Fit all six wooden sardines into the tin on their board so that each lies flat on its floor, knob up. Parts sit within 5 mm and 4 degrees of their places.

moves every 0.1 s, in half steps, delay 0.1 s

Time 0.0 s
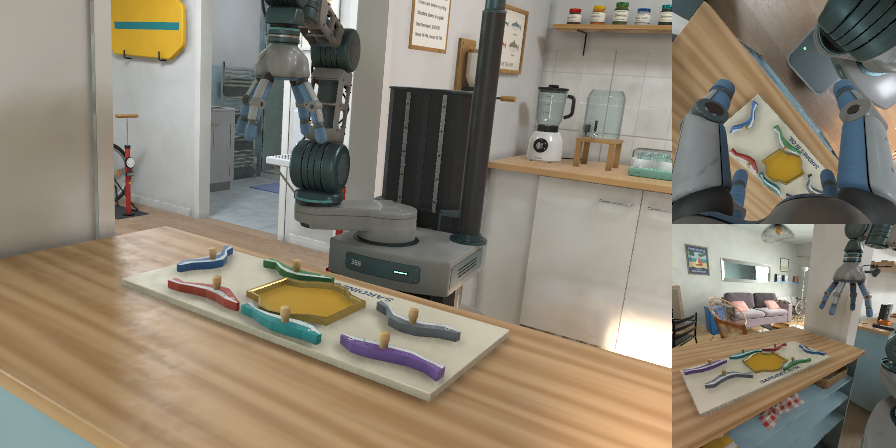C513 R471524555500600500587500450160t500407658i593500658m500593658r407500658e496483619

hold
B505500500
B516500500
B526500500
B526500500
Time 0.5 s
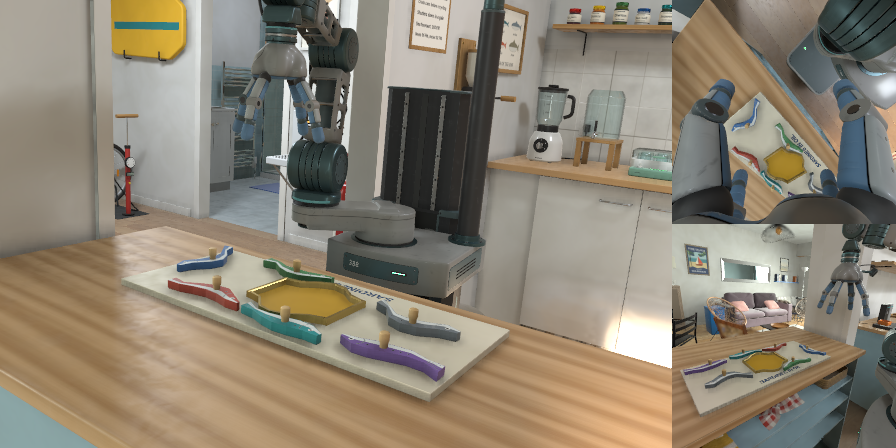C513 R468524550500600500587500450160t500407658i593500658m500593658r407500658e493483613

B515500500
hold
hold
hold
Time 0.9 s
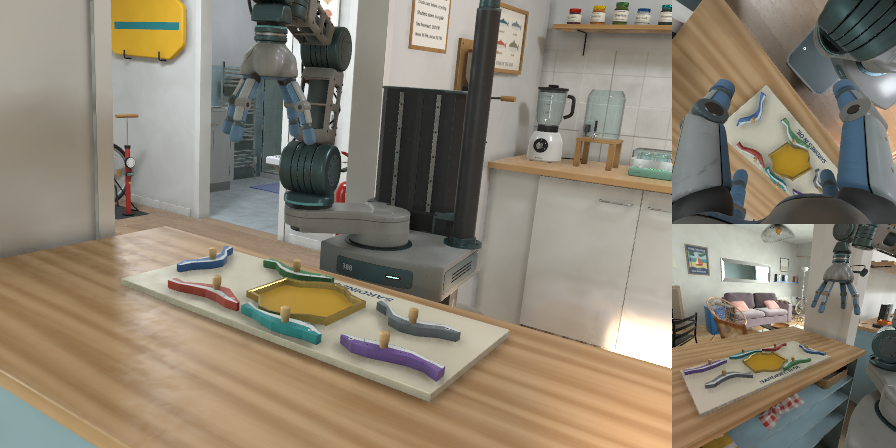C513 R466524547500600500587500450160t500407658i593500658m500593658r407500658e491483610

hold
hold
hold
Ri504500498r496500498
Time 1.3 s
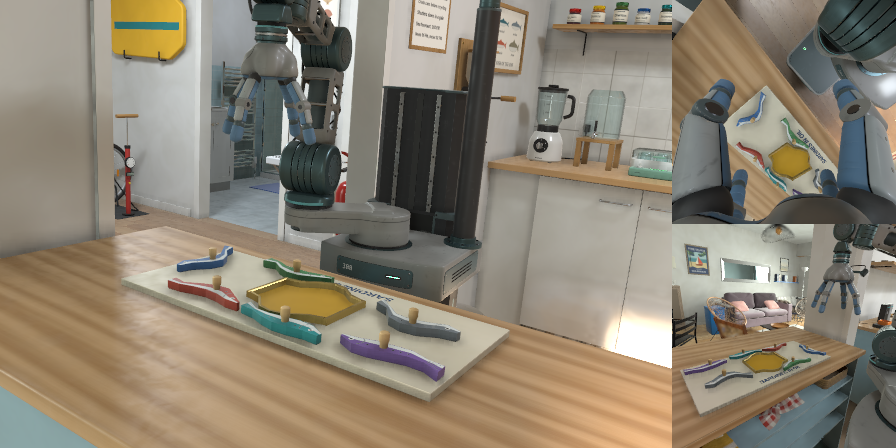C513 R466524546500600500587500450160t500407658i593500658m500593658r407500658e491483610

Ri513500493r487500493
Ri519500490r481500490
Ri520500488r480500488
Ri516500489r484500489
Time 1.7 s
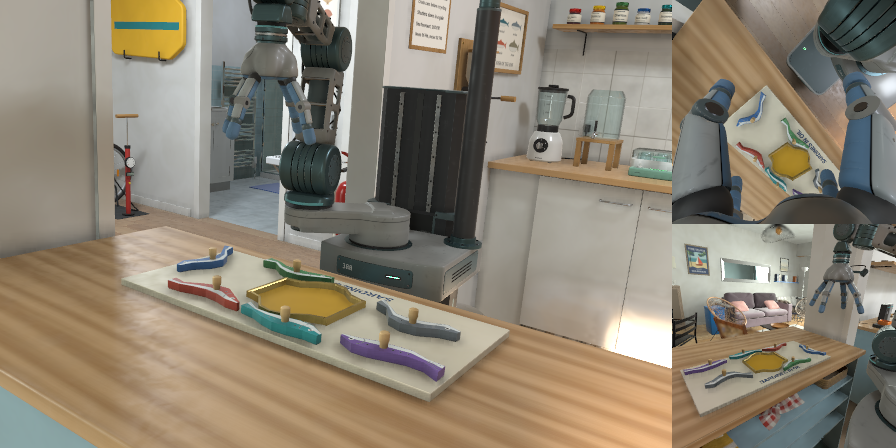C513 R466524546500600500587500450160t500407658i610500649m500593658r390500649e491483610

Ri513500490r487500490
hold
Ri505500496r495500496
Rt500503500m500497500
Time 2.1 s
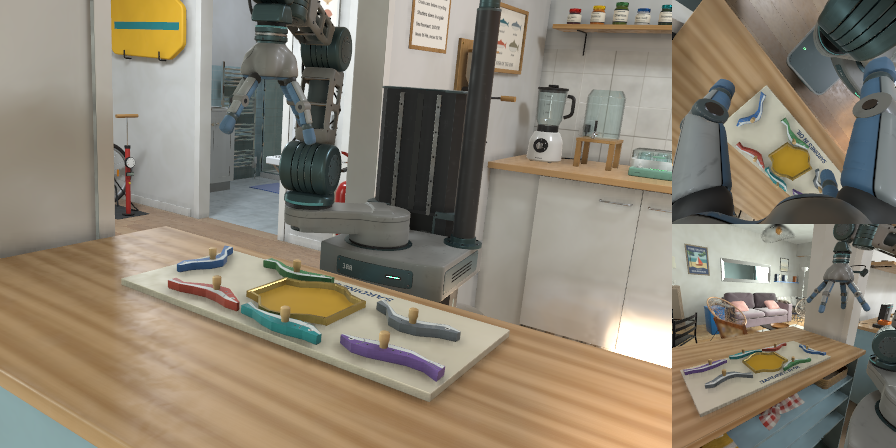C513 R466524546500600500587500450160t500407658i623500639m500593658r377500639e491483610

R496508496500508500500t500512500i501500499m500488500r499500499
R491516491500518500500
R485528481500528500500t500511499m500489499
R478540474500540500500t500511499m500490499
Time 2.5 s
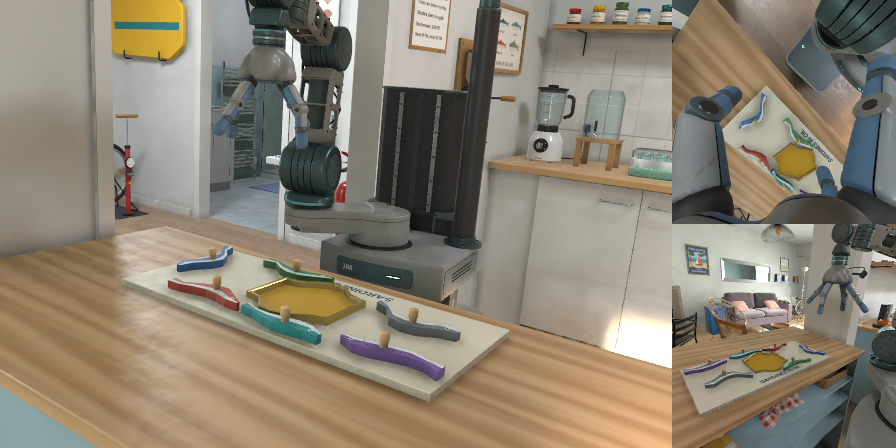C513 R464529543500600500578500437139t500421657i624500638m500580658r376500638e491483608

R472552468500552500500t500512500m500489500
R465562463500564500500t500513500m500488500
R461572457500574500500t500513500m500488500
R456580451498580502500t500512500m500488500
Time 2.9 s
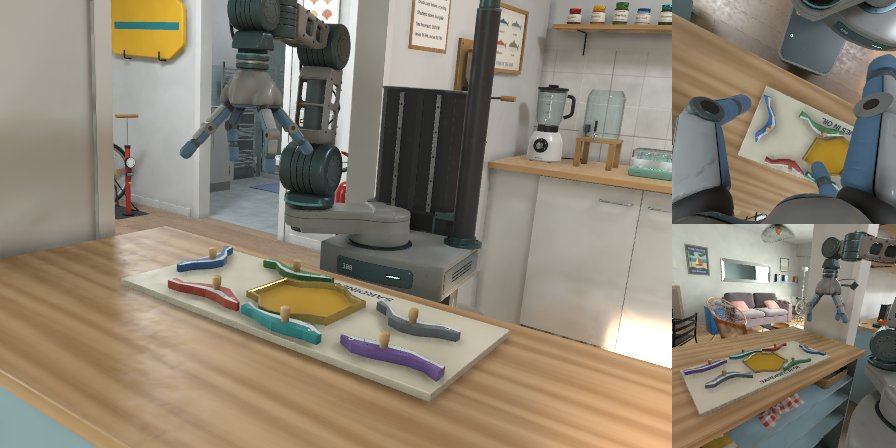C513 R456543535500600501538501407109t500438657i624500638m500566657r376500638e489482600

R454584449498582502500t500512500m500488500
R456584451498582502500t500512500m500488500
R465576459498568500500t500512500m500488500
R474566470498548500500t500512500m500488500
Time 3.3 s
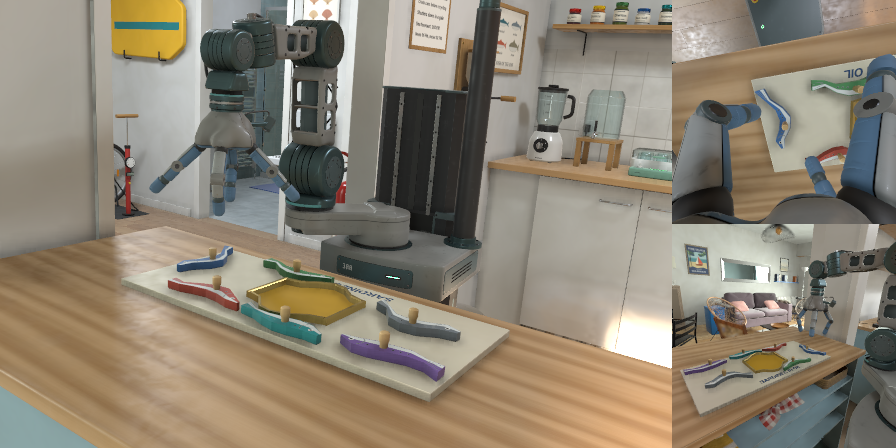C513 R448560526501600501484501401080t500453657i624500638m500552658r376500638e484482587

R485552483498528502500t500512500m500488500
R493540490498514502500t500512500m500488500
R498526496498506500500t500512500m500488500
R498516500t500510500m500488500
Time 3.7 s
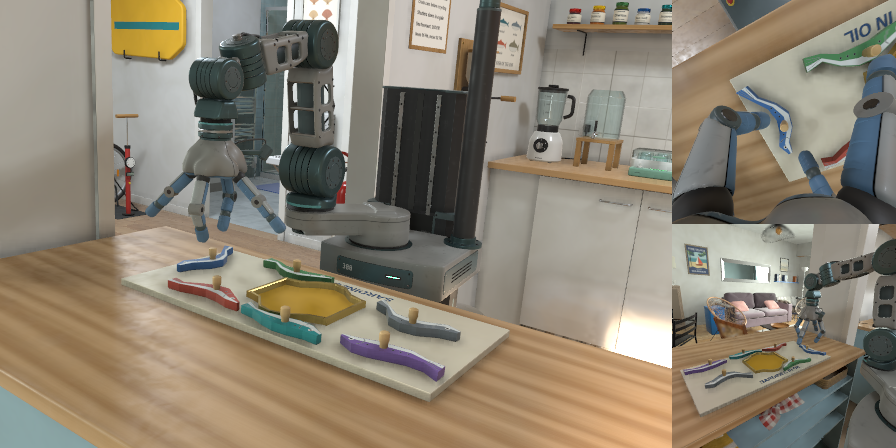C513 R446568524500600500474500403051t500468657i624500638m500538658r376500638e482483583

R498508500t500505500m500488500
Rm500497499
Rt500506498i497500502m500493497r503500502
R500500500t500501500i499500500m500498500r501500500
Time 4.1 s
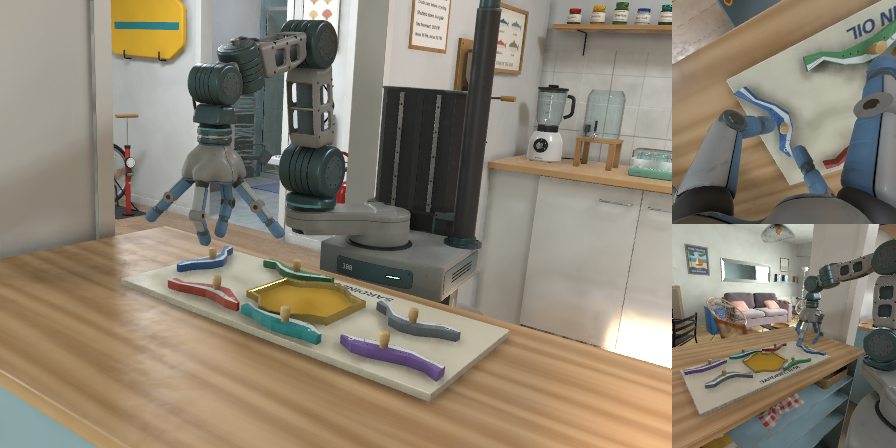C513 R446569524500600500474500403039t500472657i623500639m500530657r377500639e482483583

Rt500504498i498500502m500492498r502500502
Rt500505497i497500503m500489496r503500503
Rt500502501i502500499m500499501r498500499
R502508500m500500502
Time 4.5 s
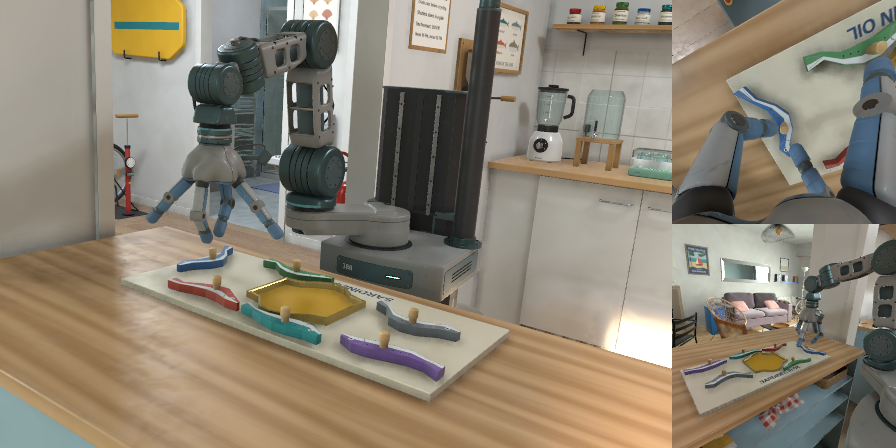C513 R446569524500600500474500403025t500478655i621500641m500521654r379500641e482483583

R502518502t500500502
R502524502t500504500m500498501
R500524502t500505500m500497501
R500520500m500496500
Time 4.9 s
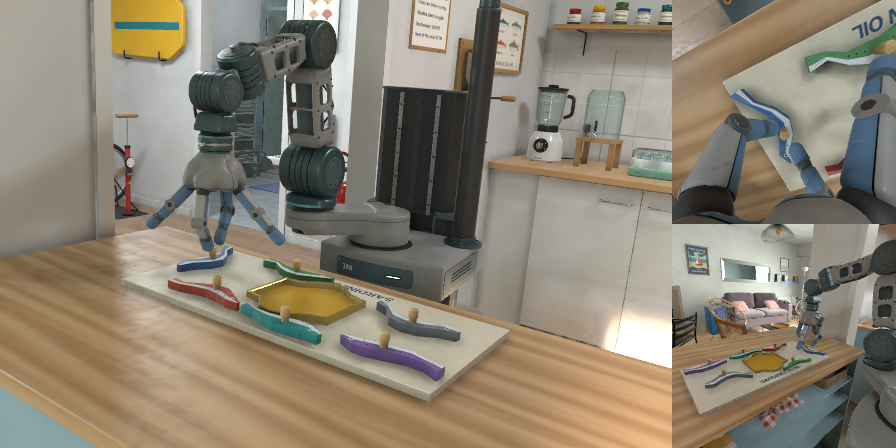C513 R446574524500600500474500403023t500480657i624500638m500522657r376500638e481483582

R500516500t500504500m500496500
R500508500t500504500m500495500
R500504500t500504500m500496500
Rt500504500m500495500
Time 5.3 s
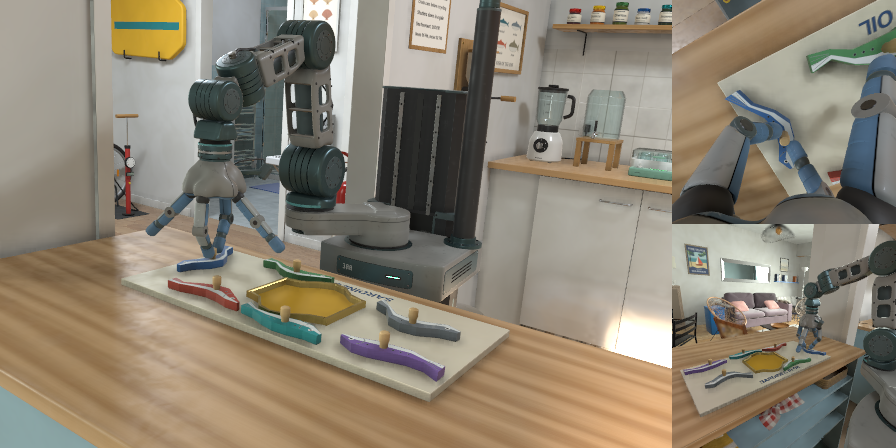C513 R446576524500600500474500403013t500485657i624500638m500517657r376500638e481483581

Rt500505500m500495500
Rt500501500m500499500
Rt500503497i499500501m500493496r501500501
Rt500507495i495500504m500487492r505500504
Rt500509494i493500506m500485491r507500506
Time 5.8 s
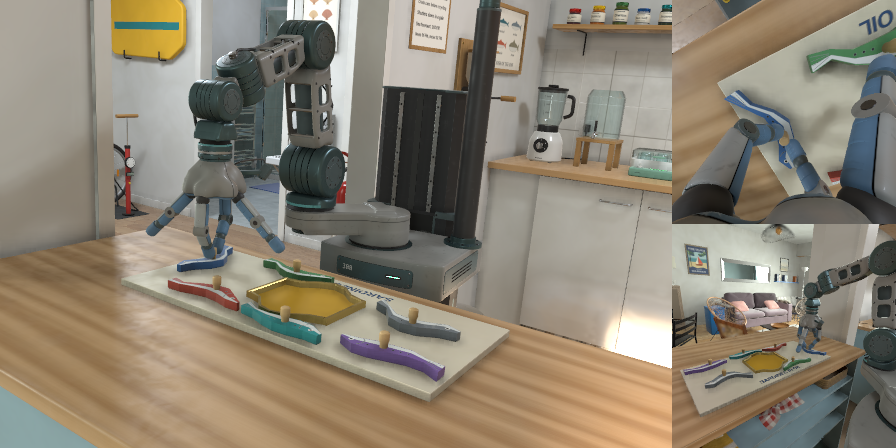C513 R446576524500600500474500403009t500486657i623500639m500514657r377500639e481483581

R500498500i493500506m500487493r507500506
Rt500509496i493500505r507500505
R500492500i493500505r507500505
R500486500i493500505r507500505
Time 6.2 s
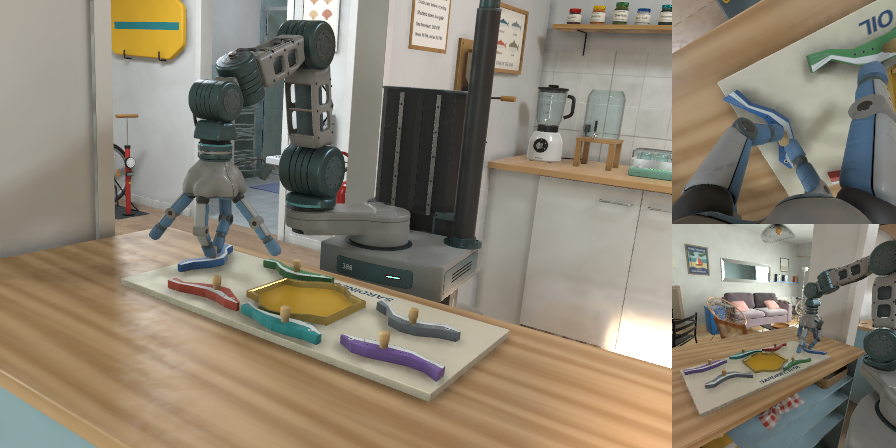C513 R446576524500600500474500403008t500487656i615500646m500514657r385500646e481483581

R500472500i493500505r507500505
R502456500i493500505r507500505
R517448493500486500500i493500504r507500504e507498516
R539448481500470500500
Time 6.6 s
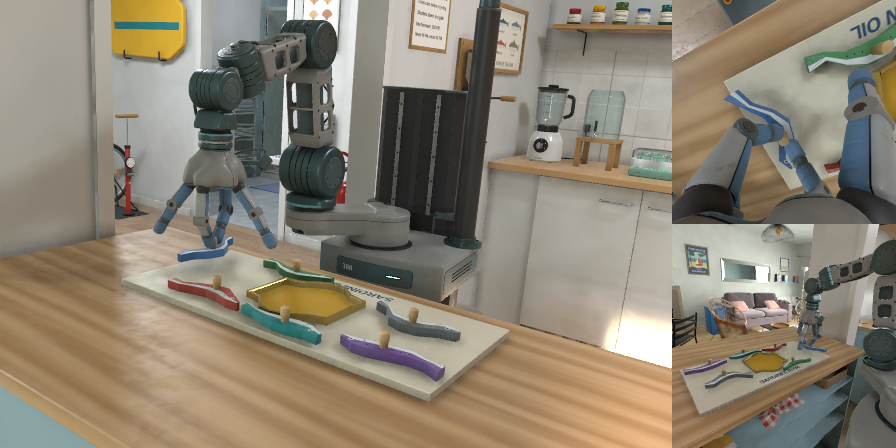C513 R448567523500600499478500402008t500487657i606500652m500514657r394500652e482483584

R566466467502450500500
R589486453502434500500i496500502r504500502
R600498446500426500500i495500502r505500502
R600500448500424500500
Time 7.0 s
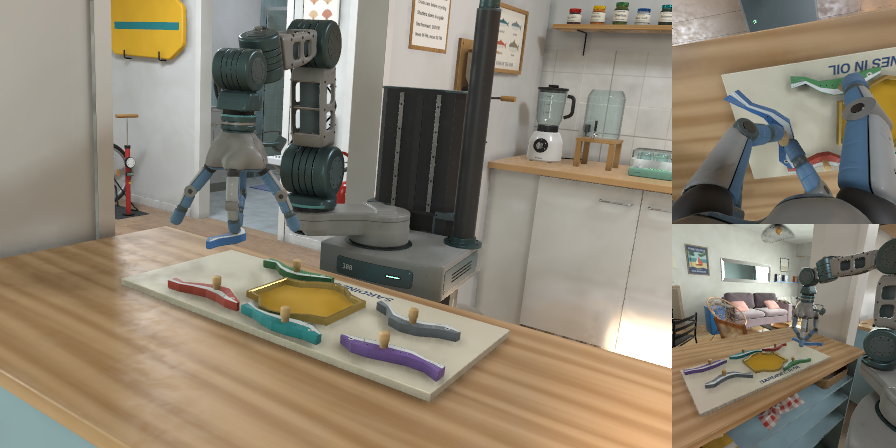C513 R462562516500600500516500401008t500487657i602500654m500514657r398500654e486482582

R601500450500422500500
R600502448500422500500
R600502448500424498500
R600502448500426498500
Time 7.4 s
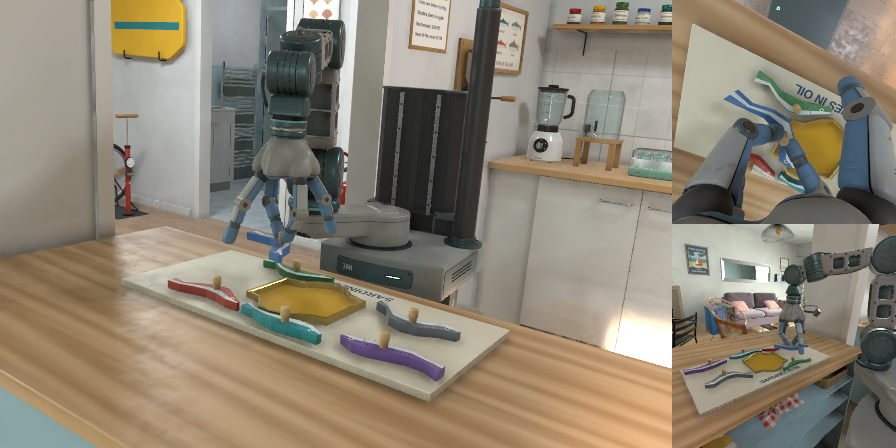C513 R484563505499600500568501426008t500487657i598500655m500514657r402500655e490483574

R585510457500436500500
R564522469500452500500
R535530481500472498500
R514534493498488498500
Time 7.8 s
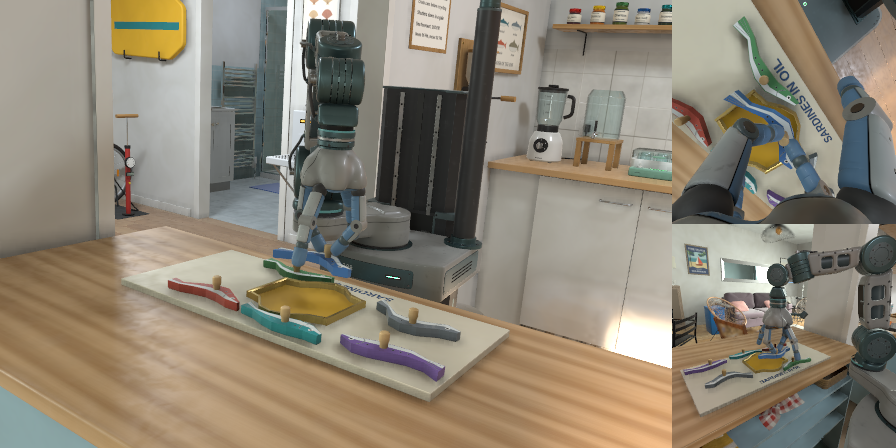C513 R501567496500600501593501463008t500487657i598500655m500514657r402500655e494484565

R502528500
R498516500
R498510500
hold
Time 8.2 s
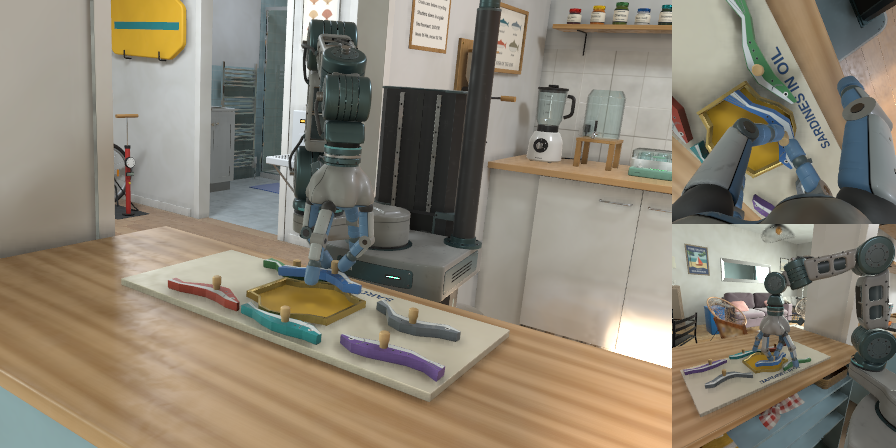C513 R501571496500600500593500464008t500487657i598500655m500514657r402500655e494484564

hold
hold
R500502500500502500500
R500504500500504500500
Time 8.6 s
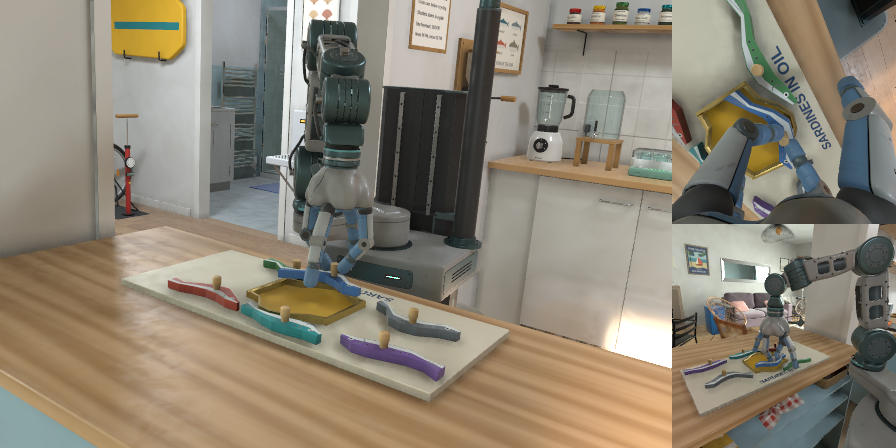C513 R501572496500600500593500463008t500487657i598500655m500514657r402500655e494484564

R502508500
R502512500
R500514502
R500514502
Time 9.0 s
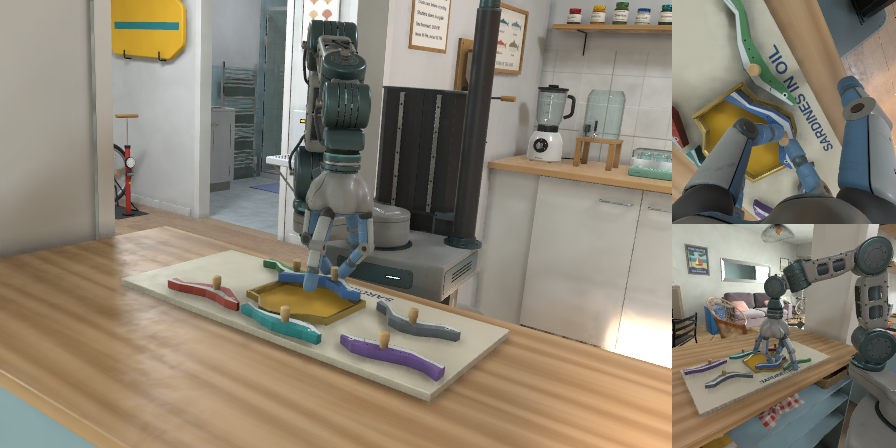C513 R501574496500600500592500462008t500487657i598500655m500514657r402500655e494484564

R502512502
R502510502
hold
R500502502
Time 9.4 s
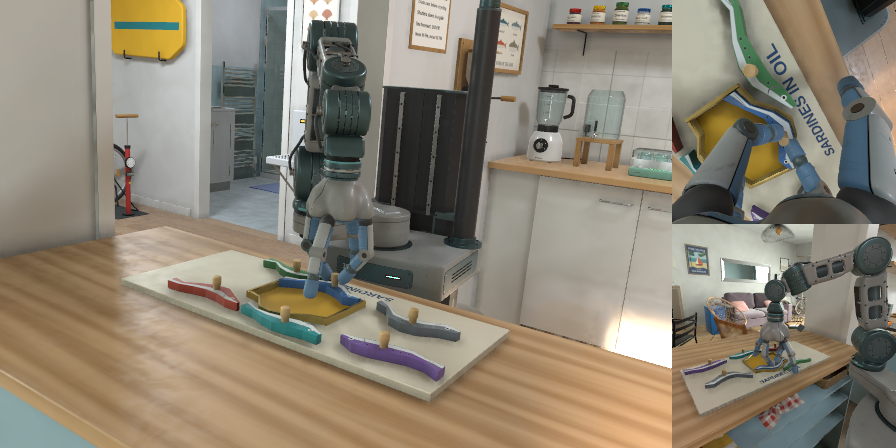C513 R501576496500600500592500462008t500487657i598500655m500514657r402500655e494484563

R500502500
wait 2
Rt500506497i499500500m500490495r501500501
Rt500502499i499500500m500497498r501500500
Rt500499500i501500500m500501500r500500499
R500498500t500497500i501500500m500503500r499500500
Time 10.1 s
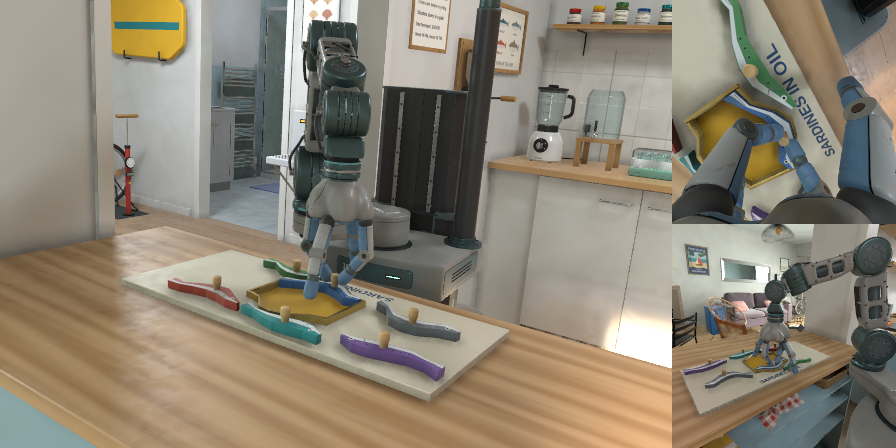C513 R501576496500600500592500462011t500486657i598500655m500516657r403500655e494484563

R500492500t500495500m500505500r499500500
R500480502t500487500i512500493m500512500r487500493
R498464502i515500491m500510500r483500490
R492452507500504500500t500493500i515500491r482500489
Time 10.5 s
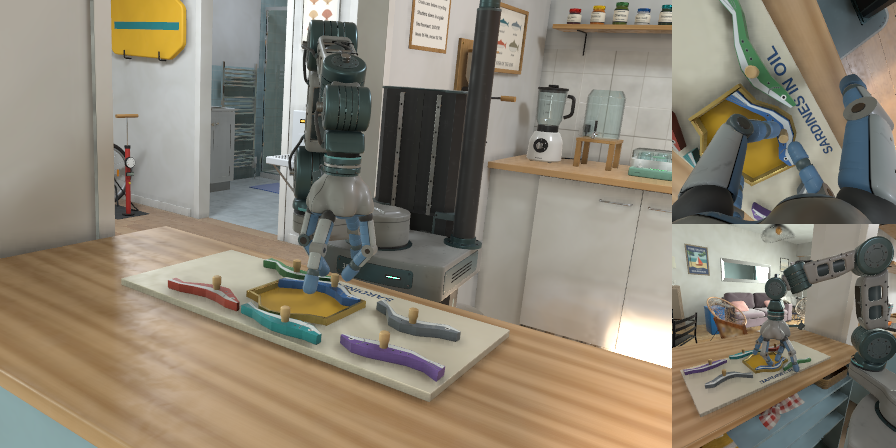C513 R501571497500600500592500462033t500474657i609500649m500526657r389500648e494484565

R470458528500516500500t500498501i512500492r485500489
R448470550500526500500i510500493r490500492
R438486559500528500500i509500493
R444498552502526500500i506500495r497500497
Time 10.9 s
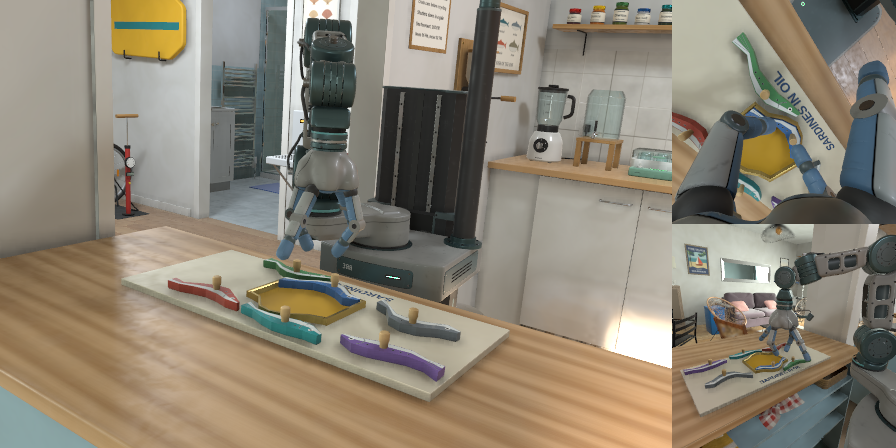C513 R491565507500600499584500446036t500473658i622500640m500527657r377500639e491482576

R457508541502522500500
R470512530502516500500
R483514517500508500500i501500499
R492512507500504500500
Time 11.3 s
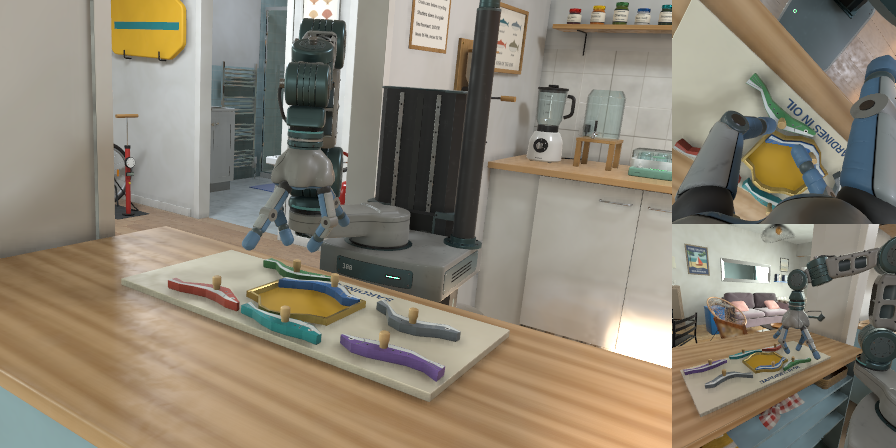C513 R485568513500600500578499438036t500473658i624500639m500527657r376500638e489482582

R498508502
R498504500
hold
hold
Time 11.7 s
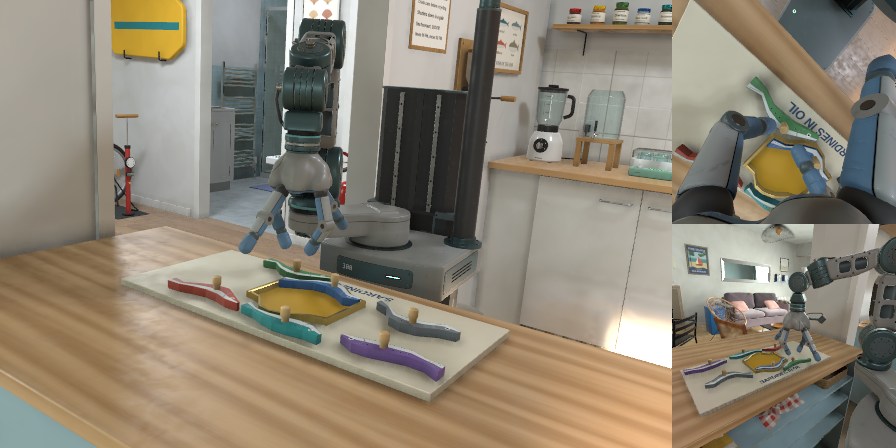C513 R485569513500600500578500437036t500473658i624500638m500527657r376500638e489482581

hold
R500512500t500506500m500496501
R500522500
R498526502t500506499m500496500
R498526502t500506500m500494500
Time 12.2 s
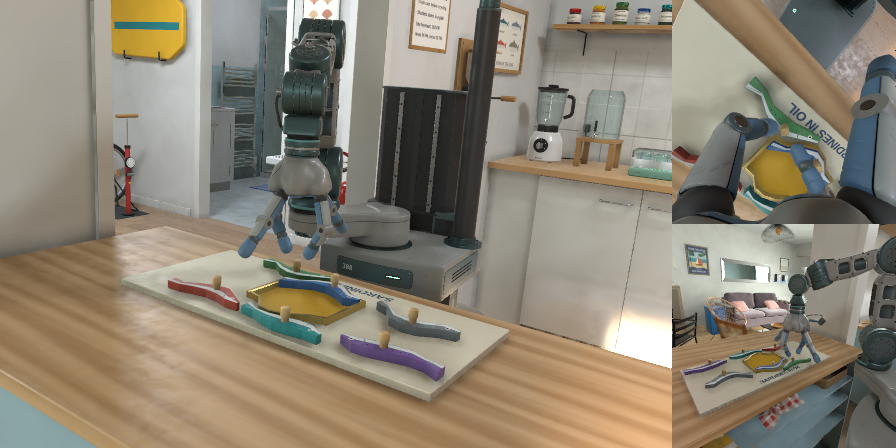C513 R485572513500600500578500437027t500478658i624500638m500524658r376500638e489482580

R500522502t500505500m500494500
R500514498t500505500m500495500
R500508498t500506500m500494500
R500504500t500505500m500494500
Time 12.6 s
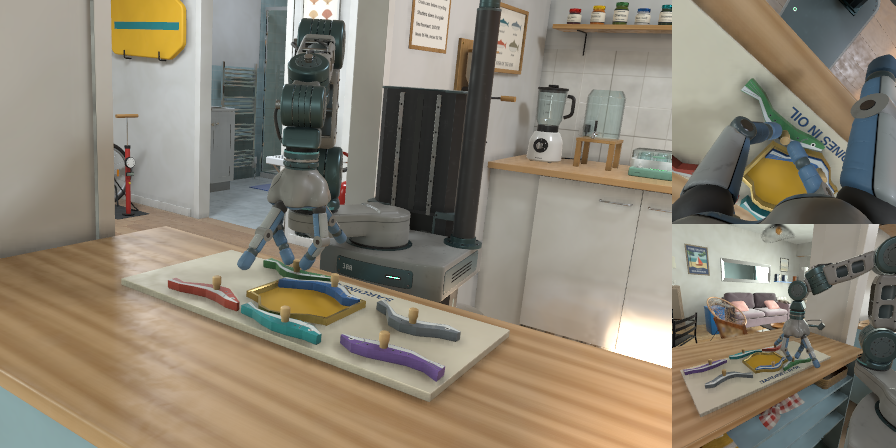C513 R484576513500600500578500437015t500484658i624500638m500518658r376500638e489482579

Rt500505500m500494500
Rt500503498m500496497
Rt500506496i498500502m500490494r502500502
Rt500509494i494500505m500485491r506500505
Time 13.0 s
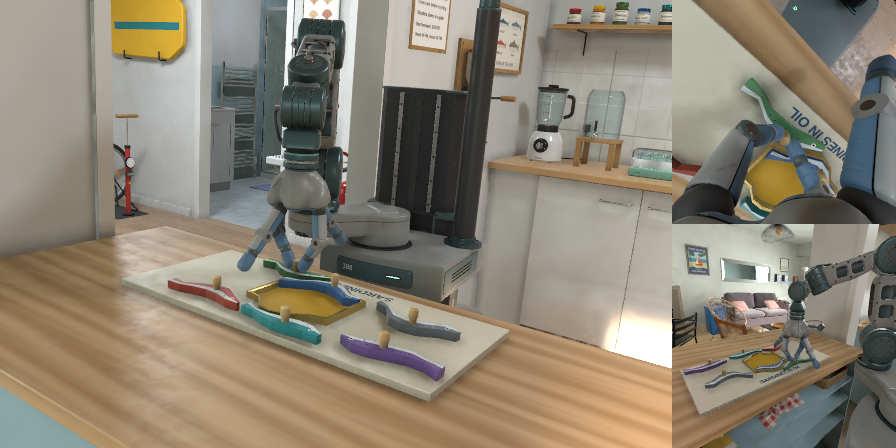C513 R484576513500600500578500437009t500487657i624500639m500516658r376500639e489482579

Ri493500506m500484491r507500506
R500496500t500509495i493500506r507500506
R500490500i493500505m500485492r507500505
R500482500i493500505r507500505
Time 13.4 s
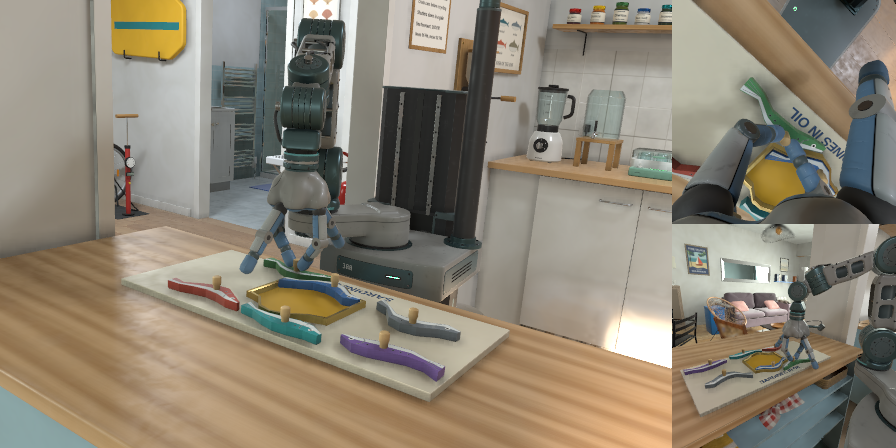C513 R484575513500600500578500437008t500488657i615500646m500515657r385500645e489482579

R500466500i493500505r507500505
R500452498500504500500i493500505r507500505
R504448494500526500500i493500505r507500505
R505454490500552500500i496500502r504500503e498500500
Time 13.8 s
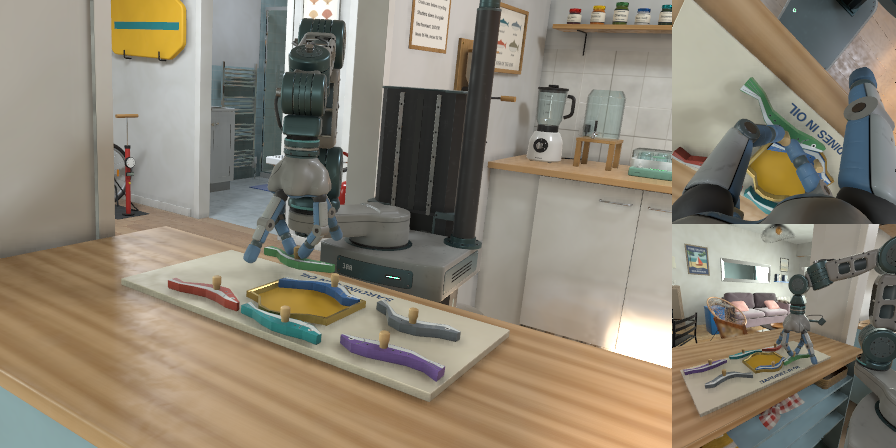C513 R485566512500600500573499431008t500488657i607500652m500515657r393500651e489482582

R509472483502576500500i499500500r501500500
R509490481502592500500i502500499r497500498
R510500477500598500500i498500501
R510500477500600500500
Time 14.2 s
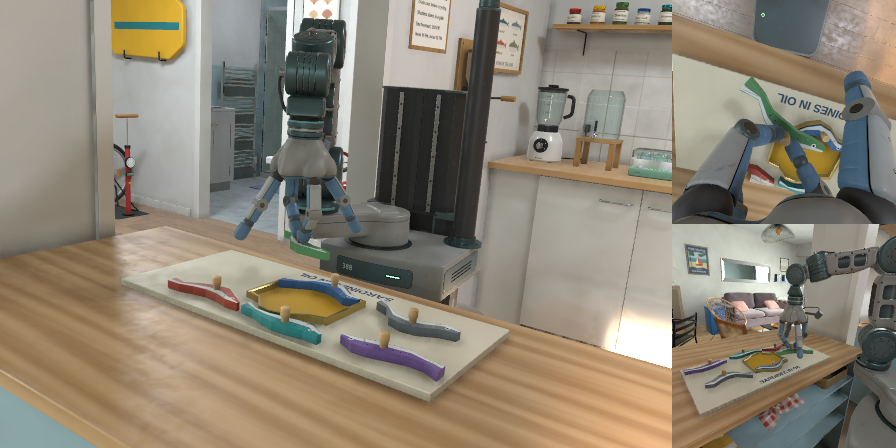C513 R486563509500600500526500404008t500488657i607500652m500515657r393500652e490482579

R510500479500600500500i499500500r498500499
R510500479500598500500i499500501
R510500479498598500500i497500501
R510500479498598500500
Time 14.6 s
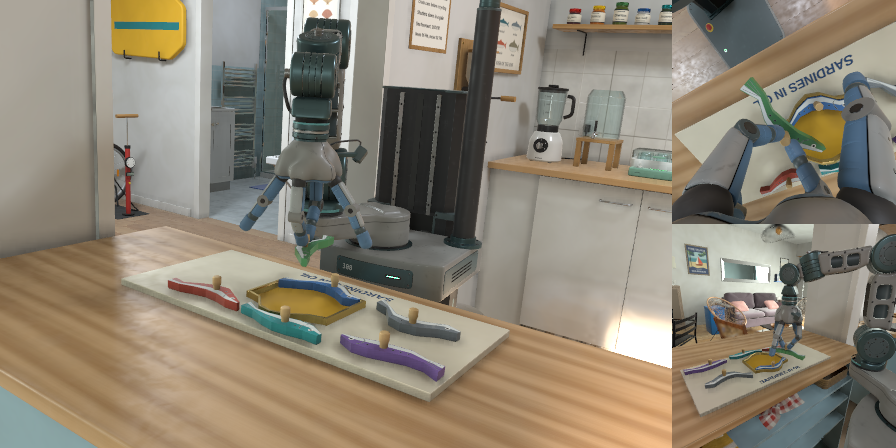C513 R489563504500600500446500416008t500488657i604500654m500515657r391500650e492482574

R510500479500598500500i501500499
R510500479500598500500i498500501
R510500479500600500500i496500502e506502479
R510500479500600500500
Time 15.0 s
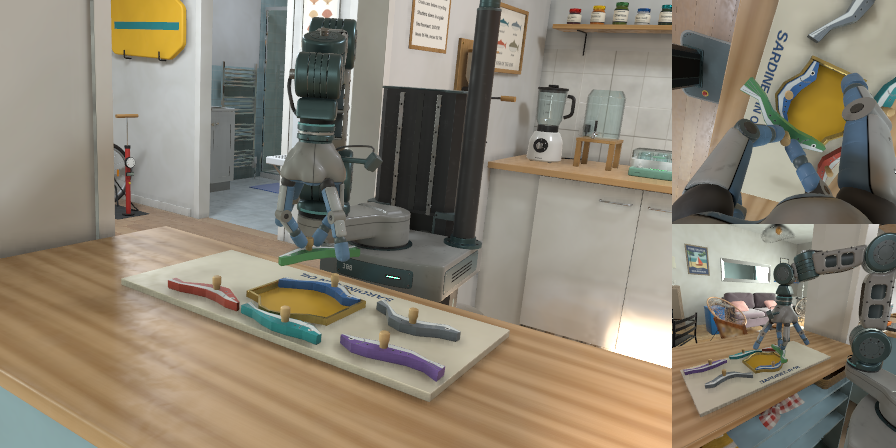C513 R491563499500600500403500474008t500488657i601500655m500515657r391500650e495482570

R510500479500600500500
R510502479498596500500
R509512481498582500500
R505522488500564500500
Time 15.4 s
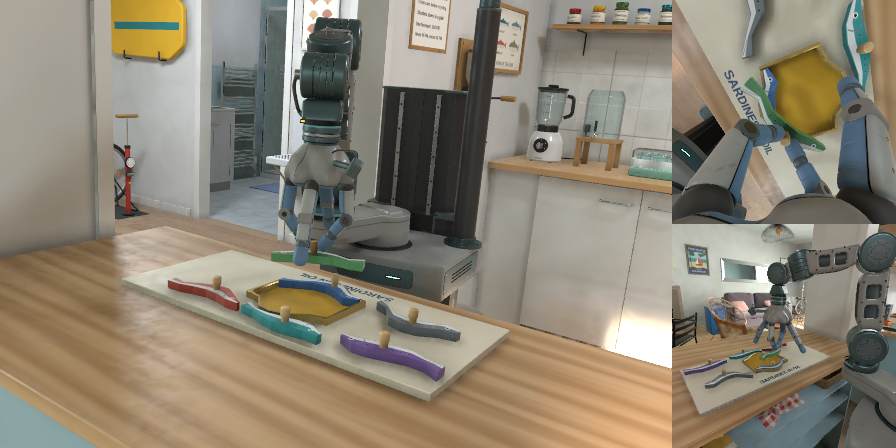C513 R493564495500600500409500542008t500488657i598500656m500515657r391500650e498482565

R504530494500538500500
R502534496500516500500
R500528500
R500518500
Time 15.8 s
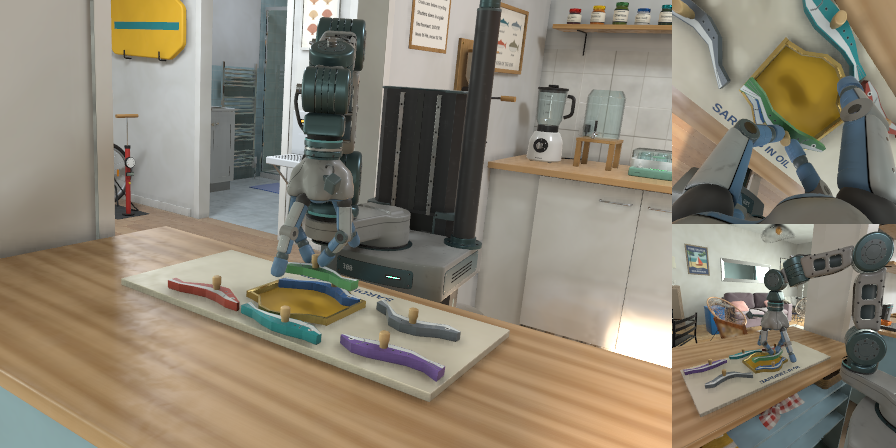C513 R494570494500600500418500558008t500488657i598500656m500515657r391500650e498483562

R500508500
hold
hold
hold
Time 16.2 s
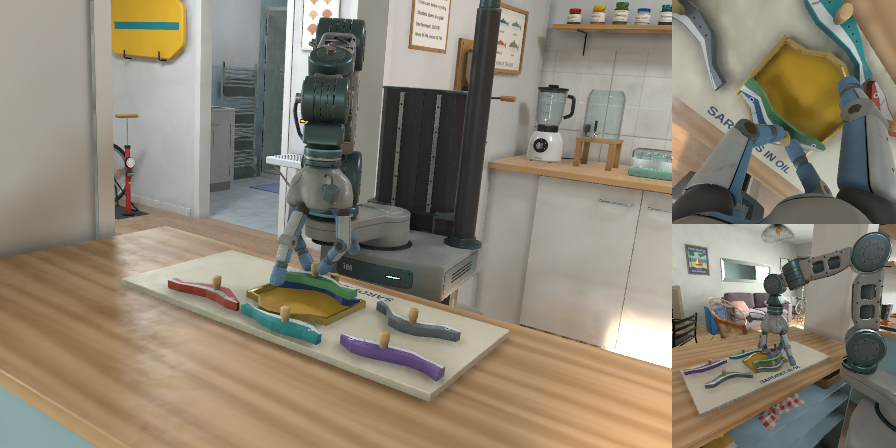C513 R494571494500600500418500557008t500488657i598500656m500515657r391500650e498483562

R500502502
R500506502
R500510500
R500512500
R502512502
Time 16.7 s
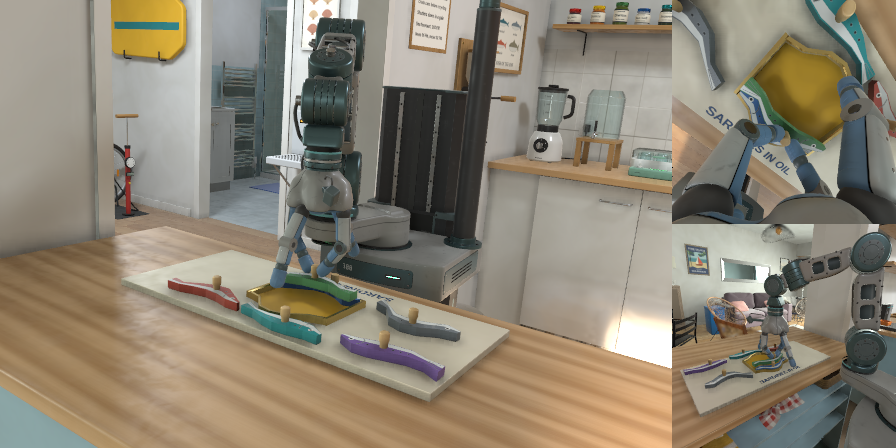C513 R494573494500600500418500557008t500488657i598500656m500515657r391500650e498483561

R502512504
R502512502
R500510502
R500506500
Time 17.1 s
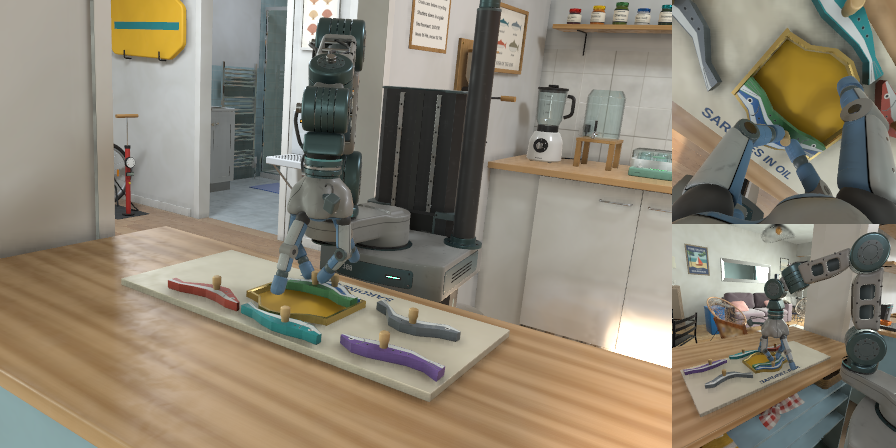C513 R494576494500600500418500557008t500488657i598500656m500515657r391500650e498483561

R500504500
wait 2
Rt500507497m500488494
Rt500502499m500496498
Rt500499500m500501500
R500498500t500497500m500503500
R500492500t500495500m500505500
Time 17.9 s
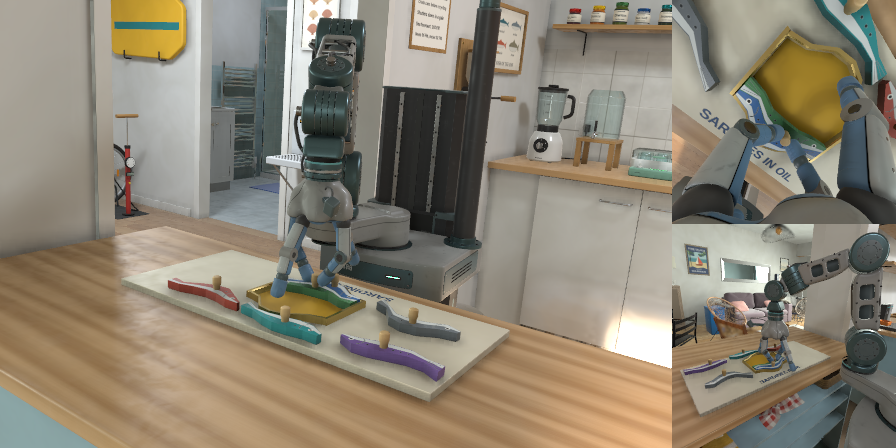C513 R494576494500600500418500557011t500486657i598500656m500517657r391500650e498483561

R500480500t500486500i513500493m500513500r493500495
R502462498500496500500t500488500i515500491m500509500r489500492
R506448496500488500500i515500491
R519456485500462500500i513500491r491500493
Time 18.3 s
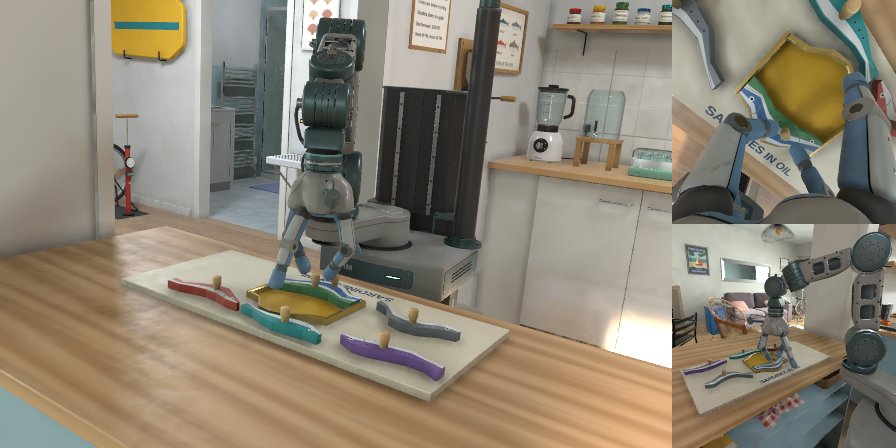C513 R494569494500600500416500554035t500473657i611500648m500527657r383500644e499482563

R532472472500432500500i512500491
R541488461500410500500r496500496
R545498459500398500500i505500495
R547500456500394500500r498500498
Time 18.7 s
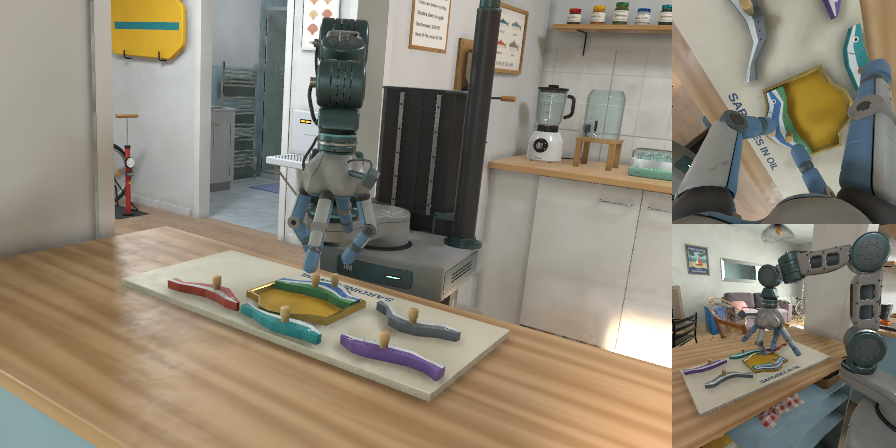C513 R502565487500600500400500495035t500473657i622500640m500527657r377500639e500483557

R549500456500392500500r499500499
R549500456500392500500i501500499
R549500456500392500500e513516457
R549502456500392500500
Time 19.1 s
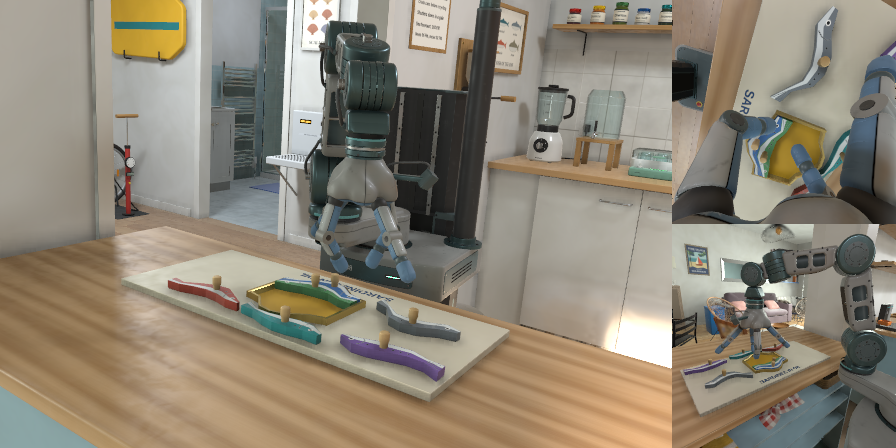C513 R513565477500600501435500424035t500473657i624500639m500527657r376500638e504486547

R547502456498394500500
R549500454498394500500
R547500456500396500500
R539502463500410500500
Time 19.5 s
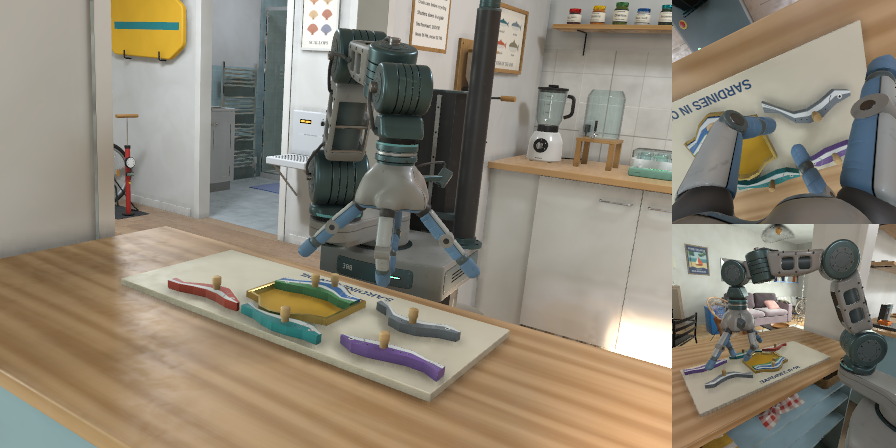C513 R523565467500600500509500400035t500473657i624500638m500527657r376500638e509490537

R532504472500426500500
R525506480500446500500
R517512485500462500500
R509514489498476498500
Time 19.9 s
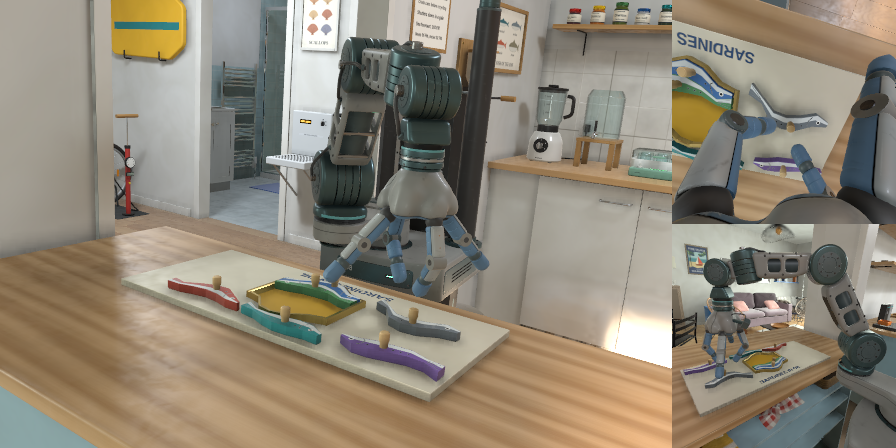C513 R529566463499600501547501412035t500473657i624500638m500527657r376500638e512493532

R504512496498488498500
R500508500
hold
hold
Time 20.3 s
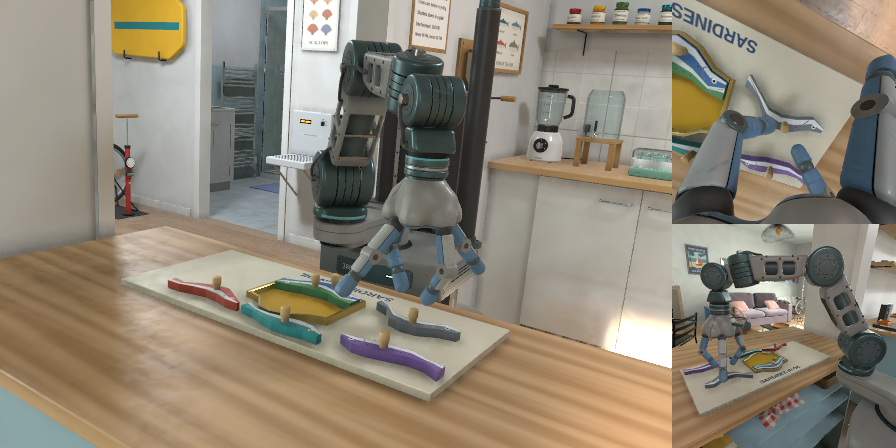C513 R530569462500600500555500416035t500473657i624500638m500527657r376500638e512494531

hold
R500510500t500504500m500495500
R500522500
R500526500t500504500m500495500
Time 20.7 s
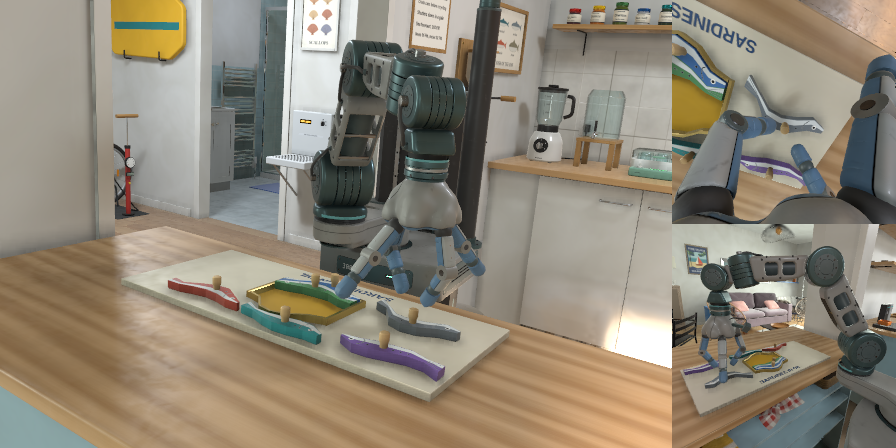C513 R530571462500600500555500416030t500475657i624500638m500524657r376500638e512494531

R498526502t500504500m500495500
R500522502t500504500m500495500
R500514500t500504500m500495500
R500508500t500504500m500495500
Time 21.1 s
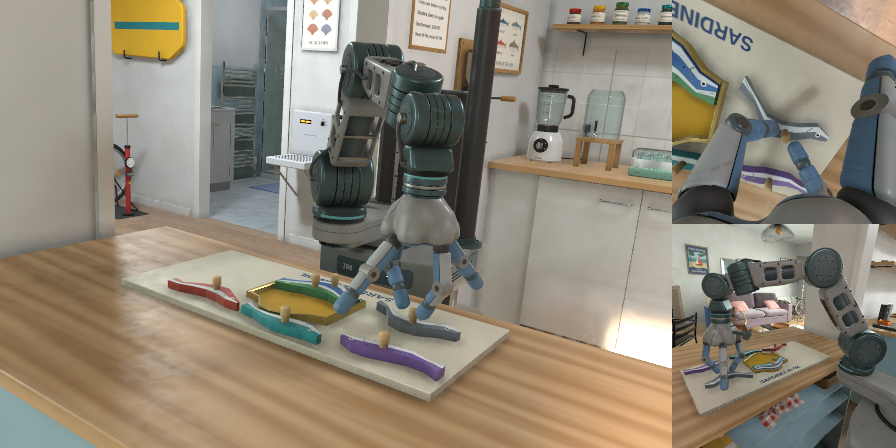C513 R530575462500600500555500416021t500480657i624500638m500519657r376500638e512495530

Rt500504500m500495500
R500502500t500504500m500495500
R500500500t500504500m500495500
Rt500500499m500499499
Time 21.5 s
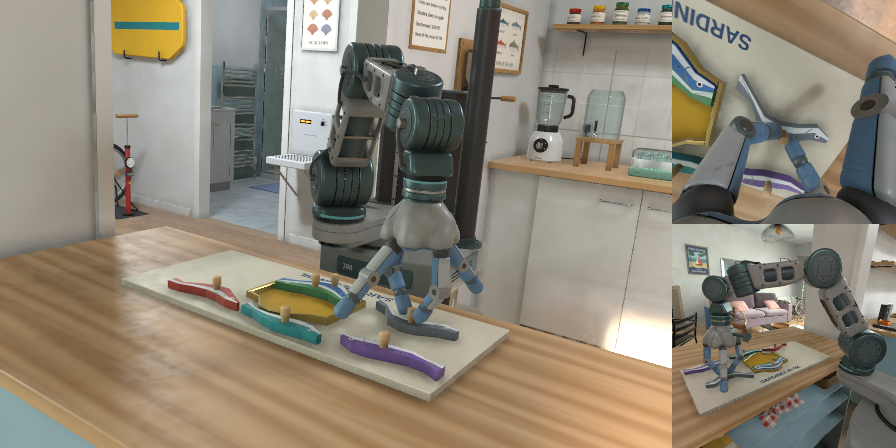C513 R530576462500600500555500416011t500484658i624500638m500514658r376500638e512495530

Rt500503498i499500501m500494496r502500501
Rt500507496i496500504m500488493r505500505
R500498500t500510496i493500506m500485492r507500506
R500492500t500509496i493500506r507500505
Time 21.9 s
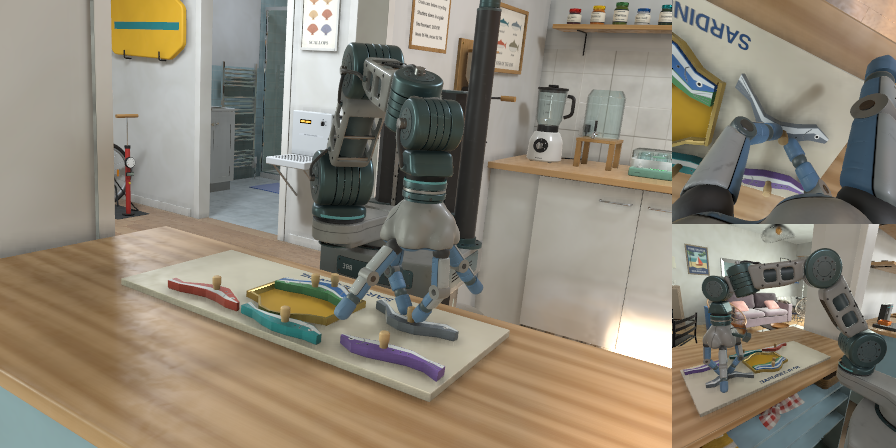C513 R530576462500600500555500416009t500485657i620500641m500513657r380500642e512495530

R500482500i493500506r507500505
R500468500i493500505r507500505
R496456500i494500504r507500505
R478450504500498500500i495500504r507500505
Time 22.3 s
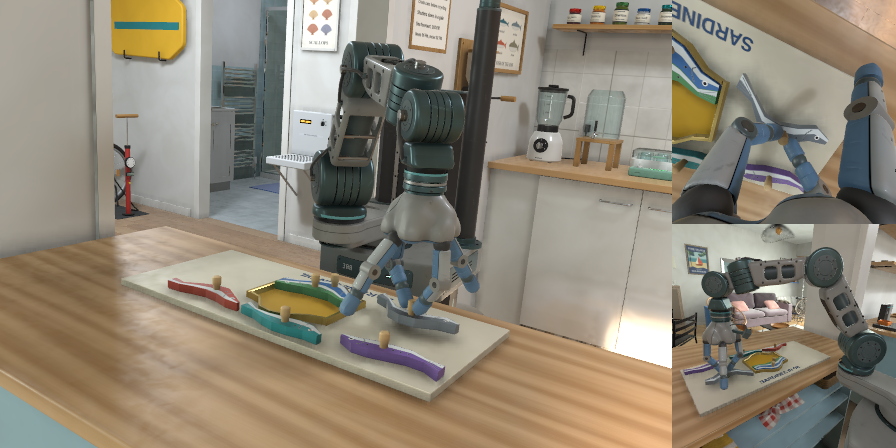C513 R529571462500600500555500416008t500485657i613500648m500513657r388500647e512494531

R455450509500496500500i493500504r507500504
R425468514502494500500i494500504r507500504
R401486517502492500500i497500502r508500504
R391498518500492500500i496500502r508500504
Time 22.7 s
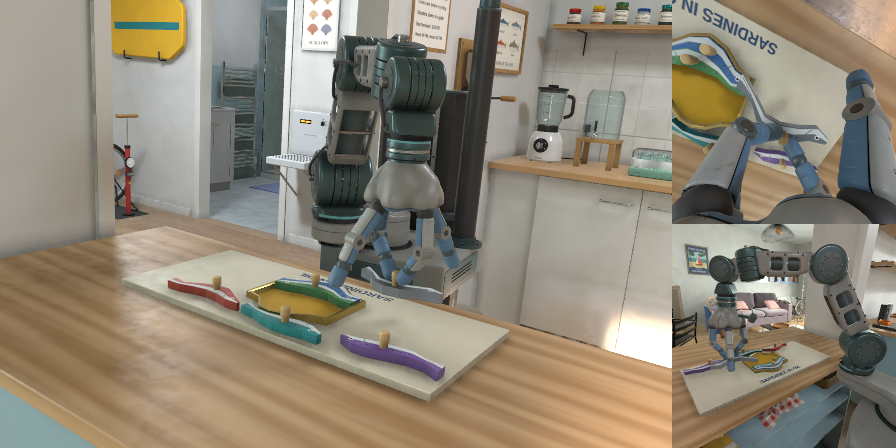C513 R515563465500600500558500419008t500485657i606500652m500513657r397500653e505491536

R391500518500492502500i498500501e448502526
R393500520500492502500e449504520
R397504520500492500500i498500501e455502517
R415514514500494500500
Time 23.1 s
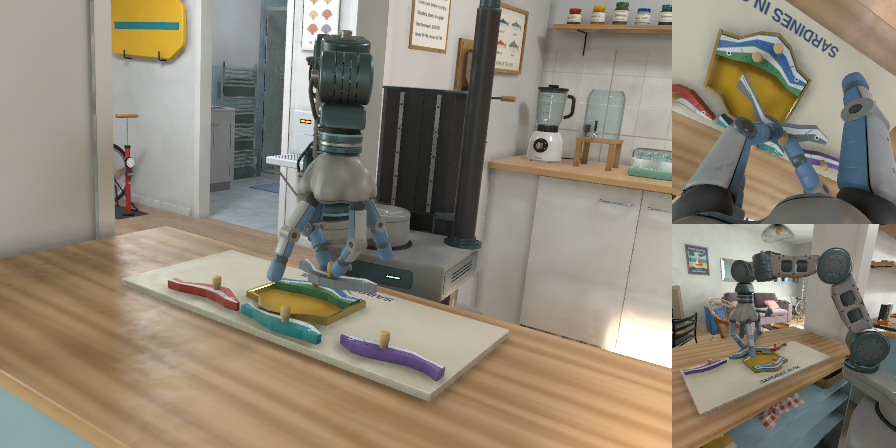C513 R491563469500600500563500422008t500485657i603500653m500513657r402500656e494491541

R439524511500496500500
R466532507
R486532503i498500501m500487493
R498526500500500502500
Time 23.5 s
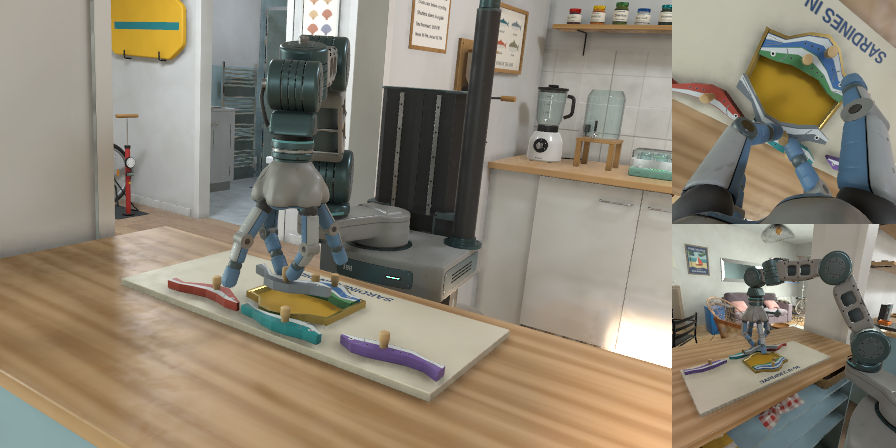C513 R482569470500600500565500424008t500485657i602500654m500513657r403500656e490493541

R500516500
R500506500
R502502500
hold
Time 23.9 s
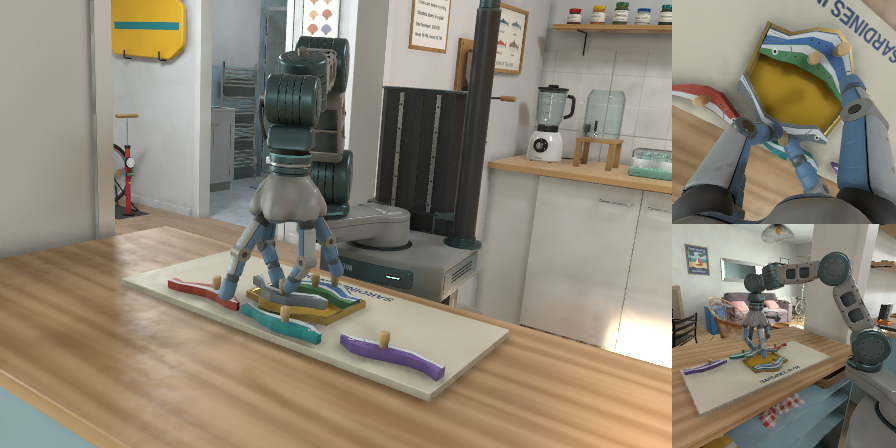C513 R483571470500600500565500424008t500485657i601500655m500513657r403500656e490493541

hold
hold
R502502500500496500500
R504506500500492500500
R504508500
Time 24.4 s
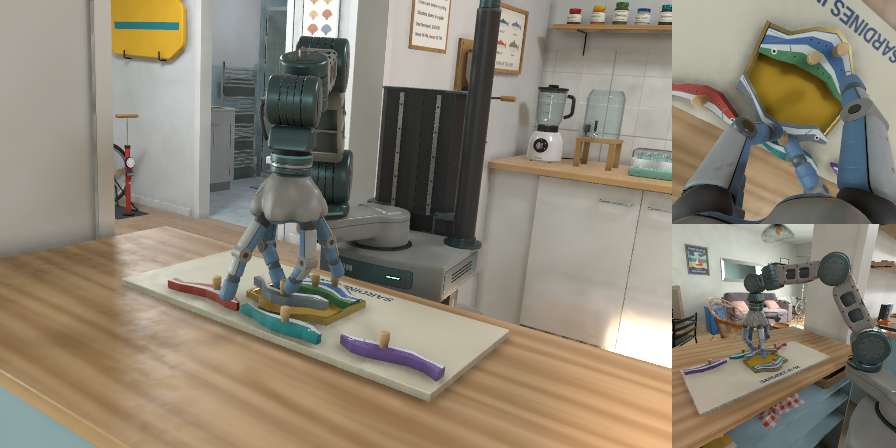C513 R483572470500600500567500426008t500485657i601500655m500513657r403500656e491493541

R502510500
R500514498
R498514498
R498512498
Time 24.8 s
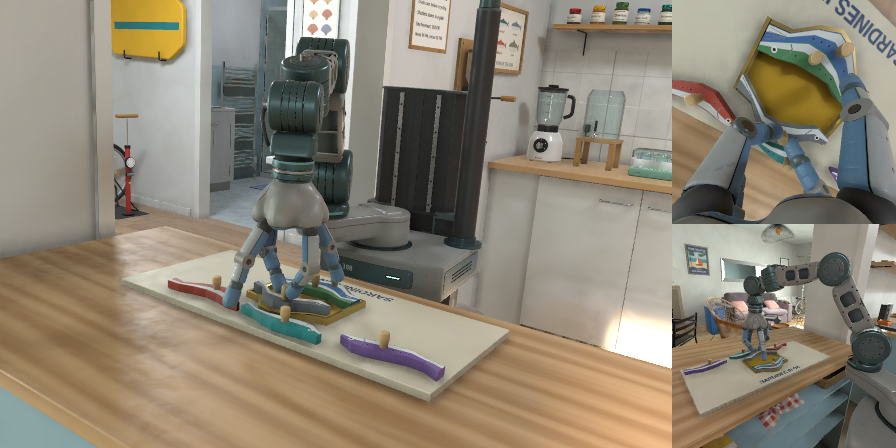C513 R483574470500600500567500426008t500485657i601500655m500513657r403500656e490493540

R498510498
R498508498
hold
hold
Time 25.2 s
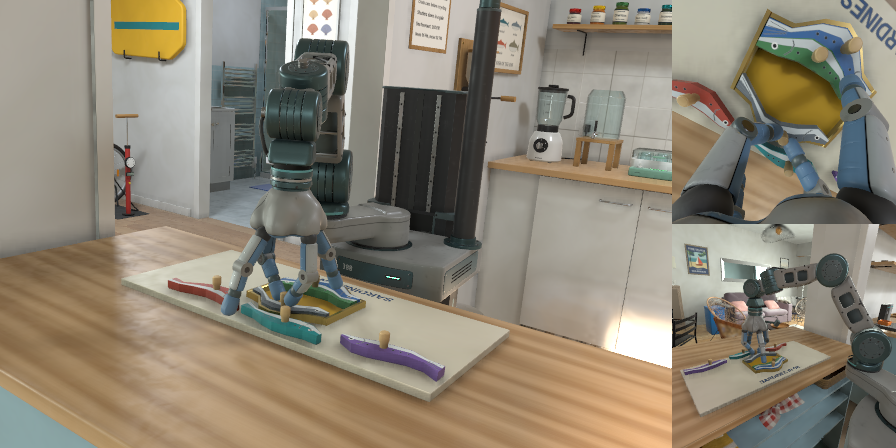C513 R483576470500600500567500426008t500485657i601500655m500513657r403500656e490494539

Rt500506497i499500500m500490495
Rt500502499m500497498
Rt500499500i501500500m500501500
R500498500t500497500i501500500m500503500
R500492500t500495500m500505500
R500482500t500487500i511500493m500514500r487500493
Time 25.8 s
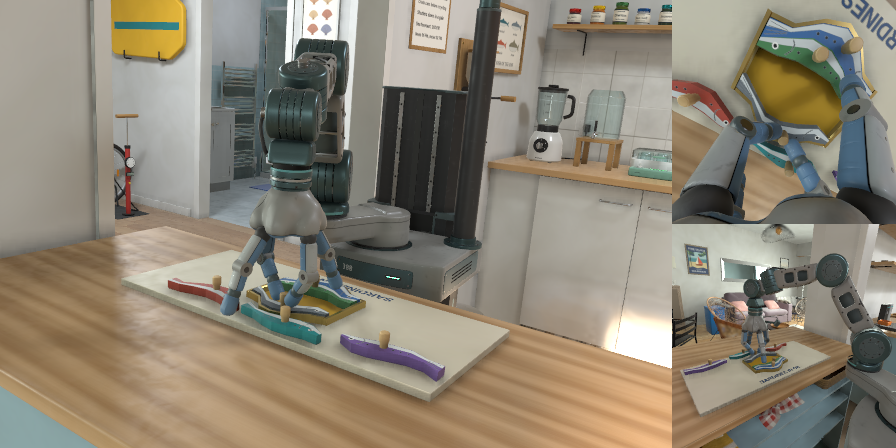C513 R483576470500600500567500426015t500482657i601500655m500516657r403500656e490494539

R500468500t500491500i513500492m500511500r482500489
R494456504500496500500i514500491r482500489
R471456516500482500500i512500491r485500489
R444464528500466500500i509500493
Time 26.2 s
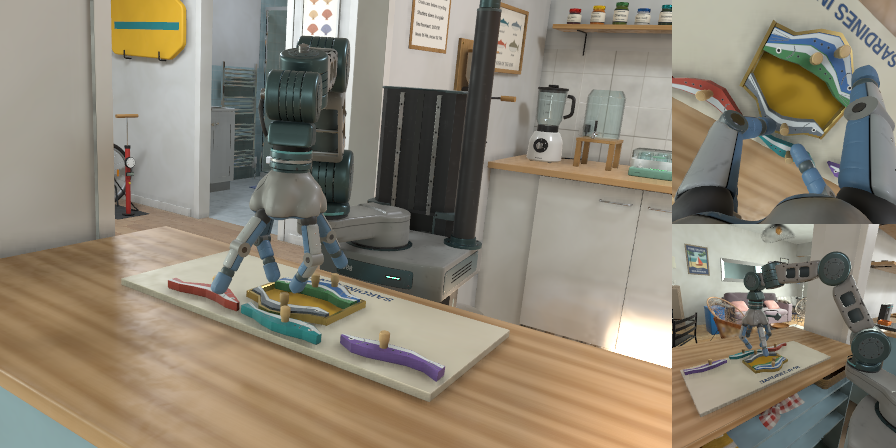C513 R481568471499600500572500430034t500473657i616500645m500527657r383500644e490492542

R419482542502452500500t500500501i507500494r493500494
R409494547502444500500i505500495
R417502542500448500500
R434504535500458500500
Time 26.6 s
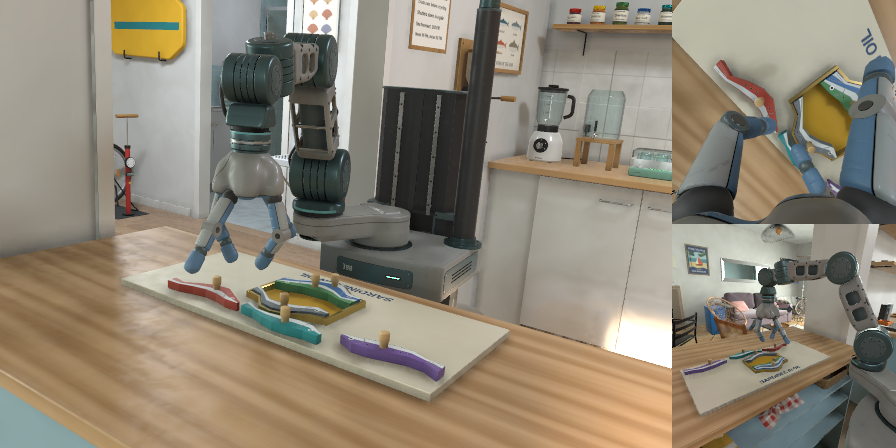C513 R463565480500600500592500461035t500473658i623500639m500527657r377500639e482491549

R454508526500470500500
R467512517500478500500
R481514509500488500500
R492512505500496500500
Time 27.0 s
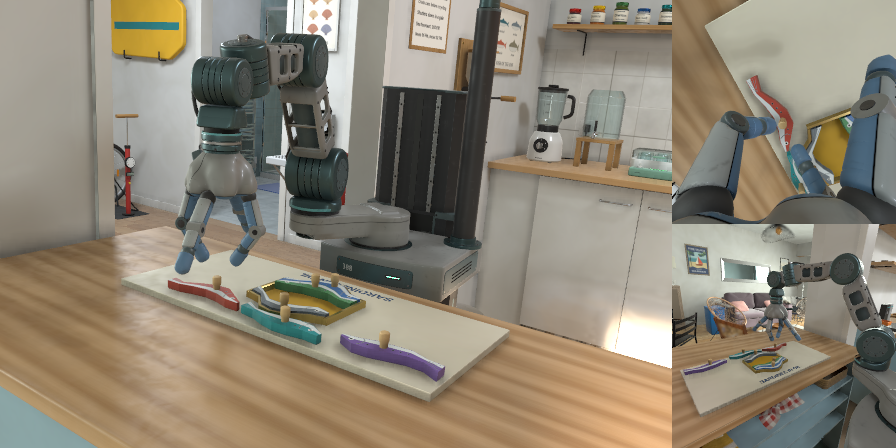C513 R455568484500600500598500478035t500473658i624500639m500527657r377500639e478492552

hold
R500504500
hold
hold
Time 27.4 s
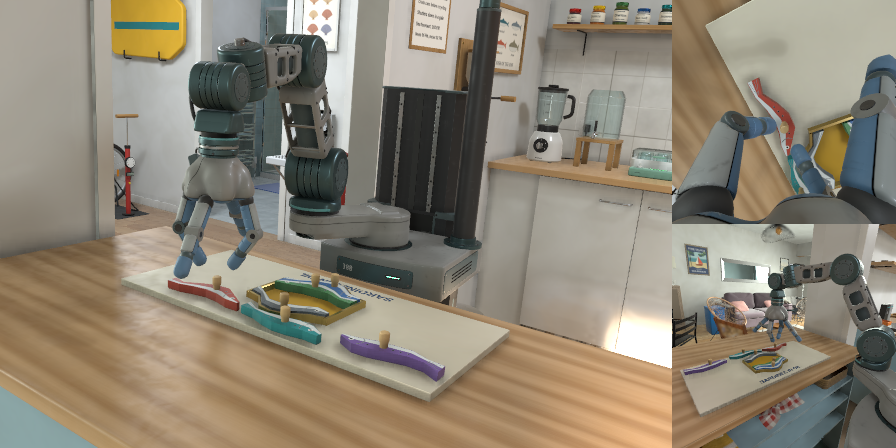C513 R455569484500600500598500478035t500473658i624500639m500527657r377500639e478492552

hold
R500510500t500506500m500496501
R498520502
R498526502t500506499m500495500
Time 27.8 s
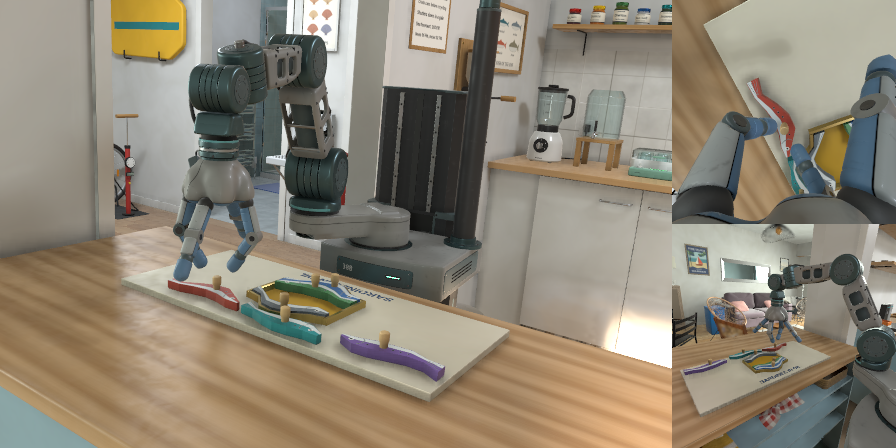C513 R455571484500600500598500478028t500477658i624500639m500524658r377500639e478492551

R498526500t500506500m500494500
R500522500t500505500m500494500
R500516500t500505500m500495500
R500508500t500506500m500494500
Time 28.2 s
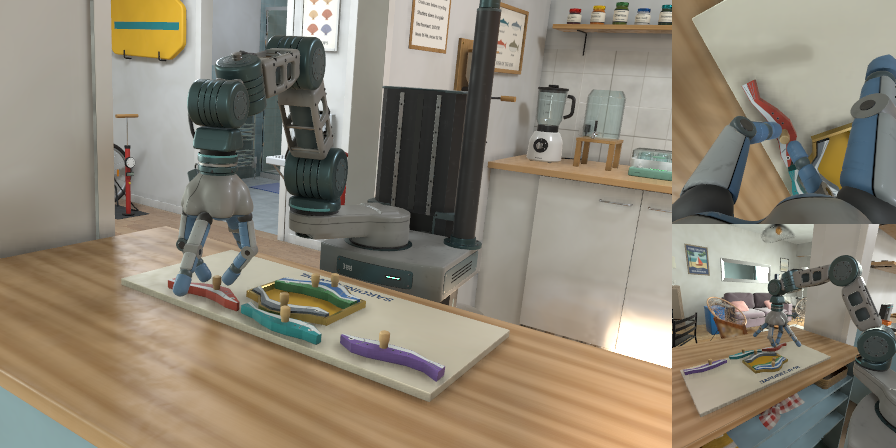C513 R455576485500600500598500478015t500484658i624500639m500518658r377500639e477493551

Rt500505500m500494500
Rm500494500
Rt500503498m500494497
Rt500507495i497500503m500489493r505500505
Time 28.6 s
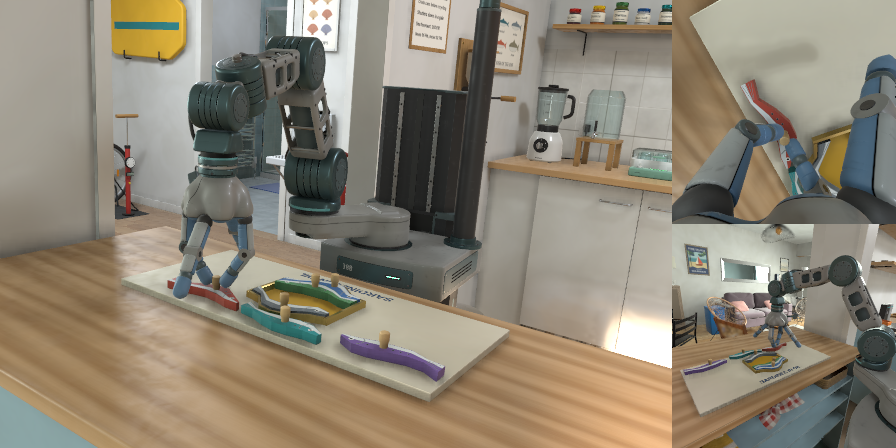C513 R455576484500600500598500478010t500486658i624500639m500515659r377500639e477493551

Rt500511494i493500506m500484490r507500506
Rt500510494i493500506
R500498500t500510495i493500506r507500505
R500490500i493500505r507500505
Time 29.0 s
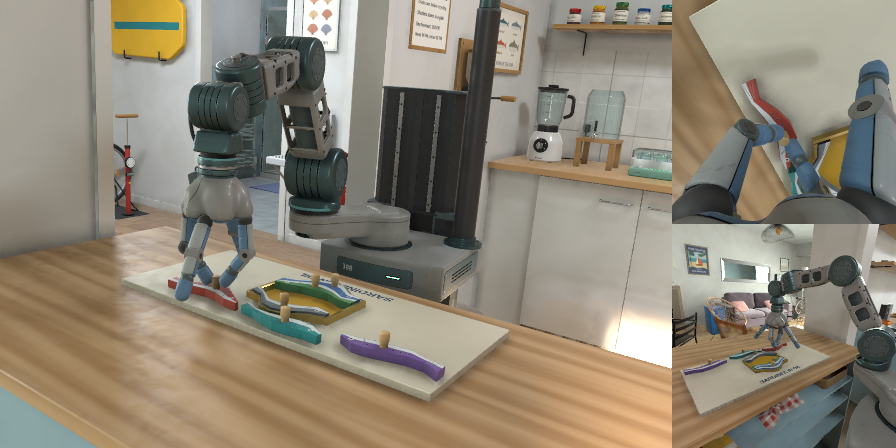C513 R455576484500600500598500478008t500487657i617500645m500515657r384500645e477493551

R500482500i493500505r507500505
R500464500i493500505r507500505
R500450500500504502500i493500505r507500505
R508448497500528500500r507500504
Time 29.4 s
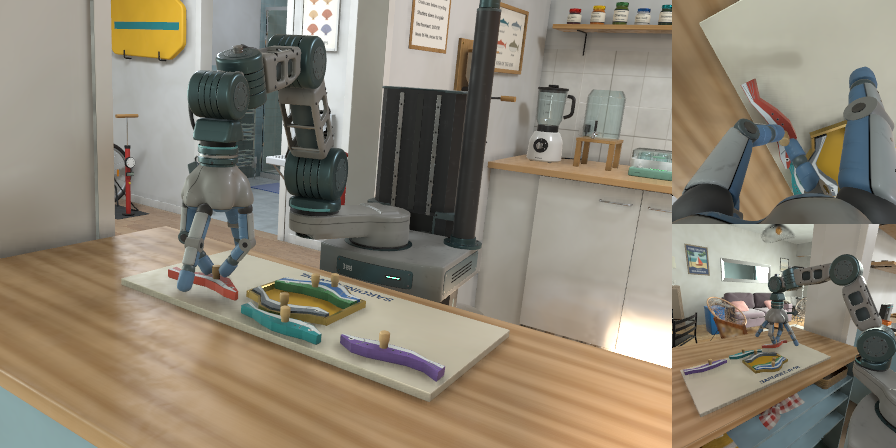C513 R454569485500600500597500477008t500487657i609500651m500515657r392500651e478491552

R518454495500554500500i499500501
R526474494502578500500i502500498e512496499
R530490494500596500500r504500502
R530498494500602500500r505500502
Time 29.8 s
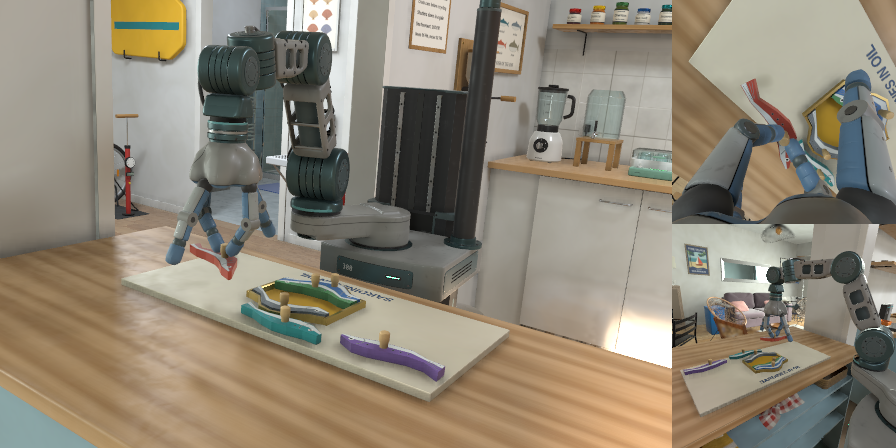C513 R459563483500600500571500430008t500487657i608500651m500515657r398500654e481490552

R531500492500602500500
R531502492500602500500
R530500494500602498500
R532500494500602498500
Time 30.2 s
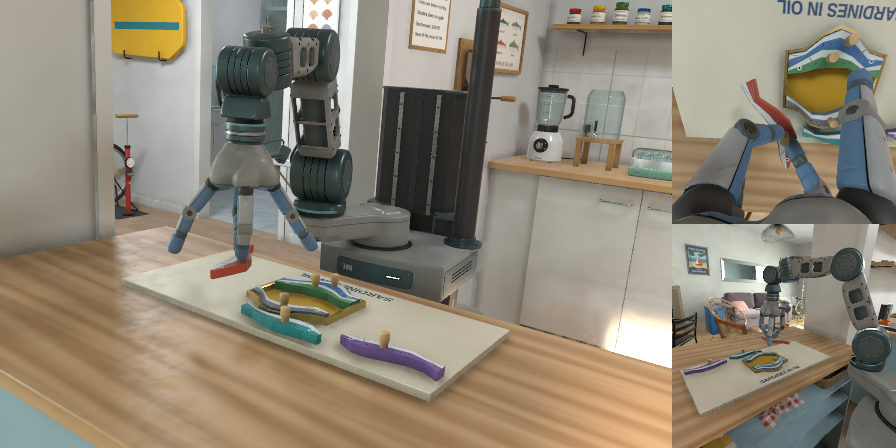C513 R467563482500600500493500400008t500487657i609500651m500515657r402500655e485488551

R532500494500602500500
R531500492500602500500
R530500494500604500500
R530498494500604500500e514496497
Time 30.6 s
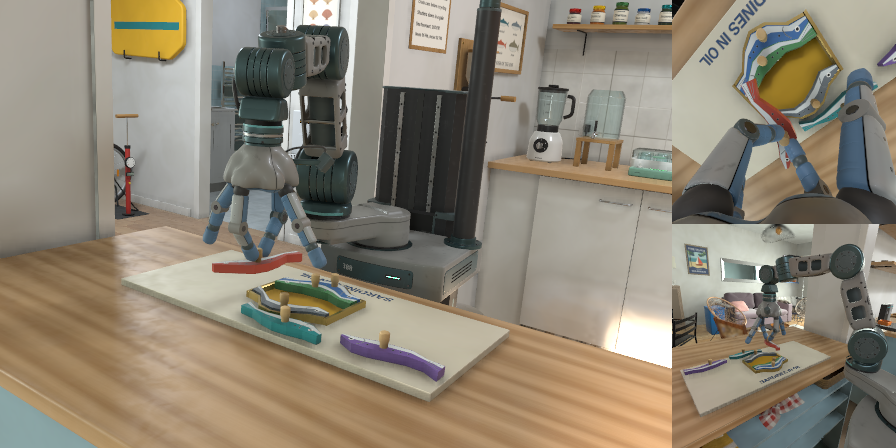C513 R473563480500600500426500433008t500487657i609500651m500515657r402500655e490487550

R532500494500602500500
R529500492500602500500
R529502492500600500500
R528510494500586500500
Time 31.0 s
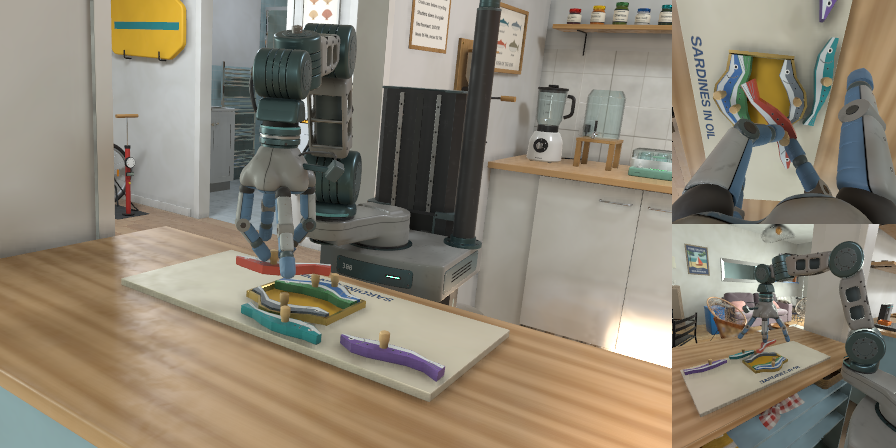C513 R480563478500600500400500501008t500487657i609500650m500515657r402500655e494486548

R520520497498568500500
R512530499498540500500
R504536500500516500500
R500528500
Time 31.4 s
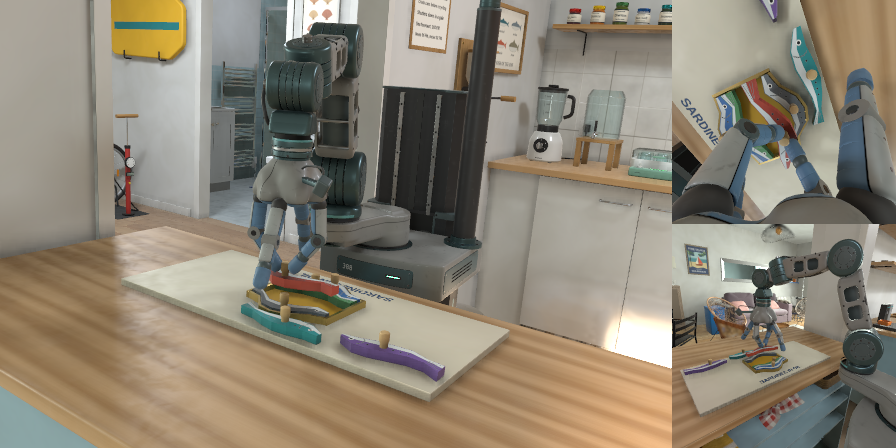C513 R482569478500600500404500526008t500487657i609500650m500515657r402500655e496486547

R500518500
R500508500
R500504500
R500502500500502500500
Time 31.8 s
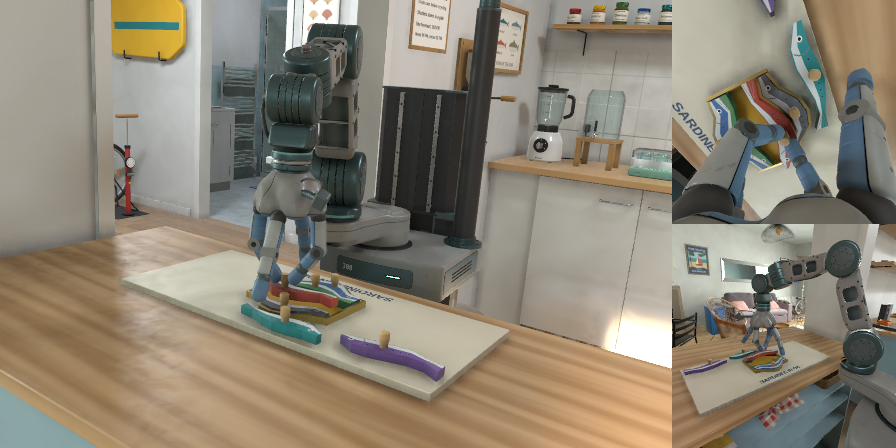C513 R482572478500600500404500526008t500487657i609500650m500515657r402500655e496487546

hold
hold
R498500500500498500500
R498504502
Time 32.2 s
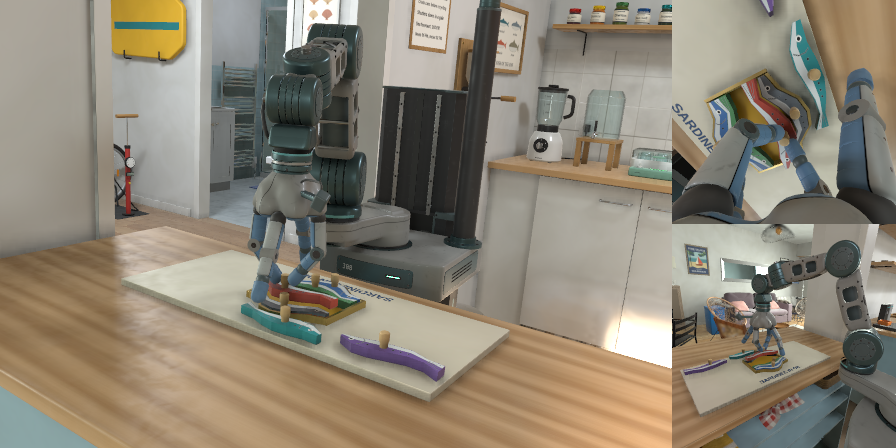C513 R482572478500600500404500527008t500487657i609500650m500515657r402500655e496487546

R498508502
R500512500
R500514498
R498514498
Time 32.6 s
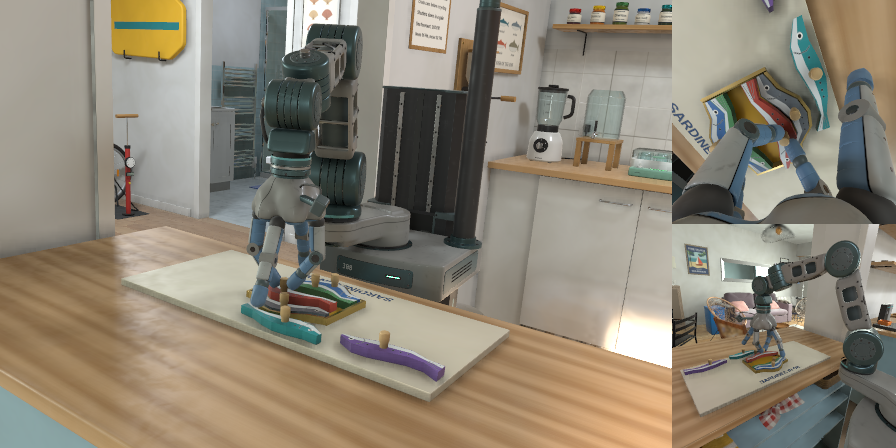C513 R482575478500600500404500526008t500487657i609500650m500515657r402500655e495487545

R498512498
R498510498
R500506500
R500502500
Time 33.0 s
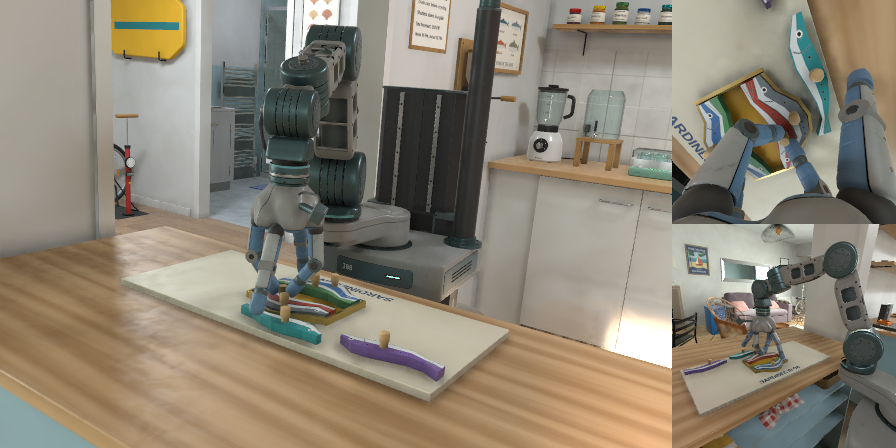C513 R482576478500600500404500526008t500487657i609500650m500514657r402500655e495487544

R500502500
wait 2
Rt500505498m500492496
Rt500500499m500499500
Rt500498500m500502500
R500500500t500496500m500504500
R500494500t500489500i504500497m500510499r493500496
R500484500t500487500i507500495m500512499r484500491
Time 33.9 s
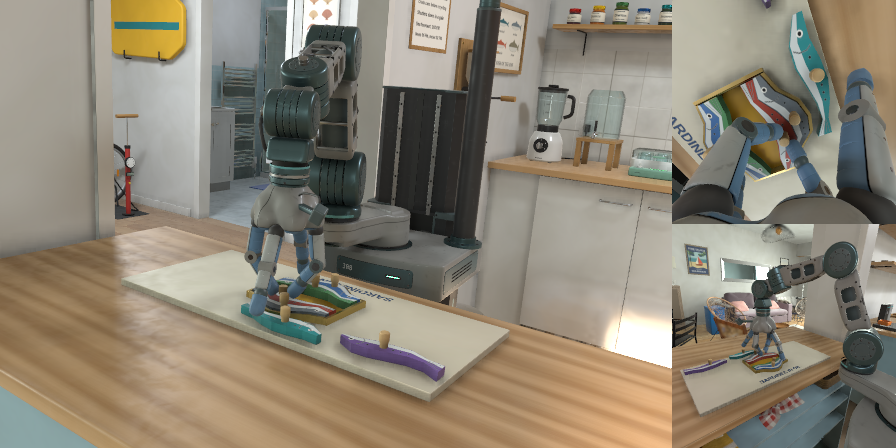C513 R482575478500600500404500526023t500479657i610500649m500521657r399500654e495487545

R500470500t500491500m500508500r482500489
R500460496500502500500i506500495
R502458480500520500500i506500495r489500492
R503460460500540500500i507500494r492500493
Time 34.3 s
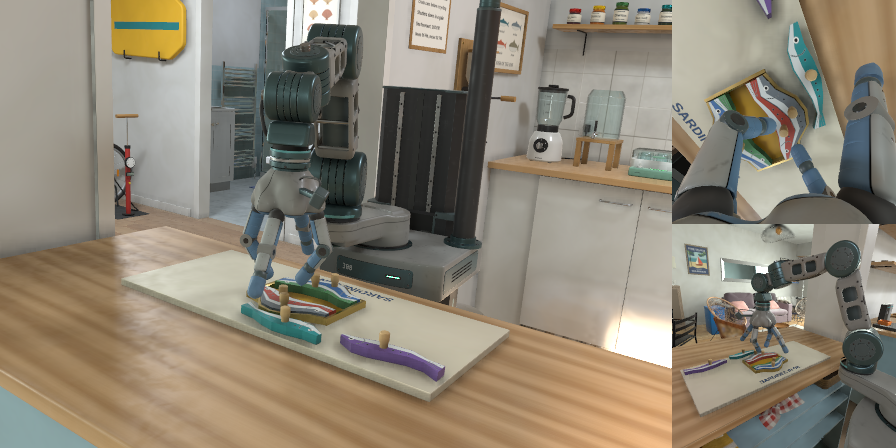C513 R482567475500600500407500536035t500473657i618500643m500527657r381500642e496487545

R505476439500558500500i507500494r494500495
R507492429500570500500
R507502433500566500500r498500498
R506506447500554500500
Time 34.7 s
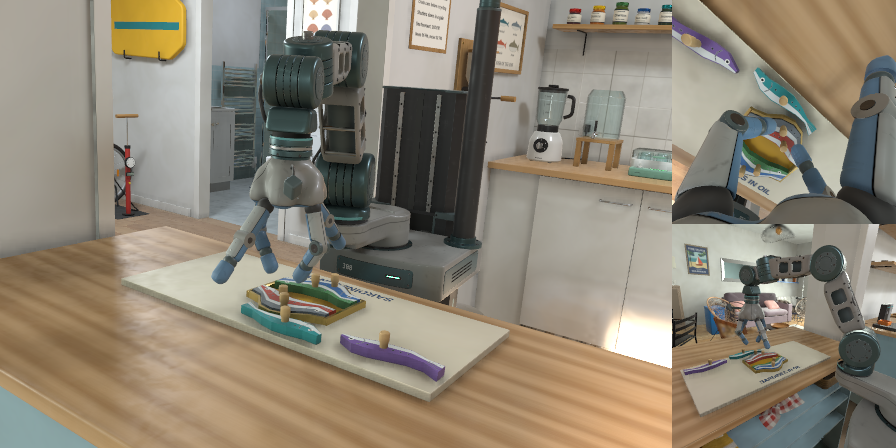C513 R483565461500600501433500574035t500473657i624500638m500527657r377500638e498492532

R503510462498540500500
R502514474498528500500
R503512484498516500500
R502510494
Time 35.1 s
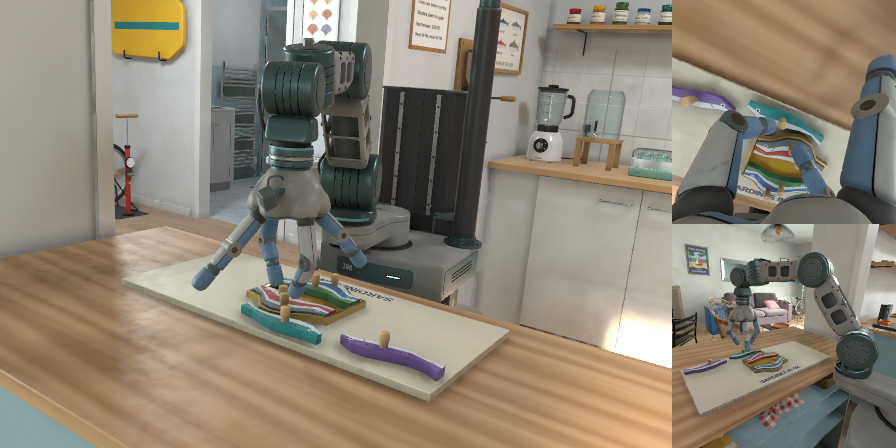C513 R484568456500600500448500586035t500473657i624500638m500527657r376500638e499495526

hold
R500504500
hold
hold
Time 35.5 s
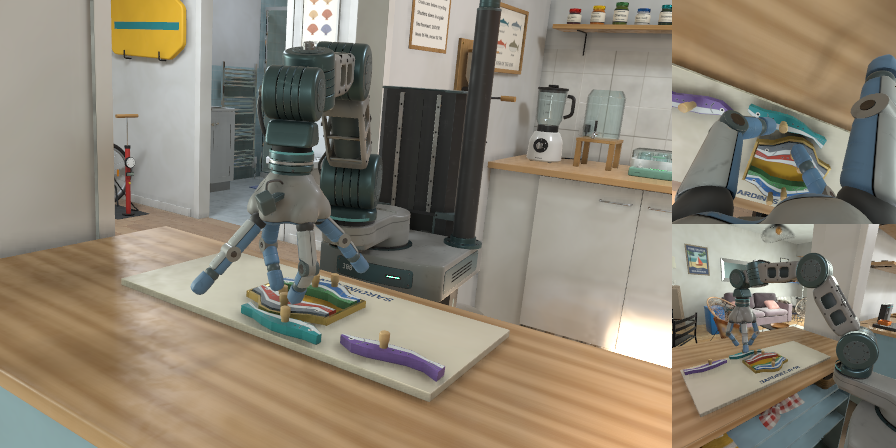C513 R484569456500600500448500585035t500473657i624500638m500527657r376500638e499495526

hold
R500510500t500504500m500495500
R500522500
R500528500t500504500m500495500
R500526500t500504500m500495500
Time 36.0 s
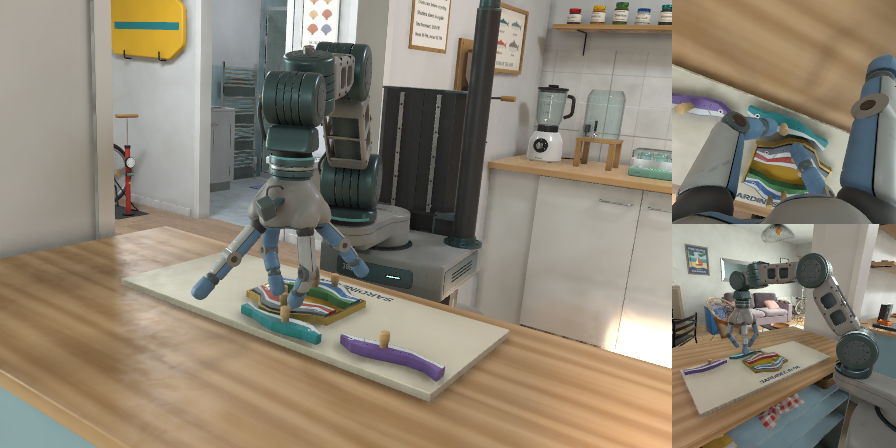C513 R484573456500600500448500585027t500477657i624500638m500523658r376500638e499496525

R500520500t500504500m500495500
R500514500t500504500m500495500e494506498
R500508500t500504500m500495500e494504500
R500504500t500504500m500495500e498502500
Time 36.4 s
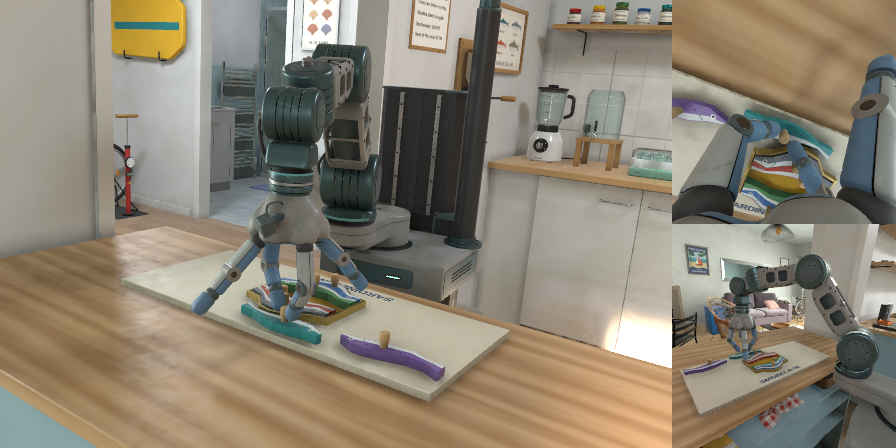C513 R484576456500600500448500585017t500482657i624500638m500517658r376500638e498497525

Rt500504500m500495500e500500498
Rt500504500m500495500
Rt500501500m500498499
Rt500503498i499500501m500493496r501500501
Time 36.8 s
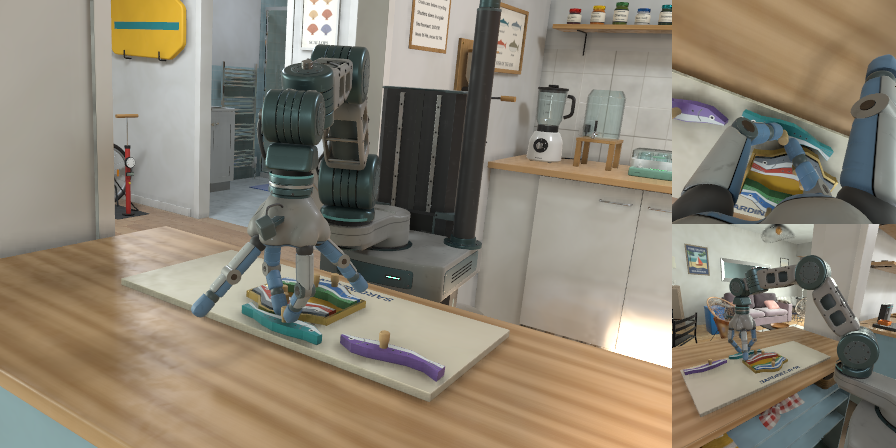C513 R484576456500600500448500585011t500484658i624500638m500514658r376500638e498497525

R500498500t500507496i496500504m500487493r504500503
Rt500510495i493500506m500484491r507500505
R500492500t500509495i493500506m500485492r507500505
R500484500t500509495i493500506r506500505
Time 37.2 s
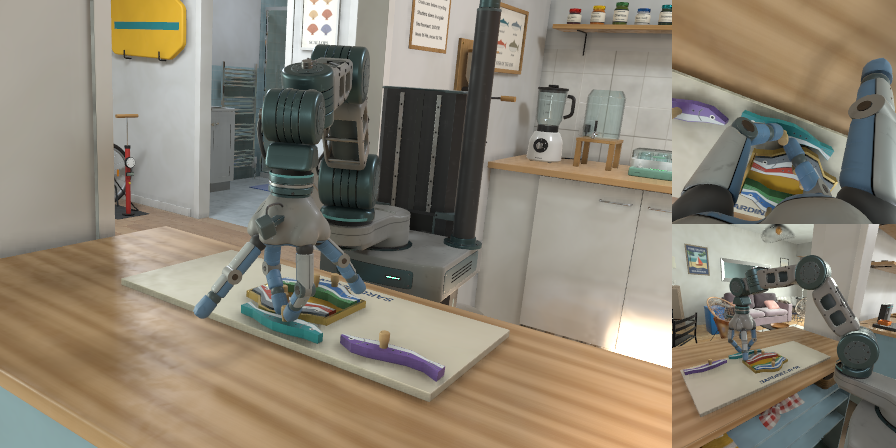C513 R484575456500600500448500585008t500485657i618500643m500513657r382500642e498496525

R500466500i493500505r505500504
R500452504i494500505r505500504
R506448526i495500504r507500504
R514452551502496500500i495500504r507500504
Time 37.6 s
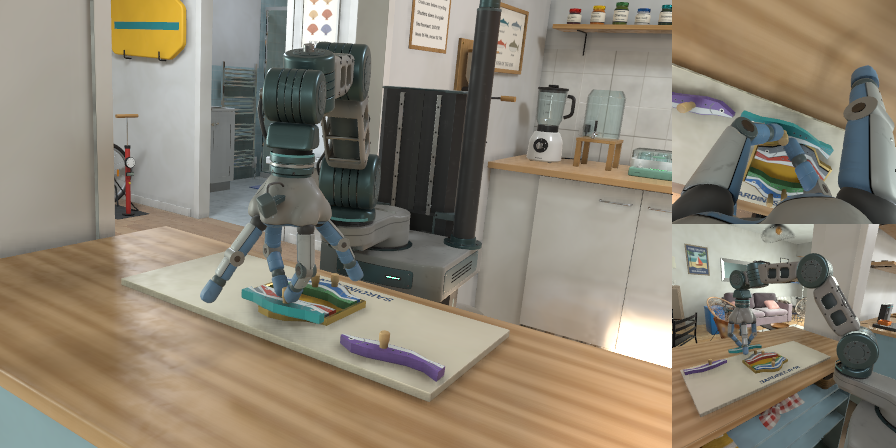C513 R485565459500600500448500585008t500486656i610500649m500513657r390500648e499494528

R520470581i498500501r506500504
R523490599500494500500
R523510589r503500502
R517524567502496500500r504500503
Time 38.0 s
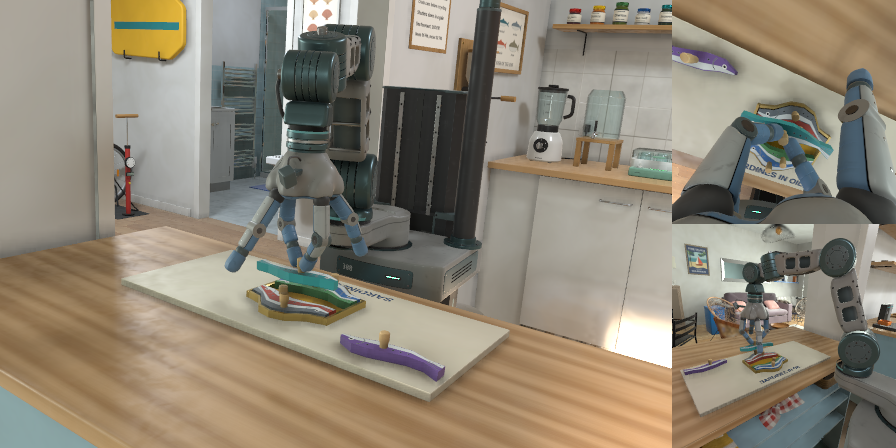C513 R490564478500600499444501583008t500486656i609500651m500513657r394500651e502485546

R509534537r505500503e494492527
R503534516
R500526504r506500503
R502516500
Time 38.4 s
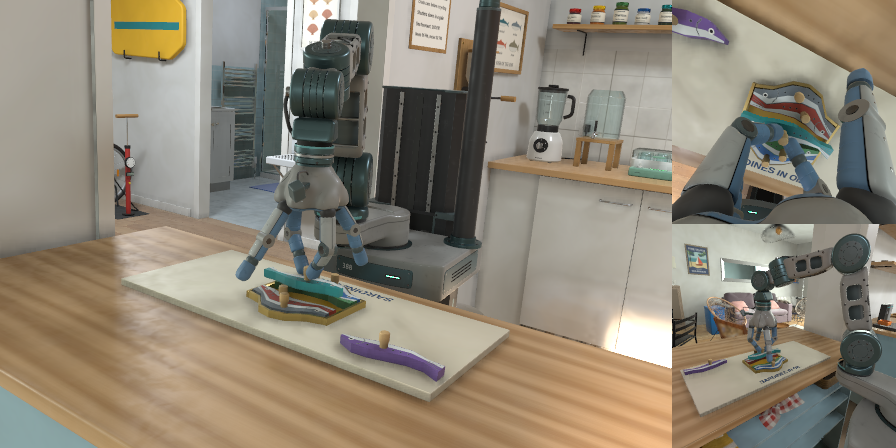C513 R490570481500600500444500583008t500486656i609500651m500513657r399500654e501484549

R500508500
hold
hold
hold
R500502500500504500500
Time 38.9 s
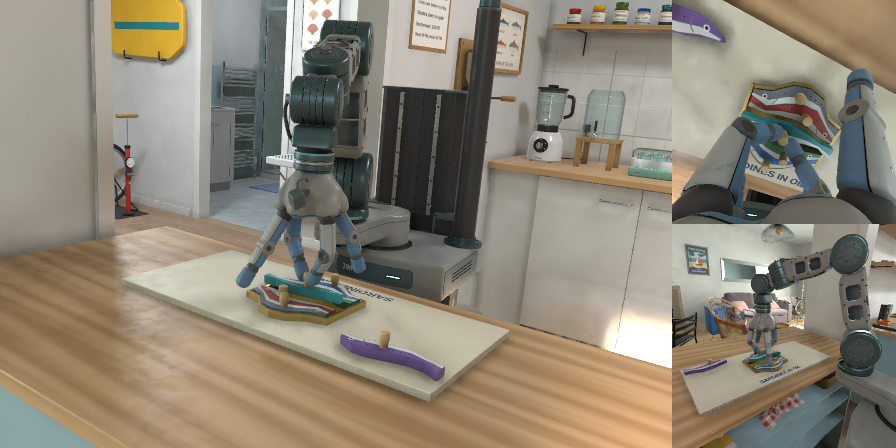C513 R490572481500600500444500583008t500486656i609500651m500513657r402500655e501484549

R498504500500506500500
R498508500
R498512500500502500500
R500514500
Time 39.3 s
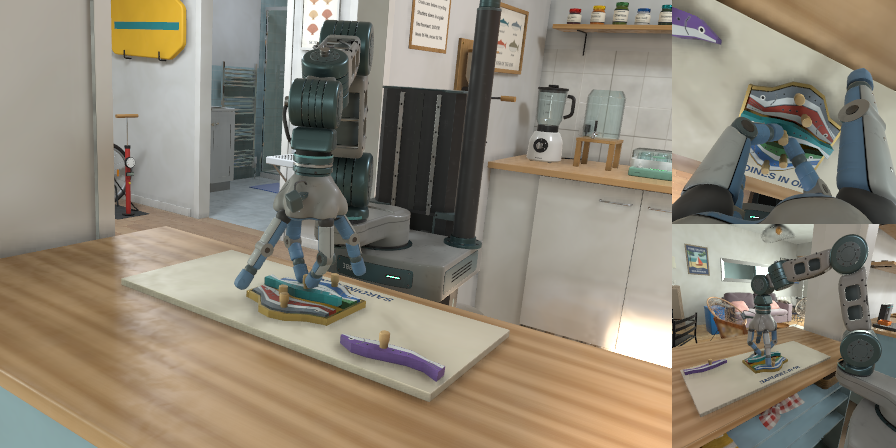C513 R490574481500600500446500584008t500486656i609500651m500513657r402500655e501485548

R500514498
R498512498
R498510498
R498506500
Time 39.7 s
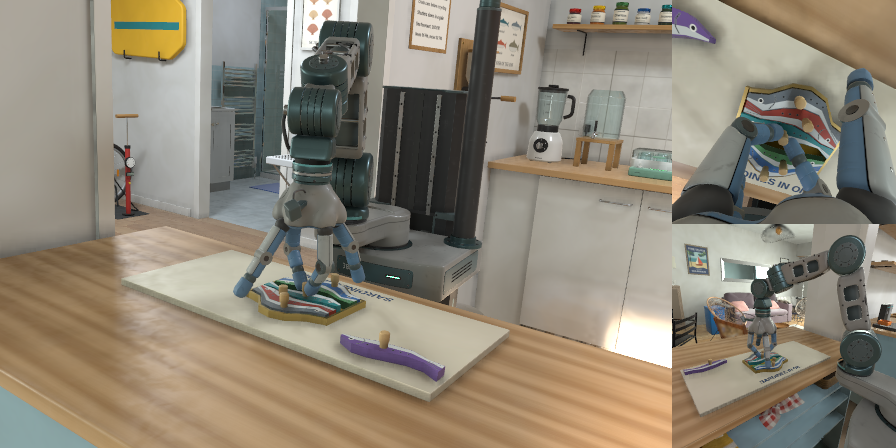C513 R490576481500600500446500584008t500486656i609500651m500513657r402500655e501485547

R500504500
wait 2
Rt500504498m500492496
Rt500500501m500500501
Rt500498500m500502500
R500498500t500496500m500504500
R500492500t500489499i504500497m500512499r492500496
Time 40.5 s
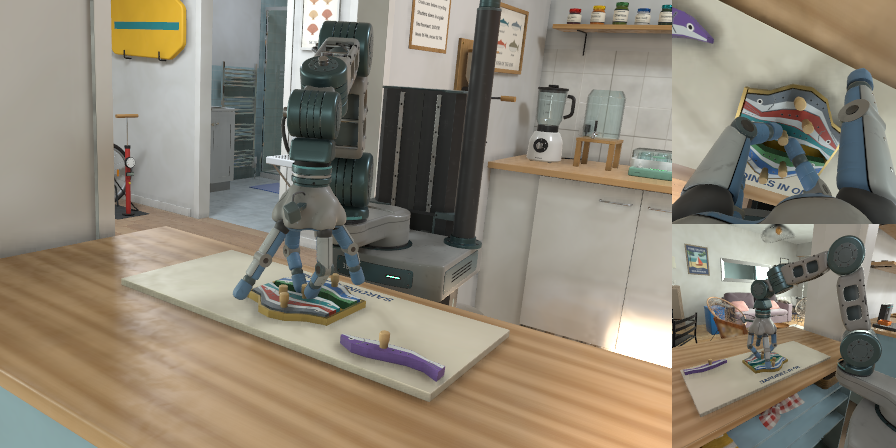C513 R490576481500600500446500584013t500483657i609500651m500515658r402500655e501485547

R500480500t500488500i507500495m500513499r483500491
R502464498t500493501m500510500r482500489
R505452490500498500500t500498501i506500495m500504500r485500490
R524456466500494500500i506500495r491500493
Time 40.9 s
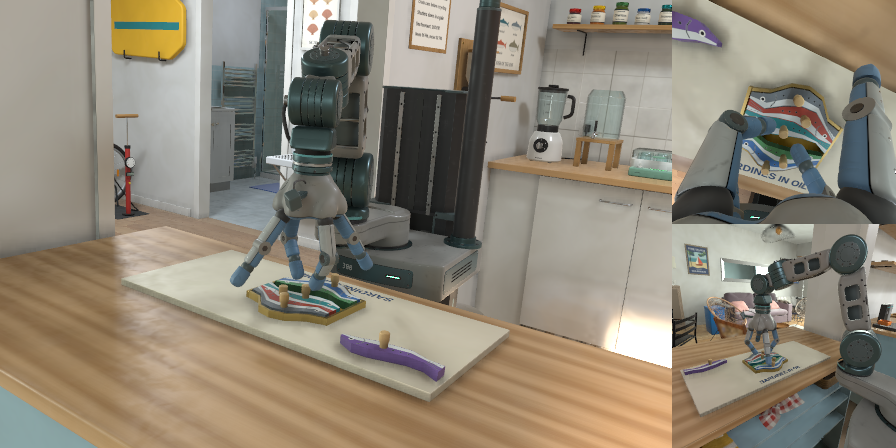C513 R490569480500600500446500584035t500472658i615500646m500527657r384500645e501485548

R542470439500488500500i507500494r494500495
R558486413500482500500i507500494r495500495
R567496401500480500500r496500496
R570502396500480500500
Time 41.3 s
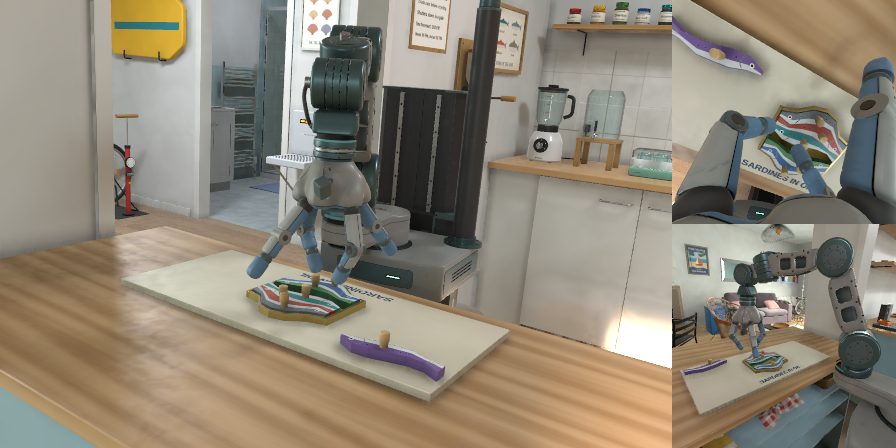C513 R504565460500600501435500576035t500473658i623500639m500527657r377500639e507489534

R569502399498480500500
R558502411498482500500
R547504430498484500500
R534508449498490500500
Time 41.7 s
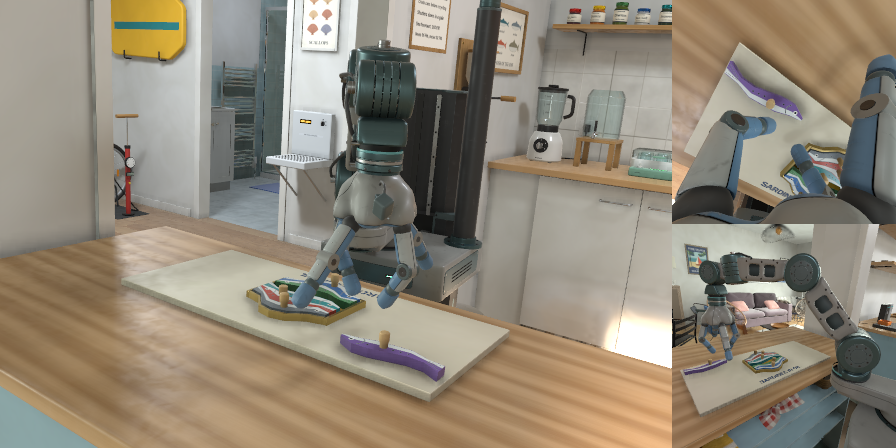C513 R514566444500600501427499568035t500473658i624500638m500527657r376500638e515501516

R523510464498494500500
R512512479498496500500
R505512490
R502506496
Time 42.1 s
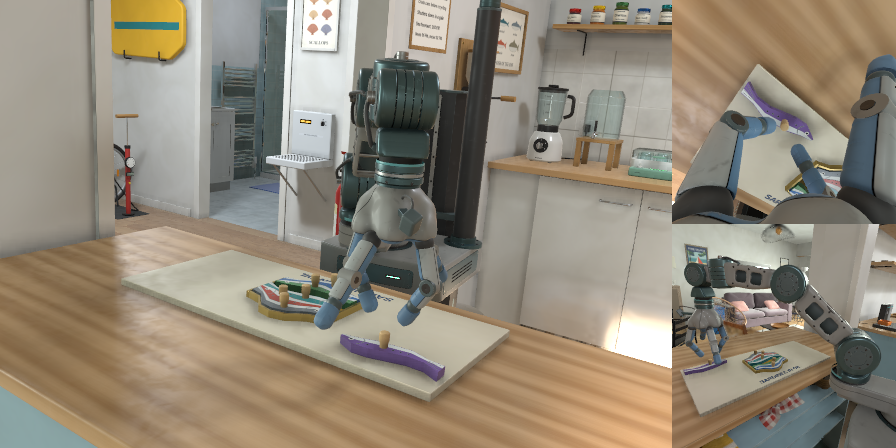C513 R518568439500600500424500565035t500473658i624500638m500527657r376500638e517505511

R500504498
hold
hold
hold
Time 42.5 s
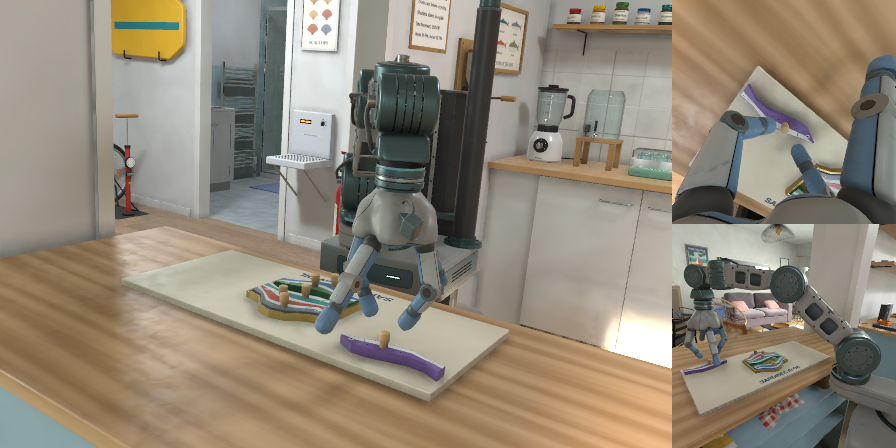C513 R518569439500600500424500565035t500473658i624500638m500527657r376500638e517506511

hold
R500510500t500505500m500495500
R500520500
R500526500t500505500
R500526500t500505500m500495500
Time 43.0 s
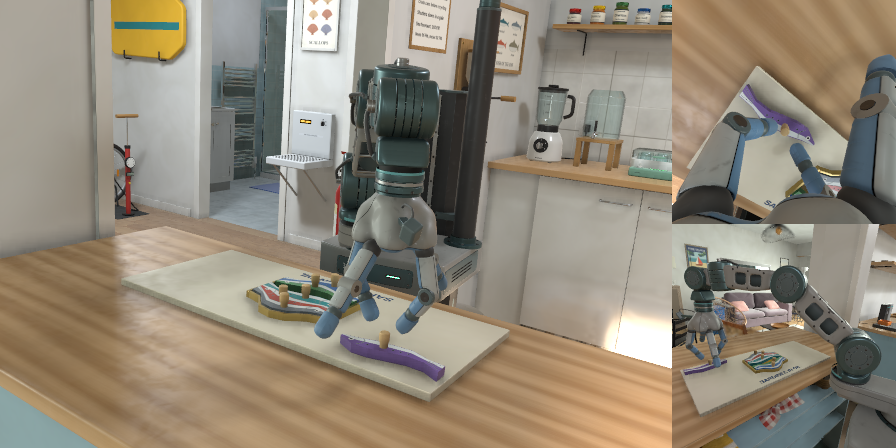C513 R518572438500600500424500565027t500477658i624500638m500523657r376500638e517506511

R500522500t500505500m500495500
R500514500t500505500m500495500
R500508500t500506500m500495500
Rt500506500m500495500
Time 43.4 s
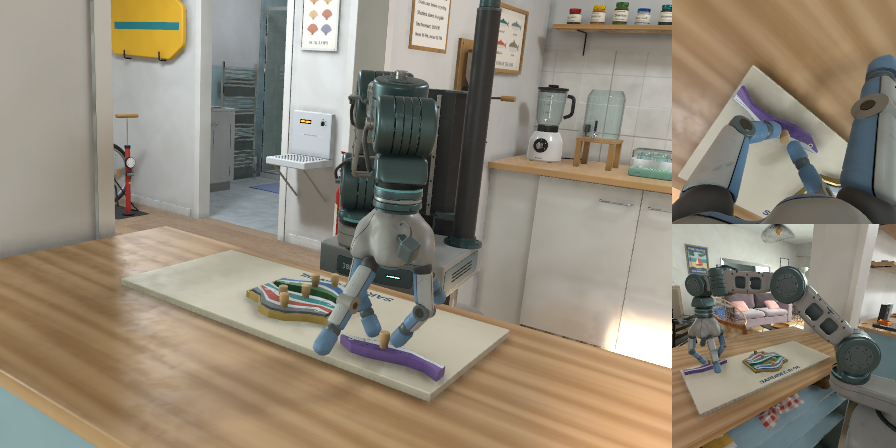C513 R518576438500600500424500565014t500484658i624500638m500517657r376500638e517506511

Rt500506500m500495500
Rt500502499m500498499
Rt500505496i499500501m500492495r503500503
Rt500508495i495500504m500486492r505500505
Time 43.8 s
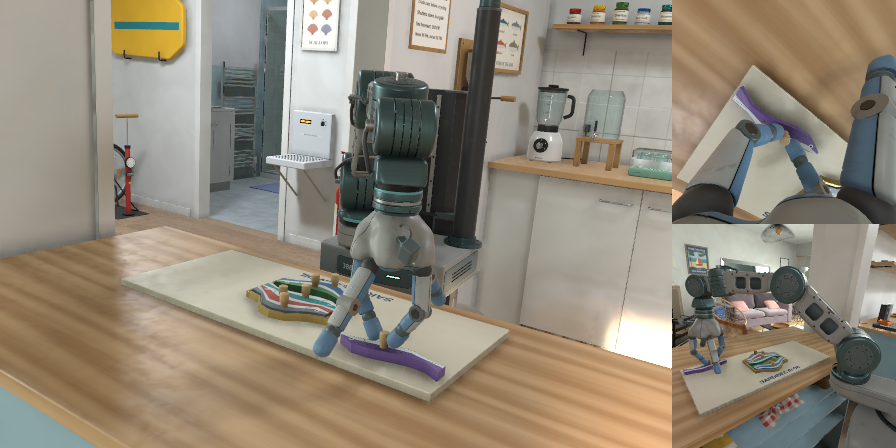C513 R518576439500600500424500565010t500487658i624500638m500516658r377500639e517506511

Rt500510494i493500506m500484491r507500506
R500496500t500509495i493500506m500485492r507500505
R500490500i493500505r507500505
R500482500i493500505r507500505
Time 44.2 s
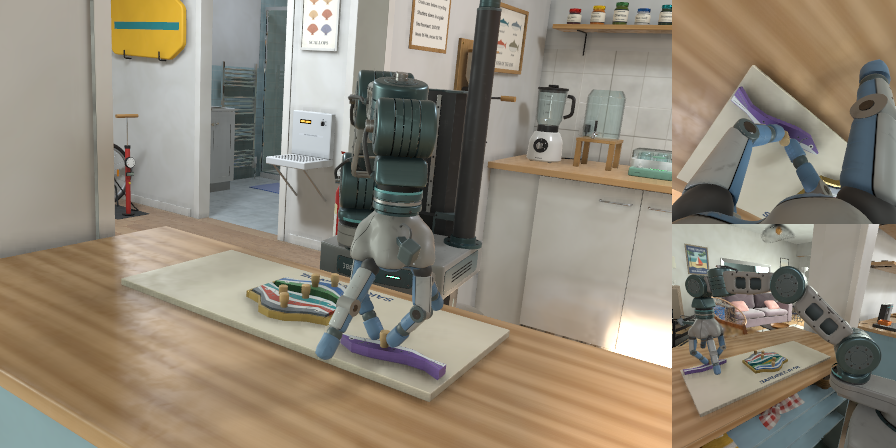C513 R518576438500600500424500565008t500487657i617500644m500515657r384500645e517506511

R500464500i493500505r507500505
R496450504i493500505r507500505
R484448529i493500505r507500504
R468456557i494500503r507500504e472452554
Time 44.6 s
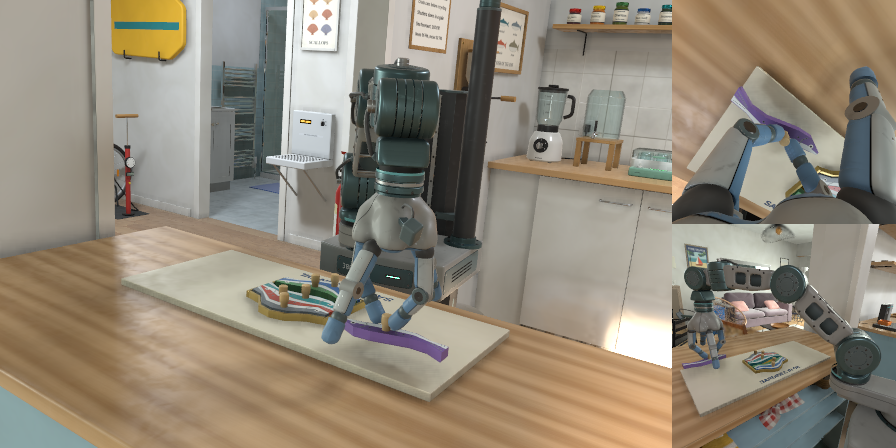C513 R518567439500600500424500565008t500487657i609500650m500515657r392500650e517503513

R450470584500502500500i498500501r507500504e458440581
R439488601i499500500r507500503
R438498609502502500500i496500502
R438500611502502500500
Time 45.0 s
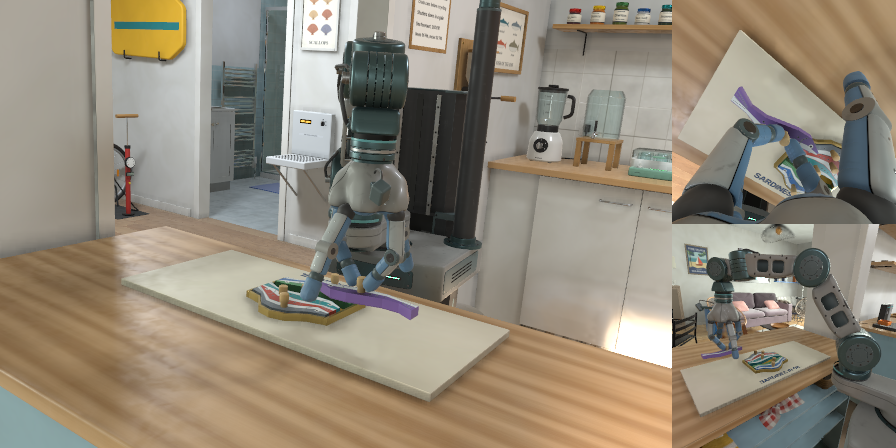C513 R505563461500600499425500566008t500487657i604500653m500515657r401500655e508490533

R438500611502502500500
R440502607502502500500i496500502r501500501
R449512590
R461522567502502500500
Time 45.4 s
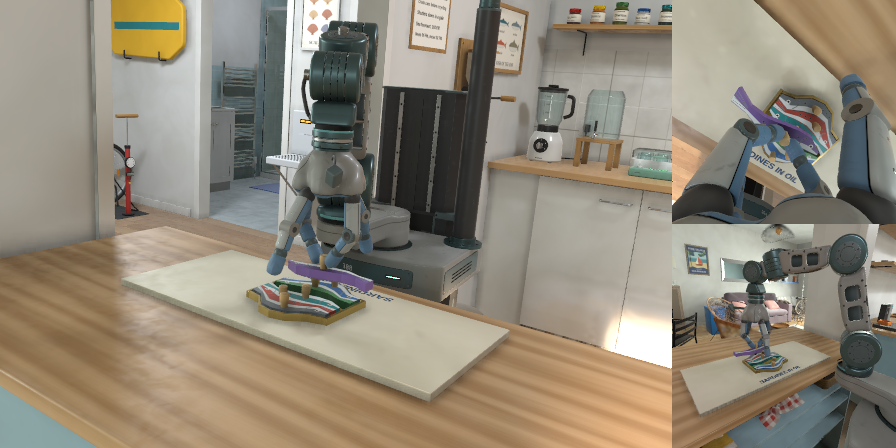C513 R493564483500600499426500567008t500487657i599500655m500515657r403500656e502484554

R479530538
R491534515
R498530504
R500518500
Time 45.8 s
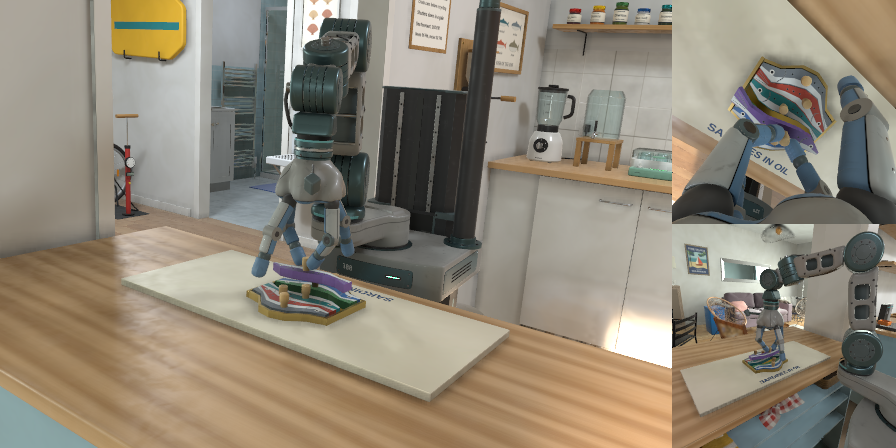C513 R490570488500600500426500568008t500487657i598500656m500515657r403500656e500483557

R500508500
R500504500
hold
hold
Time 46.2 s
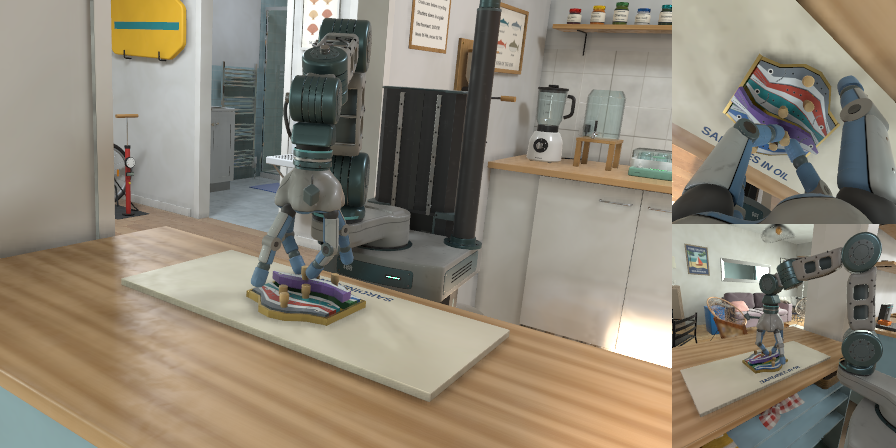C513 R490572488500600500427500568008t500487657i598500656m500515657r403500656e500483556

hold
R500502500500502500500
R498504500
R498508500500502500500
R500512500
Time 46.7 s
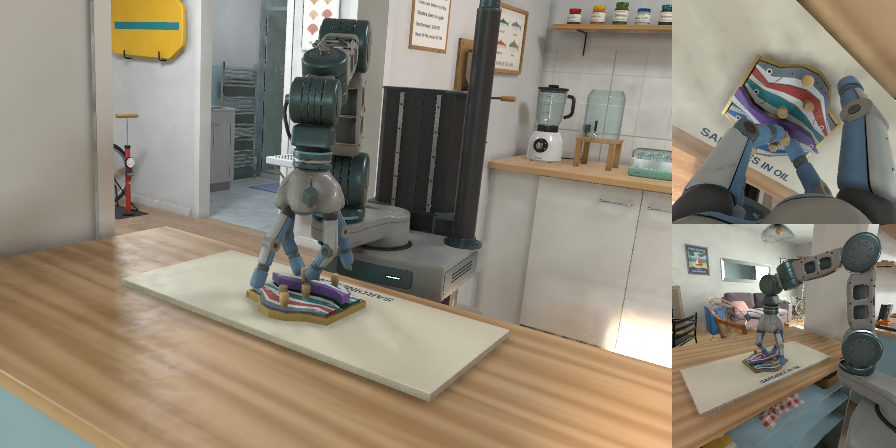C513 R489573488500600500428500569008t500487657i598500656m500515657r403500656e500483556

R500514502
R500514502
R500512500
R500510500
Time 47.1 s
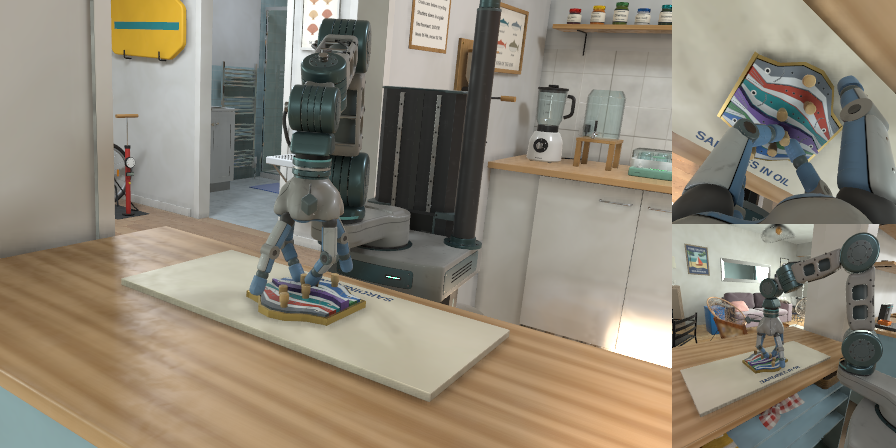C513 R489576488500600500428500569008t500487657i598500656m500515657r403500656e500483555

R500506500
R500504500
hold
hold
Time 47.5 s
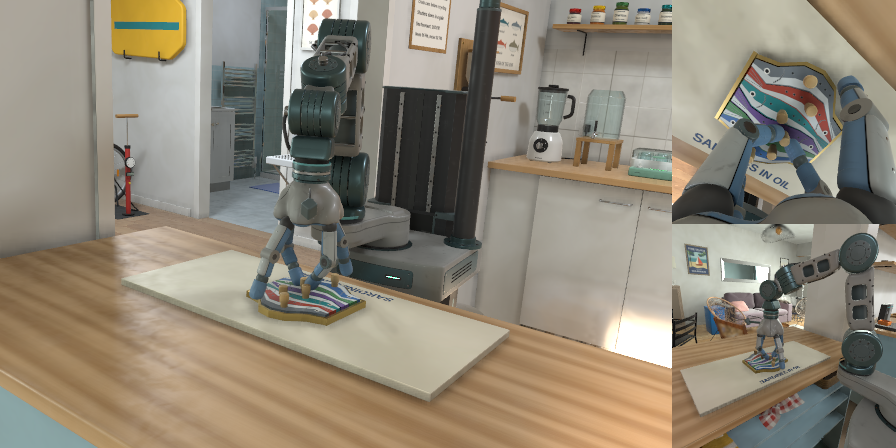C513 R489576489500600500428500569010t500486657i598500656m500515657r403500656e500484554

Rt500506497i499500500m500488494
Rt500502499m500496498
R500500500t500499500i501500500m500501500
R500498500t500497500i501500500m500503500
R500492500t500495500m500505500
R500484500t500486500i512500493m500513500r487500493
R500468500t500489500i518500488m500510500r483500490
R500454498i518500488m500506500r479500486
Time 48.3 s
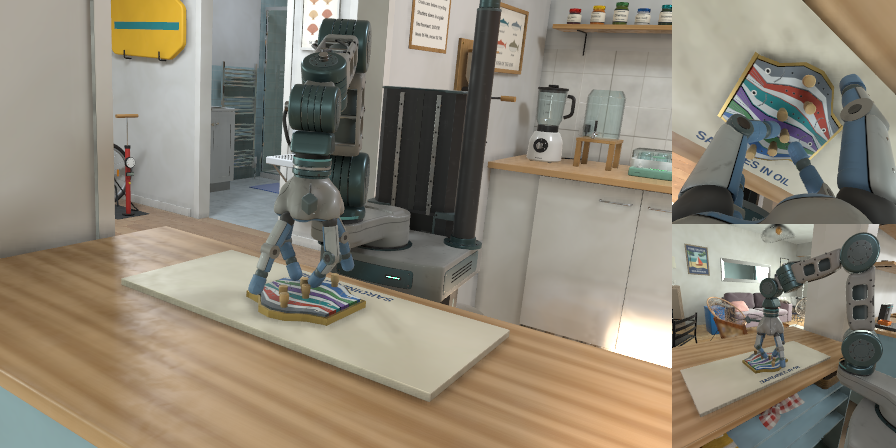C513 R489571488500600500427500569034t500474657i611500648m500526657r391500649e500483556

R501442484i514500490
R501438466i509500493r490500492
R502450446i506500495r494500495
R503464434
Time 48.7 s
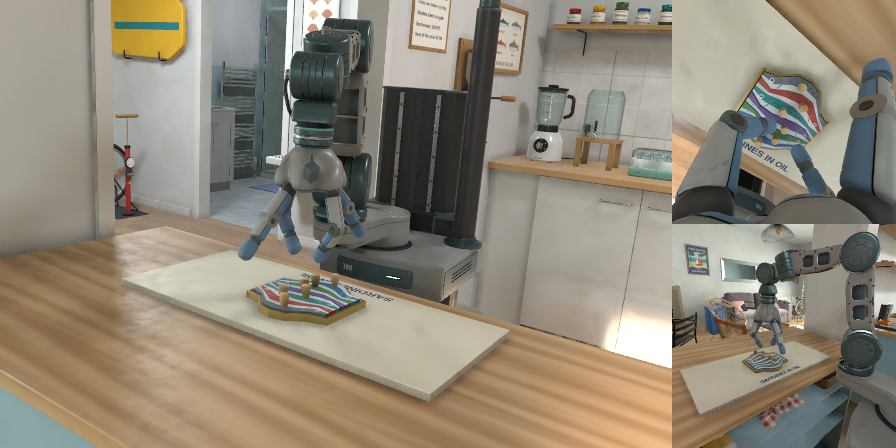C513 R490560482500600500427500569035t500473657i622500640m500527657r379500640e501484552

R503476438i502500498r497500498
R502484450
R501490466
R500494480
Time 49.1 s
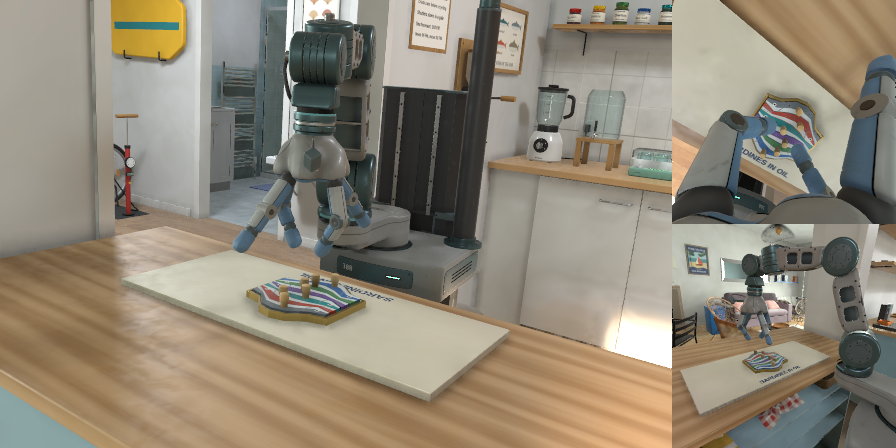C513 R490556470500600500427500569035t500473657i624500638m500527657r376500638e502487542

R499498492
hold
hold
Rt500487500m500513500
Rt500475500m500525500
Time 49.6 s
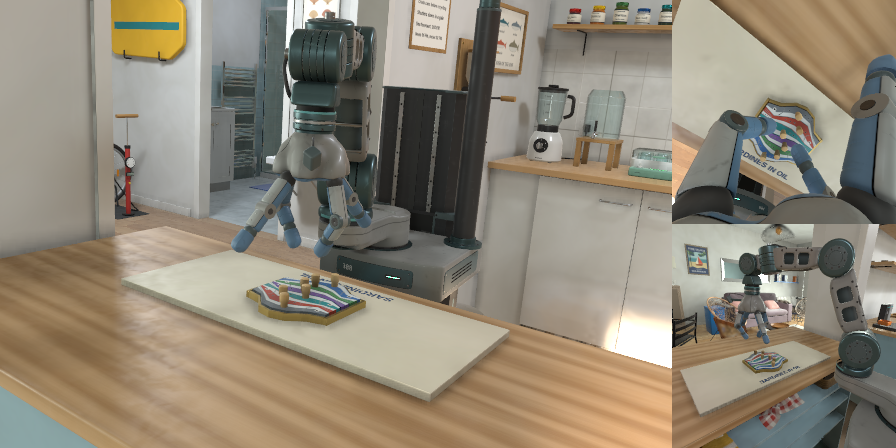C513 R490556470500600500428500569040t500470657i624500638m500529657r376500638e502487541

R500500498t500468501m500534500
Rt500464500m500538500
R500500500t500464500m500539500
Rt500471500m500530500
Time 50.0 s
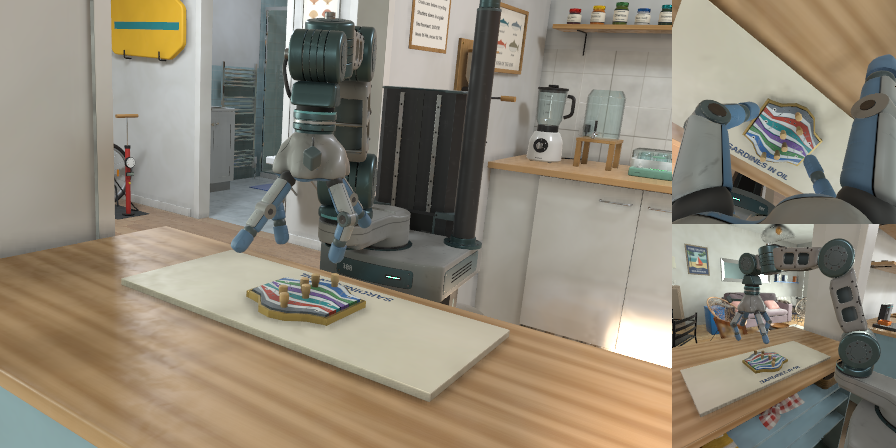C513 R490556469500600500428500569115t500432658i624500638m500566658r376500638e502487541

Rt500484500m500521499
Rt500491499m500511499
hold
hold
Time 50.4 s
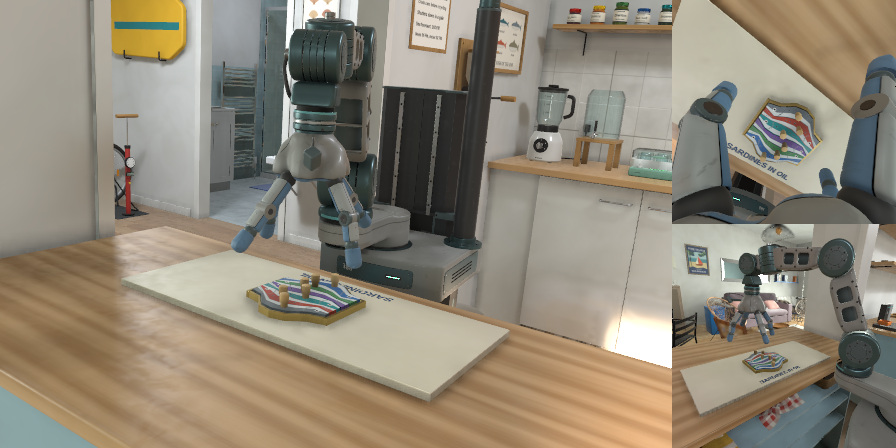C513 R490556470500600500428500569160t500407657i624500638m500593658r376500638e502487541

hold
hold
hold
hold
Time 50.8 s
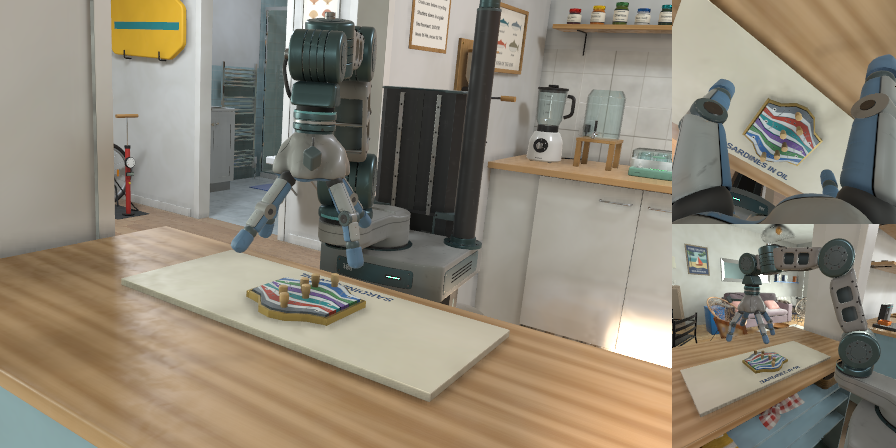C513 R490556470500600500428500569160t500407657i624500638m500593657r376500638e502487541

hold
hold
hold
hold
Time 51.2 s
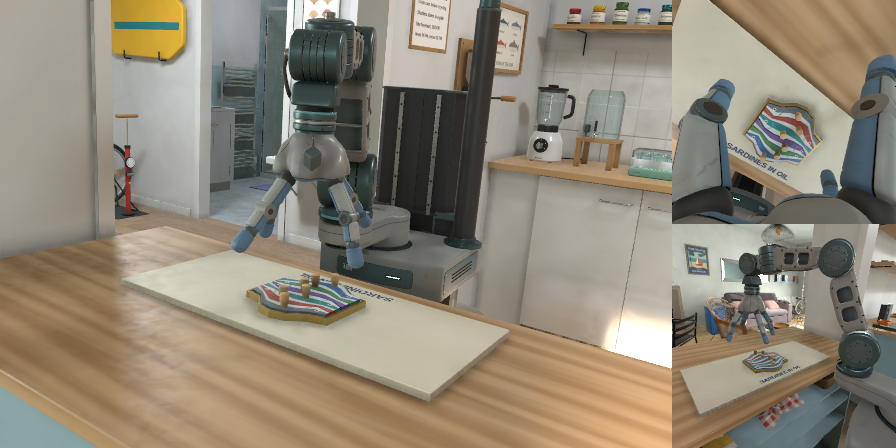C513 R490556470500600500427500569160t500407657i624500638m500593657r376500638e502487541

done
